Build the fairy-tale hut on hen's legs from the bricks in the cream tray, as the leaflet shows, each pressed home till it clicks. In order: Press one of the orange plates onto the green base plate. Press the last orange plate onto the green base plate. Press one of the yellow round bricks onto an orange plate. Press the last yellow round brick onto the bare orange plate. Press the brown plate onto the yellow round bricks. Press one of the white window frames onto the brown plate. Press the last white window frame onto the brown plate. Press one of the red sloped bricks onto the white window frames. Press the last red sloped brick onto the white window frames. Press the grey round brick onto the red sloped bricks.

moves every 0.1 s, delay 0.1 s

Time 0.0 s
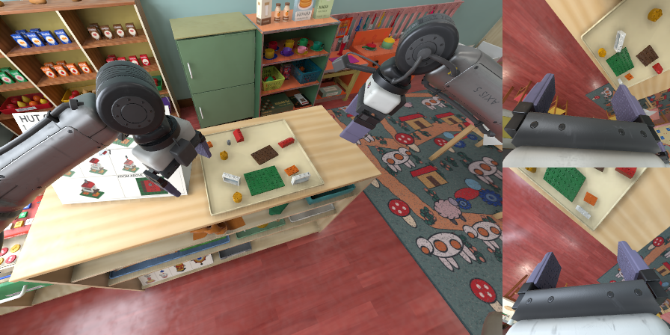C554 R561576336478597506540503591094e631561286 L467582304515599504549489587094e397563259 E483554

hold
R500498500 L500498500
R500494500e500494500 L500494500e500494500
R500488500e500487500 L500488500e500488500
R500482500e500482500 L500482500e500482500
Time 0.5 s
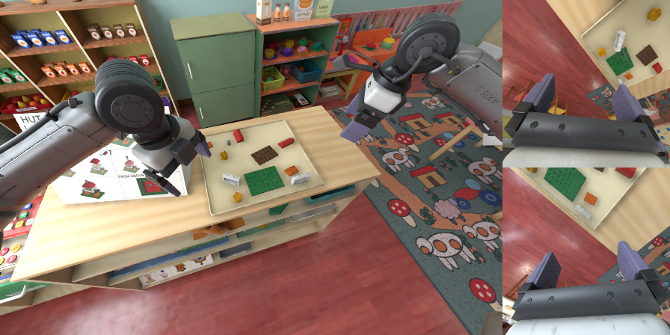C554 R561576336478597506540503591094e631562286 L467581304515599504549489587094e397564259 E483554

R500478500e500480500 L500478500e500479500
R500474500e499477501 L500473500e501476500
R500476500e499478501 L500476500e501477500
R500479500e499480500 L500479500e500480501
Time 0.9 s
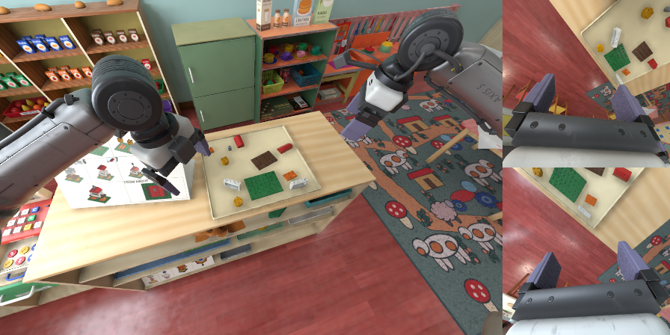C554 R561574336478597506541503591094e631561286 L468580304515599504549489587094e397563259 E483554

R500482500e500481500 L500482500e500481500
R500482500e500481500 L500483500e500481500
R500481500e500481500 L500481500e500481500
R500481500e500481500 L500480500e500481500
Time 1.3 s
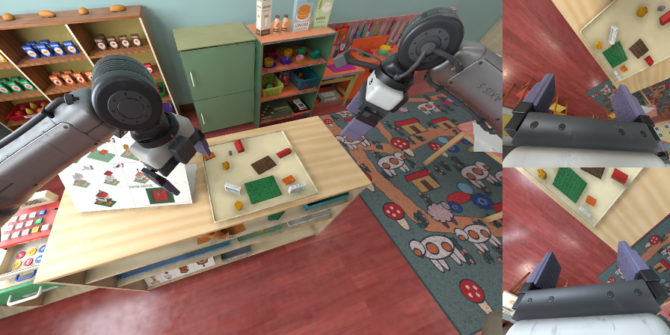C554 R561575336478597506540503591094e630561286 L468580304515599504549489587094e397563259 E483554

R500482500e500481500 L500482501e500481500
R500481500e500481500 L500482500e500481500
R500481500e500481500 L500481500e500481500
R500481500e500481500 L500480500e500481500
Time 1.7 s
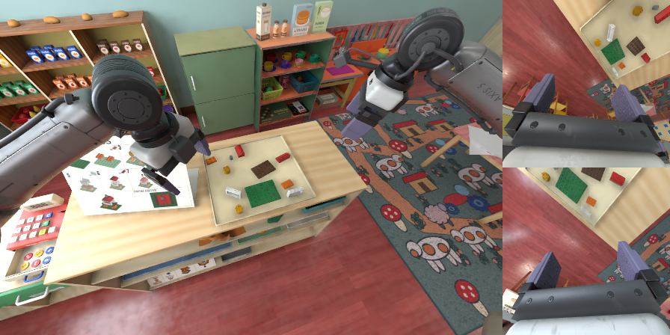C554 R561574336478597506541503591094e631561286 L468580304515599504549489587094e398563259 E483554

R500481500e500481500 L500481500e500481500
R500481500e500481500 L500482500e500482500
R500482500e500481500 L500482500e500482500
R500482500e500481500 L500481500e500481500
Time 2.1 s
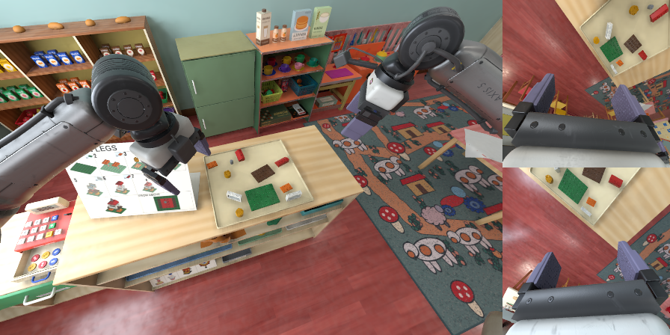C554 R561574336478597506541503591094e630561286 L468580304515599504549489587094e398563259 E483554

R500481500e500481500 L500481500e500481500
R500483500e500482500 L500484500e500482500
R500488500e501484499 L500489500e499486500
L500494500e498492499
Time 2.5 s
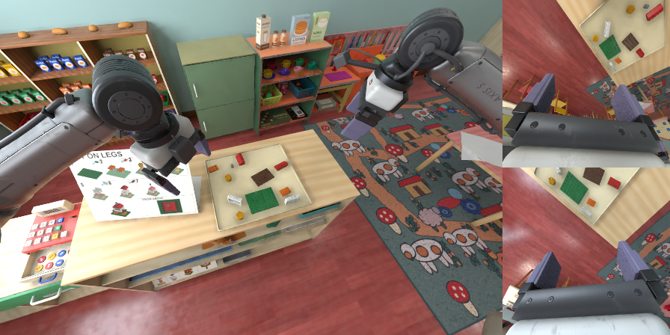C554 R561575336478597506540503591094e631561286 L468580304515599504549489587094e397563259 E483554

hold
hold
hold
L500499500
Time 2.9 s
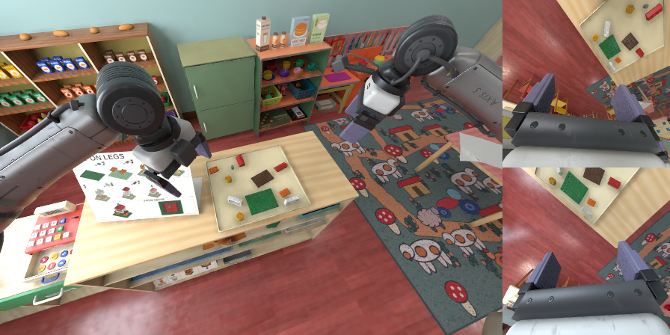C554 R561577336478597506540503591094e631561286 L468582304515599504549489587094e397563259 E483554

hold
R500499500 B501500505
B502500515
B503500527
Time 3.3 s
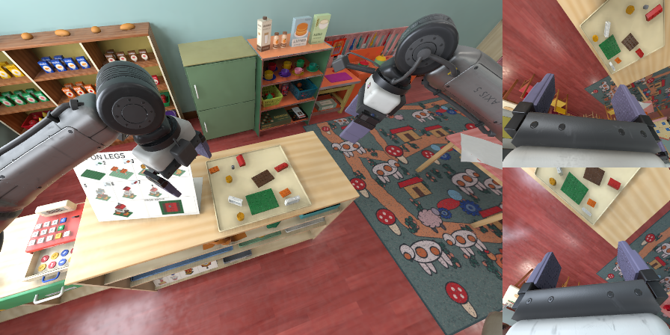C554 R561576336478597506541503591094e631561285 L468582304515599504549489587094e398563259 E483554

B504500539
B505500550
B507499560
B508499567
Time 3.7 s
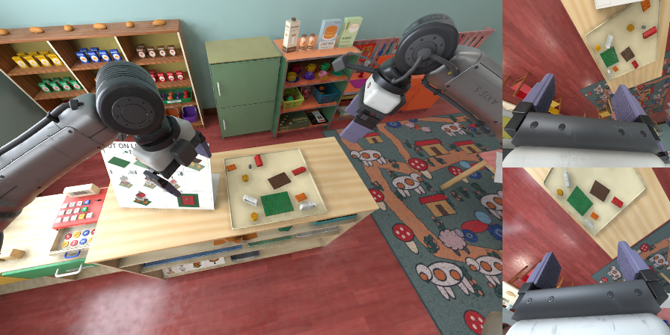C554 R561576336478597506540503591094e633561283 L468582304515599504549489587094e399563261 E483554

B508499573
B508498576
B509497578
B509497577
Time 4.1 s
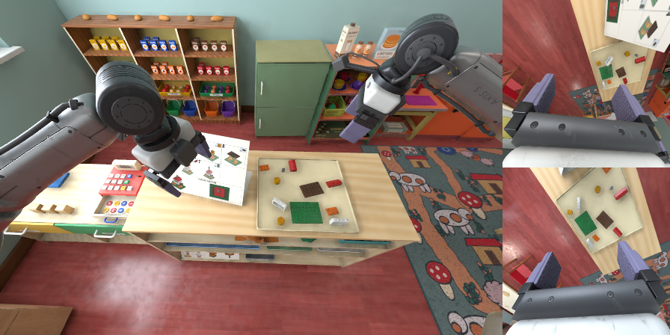C554 R561576336478597506540504591094e634561282 L467582304515599504549489587094e399563261 E483554

B508497574
B507497569
B506497563
B505497554
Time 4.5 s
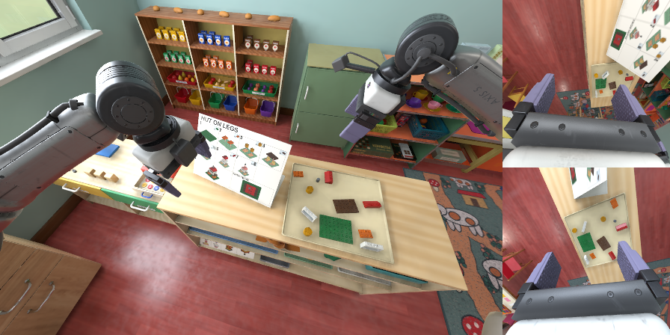C554 R561576336478597506540504591094e633561282 L467582304515599504549489587094e399563261 E483554

B504497544
B503498533
B502499521
hold
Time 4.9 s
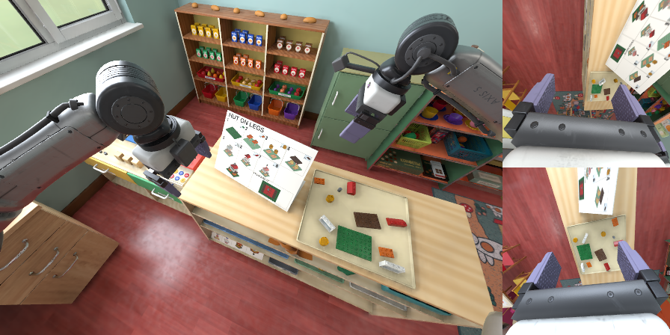C554 R561576336479597506540503591094e632561284 L468582304515599504549489587094e398563259 E483554

hold
hold
hold
hold
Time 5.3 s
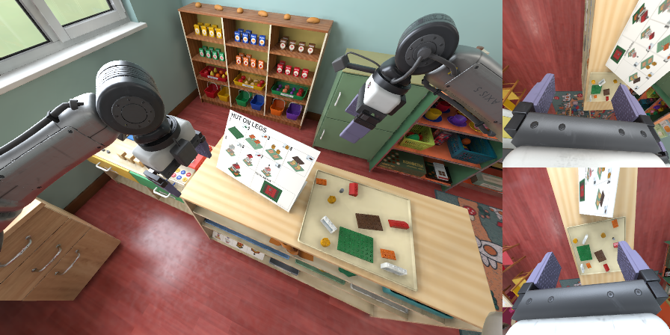C554 R561576336478597506541503591094e631561286 L468582304515599504549489587094e397563258 E483554

hold
hold
E492500
E470499
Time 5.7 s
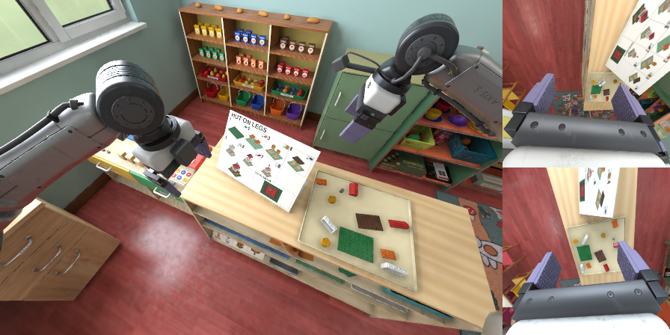C554 R561576336478597506540503591094e631561286 L467582304515599504549489587094e397563258 E483554

E437498
E404496
E380495
E371495
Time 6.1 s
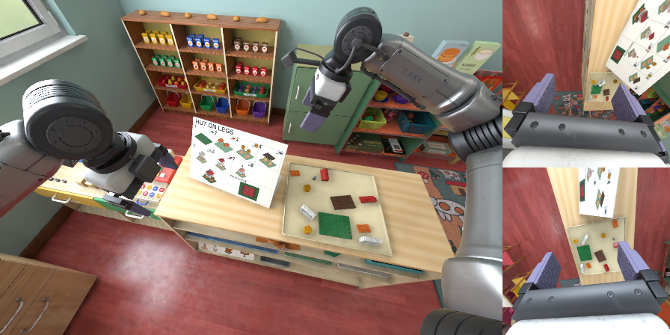C554 R530577348478597500514503599094e611561319 L449582292513599508523489597094e393563229 E467553

E378496
E401497
E436498
hold
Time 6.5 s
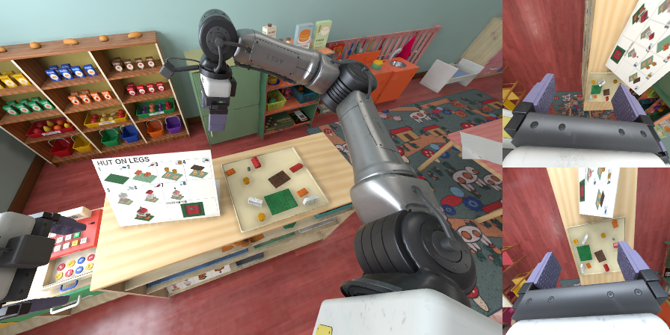C553 R470577347480597489465503594094e555561360 L425582259508599513474489596094e407564177 E439552

hold
hold
hold
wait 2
R499505505
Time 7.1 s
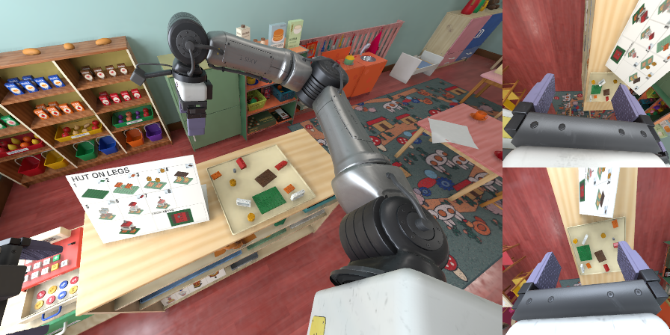C553 R461577344481597488458503591094e545561364 L423582254507599514467489594094e411564171 E434552

R498511512501499499500
R496521523502497498500
R495529532502496497460
R494535539502496497460
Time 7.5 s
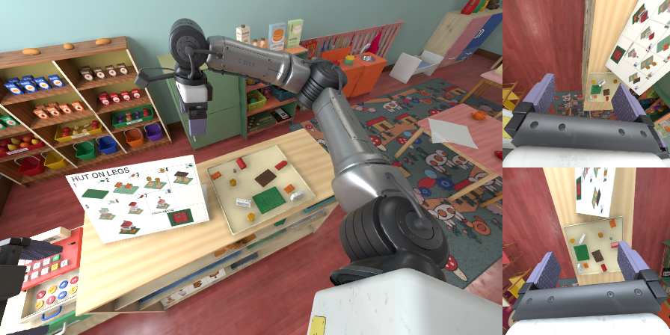C553 R460582350483598489456503590094e545563364 L423582254507599514467489594094e411564171 E434552

R493536541503496497460
R493538541503496497460
R493539540503496497460
R494543536503496497467
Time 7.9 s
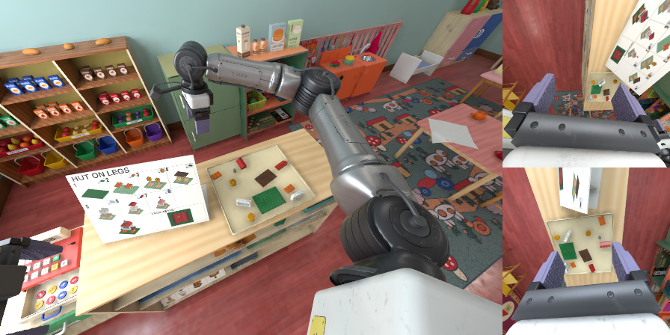C553 R458597367488599491451502587074e543568364 L423582254507599514467489594094e411564171 E434552

R495546530504496497500
R496551521504496497500
R498554512503496497500e492515498
R500556505503496497500e494515498
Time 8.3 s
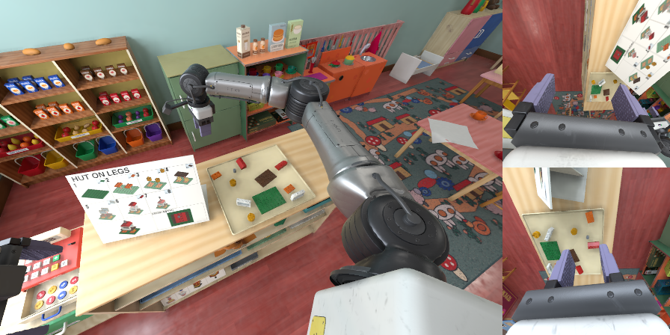C553 R455617380494600495446501584041e538574363 L423582254507599514467489594094e411564171 E434552

R500556501503495497500e491515498
R500556500503495497500e490518497
R500555500503497498500e490521496
R500556500502498499500
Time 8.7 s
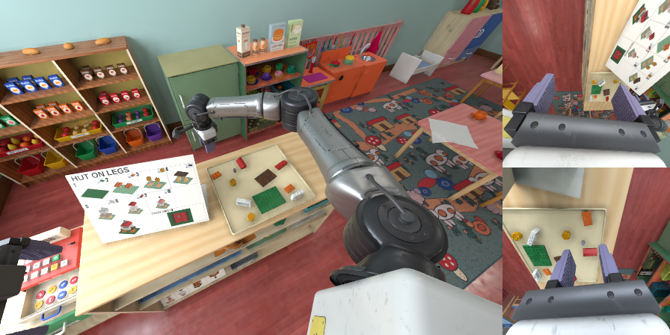C553 R455641381499600499440500580041e534581362 L423582253507599514467489594094e411563171 E434552

R500556500
R500556500500500500500
R500555500
R500548500
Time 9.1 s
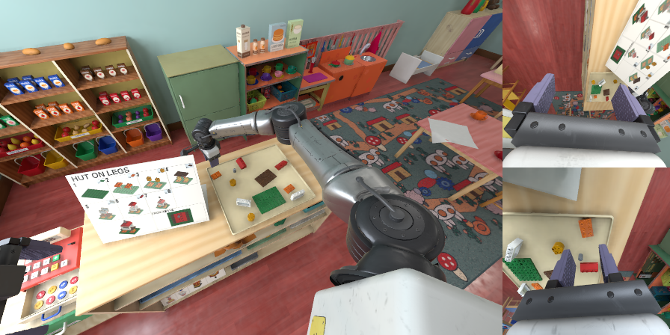C553 R455666381500600500439500579041e529591359 L423582254507599514467489594094e411564171 E434552

R500538500
R500524500
R500512500
R500504501
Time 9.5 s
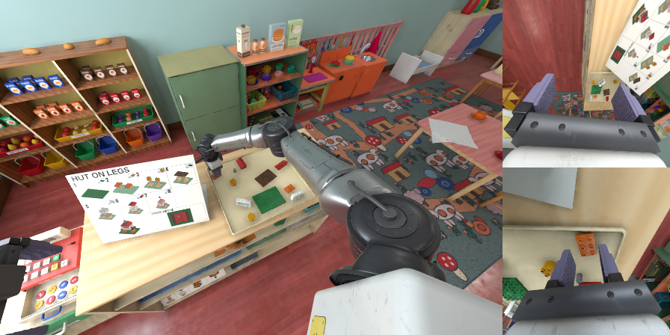C553 R455682381500600500439500579041e524600356 L423582253507599514467489594094e411564171 E434552

R500501500
hold
hold
hold
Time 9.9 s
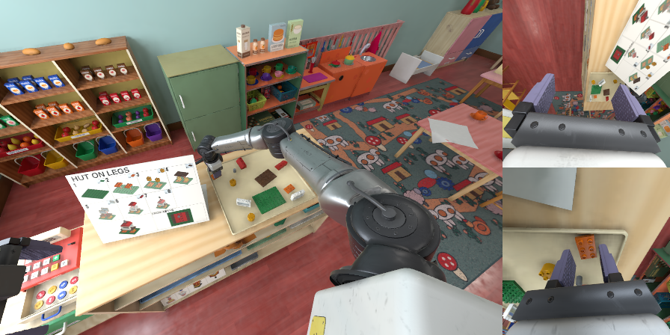C553 R456684381500600500439500579041e524601355 L423582254507599514467489594094e411564171 E434552

R500505501
R500510501
R500512500
R500511500500499500473
R501507500
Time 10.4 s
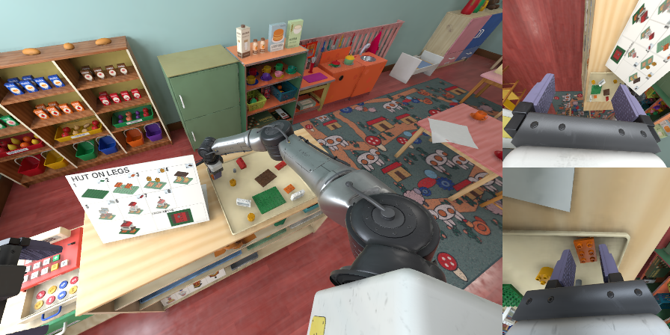C553 R455687381500600500439500579041e523603354 L423582253507599514467489594094e411564171 E434552

R500502500500500500500
hold
hold
R500500500
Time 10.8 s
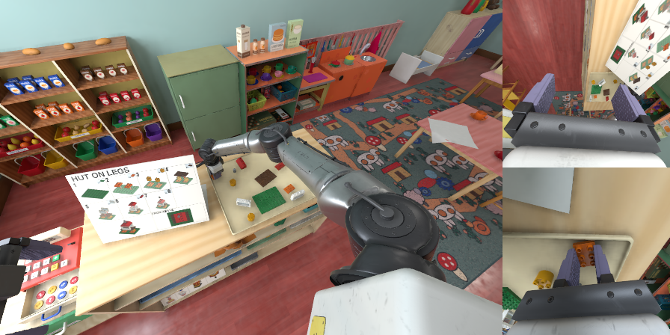C553 R456689381500600500439500579025e522604354 L423582254507599514467489594094e411564171 E434552

R500499500
R501493500
R503486499500502500500
R515481495500513500500
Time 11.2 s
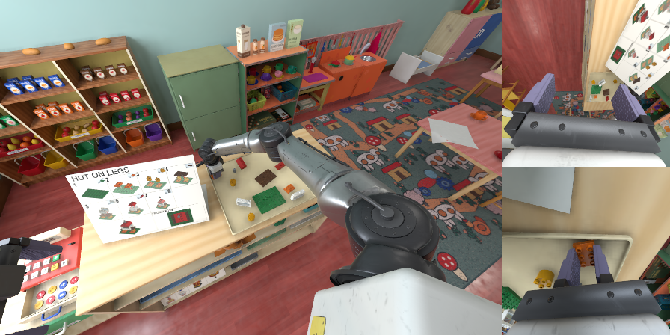C553 R456688381500600500439500579025e523603354 L423582253507599514467489594094e411564171 E434552

R529480489500525500500
R542486484500532500500
R548494480499534500500
R550499478499535500500e547485508
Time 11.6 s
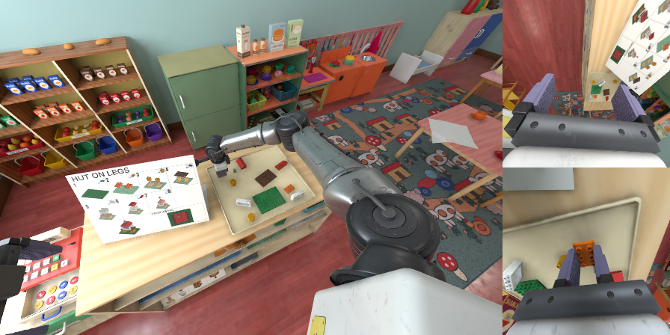C553 R466680377499600501466499594025e537596360 L423582254507599514467489594094e411564171 E434552

R550501479499536500500
R551501480499536500500
R551501480499536499500
R550500479499536499500
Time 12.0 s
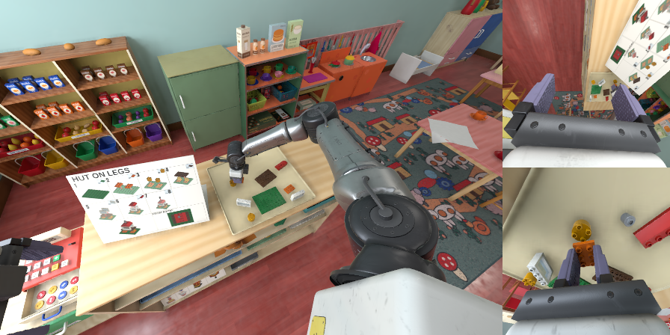C553 R488680368499600500518500598025e558591362 L423583254507599514467489594094e411564171 E434552

R549500479500536500500
R550500480500535500500
R550501480499535500500
R547504481499532500500
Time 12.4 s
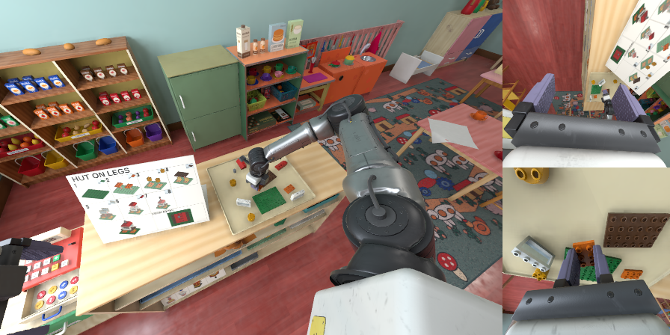C553 R510680360500600501565500576025e575584361 L423583254507599514467489594094e411564171 E434552

R540507484500527500500
R525511490500516500500
R510513496
R501509499
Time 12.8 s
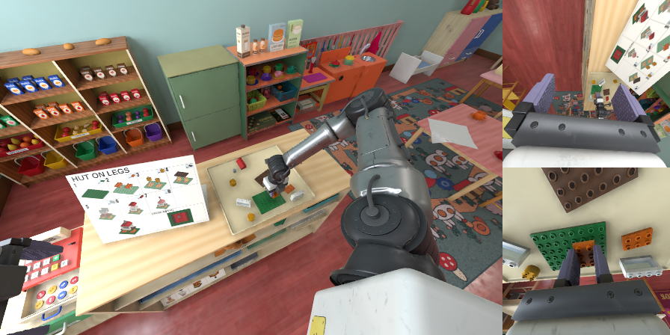C553 R526683353500600500589500546025e584579359 L423583253507599514467489594094e411564171 E434552

hold
hold
hold
hold
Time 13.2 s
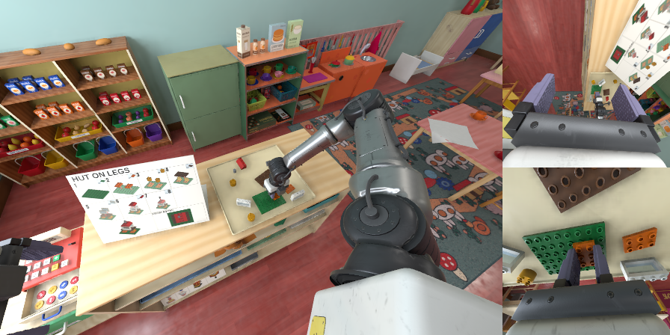C553 R527685353500600500589500546025e583580359 L423583254507599514467489594094e411564171 E434552

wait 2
R500502502
R500504503
R500505502
R500504501
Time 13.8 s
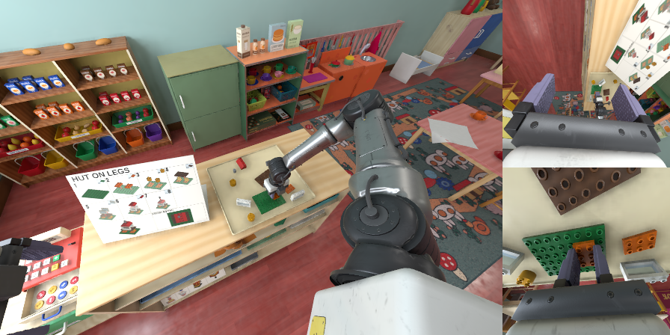C553 R527686353500600500589500546025e583580359 L423583254507599514467489594094e411564171 E434552

R500502500
hold
hold
R500504499
R500507499
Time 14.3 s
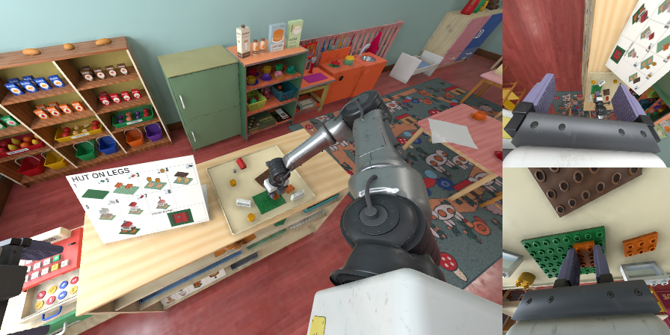C553 R527687354500600500589500546025e583581359 L423583254507599514467489594094e411564171 E434552

R500510499
R500513499
hold
hold
R500509499
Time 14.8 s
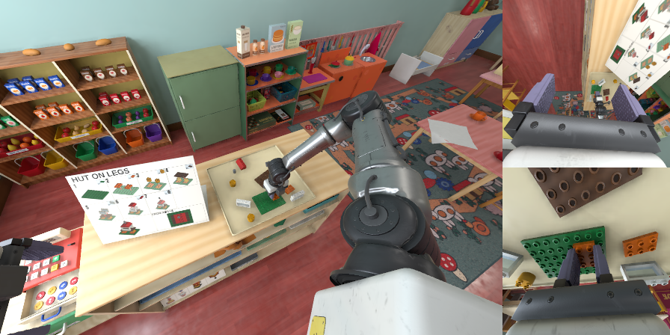C552 R527687354500600500589500546025e582581359 L423583254507599514467489594094e411564170 E434552

R500505499500500500510
R500504499
hold
hold
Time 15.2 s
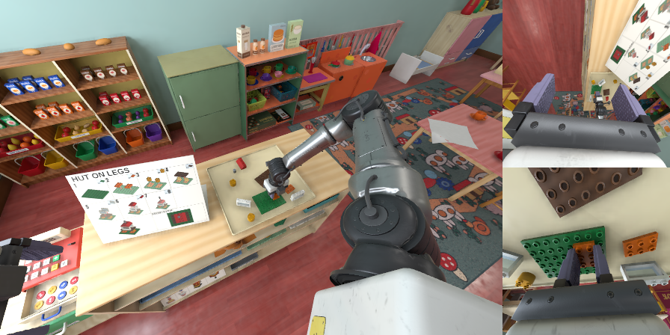C552 R527687354500600500589500546025e583581359 L423583254507599514467489594094e411564171 E434552

hold
hold
hold
hold
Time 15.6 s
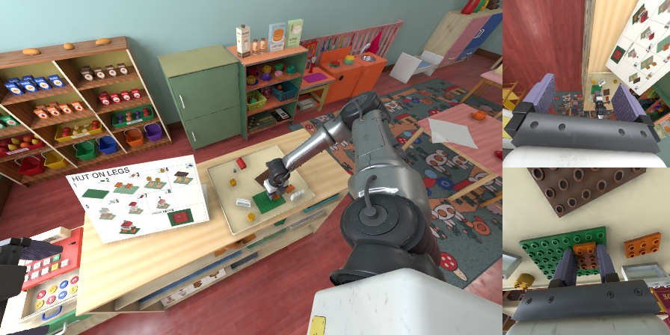C553 R527688354500600500589500546035e582582359 L423582253507599514467489594094e411564171 E434552

hold
R500494500
R501489500
R501489501
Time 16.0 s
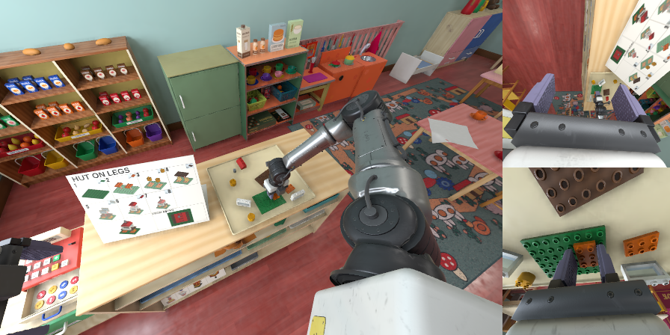C553 R527686353500600500589500546035e583581359 L423582254507599514467489594094e411564171 E434552

R501492501
R500495500
hold
hold
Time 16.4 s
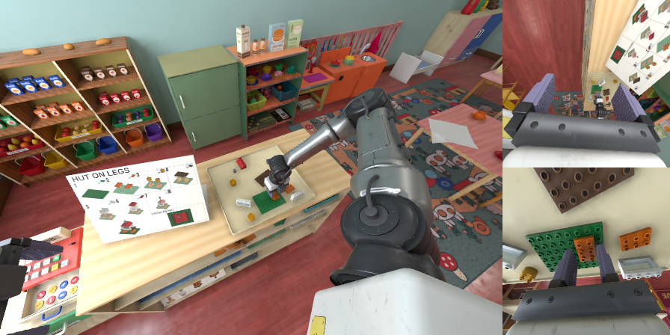C553 R527683354500600500589500546035e585579359 L423582254507599514467489594094e411564171 E434552

R501500500500500499465
hold
hold
hold
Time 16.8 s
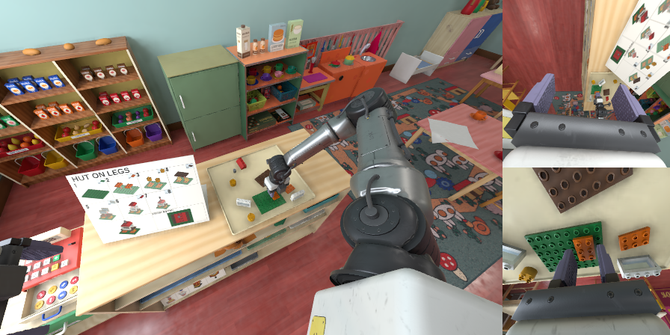C553 R527683354501600500589500546035e585579359 L423583254507599514467489594094e411564171 E434552

hold
hold
hold
hold
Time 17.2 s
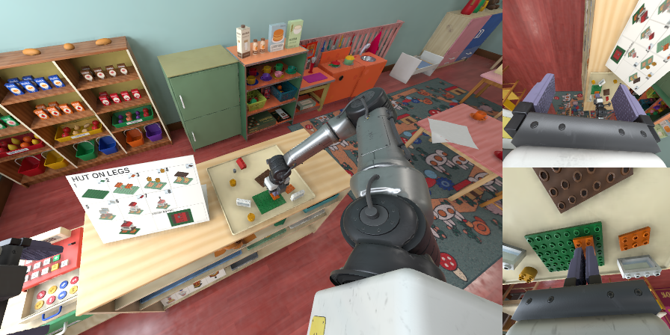C553 R527683354501600500589500546000e585579359 L423583254507599514467489594094e411564171 E434552

R500501500
R500504500
R500507500
R500508500
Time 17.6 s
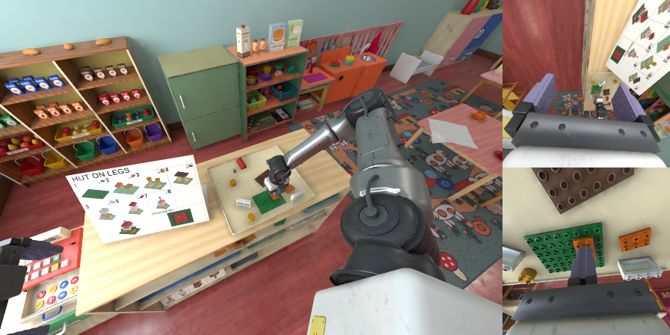C553 R527684354500600500589500546000e584579359 L423583254507599514467489594094e411564171 E434552

R500507500
R500508500
R500510500
R500513500
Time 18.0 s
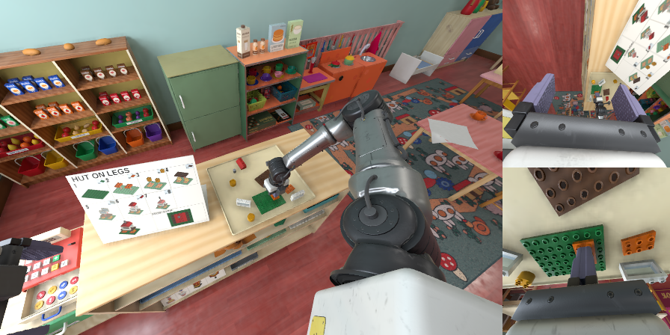C552 R527687354500600500589500546000e583581359 L423583254507599514467489594094e411564171 E434552

R500514500
R500515500
R500513500
R500506500
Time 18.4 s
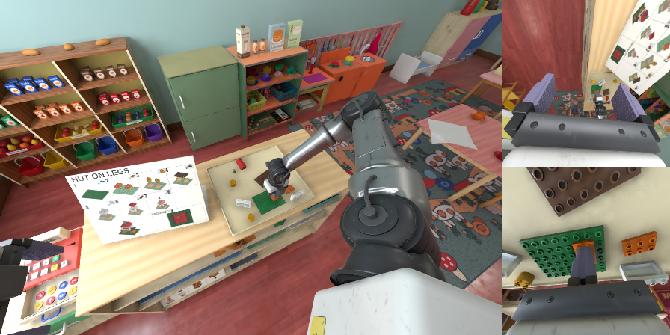C552 R527687353500600500589500546000e582581359 L423583254507599514467489594094e411564170 E434552

R500498500
R500491500
R500486500
R500490501
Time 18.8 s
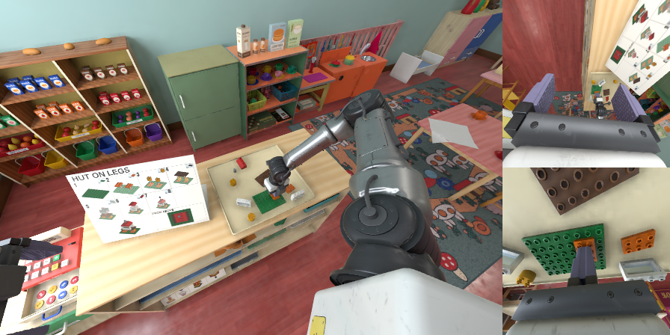C553 R527684354500600500589500546000e584580359 L423582253507599514467489594094e411564171 E434552

hold
hold
hold
R501500500
hold
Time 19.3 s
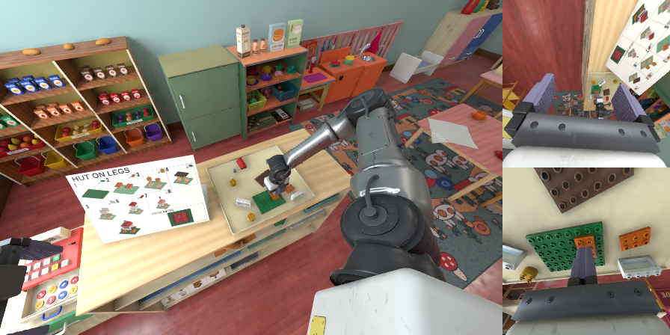C553 R527683354500600500589500546000e585579359 L423582254507599514467489594094e411564171 E434552

hold
hold
R503494501
R508489504500499500540
R523490511500494500540
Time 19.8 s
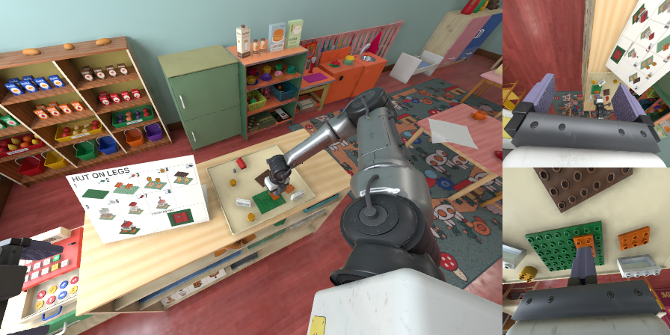C553 R528682354500600500589500546000e585578358 L423582254507599514467489594094e411564171 E434552

R536495516500489500540e523482491 Le500499500
R541502518500488500540
R536508516500491501540
R521511509500495500540
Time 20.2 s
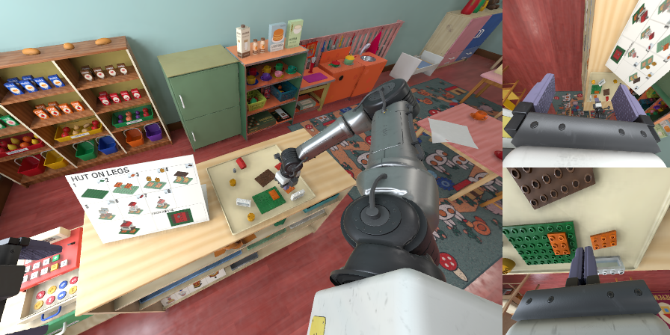C553 R540679360500600500582500557005e593571355 L423582254507599514467489594094e411563171 E434552

R507512503500498500540
R499508500500499500533
hold
hold
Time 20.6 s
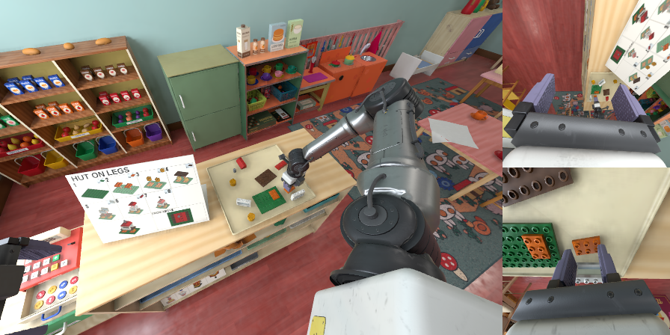C553 R546683362500600500579500561041e593571355 L423582253507599514467489594094e411563171 E434552

hold
hold
R501505501
R502510502
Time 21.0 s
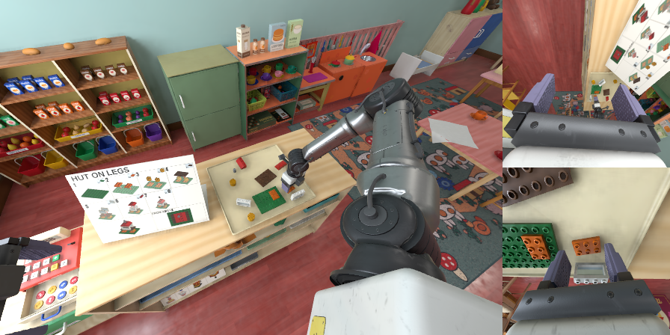C553 R546683362500600500579500561056e593571355 L423582254507599514467489594094e411563171 E434552

R501512501
R500511500500500500473
R500507500
hold
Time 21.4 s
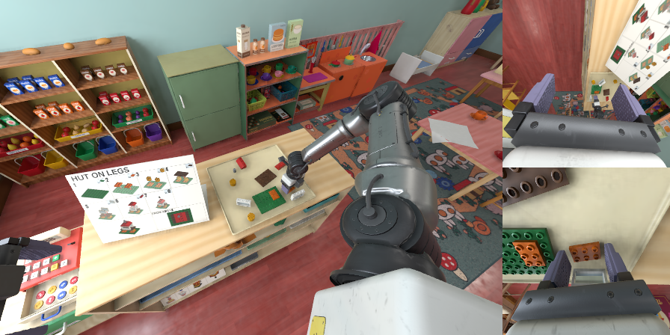C553 R546688363500600500579500561056e591573356 L423582254507599514467489594094e411563171 E434552

hold
hold
hold
R500499500
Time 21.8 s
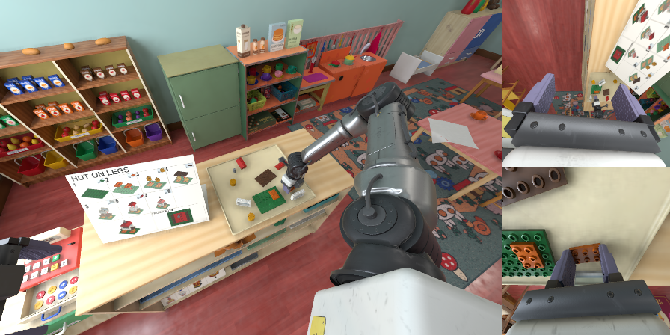C553 R547688363500600500579500561041e591574356 L423582254507599514467489594094e411563171 E434552

R500494500
R498488499500499500500
R493483497500489500500
R487482494500478500500
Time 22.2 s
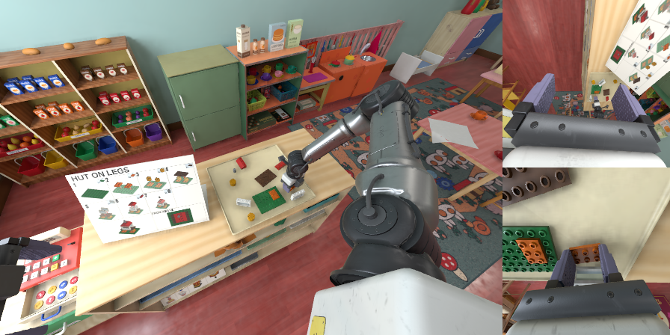C553 R546685362500600500578500563040e592572356 L423582254507599514467489594094e411563171 E434552

R479486490500470500500
R474491487500467500500
R472496486500466500500
R471499486500467500500
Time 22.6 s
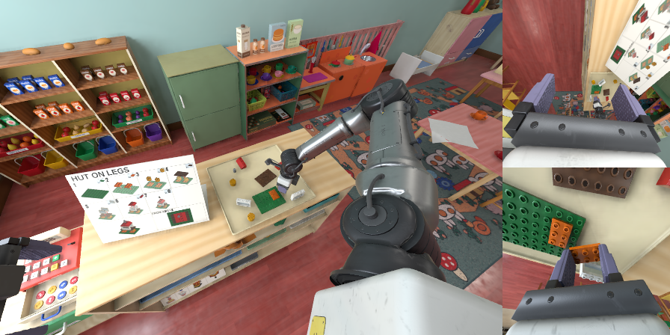C553 R537679358500600500543500590040e592572356 L423582254507599514467489594094e411563171 E434552

R471500486500467500500
R471500486500467500500
R472501486500466500500
R472502487500467500500
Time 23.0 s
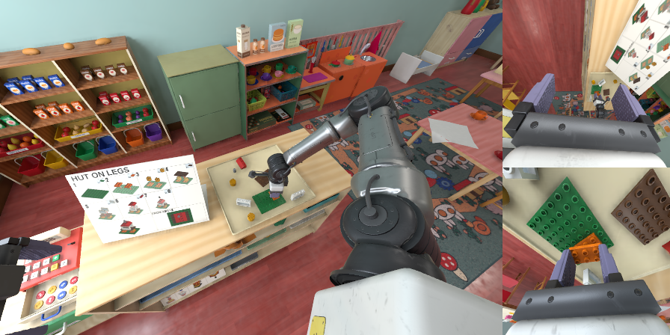C553 R524679352500600500494500600040e585578358 L423582254507599514467489594094e411563171 E434552

R473504487500471500500e477513506
R475506488500477500500e478512505
R484509493500486501500
R495513497
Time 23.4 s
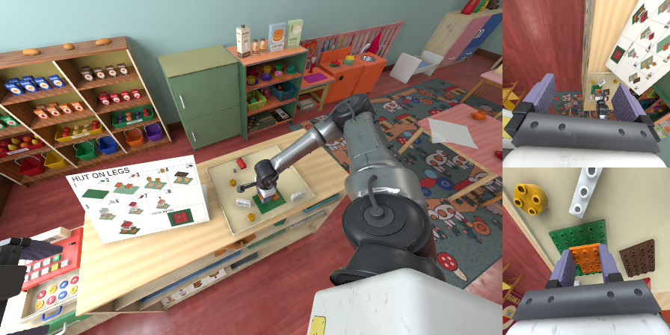C553 R513682346500600500456500590040e577584361 L423582254507599514467489594094e411563170 E434552

R500509500
hold
hold
hold
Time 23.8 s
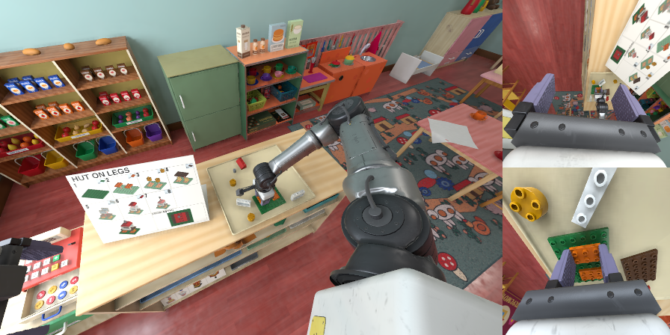C553 R513685346499600500454500589040e574587361 L423582254507599514467489594094e411563170 E434552

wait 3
R501502500
R501505499
R500505499
R500503500
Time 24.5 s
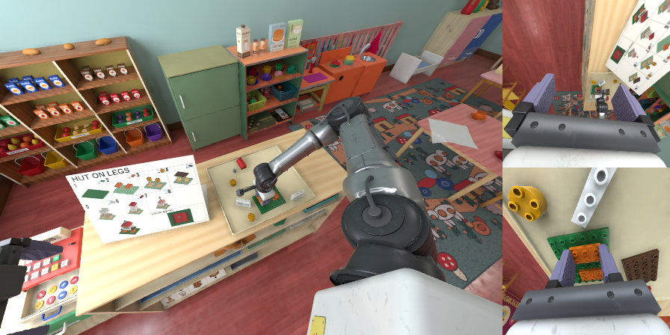C553 R513686346499600500455500589040e574587361 L423582254507599514467489594094e411563170 E434552

hold
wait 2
R500505500
R500508500
R500511500
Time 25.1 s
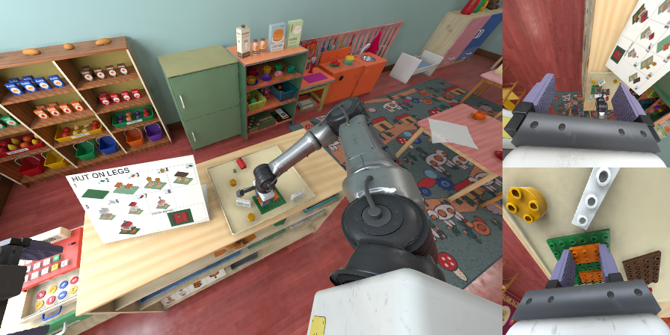C553 R513687346499600500455500589040e574587361 L423582254507599514467489594094e411563170 E434552

R500513500
hold
R501510500
R501505500
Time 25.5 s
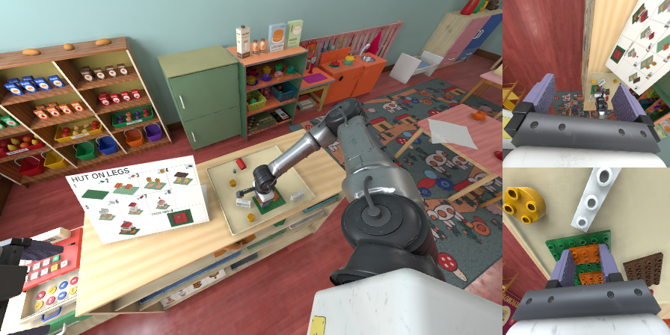C552 R513688346500600500455500589041e573588361 L423583254507599514467489594094e411563170 E434552

R501500500500500500510
R501499500
hold
hold
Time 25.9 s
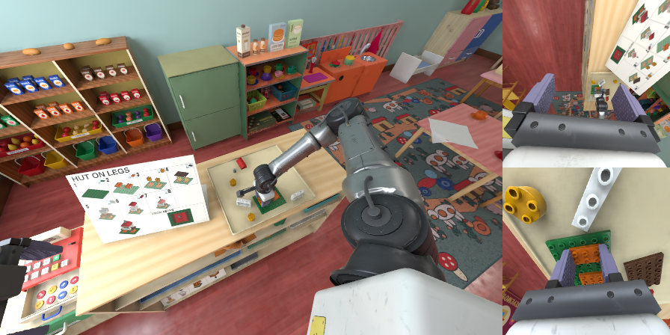C553 R513687346500600500455500589040e573588361 L423582253507599514467489594094e411563170 E434552

hold
hold
hold
hold
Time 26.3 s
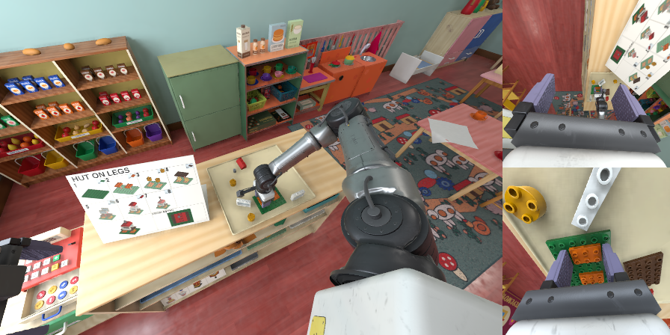C553 R513687346500600500455500589051e574588361 L423582254507599514467489594094e411563170 E434552

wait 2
R499494500
R498487501501502500496
R493480505501511503500
R486478509501521506500
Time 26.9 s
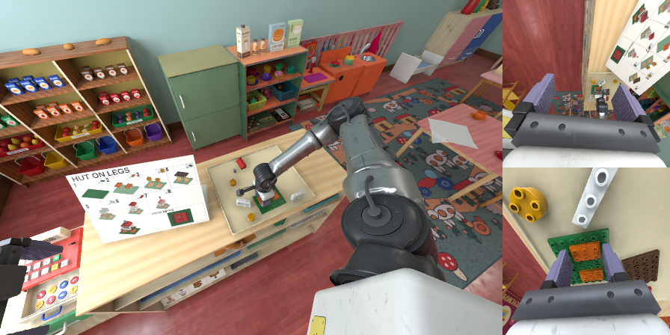C553 R513685346499600500456499590051e574586361 L423582254507599514467489594094e411563171 E434552

R478483515501529508500
R472490519501532508500
R468495521502532509500
R467498522502532509500
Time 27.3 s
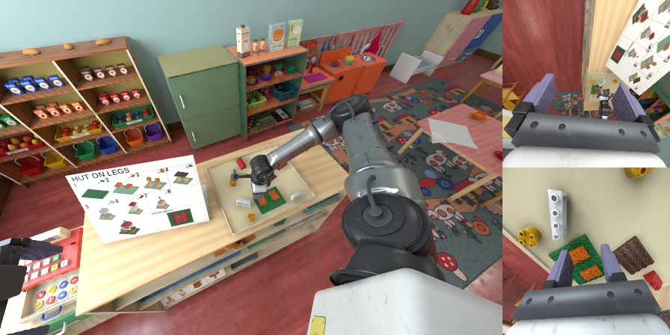C553 R504678352490599504493495600047e575585361 L423582254507599514467489594094e411563170 E434552

R468500522502533509500
R469500523502533509500e481509502
R469500523502533509500
R469500523502532509500
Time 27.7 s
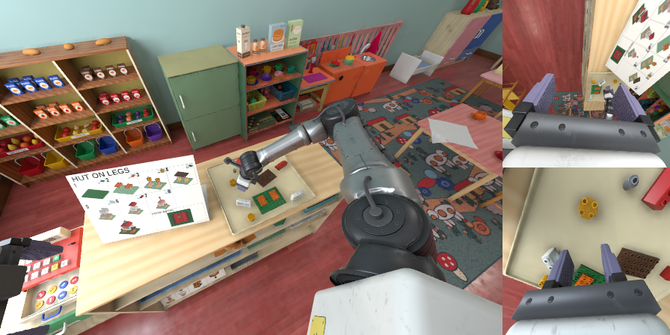C553 R490677362481597514541495591047e568589362 L423582254507599514467489594094e411563170 E434552

R472505520502526507500
R477508516501520505500
R487511509501511503500
R496511504
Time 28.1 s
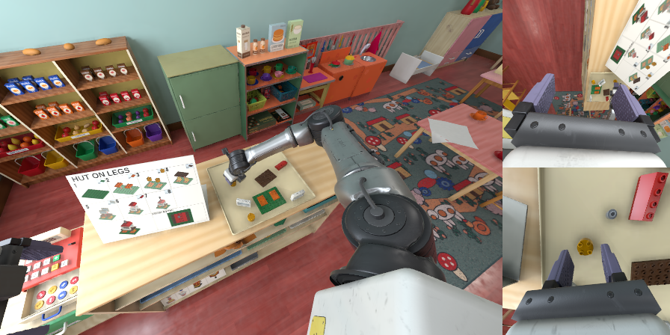C553 R478679370479595524574499568047e559595361 L423582254507599514467489594094e411563170 E434552

R501507500
R501502500
hold
hold
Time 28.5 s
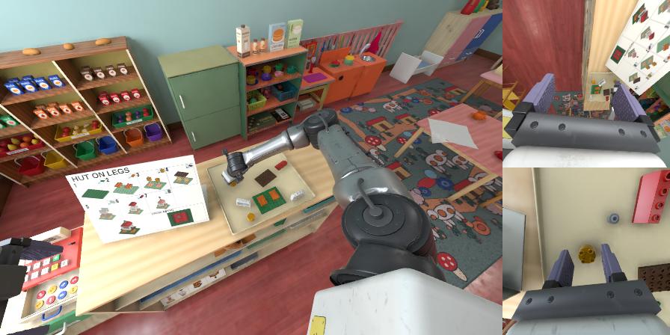C553 R477682371479594525576500565047e557597361 L423582254507599514467489594094e411563170 E434552

R500506500
R500512500500499500500
R500514499
R500513499
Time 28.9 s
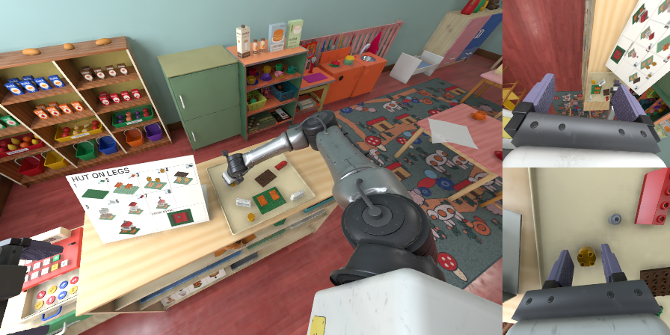C553 R477685371478594525575500566047e557598361 L423582254507599514467489594094e411563170 E434552

R501508500
hold
R500500500
R500500500500500500473
hold
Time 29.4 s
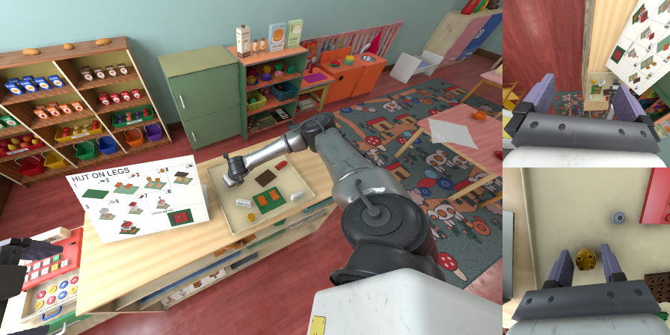C553 R477688371478594525575500566047e556599360 L423582254507599514467489594094e411563170 E434552

hold
hold
hold
hold
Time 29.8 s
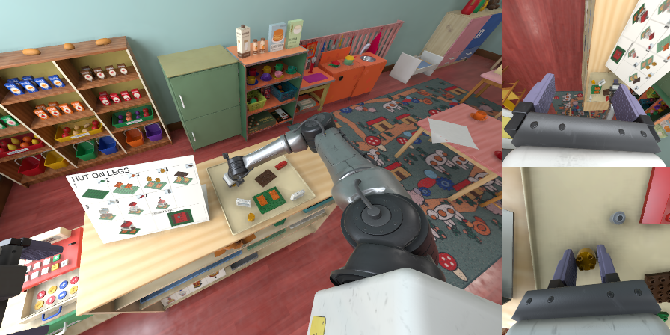C553 R477688371478594525575500566031e556600360 L423582254507599514467489594094e411563170 E434552

hold
hold
R499499500
R500495500
R501488499
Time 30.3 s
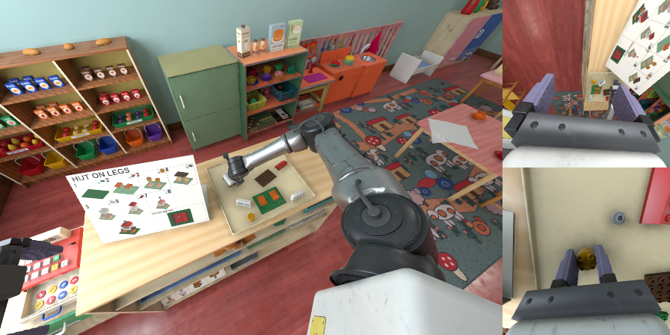C553 R477688371478594525575500566030e556599360 L423582254507599514467489594094e411563170 E434552

R507480495500502500500
R515475489500505500500
R527481482500507500500
R535490475499507500500
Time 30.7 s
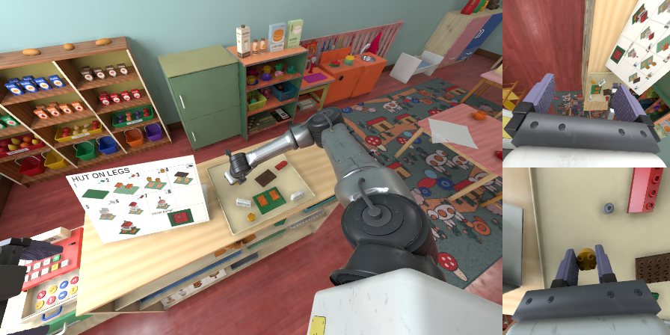C553 R482679368479594526578500562030e561595361 L423582254507599514467489594094e411563170 E434552

R539497472499507500500
R540499472500508500500
R540501472500508500500
R539502472500508500500
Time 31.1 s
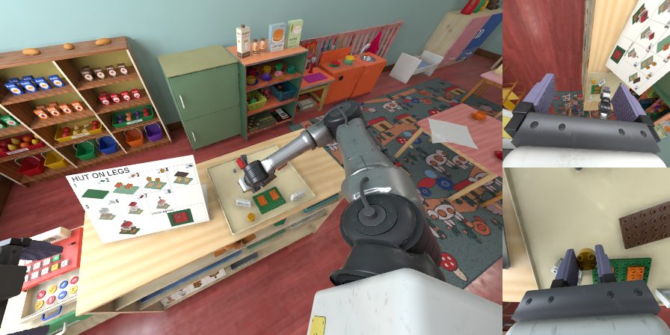C553 R499677356482594528585500553030e572590361 L423582254507599514467489594094e411563170 E434552

R535505475500506500500
R529508479499505500500
R517511488
R506512496
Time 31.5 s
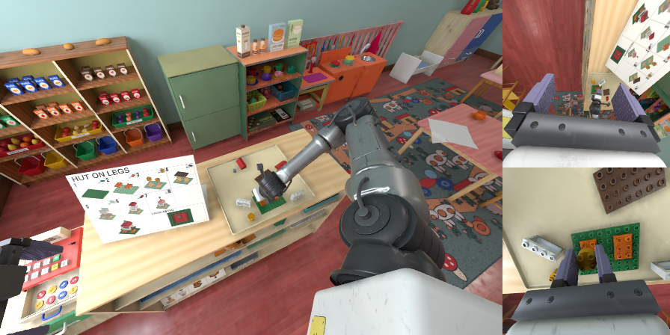C553 R513680346484594529589501545030e579586359 L423582254507599514467489594094e411563170 E434552

R500508499500500499500
hold
hold
hold
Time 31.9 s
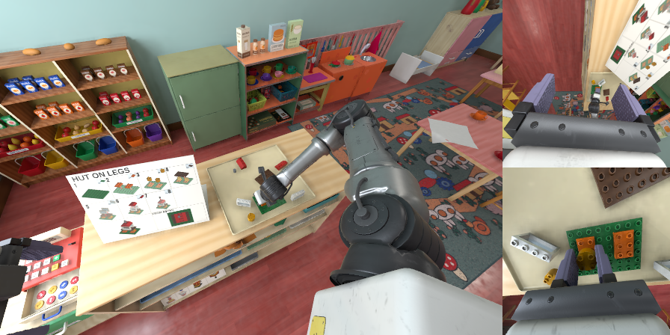C553 R513682346485594529589500545030e578588359 L423582254507599514467489594094e411563170 E434552

R500500501
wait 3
R500502500e497500501
R501504500e496500501
R500504500
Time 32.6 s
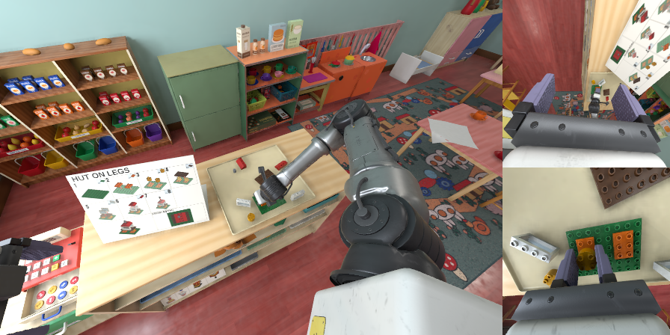C553 R513683346485594529589500545030e578588360 L423582254507599514467489594094e411563170 E434552

R501504499500499500500
hold
hold
hold
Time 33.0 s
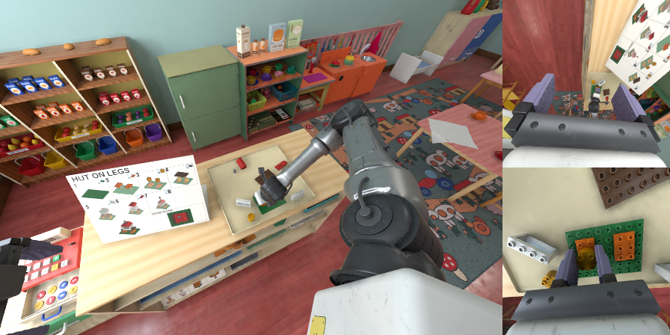C552 R513684346485594529589500546030e577588360 L423582254507599514467489594094e411563170 E434552

R501501498
hold
hold
R500501499
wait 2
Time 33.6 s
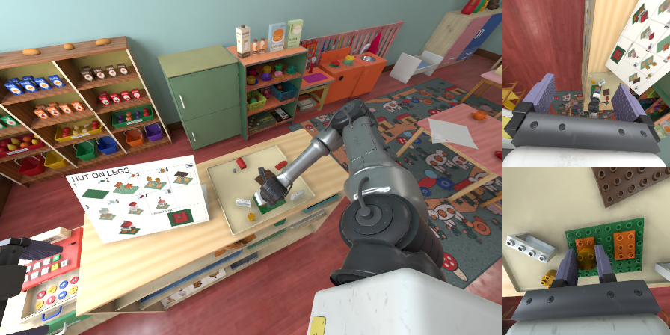C553 R513684345485594530589500546030e577588360 L423582254507599514467489594094e411563170 E434552

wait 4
R501500499500499500500
hold
R500501499
hold
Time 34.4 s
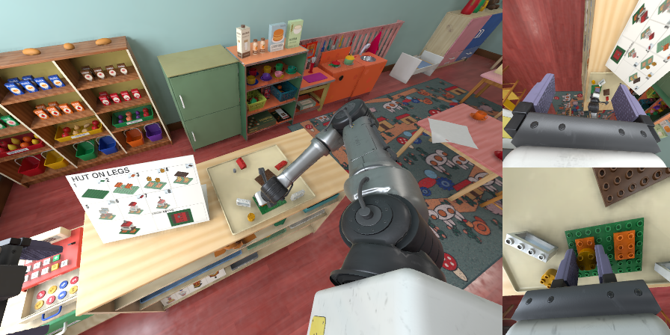C553 R514684345485594530588500547030e577588360 L423582254507599514467489594094e411563170 E434552

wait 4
R500504500
R500507500
R500510500
R500510500
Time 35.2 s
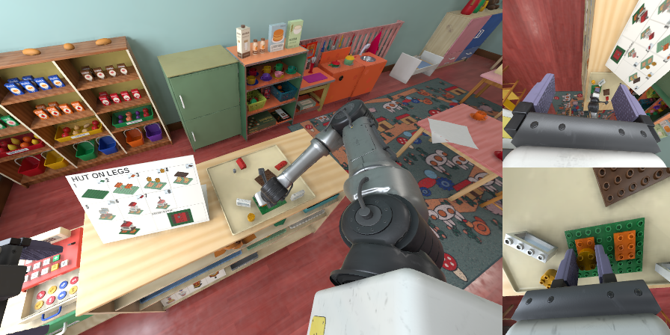C552 R514684345484594529588500547030e577589359 L423582254507599514467489594094e411563170 E434552

R499510500
R500509500
R500505500
R500501500500500500511
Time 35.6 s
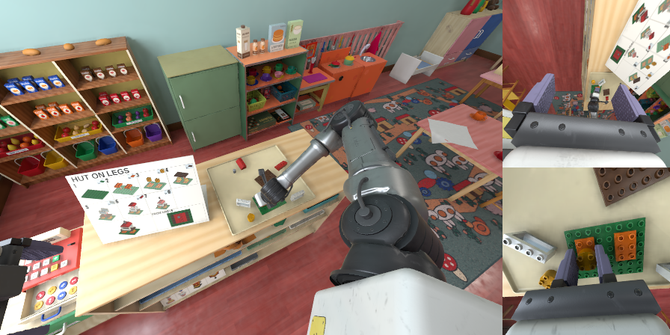C552 R514685345484594530588500547030e577589359 L423583254507599514467489594094e411563170 E434552

R500500500
hold
hold
hold
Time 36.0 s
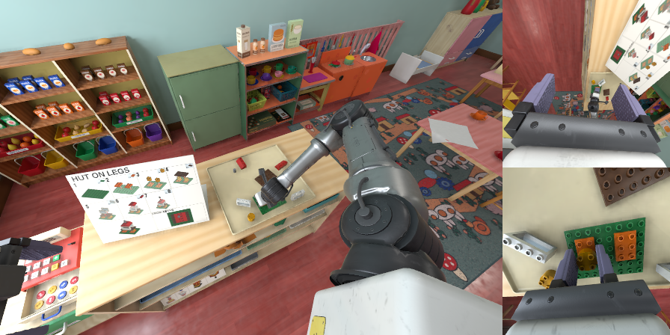C553 R514685345484594530588500547037e577589360 L423582253507599514467489594094e411563170 E434552

hold
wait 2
R499494500
R499486500
R499475499499499500500
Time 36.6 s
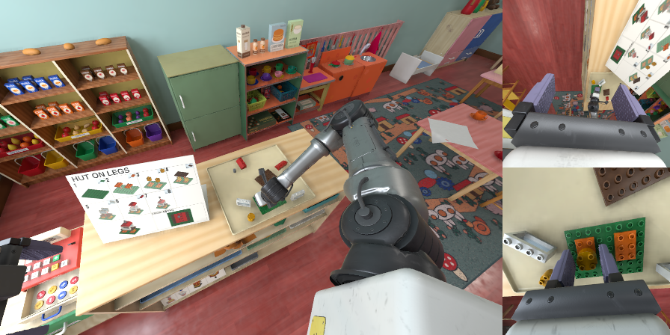C553 R514684345484594529588500547041e578588360 L423582254507599514467489594094e411563171 E434552

R496468494499497499506
R486474482498495499500
R475485469498494499500
R469498462497494498500
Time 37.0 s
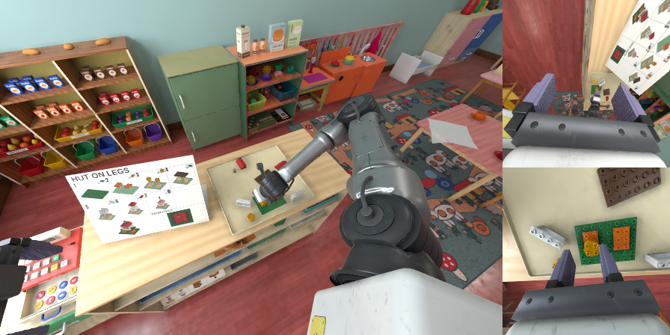C552 R511672342484595527586500550041e579584360 L423582254507599514467489594094e411563170 E434552

R471507463498494498500
R481519475498495499500e471525500
R492527489
R498523498
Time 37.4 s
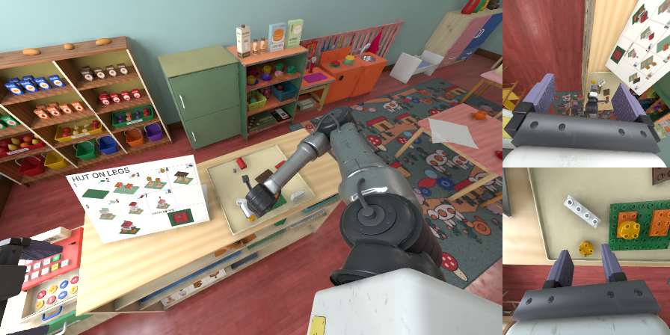C553 R500675327484596523582500558047e567595360 L423582253507599513467489594094e411563171 E434552

R500514499
R500506499500499500500
hold
hold
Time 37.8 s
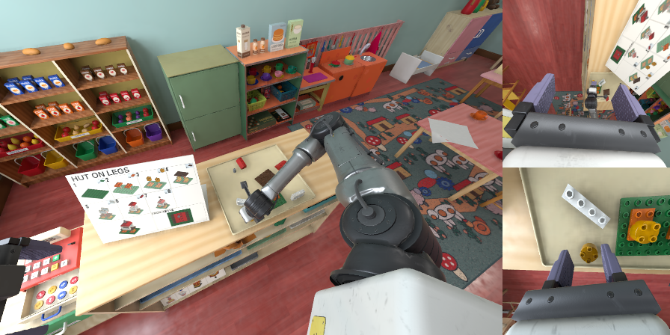C553 R499682327484596522581500558047e564599360 L423582254507599514467489594094e411563171 E434552

hold
hold
R501506502
R502512503
R502514502
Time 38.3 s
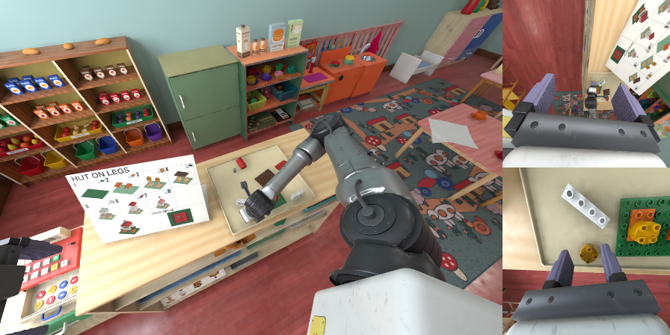C553 R499683327484596522581500559047e565599360 L423582254507599514467489594094e411563171 E434552

R500513500500500500473
R500508500
hold
R500500500
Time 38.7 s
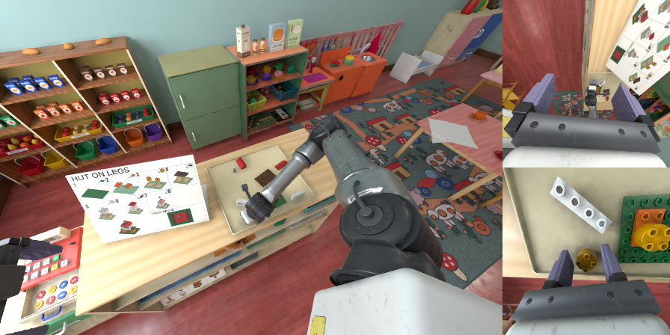C553 R500688327484596522581500559047e564602359 L423582253507599514467489594094e411563171 E434552

hold
hold
R500499500
R500493500
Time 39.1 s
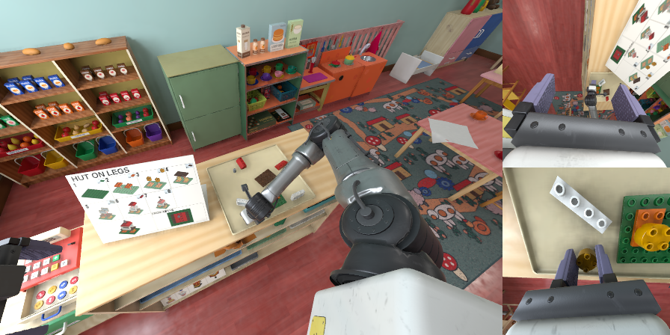C553 R500688327484596522581500559031e564602359 L423582254507599514467489594094e411563171 E434552

R501486502500501500500
R508476508500508500500
R517470516500516500500
R529477526500522500500
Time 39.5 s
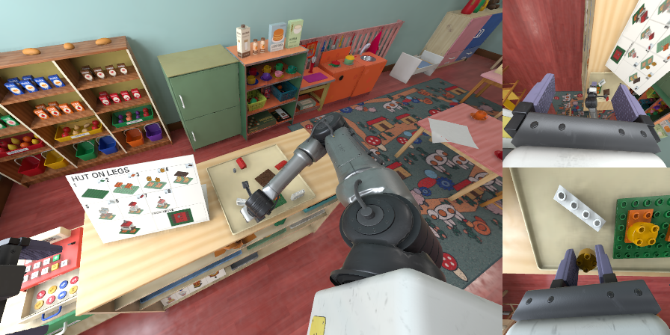C553 R501682329485596523584500555030e567598360 L423582253507599514467489594094e411563171 E434552

R537488533500525500500
R540496536500526500500
R540501536500525500500
R537507533500522500500
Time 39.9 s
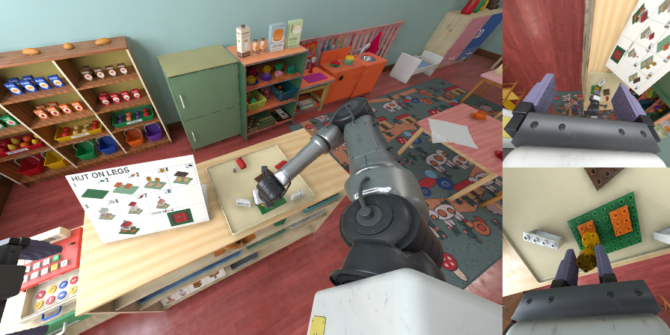C553 R515675342494596527598500522030e579585360 L423582254507599514467489594094e411563171 E434552

R532513528500518500500
R519516517500511500500
R506515506
R500509500
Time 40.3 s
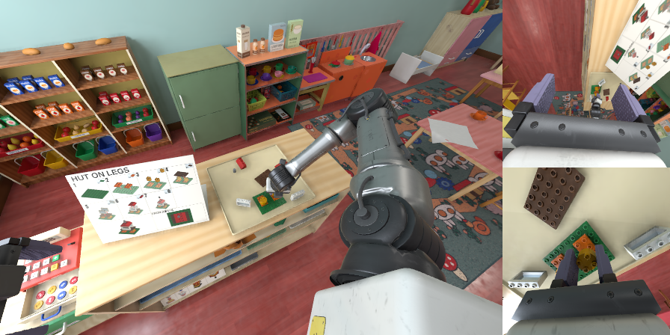C553 R528680353501596527600500496030e585579358 L423582254507599514467489594094e411563170 E434552

hold
hold
R500500500
hold
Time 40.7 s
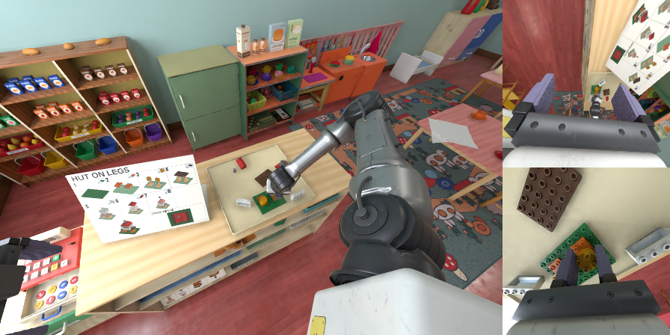C553 R528682353501596527600500495030e584581359 L423582254507599514467489594094e411563171 E434552

hold
hold
R500502499
R500504498500499500500
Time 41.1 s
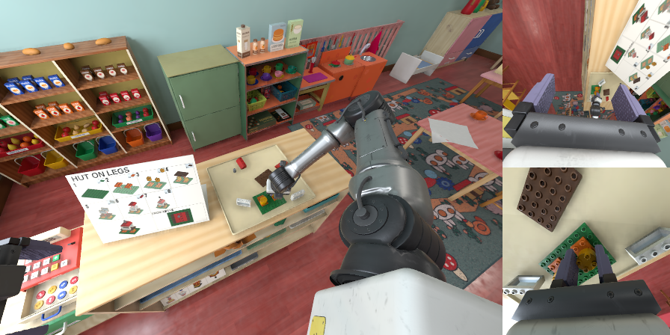C553 R528682353501596527600500496030e584581359 L423582254507599514467489594094e411563171 E434552

R500505499
R500504500
R500502500
hold
hold
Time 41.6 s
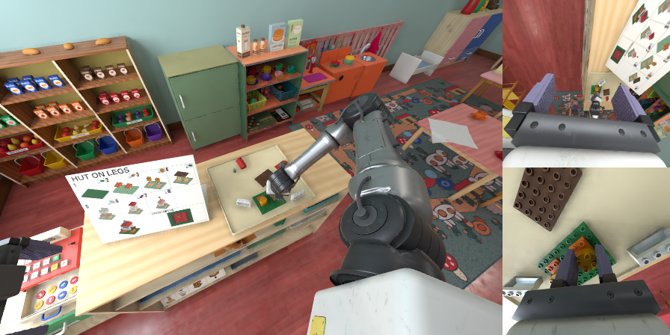C553 R528684353501596527600500496030e583582359 L423582254507599514467489594094e411563170 E434552

R500505500
R500508500
R500509500
R500510499
hold
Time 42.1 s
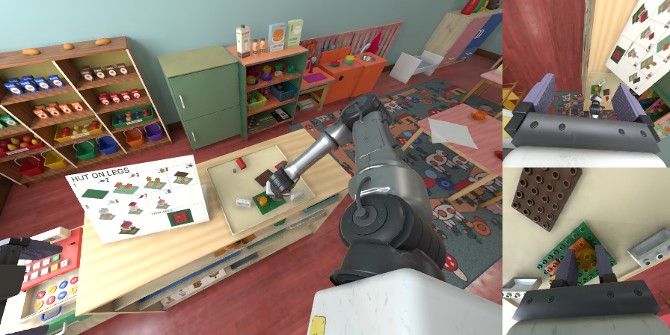C552 R528685353501596527600500497030e583583359 L423582254507599514467489594094e411563170 E434552

hold
R500506499
R500502499500500500510
R500501499
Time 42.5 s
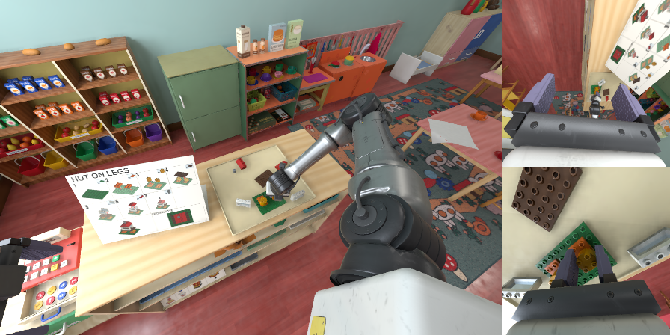C552 R528685353501596528600500497030e583583359 L423582254507599514467489594094e411563170 E434552

hold
hold
hold
hold
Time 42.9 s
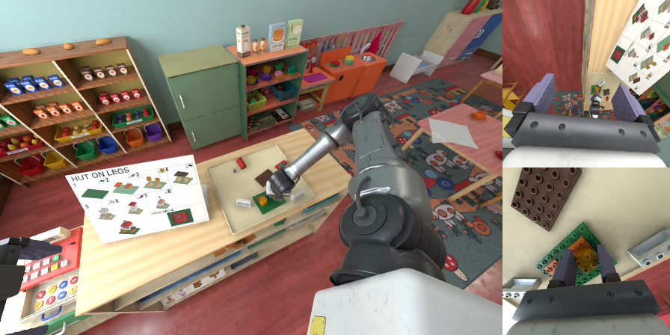C553 R528685353501596528600500497040e583583359 L423582254507599514467489594094e411563171 E434552

hold
hold
R500494500
R500487501500501500500
R499477503498506501500
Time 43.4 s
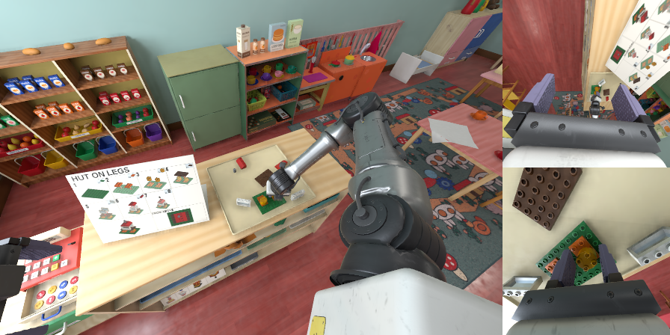C553 R528683353501596528600500496040e583582359 L423582254507599514467489594094e411563171 E434552

R498471506496512502532
R493477518494520503500
R489487531491526504500
R485494537490529504500
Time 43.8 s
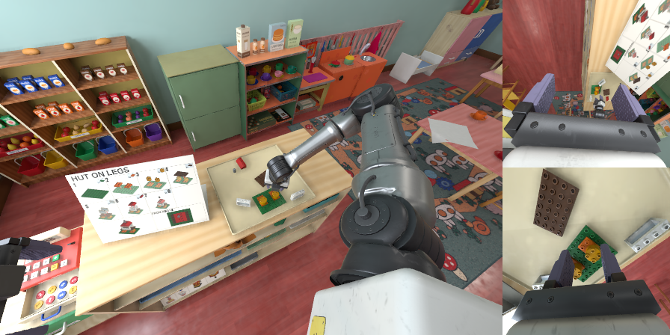C553 R526673358503598520597502474050e587576358 L423582254507599514467489594094e411563171 E434552

R485499539491530504500
R485506537491530505500
R487512533491527505500
R491519521494519503500
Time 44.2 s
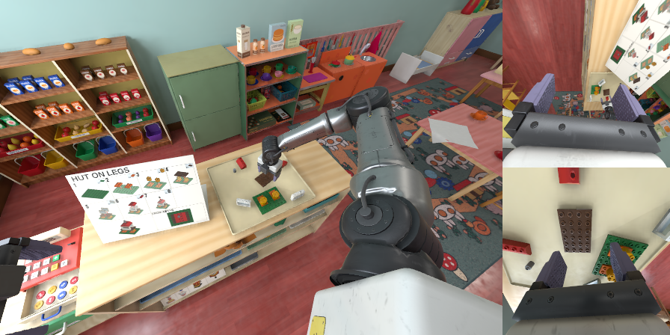C553 R520674374502600505576502435072e584578359 L423582254507599514467489594094e411563171 E434552

R496524508497510501500
R500521500
R501514500e494505501
Re496501501
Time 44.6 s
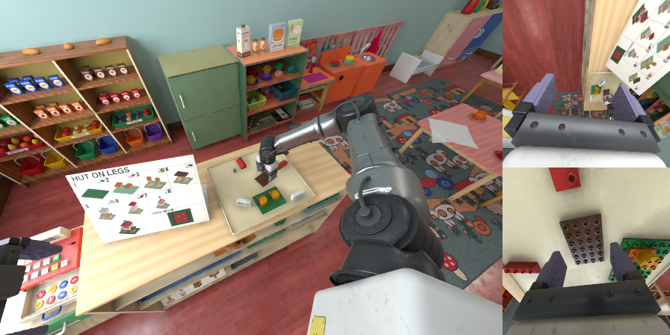C553 R518683378500600500566499425072e579584360 L423582253507599514467489594094e411563171 E434552

hold
hold
hold
hold
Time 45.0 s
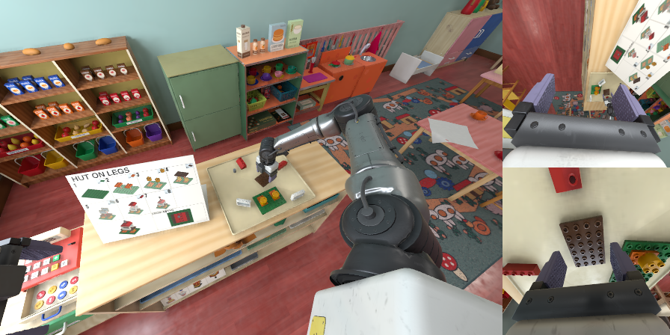C553 R518683378501600500566500425072e578585360 L423582254507599514467489594094e411563171 E434552

R500500500
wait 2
R500505500
R500510501
R500512500
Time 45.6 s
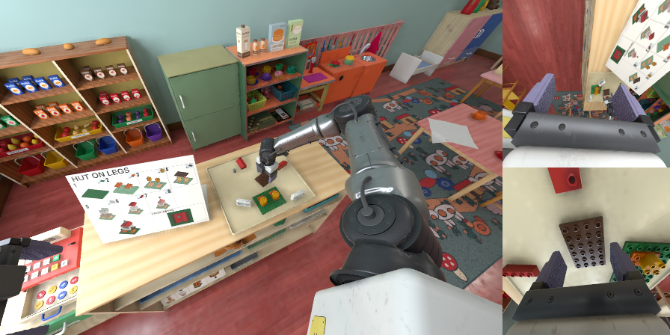C553 R518685378500600500566500425072e578585360 L423582254507599514467489594094e411563170 E434552

R501511500
R501507501
hold
hold
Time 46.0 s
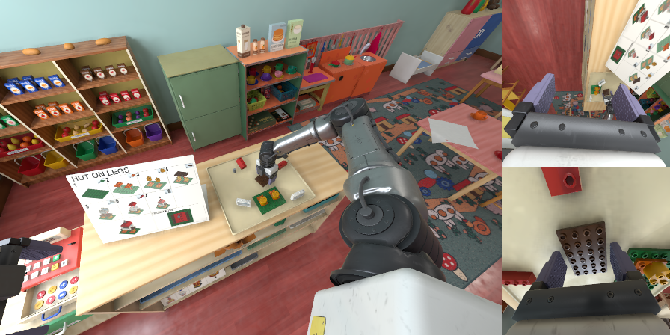C553 R519689379501600500567500425072e576587360 L423582254507599514467489594094e411563170 E434552

R500500500500500501473
hold
hold
hold
hold
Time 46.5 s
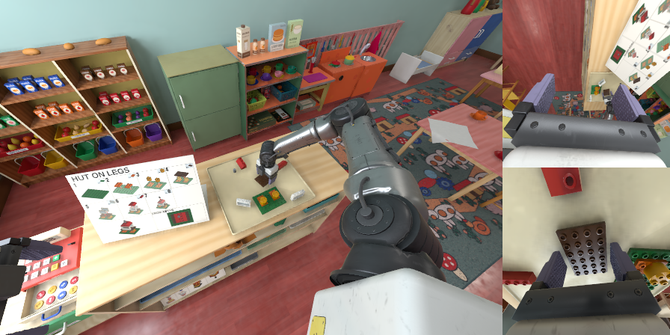C553 R519689379500600500567500425069e576587360 L423582254507599514467489594094e411563170 E434552

hold
hold
hold
R500499500
R500493499
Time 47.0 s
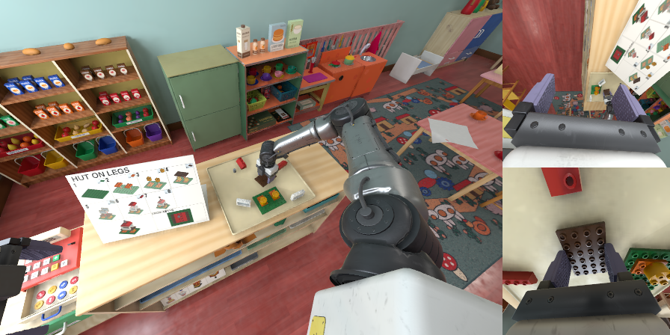C553 R519689379500600500567500425056e576587360 L423582254507599514467489594094e411563170 E434552

R500485496500501500500
R501477484500505500500
R502474469500509500500
R504478456500511500500
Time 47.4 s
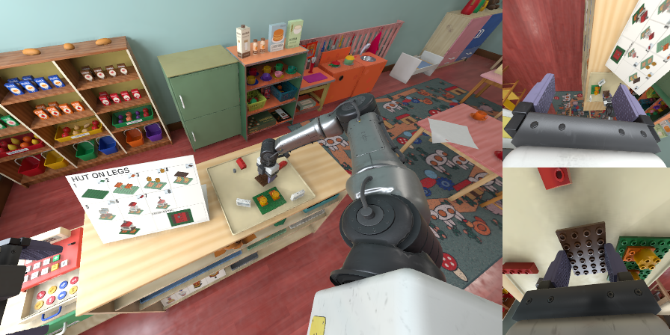C552 R519681374500600501563501422056e579584360 L423582254507599514467489594094e411563170 E434552

R504485449499511500500
R504491448499510500500
R504496453499509500500
R503505471
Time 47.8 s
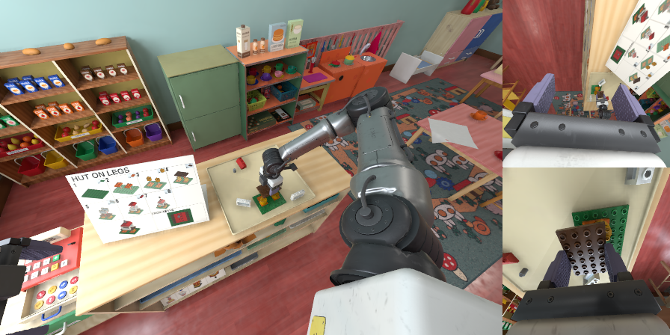C553 R521675353499600500550501413056e584578359 L423582254507599514467489594094e411563171 E434552

R501511488500502499500
R500509498
R500504500500500500500
hold
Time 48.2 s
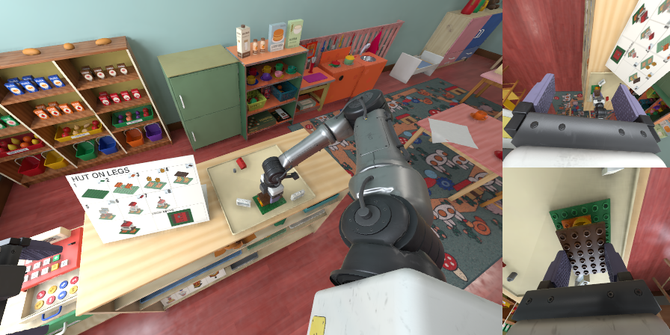C553 R521678347500600500547500412056e583580359 L423582254507599514467489594094e411563171 E434552

hold
hold
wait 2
R500502500
R500504501
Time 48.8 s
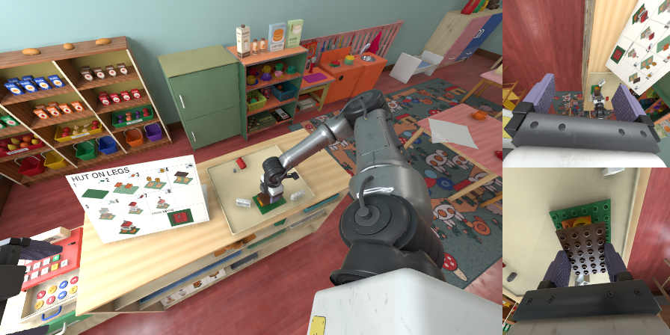C553 R521678348500600500547500412056e583580359 L423582254507599514467489594094e411563170 E434552

R500505500
R500503500
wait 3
R500505500
R501509500
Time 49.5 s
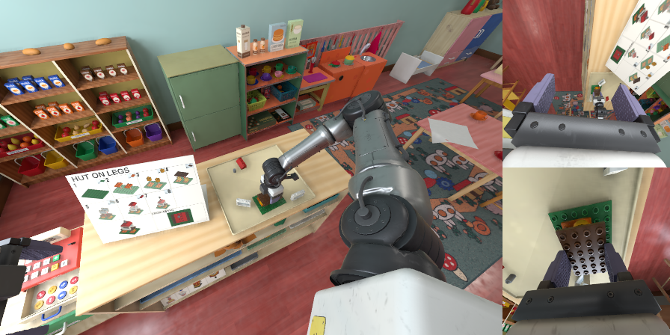C553 R521680348500600500547500412056e583581359 L423582254507599514467489594094e411563170 E434552

R501512500
R501514500
R501512500
R501510500
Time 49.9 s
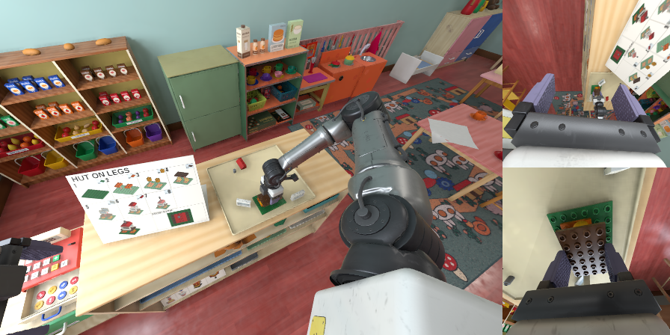C552 R521681348500600500547500412057e582582359 L423582254507599514467489594094e411563170 E434552

R501505500
R501500500500500500510
R500499500
hold
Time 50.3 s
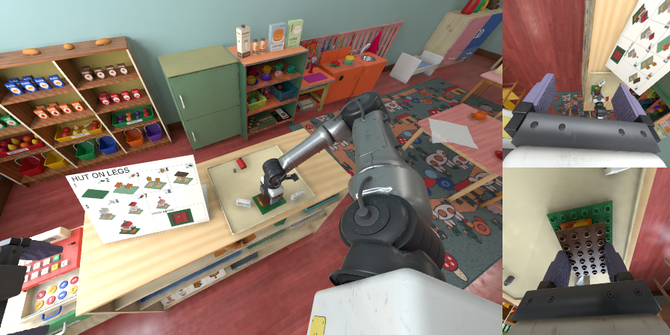C553 R521681348500600500547500412056e583581359 L423582253507599514467489594094e411563170 E434552

hold
R500499500
hold
hold
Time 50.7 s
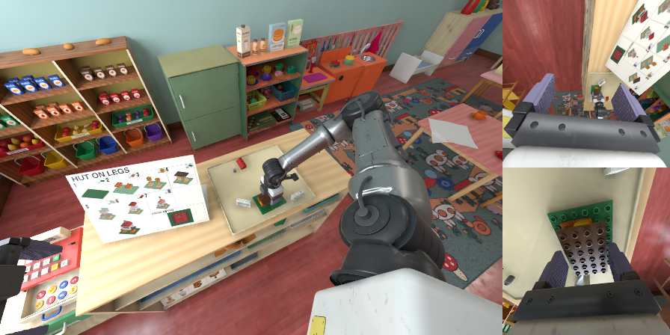C553 R521681348500600500547500412067e583581359 L423582254507599514467489594094e411563170 E434552

hold
R499493500
R497486500501498499512
R488482499504488497500
R478482496506476496500
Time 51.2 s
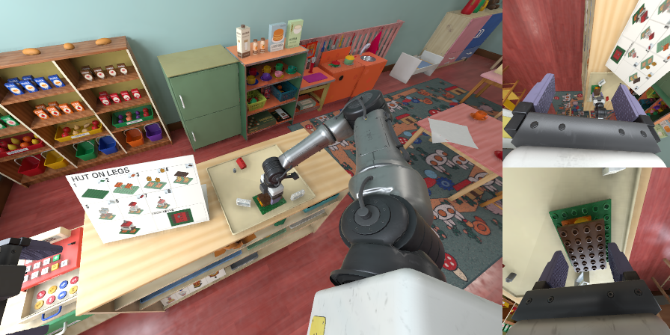C553 R521678348500600500548500412067e583580359 L423582254507599514467489594094e411563171 E434552

R468488494508469494500
R463494493509467493500e467523506
R461498492509466493500
R461500493509467494500
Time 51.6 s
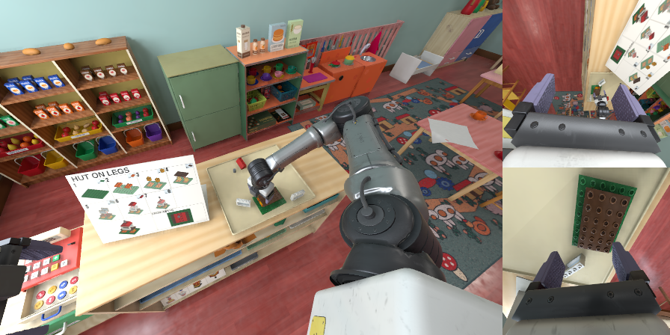C553 R509672345506599513580503440079e574587361 L423582254507599514467489594094e411563171 E434552

R465505493508472495500
R470508494506479496500
R482511497503488497500
R494511499
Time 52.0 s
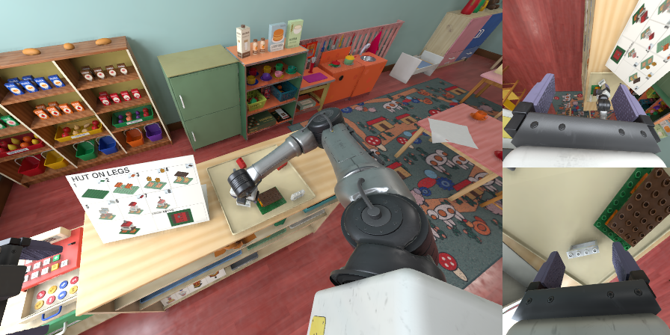C553 R494674342505596526597501478079e559597361 L423582254507599514467489594094e411563171 E434552

R500508500
hold
hold
hold
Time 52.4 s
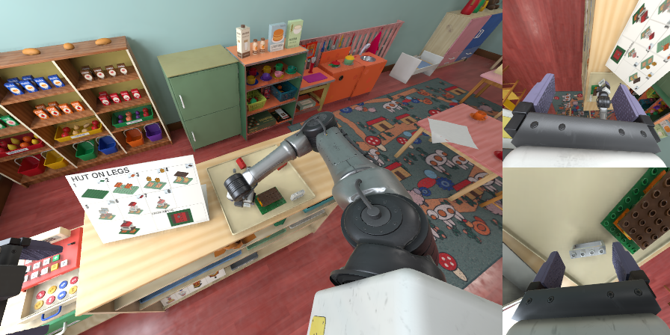C553 R492677342506596527598500481079e557599360 L423582254507599514467489594094e411563171 E434552

R501504500
R501509501
R501516501
R500520501
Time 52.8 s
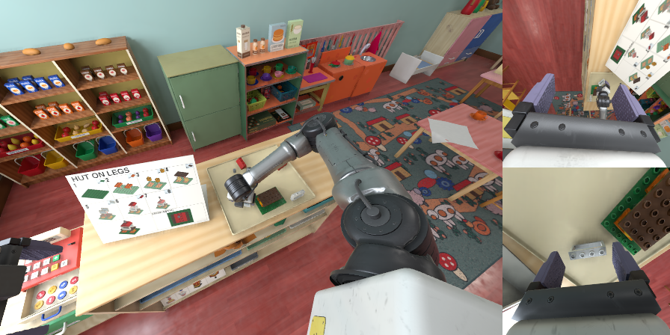C553 R492679342506596527598500481079e557600360 L423582254507599514467489594094e411563170 E434552

R500518500
R500512500500499501473
R500506500
R500501500500500500500
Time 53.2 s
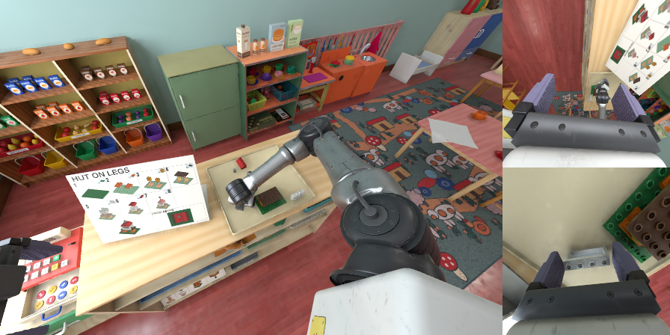C553 R492686342505596527598500482079e556603359 L423582253507599514467489594094e411563171 E434552

R500500500
hold
hold
hold
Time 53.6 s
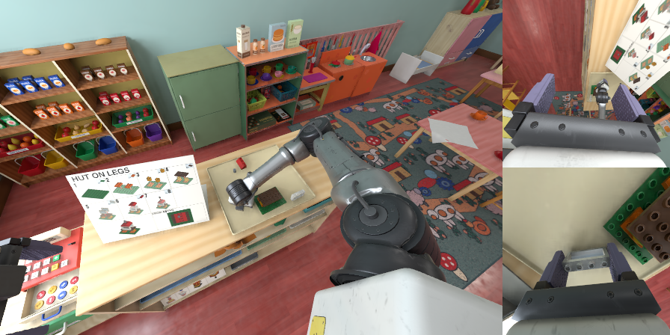C553 R492687342505596527598500482063e556603359 L423582254507599514467489594094e411563170 E434552

hold
R500499500
R500494500e499494502
R500487501500499500500
R502475502500492500500
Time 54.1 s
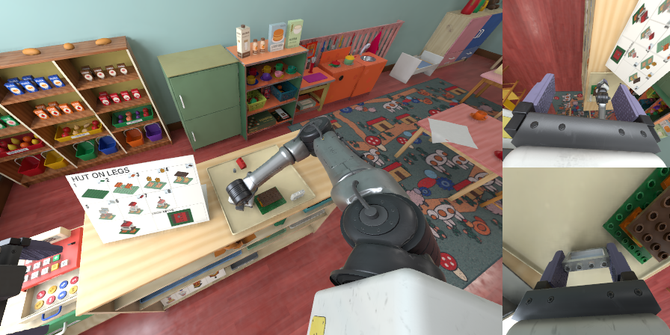C553 R492686342505596527598500482063e555602359 L423582253507599514467489594094e411563171 E434552

R508467503500485500500
R522471509500478500500
R535480515500474500500
R543486518500473500500
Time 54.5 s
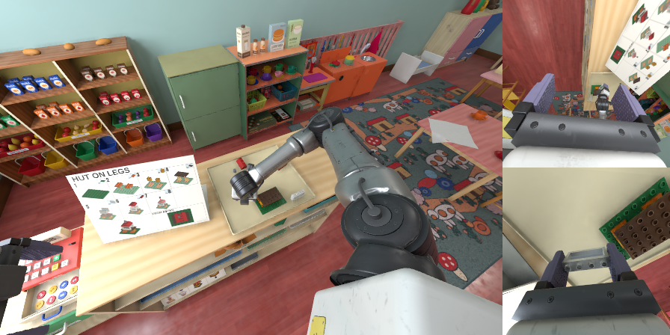C553 R496674344499596528600500502063e564593361 L423582253507599514467489594094e411563170 E434552

R543490518500473500500
R538498515500477500500
R530507512500483500500
R517512507500491500500
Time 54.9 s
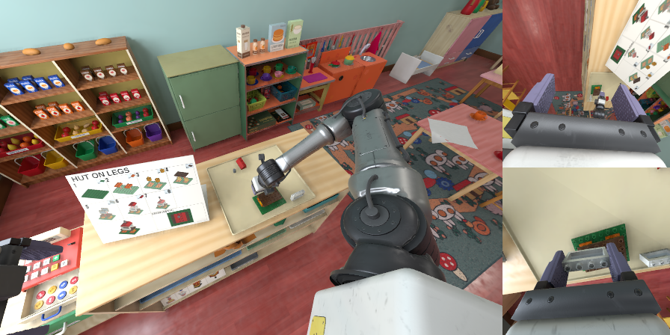C553 R514670352489596526592500540063e583579359 L423582254507599514467489594094e411563170 E434552

R505513503
R500509500
hold
hold
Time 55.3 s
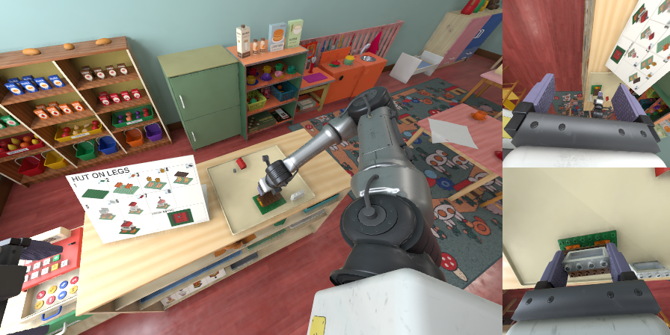C553 R518675354486596525588501547063e585578358 L423582253507599514467489594094e411563170 E434552

hold
hold
hold
hold
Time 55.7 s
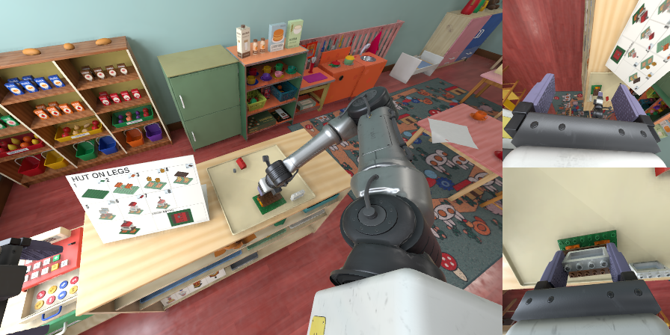C553 R518675354487596525588500547063e585578358 L423582254507599514467489594094e411563170 E434552

R499502499500499500500
R499505499
R499505499
R500503500
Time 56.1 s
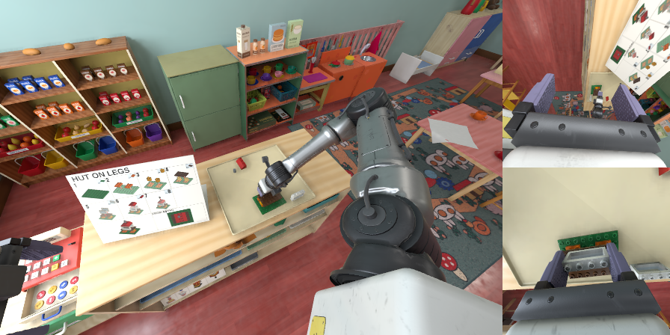C553 R518676353486596524588500547063e585579359 L423582254507599514467489594094e411563170 E434552

R500502500
R500502500500500500500
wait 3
R501501500
hold
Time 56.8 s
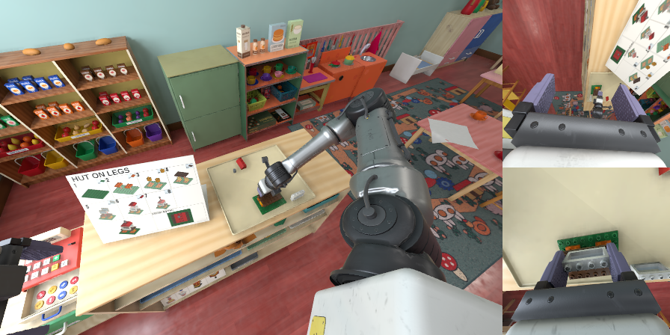C553 R518676353487596525588500547063e584579359 L423582254507599514467489594094e411563170 E434552

hold
R501501500
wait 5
R501504500
R501507500
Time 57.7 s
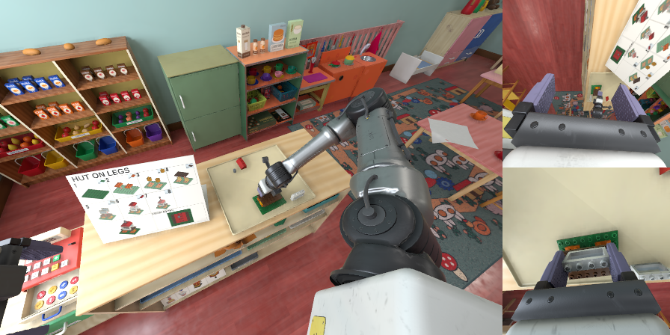C553 R518676353486596525588500547063e584579359 L423582254507599514467489594094e411563170 E434552

R501508500
R501508500
R501508500
R501507500
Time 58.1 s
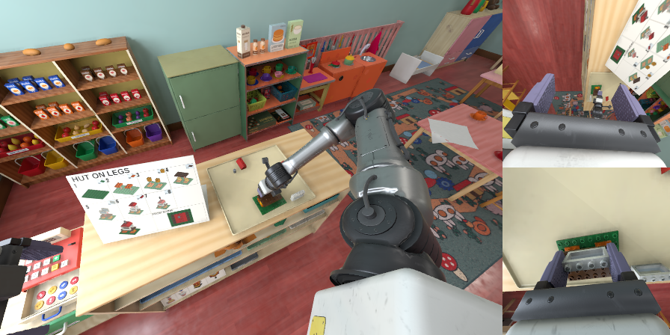C552 R518677353486596524588500547063e584580359 L423583254507599514467489594094e411563170 E434552

R501504500
R501501500500500500510
hold
hold
R500500500
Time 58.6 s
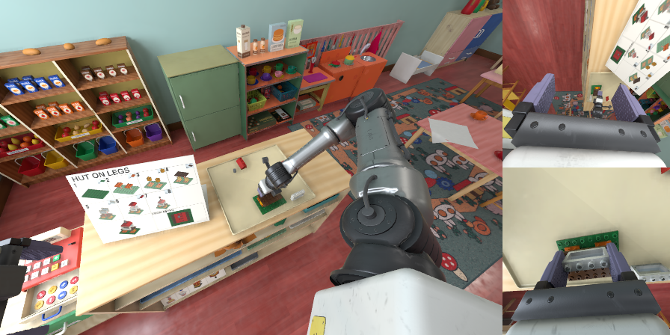C553 R518677353486596524588500547063e584579359 L423582253507599514467489594094e411563170 E434552

hold
hold
R500500500
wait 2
R500493500
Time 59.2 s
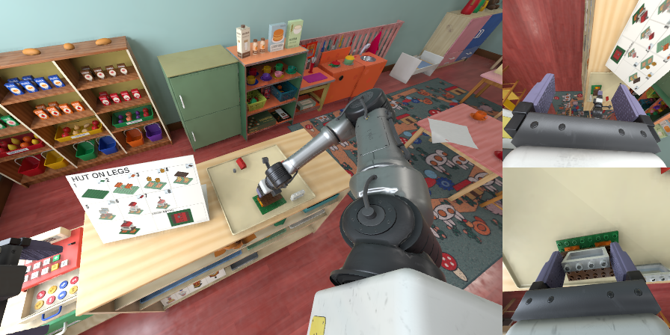C553 R518677353486596524588500547073e584579359 L423582254507599514467489594094e411563170 E434552

R500484500
R503471501
R509463500500501499506
R526470499
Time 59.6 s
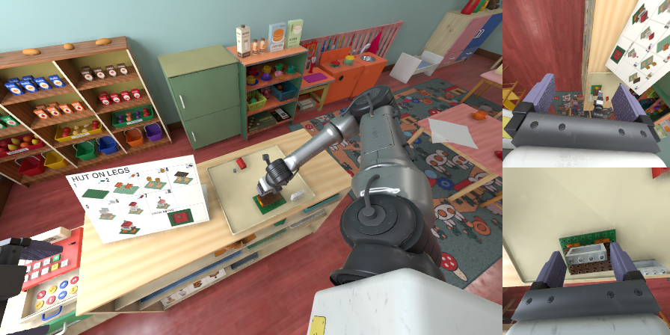C553 R519670353486596524588500547073e587575358 L423582254507599514467489594094e411563170 E434552

R543485498500501500500e533468483
R554495498e534468479
R555500498
R552508499499501500500
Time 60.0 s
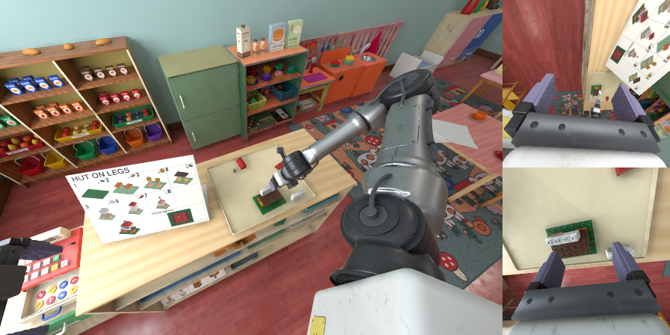C553 R535662353487596525589500546079e600562351 L423582254507599514467489594094e411563170 E434552

R546516499
R528527499
R510534499
R500528500
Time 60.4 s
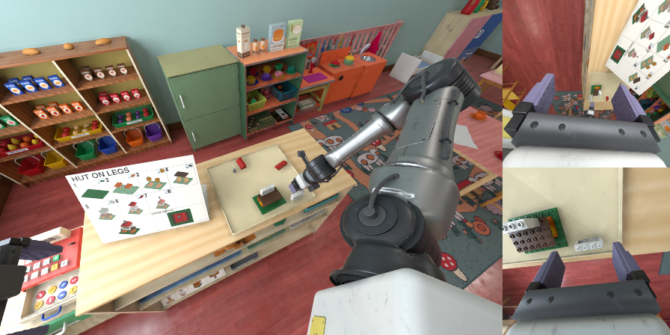C553 R553668352487596524589500545079e605557347 L423582254507599514467489594094e411563170 E434552

R499517500
R501507500
hold
hold
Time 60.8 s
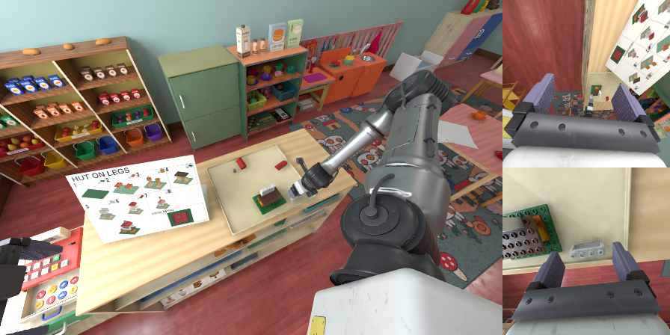C553 R553677352487596524589500545079e602563350 L423582254507599514467489594094e411563170 E434552

hold
R500504500500501500500
R500510500
R500516500
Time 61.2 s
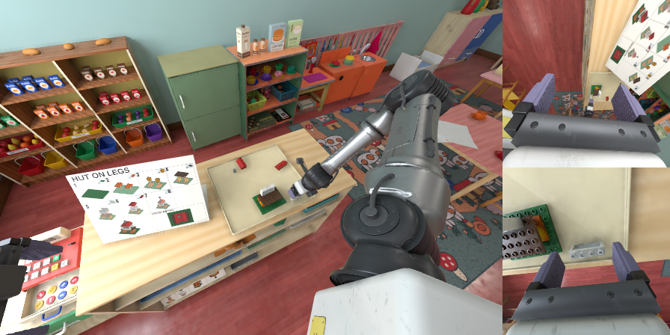C553 R554677352487596524589500545079e602564350 L423582254507599514467489594094e411563170 E434552

R500520500e496518504
R500518500e501518500 Le500500500
R500512500e503514499 Le500498500
R501506500e501506499
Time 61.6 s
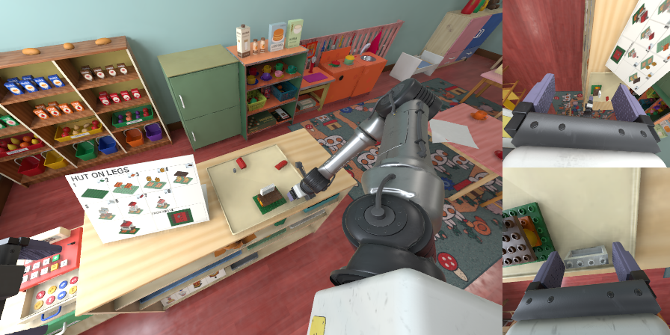C553 R553684352487596524589500545079e600570352 L423582254507599514467489594094e411563171 E434552

Re499502500
hold
R500500500500500500473
hold
hold
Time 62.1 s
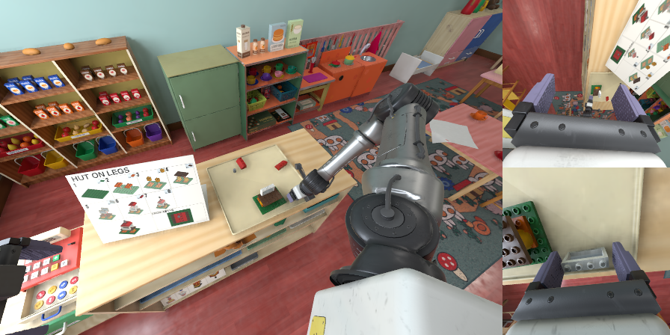C553 R554686352487596524589500545079e600572351 L423582254507599514467489594094e411563170 E434552

hold
hold
hold
R500499500
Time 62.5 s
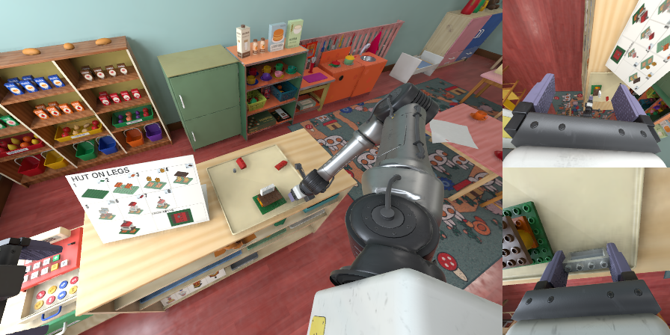C553 R554686353487596524589500545063e600572352 L423582254507599514467489594094e411563170 E434552

R500495500
R499488499
R495478498
R487470496
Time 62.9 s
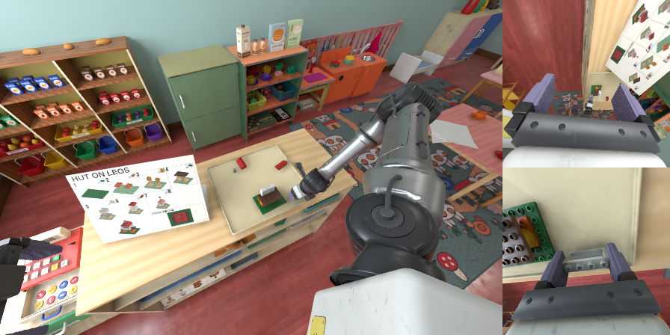C553 R553684352487596524589500545063e602570350 L423582254507599514467489594094e411563170 E434552

R475471493500499500500
R463476489
R455483486500499500500
R453490486500499500500
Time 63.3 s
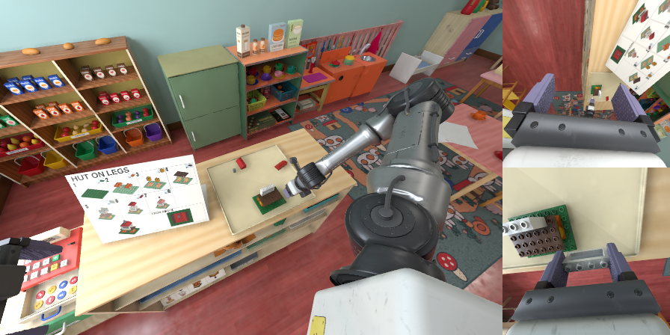C553 R543672349487596524589500545063e604568349 L423582254507599514467489594094e411563170 E434552

R457499487500499500500
R464506489500499500500
R479511493
R493513498
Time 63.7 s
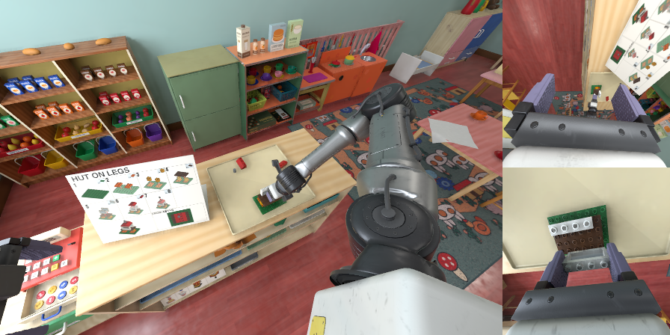C553 R525671344487596524588500547063e591575356 L423582254507599514467489594094e411563170 E434552

R501509500
R501503500
hold
hold
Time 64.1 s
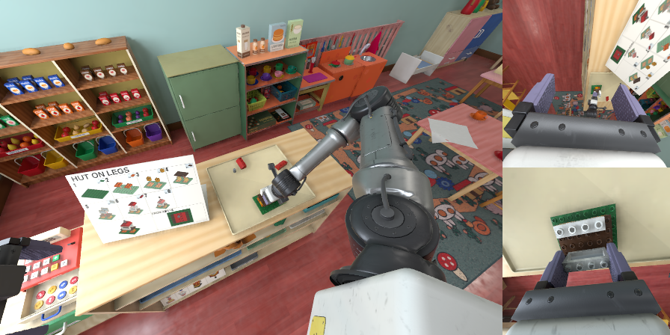C553 R524674343487596524588500547063e587577358 L423582254507599514467489594094e411563170 E434552

hold
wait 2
R500502500500499500500
R500505501
R501505501
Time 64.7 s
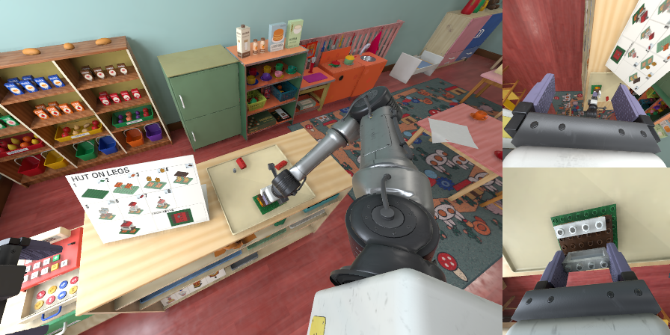C553 R524675343487596524588500547063e587577358 L423582254507599514467489594094e411563170 E434552

R500503500
hold
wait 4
R500501499
R500501498
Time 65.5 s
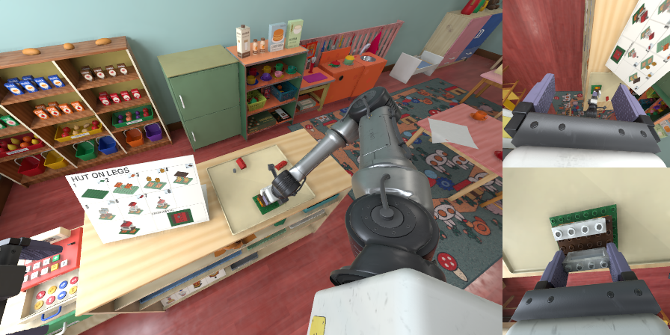C553 R524676343487596524588500548063e586578358 L423582254507599514467489594094e411563170 E434552

hold
R500502499
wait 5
R500504500
R500506500
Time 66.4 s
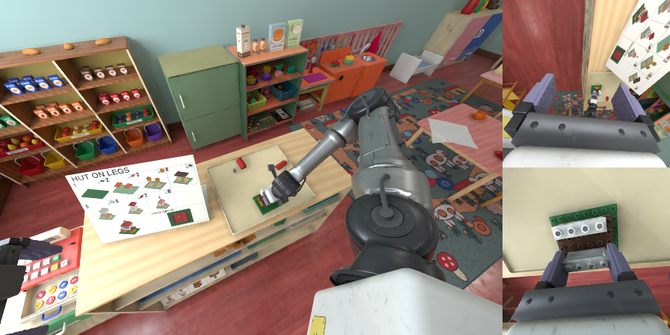C553 R524676343487596524588500548063e586578358 L423582254507599514467489594094e411563170 E434552

R500508500
R500508500
hold
hold
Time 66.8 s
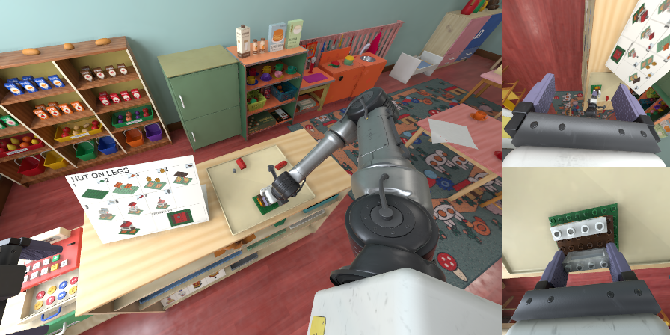C552 R524677343487596524588500548063e585579358 L423582254507599514467489594094e411563170 E434552

R500504500
R500501500500500500510
hold
hold
hold
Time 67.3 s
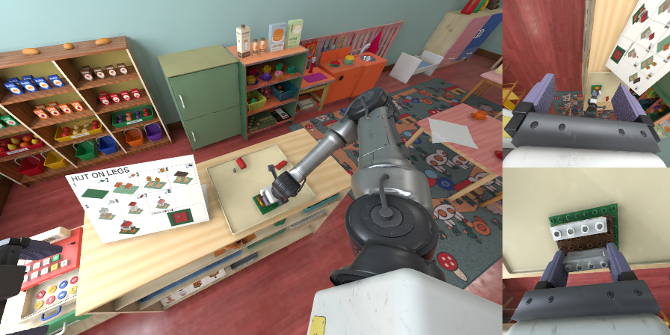C553 R524677343487596524588500548063e585578358 L423582253507599514467489594094e411563170 E434552

R500500500
hold
hold
hold
hold
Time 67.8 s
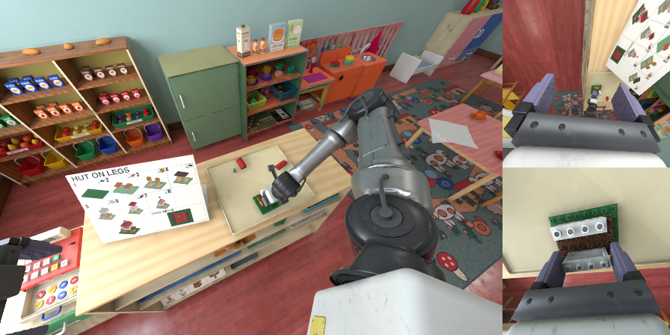C553 R524677343487596524588500548073e585578358 L423582254507599514467489594094e411563170 E434552

hold
R500494500
R500486500
R500473500500501500500
R499464502499504500506
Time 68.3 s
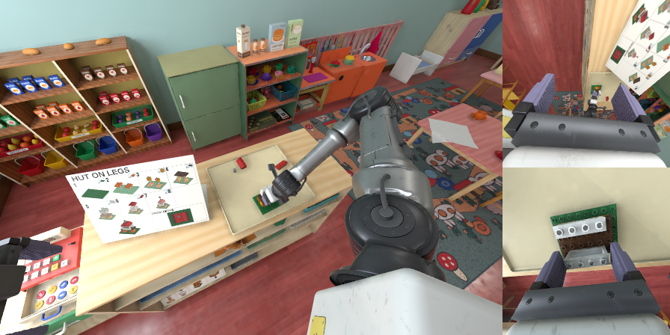C553 R524674343487596524588500548073e587577358 L423582254507599514467489594094e411563170 E434552

R493462511497512500500
R486468521496521501500
R478481532496525502500
R474494539495526502500
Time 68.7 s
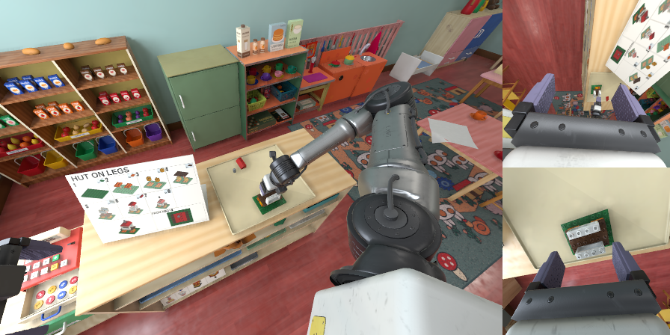C553 R521659347490597523595502532079e593573355 L423582253507599514467489594094e411563170 E434552

R472500542495526501500
R471501543495526501500
R471500542495526502500
R472500542496526502500e470504510
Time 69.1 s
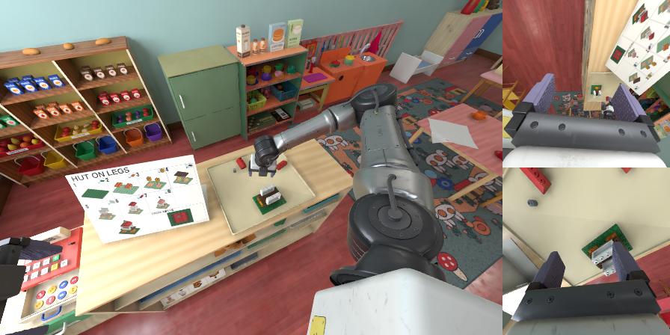C553 R509658365496598518600505493079e584575359 L423582254507599514467489594094e411563170 E434552

R472500542496525501500e466503509 Le500503501
R471500542496525501500e464504508
R472500542495526502500e462506507
R473502541495526502500
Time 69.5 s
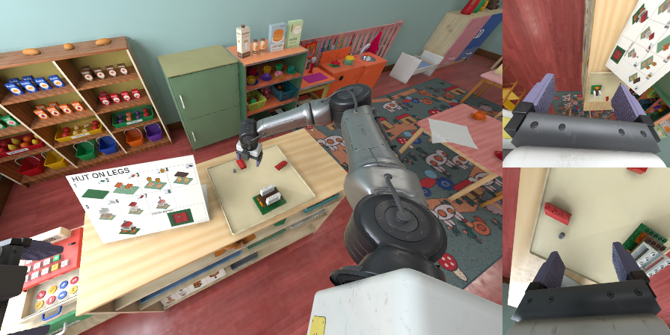C553 R497658383500599511589505455079e570578363 L423583254507599514467489594094e411564171 E434552

R475510537496525501500
R479522530496525501500
R487536517496524502500
R496546505497522501500
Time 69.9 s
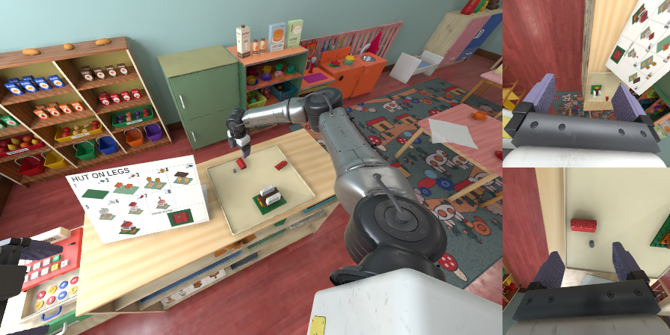C553 R486662398501600503566502425079e552582364 L423582254507599514467489594094e411564171 E434552

R502545500498513500500
R502536499
R501523500
R500512500501500500500
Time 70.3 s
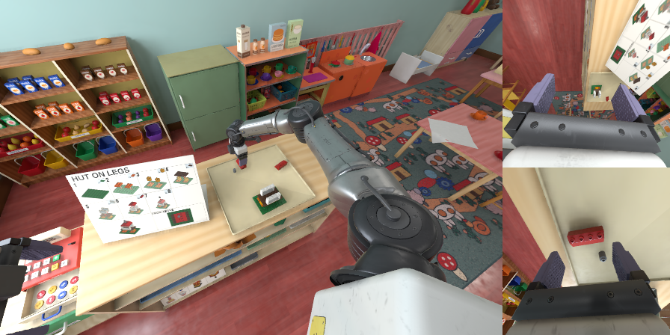C553 R485680400500600499549499413079e543591362 L423582253507599514467489594094e411564171 E434552

R500505500
R501502500
hold
hold
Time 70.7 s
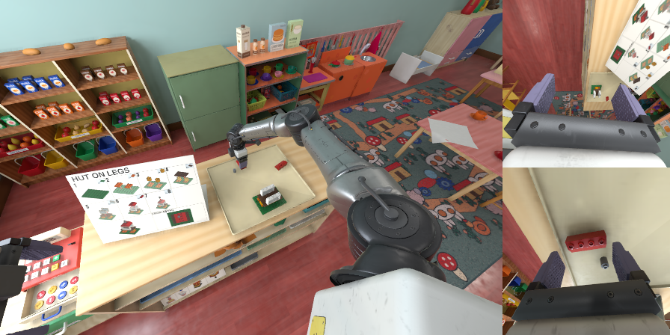C553 R485683400500600500549500413079e542593361 L423582254507599514467489594094e411564171 E434552

R502505500
R503510499
R502513499
R501512500
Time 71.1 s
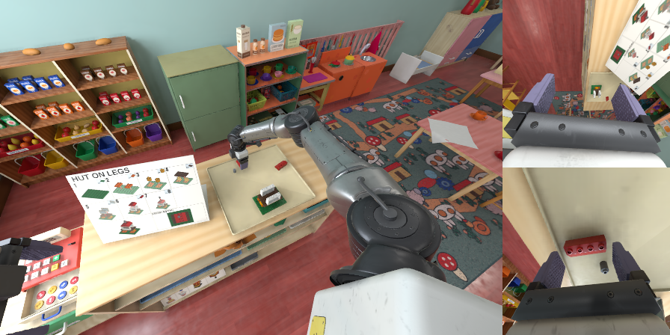C553 R486686400500600500549500413079e542594361 L423582254507599514467489594094e411564171 E434552

R500508500
hold
hold
R500500500500500500473
hold
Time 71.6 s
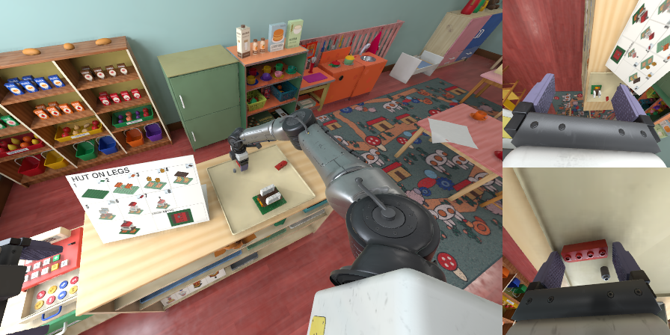C553 R486689400500600500549500413079e541596360 L423582254507599514467489594094e411564171 E434552

hold
hold
hold
hold
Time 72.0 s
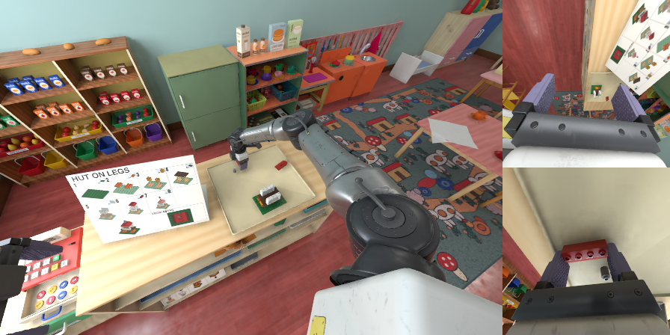C553 R486689400500600500549500413063e541596360 L423582254507599514467489594094e411564171 E434552

R500498500
R500492500
R501484498
R506473491
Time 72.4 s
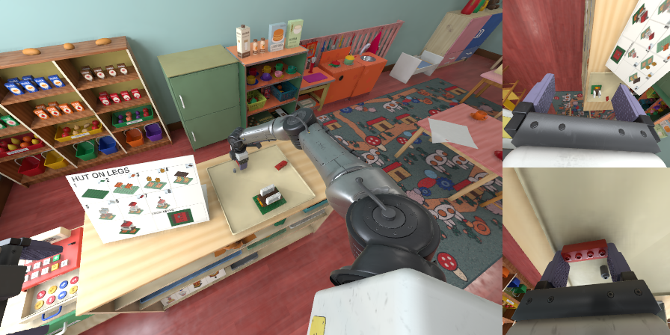C553 R486687400500600500549500413062e541595361 L423582253507599514467489594094e411564171 E434552

R511465481
R518468469
R524477459499501500500
R527483453
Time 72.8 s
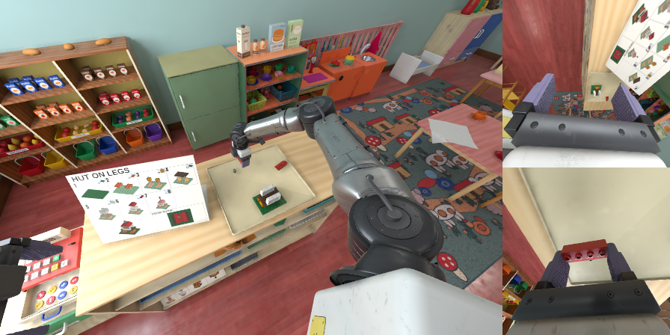C552 R490674392500600501549501413062e554586363 L423582254507599514467489594094e411564171 E434552

R527486451
R526486451
R527486451
R527487452
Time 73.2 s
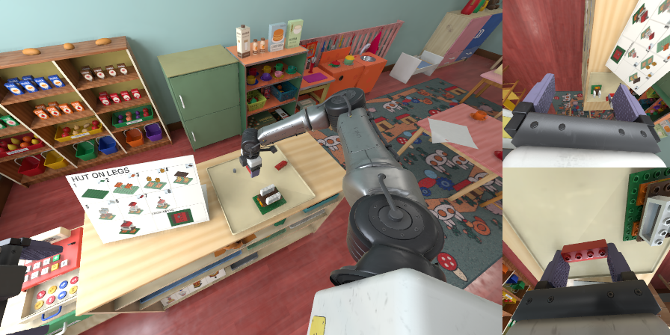C553 R502668372500600500548500412062e572580362 L423582254507599514467489594094e411564171 E434552

R527488452
R526493454
R523501459
R514509474
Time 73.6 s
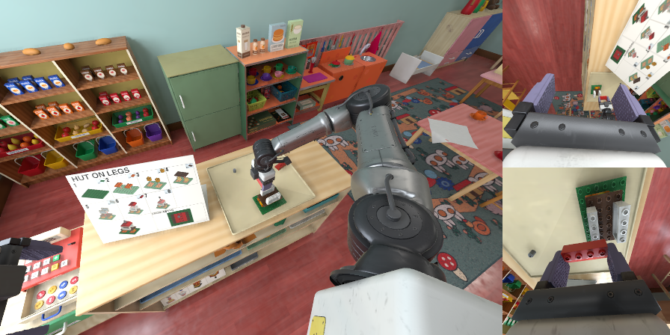C553 R513663352500600500548500412062e584576359 L423582254507599514467489594094e411564171 E434552

R504513490
R500510499
hold
hold
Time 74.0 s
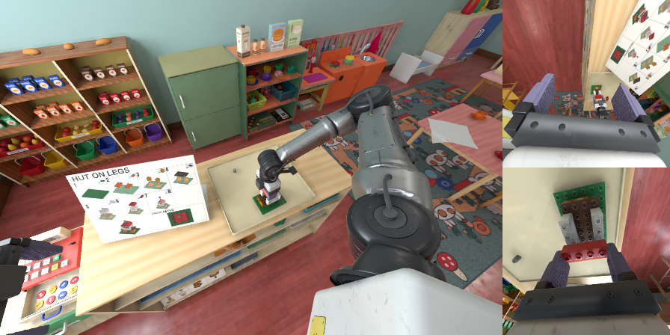C553 R517667345500600500548500412062e584577359 L423582254507599514467489594094e411564171 E434552

hold
hold
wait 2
R501503500500501500500
R501505500
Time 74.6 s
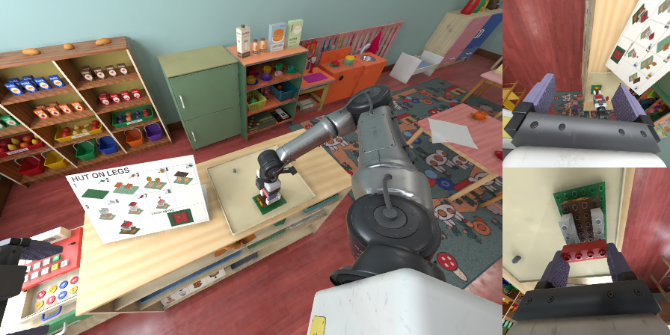C553 R517667345500600500548500412062e584577359 L423582254507599514467489594094e411564171 E434552

R500505500
R500504500
hold
hold
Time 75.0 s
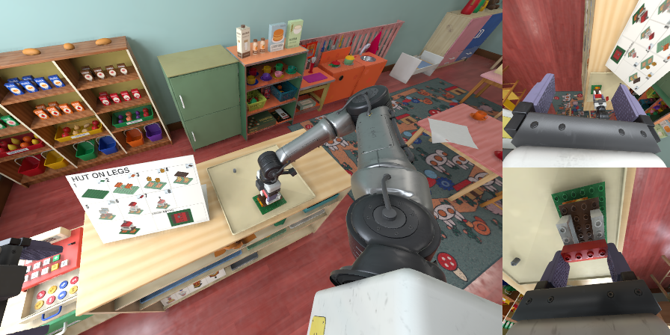C553 R517669345500600500547500412062e583577359 L423582254507599514467489594094e411564171 E434552

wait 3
R500504500
R500508500
R500510500
R500510500
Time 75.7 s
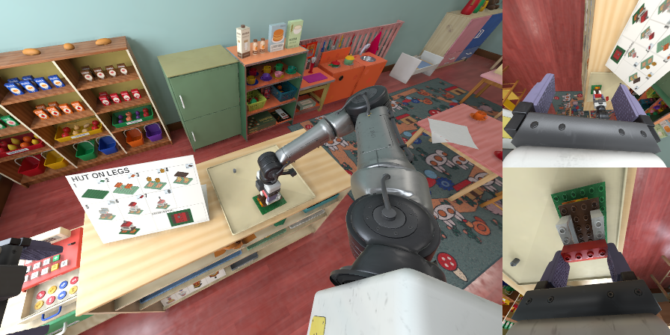C553 R517669345500600500547500412062e583578359 L423582254507599514467489594094e411564171 E434552

hold
hold
R501506500
R501502500500500501510
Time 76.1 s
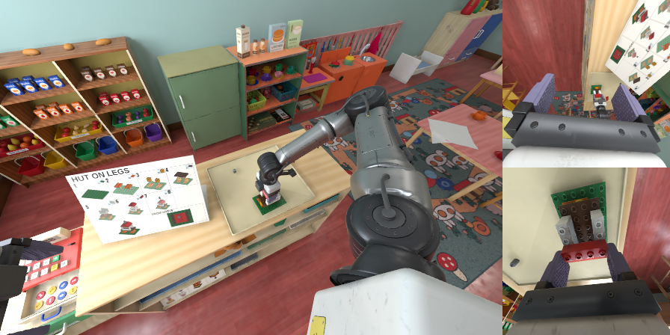C552 R517670345501600500547499412062e583578359 L423583254507599514467489594094e411564170 E434552

R501501500
hold
R500500500
hold
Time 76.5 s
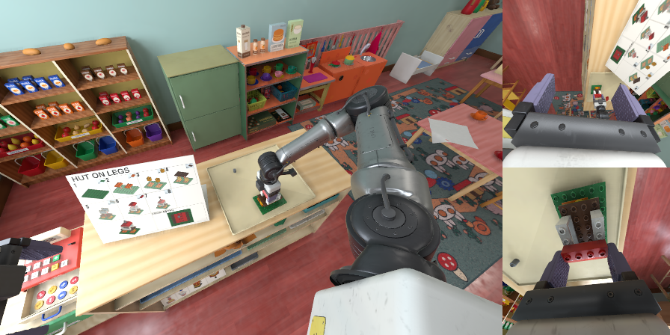C553 R517669345500600499547499412068e583577359 L423582254507599514467489594094e411564171 E434552

hold
hold
hold
R500494500
R500486500
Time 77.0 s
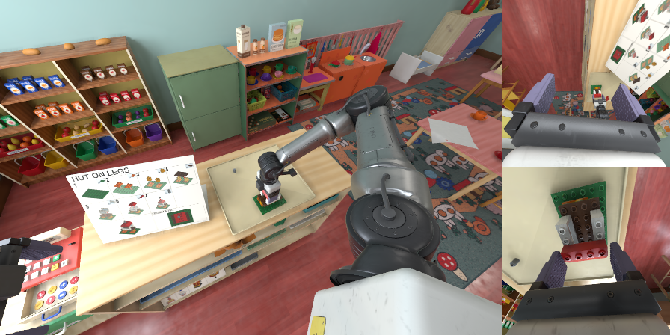C553 R517669345500600500547500412072e583577359 L423582254507599514467489594094e411564171 E434552

R500472501500497500500
R502463503500492499506
R507466517500482500500e523491490
R513476532500473500500e525493489 Le499502501
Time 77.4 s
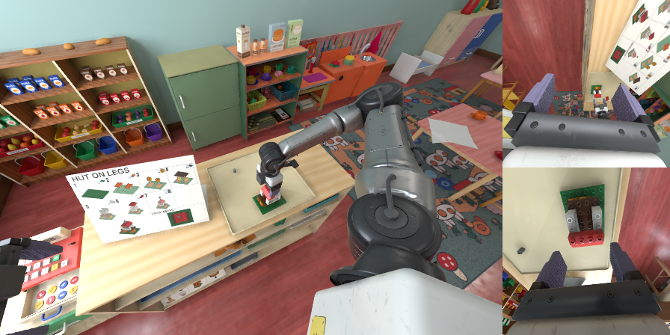C553 R517656346500600500555500416072e588574357 L423582254507599514467489594094e411564171 E434552

R518487542500468500500
R519496547500467500500
R520501549501467500500
R520500549501467500500
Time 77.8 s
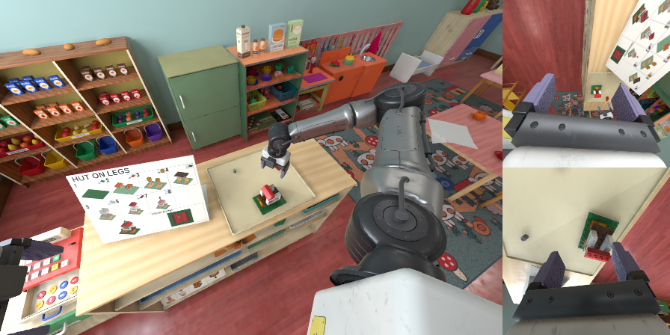C553 R525652365500600499587500450078e597571353 L423583254507599514467489594094e411564171 E434552

R520500549500467500500
R519500549500466500500
R519500549501466500500
R519504547501467500500e494504504
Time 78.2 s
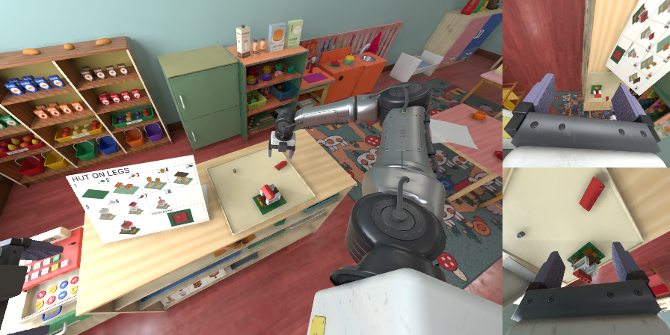C553 R533652386500600499600500497078e599570352 L423583254507599514467489594094e411564171 E434552

R515520536501467500500e487507506
R509536522501466500500e481509509
R503547509500466500500
R500551502500469500500
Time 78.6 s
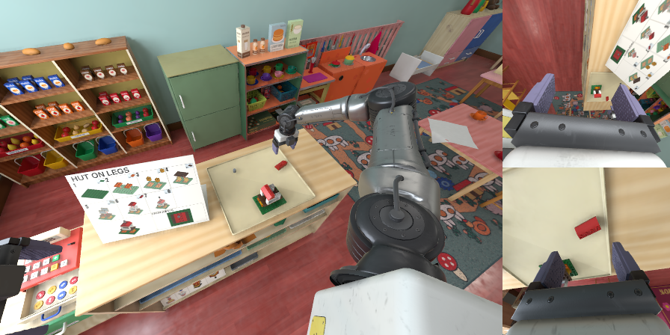C553 R539662400500600500590500545078e594572355 L423582254507599514467489594094e411564171 E434552

R500546499501480500500
R500538499501492500500
R500525500
R500513500
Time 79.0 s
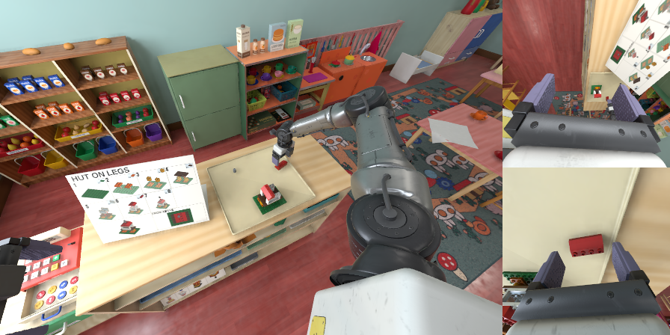C553 R539681400500600500576500565078e584578359 L423582254507599514467489594094e411564171 E434552

R500504500
hold
hold
R500506500
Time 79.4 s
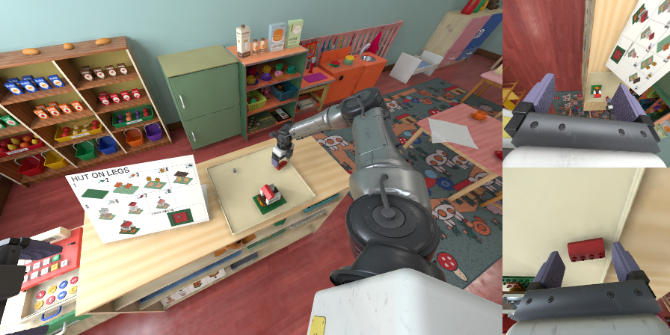C553 R539682400500600500576500565078e582579360 L423582254507599514467489594094e411564171 E434552

R500511500
R500514499
R500513500500500500473
R500508500
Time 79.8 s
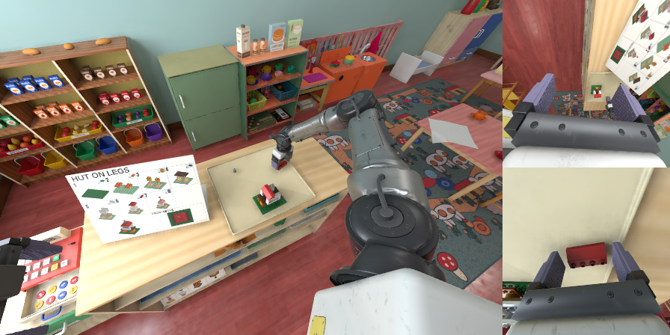C553 R539687399500600500576500565078e579581360 L423582254507599514467489594094e411564171 E434552

hold
hold
hold
hold
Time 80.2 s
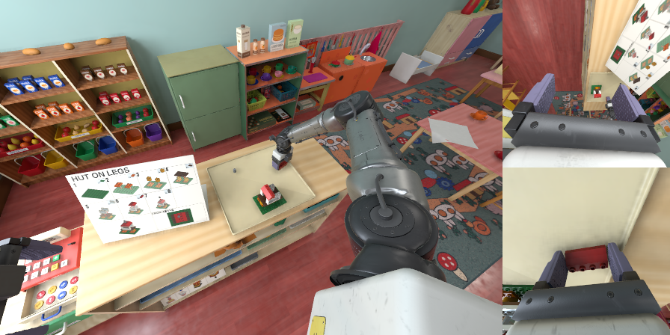C553 R539688400500600500576500565063e578582360 L423582254507599514467489594094e411564171 E434552

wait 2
R500499500
R500493500
R500485499500502500500
R499476495500512500500
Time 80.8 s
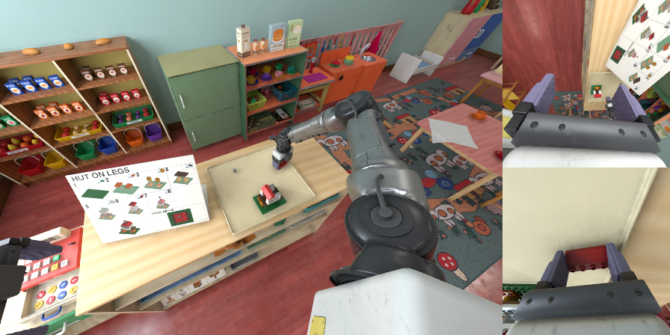C553 R539687399500600500576500565062e579581360 L423582253507599514467489594094e411564171 E434552

R498471488500524500500
R495472479500532500500
R493477472499535500500
R492482467499536500500
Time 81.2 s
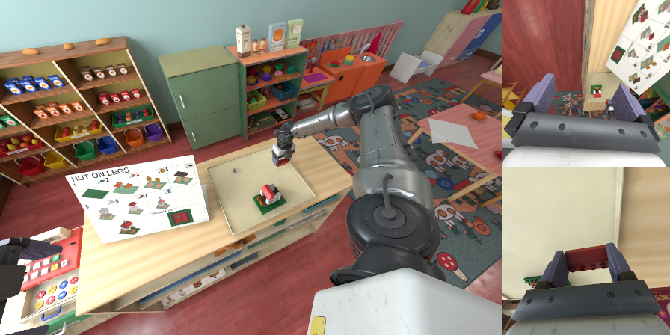C553 R538676394500600501592500539062e587576358 L423582254507599514467489594094e411564171 E434552

R491486465500537500500
R491488463500537500500e513497494 Le499500500
R491488463499537500500e512499494
R491488464499537500500
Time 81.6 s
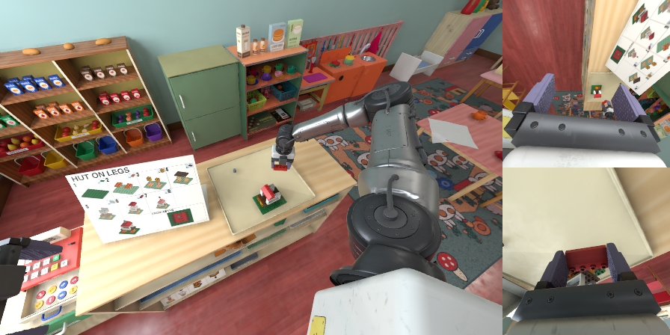C553 R534669380500600501599500486062e594573355 L423582254507599514467489594094e411564171 E434552

R492489464499536500500
R491489463500536500500
R492490463500536500500
R492495464499533500500
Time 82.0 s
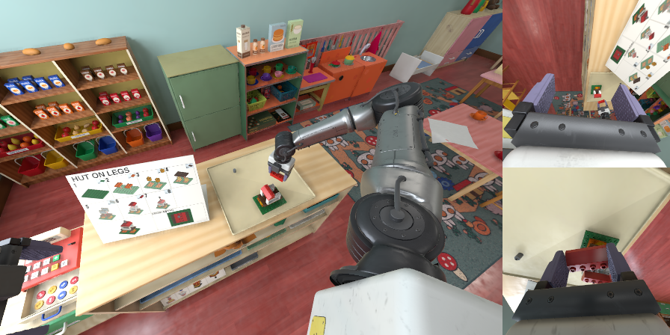C553 R531665366500600500582500442062e597572353 L423582254507599514467489594094e411564171 E434552

R492501468499528500500
R494509480500516500500
R498514492500506500500
R500510499
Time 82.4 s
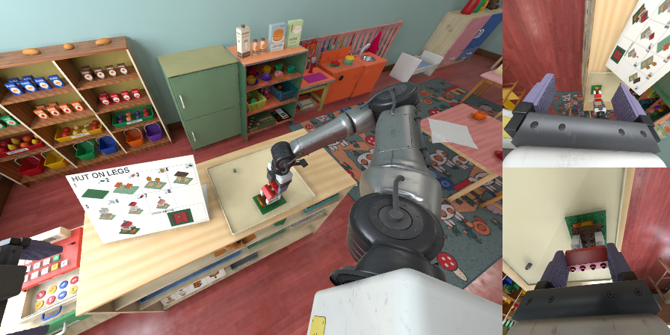C553 R527664351500600500548500412062e595572354 L423582253507599514467489594094e411564171 E434552

hold
hold
R500500500
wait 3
R498501499
R496502498500499500500
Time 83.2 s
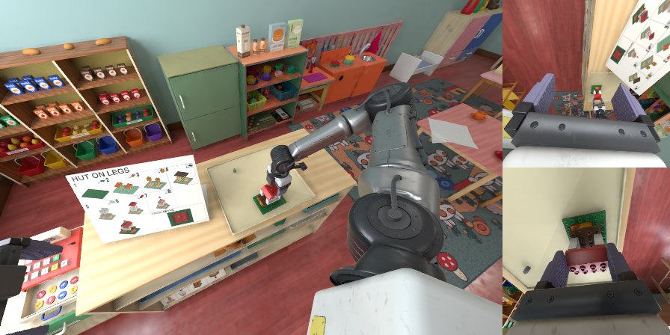C553 R527667351500600500547500412062e594573355 L423582254507599514467489594094e411564171 E434552

R496503499
R499504500
R500504500
hold
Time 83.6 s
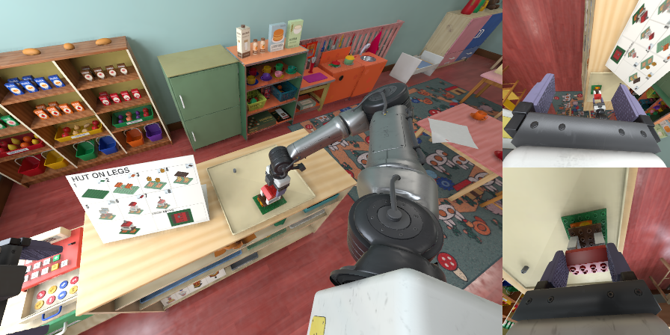C553 R526668350500600500548500412062e592574356 L423582254507599514467489594094e411564171 E434552

R500502500
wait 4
R500504500
R500507500
R500510500
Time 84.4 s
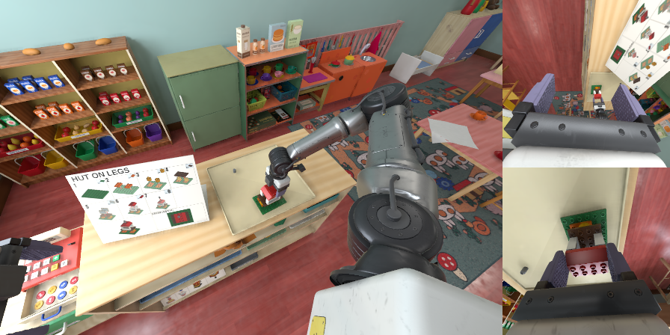C553 R526669350500600500548500412062e592574356 L423582254507599514467489594094e411564171 E434552

R500510500
R500510500
hold
R500505499
R501501499501500500510
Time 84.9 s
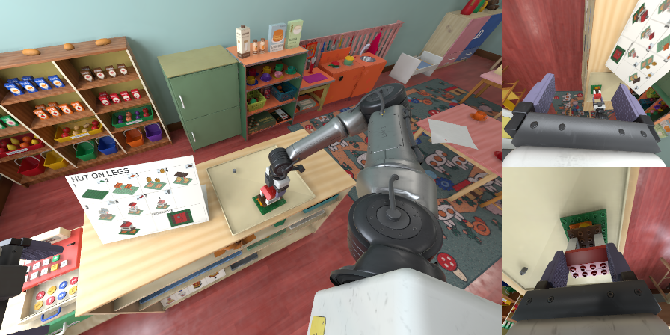C552 R526669350500600499548500412062e591574356 L423583254507599514467489594094e411565171 E434552

hold
R500500500
hold
hold
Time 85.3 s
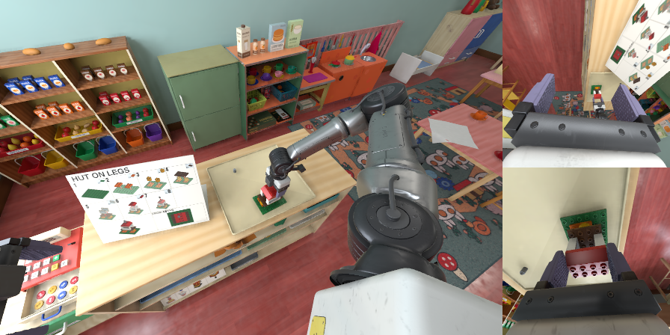C553 R526669350500600500548500412067e591574356 L423582254507599514467489594094e411564171 E434552

hold
hold
hold
R500493500
R500484500
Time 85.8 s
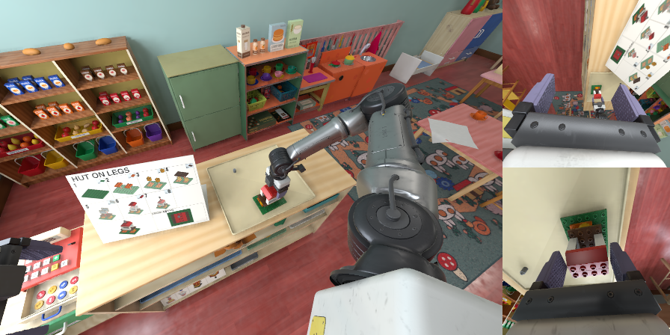C553 R526669350500600500548500412072e591574356 L423582254507599514467489594094e411564171 E434552

R498470503501495499500
R493461507502489499460
R478470518505481499460
R464486529507473498460
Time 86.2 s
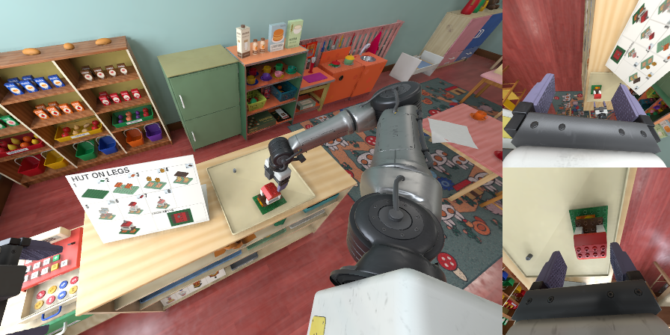C553 R524656352501600503557502418072e596571354 L423582254507599514467489594094e411564171 E434552

R456495536508470497460
R455498537508470497500
R456500537508470497500
R456500537508470498500e460506512
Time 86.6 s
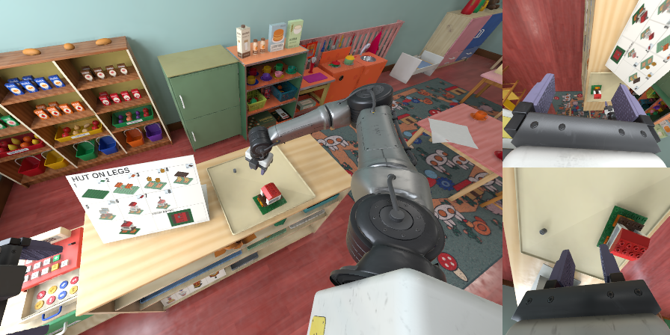C553 R506654367501599514587506451039e583575359 L423582254507599514467489594094e411564171 E434552

R455500537508469498500
R455500537508469498500
R458509534508470497500
R463518530508470498500
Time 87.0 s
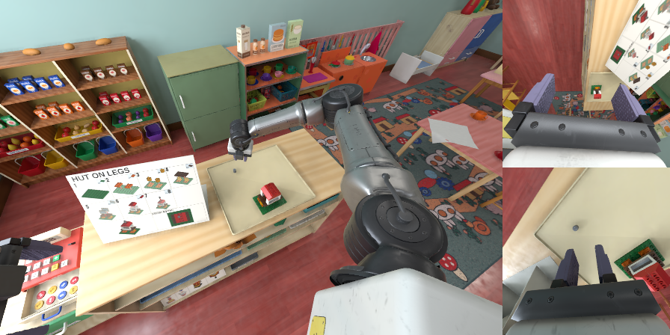C553 R487654383495597524600506495030e566578363 L423582254507599514467489594094e411564171 E434552

R477534519508469498500
R491548508508471498500
R500551501506480499500
R501544499504489500500
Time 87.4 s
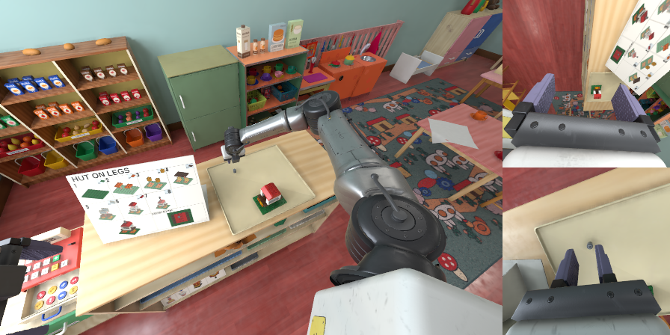C553 R478670390487594531593501537030e554584364 L423582254507599514467489594094e411564171 E434552

R500530500502495500500e490510498
R500517500e492504499
R500506501
hold
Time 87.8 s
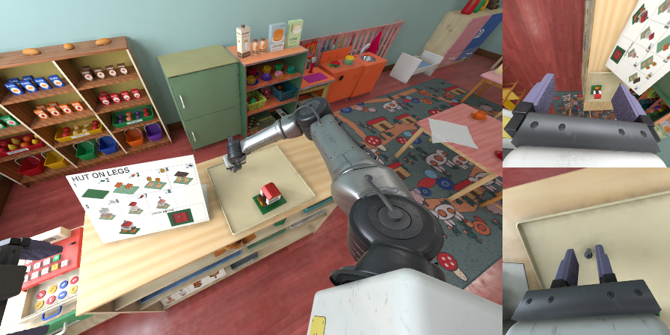C553 R478681390485593532590500543030e550588363 L423582254507599514467489594094e411564171 E434552

hold
hold
R501506500
R501513501
R500516501
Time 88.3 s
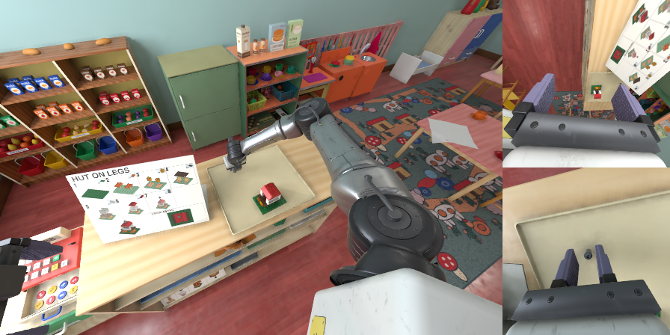C553 R478682390485593532590500543030e549589363 L423582254507599514467489594094e411564171 E434552

R500514500
R501508500
hold
hold
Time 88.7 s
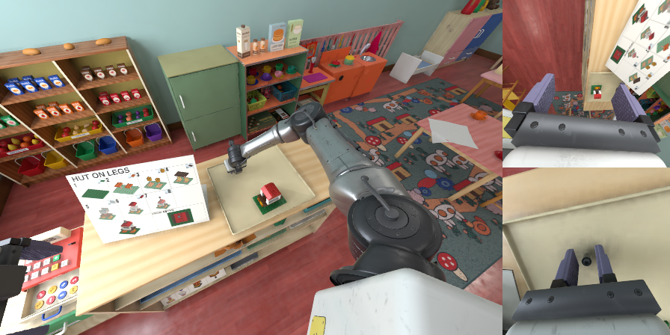C553 R478687390485593532590500543030e547592362 L423582253507599514467489594094e411564171 E434552

R500500500500500500470
hold
hold
hold
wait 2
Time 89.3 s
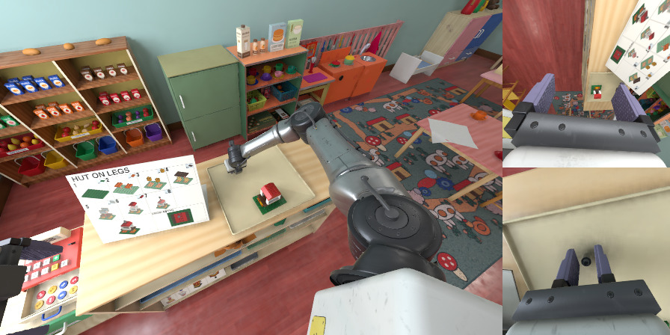C553 R478687390485593532590500543023e547592362 L423582254507599514467489594094e411564171 E434552

hold
hold
R500499500
R500494500
R501487500
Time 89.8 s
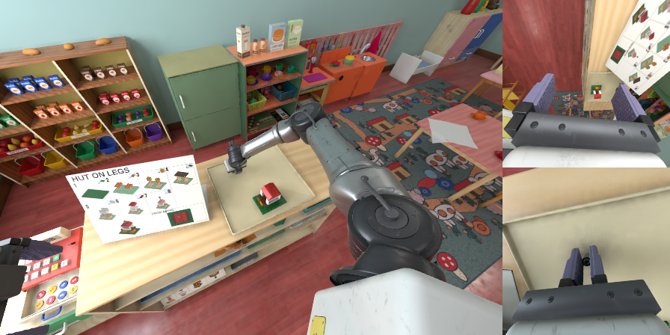C553 R478687390485593532590500543014e547592362 L423582254507599514467489594094e411564171 E434552

R504476496
R510468491
R519469483
R528473475
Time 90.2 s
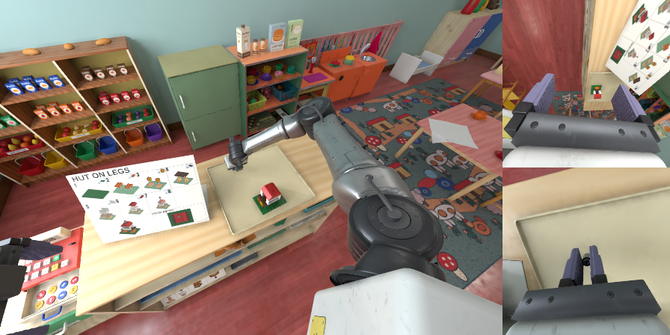C553 R480678388485593533590500543014e553587363 L423582254507599514467489594094e411564171 E434552

R533479470
R534482468
R534484467
R535485467
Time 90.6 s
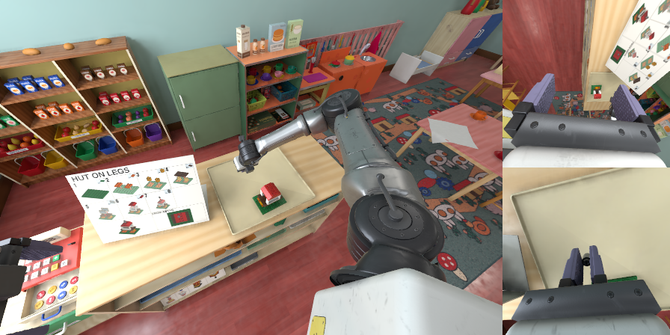C553 R493668376485593533590500543014e570581362 L423582253507599514467489594094e411564171 E434552

R536485467
R535485467
R534485468
R534487468
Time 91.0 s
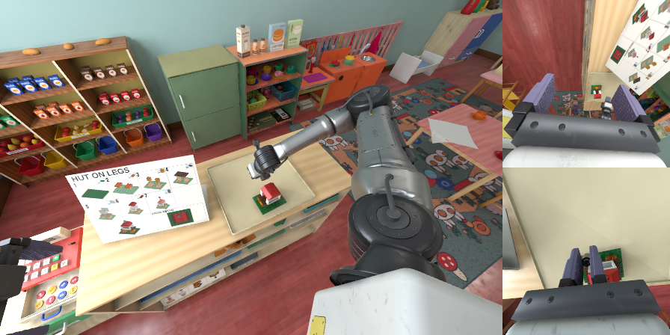C553 R509661362485593533590500543014e585576359 L423582254507599514467489594094e411564171 E434552

R532494471e527493487 Le500499500
R527503475
R515509485
R505512495
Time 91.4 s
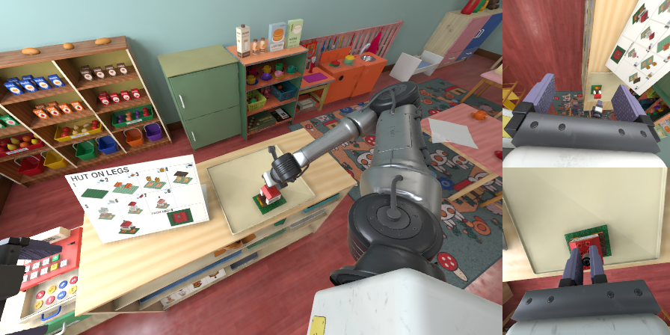C553 R522657350485593533590500543014e596572354 L423582253507599514467489594094e411564171 E434552

R500508500
hold
hold
hold
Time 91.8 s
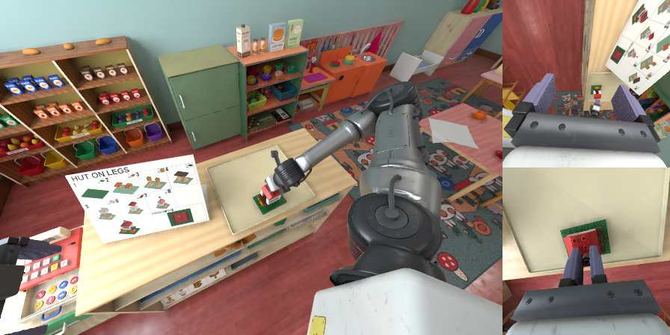C553 R523660348485593532590500543014e596572354 L423582254507599514467489594094e411564171 E434552

hold
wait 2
R499503501
R499505501
R499505500
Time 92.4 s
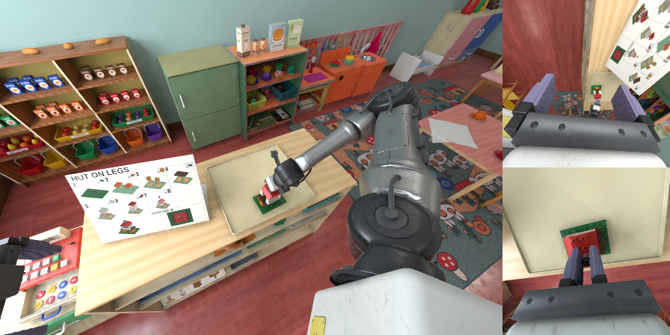C553 R523661348485593532590500543014e595572354 L423582254507599514467489594094e411564171 E434552

R500504500
hold
hold
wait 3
R501502499
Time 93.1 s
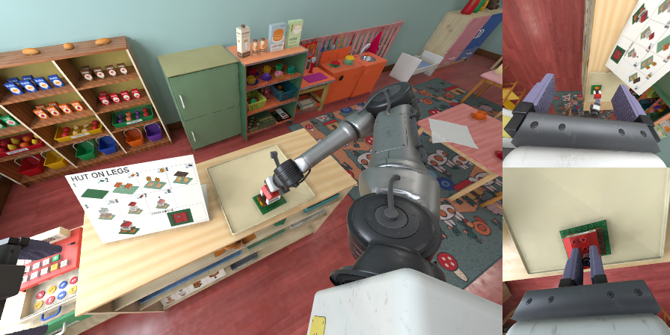C553 R523662348485593533590500543014e594573354 L423582254507599514467489594094e411564171 E434552

hold
hold
hold
R501503499
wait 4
R501501498
R502500497
R501501498
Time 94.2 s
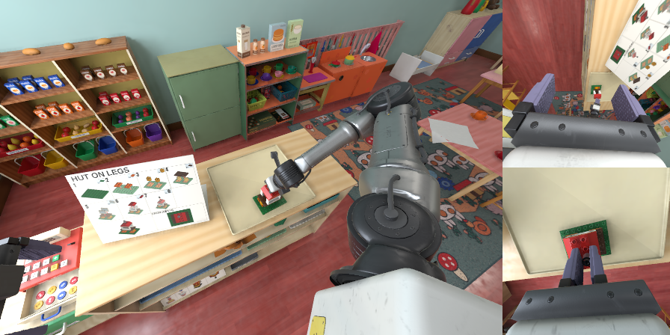C552 R523662348485593533590500543014e595573354 L423582254507599514467489594094e411564171 E434552

R500502500
R500502500
hold
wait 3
R500499500
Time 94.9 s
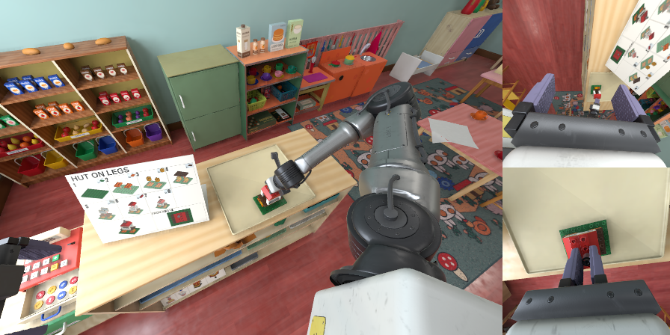C553 R524662348485593532590500543014e595573355 L423582254507599514467489594094e411564171 E434552

R500497500
R499497502
R499499503
R499502502
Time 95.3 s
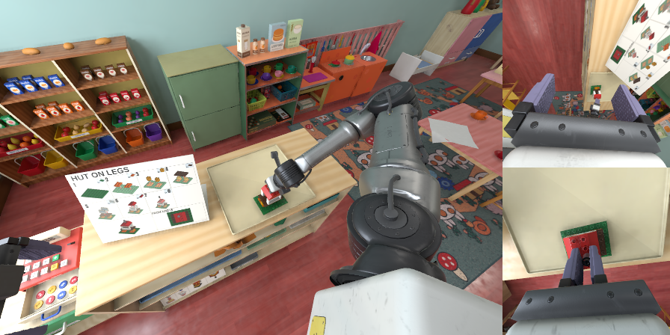C553 R524661348485593532590500543014e595572354 L423582253507599514467489594094e411564171 E434552

R499503500
R500503500
hold
R500501500
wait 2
R500503500
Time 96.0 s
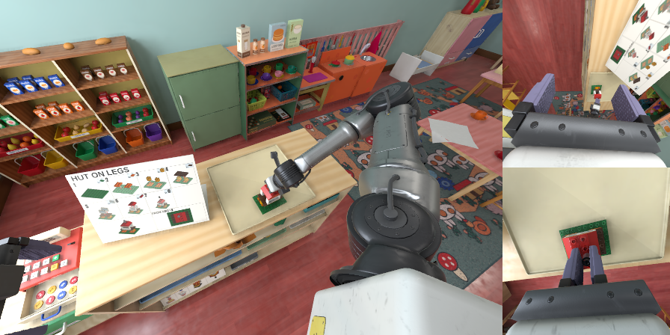C553 R523662349485593532590500543014e594573355 L423582254507599514467489594094e411564171 E434552

R500506500
R500507500
R500508500
hold
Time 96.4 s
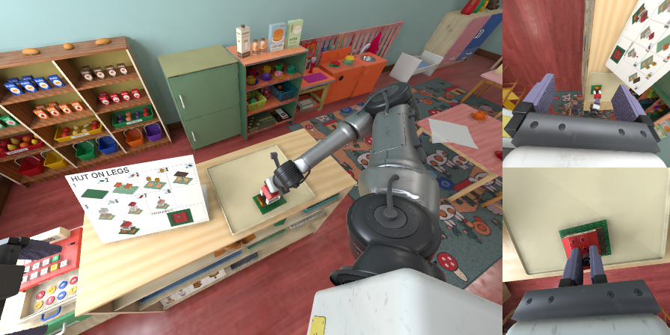C552 R523663348485593532590500543014e594573355 L423582254507599514467489594094e411564171 E434552

R500507500
R500504500
R500502500499500500510
R500501500
hold
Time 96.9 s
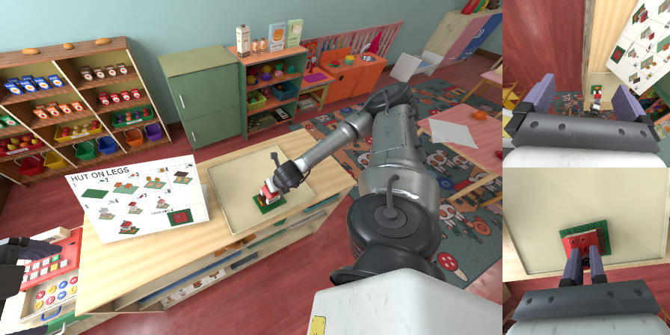C553 R523663349485593532590500543014e594573355 L423582254507599514467489594094e411564171 E434552

hold
hold
hold
hold
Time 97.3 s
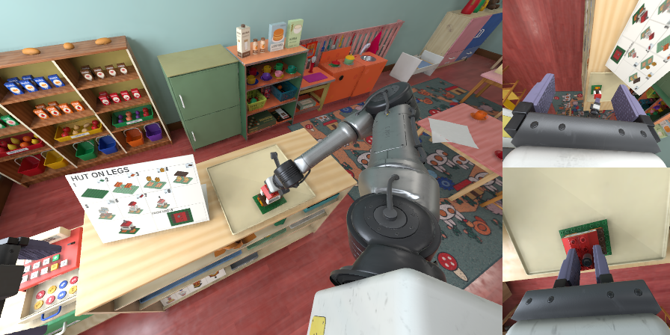C553 R523663349485594532590500543024e594573355 L423582254507599514467489594094e411564171 E434552

hold
R500493500
R500484500500500500540
R500470500500500500540
R500459500500500500540
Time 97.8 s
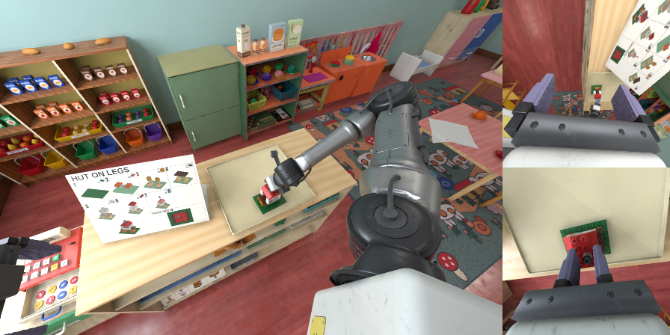C553 R523660349485594532590500543024e596572354 L423582254507599514467489594094e411564171 E434552

R500454500499500499540e524493486
R500455500499500499536
R500466499
R500479500
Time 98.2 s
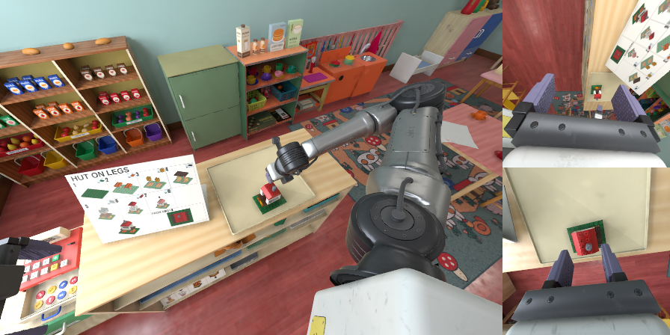C553 R523641349485594531590500543052e605568348 L423582254507599514467489594094e411564171 E434552

R500490500
hold
hold
hold
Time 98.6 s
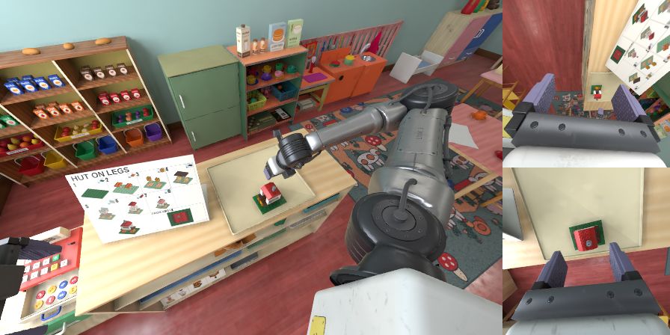C553 R524636348485594531590500543070e607567347 L423582254507599514467489594094e411564171 E434552

hold
hold
hold
hold
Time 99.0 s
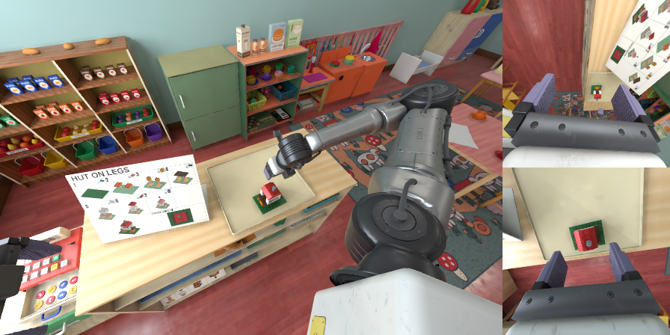C553 R524636348485594531590500543070e607568347 L423582254507599514467489594094e411564171 E434552

hold
hold
hold
hold
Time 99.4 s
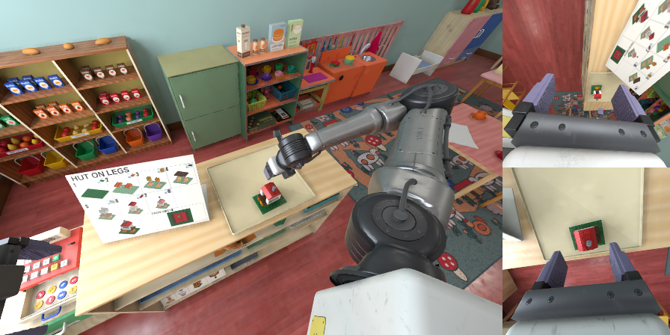C553 R524636348485594531590500543070e607568347 L423582254507599514467489594094e411564171 E434552

done
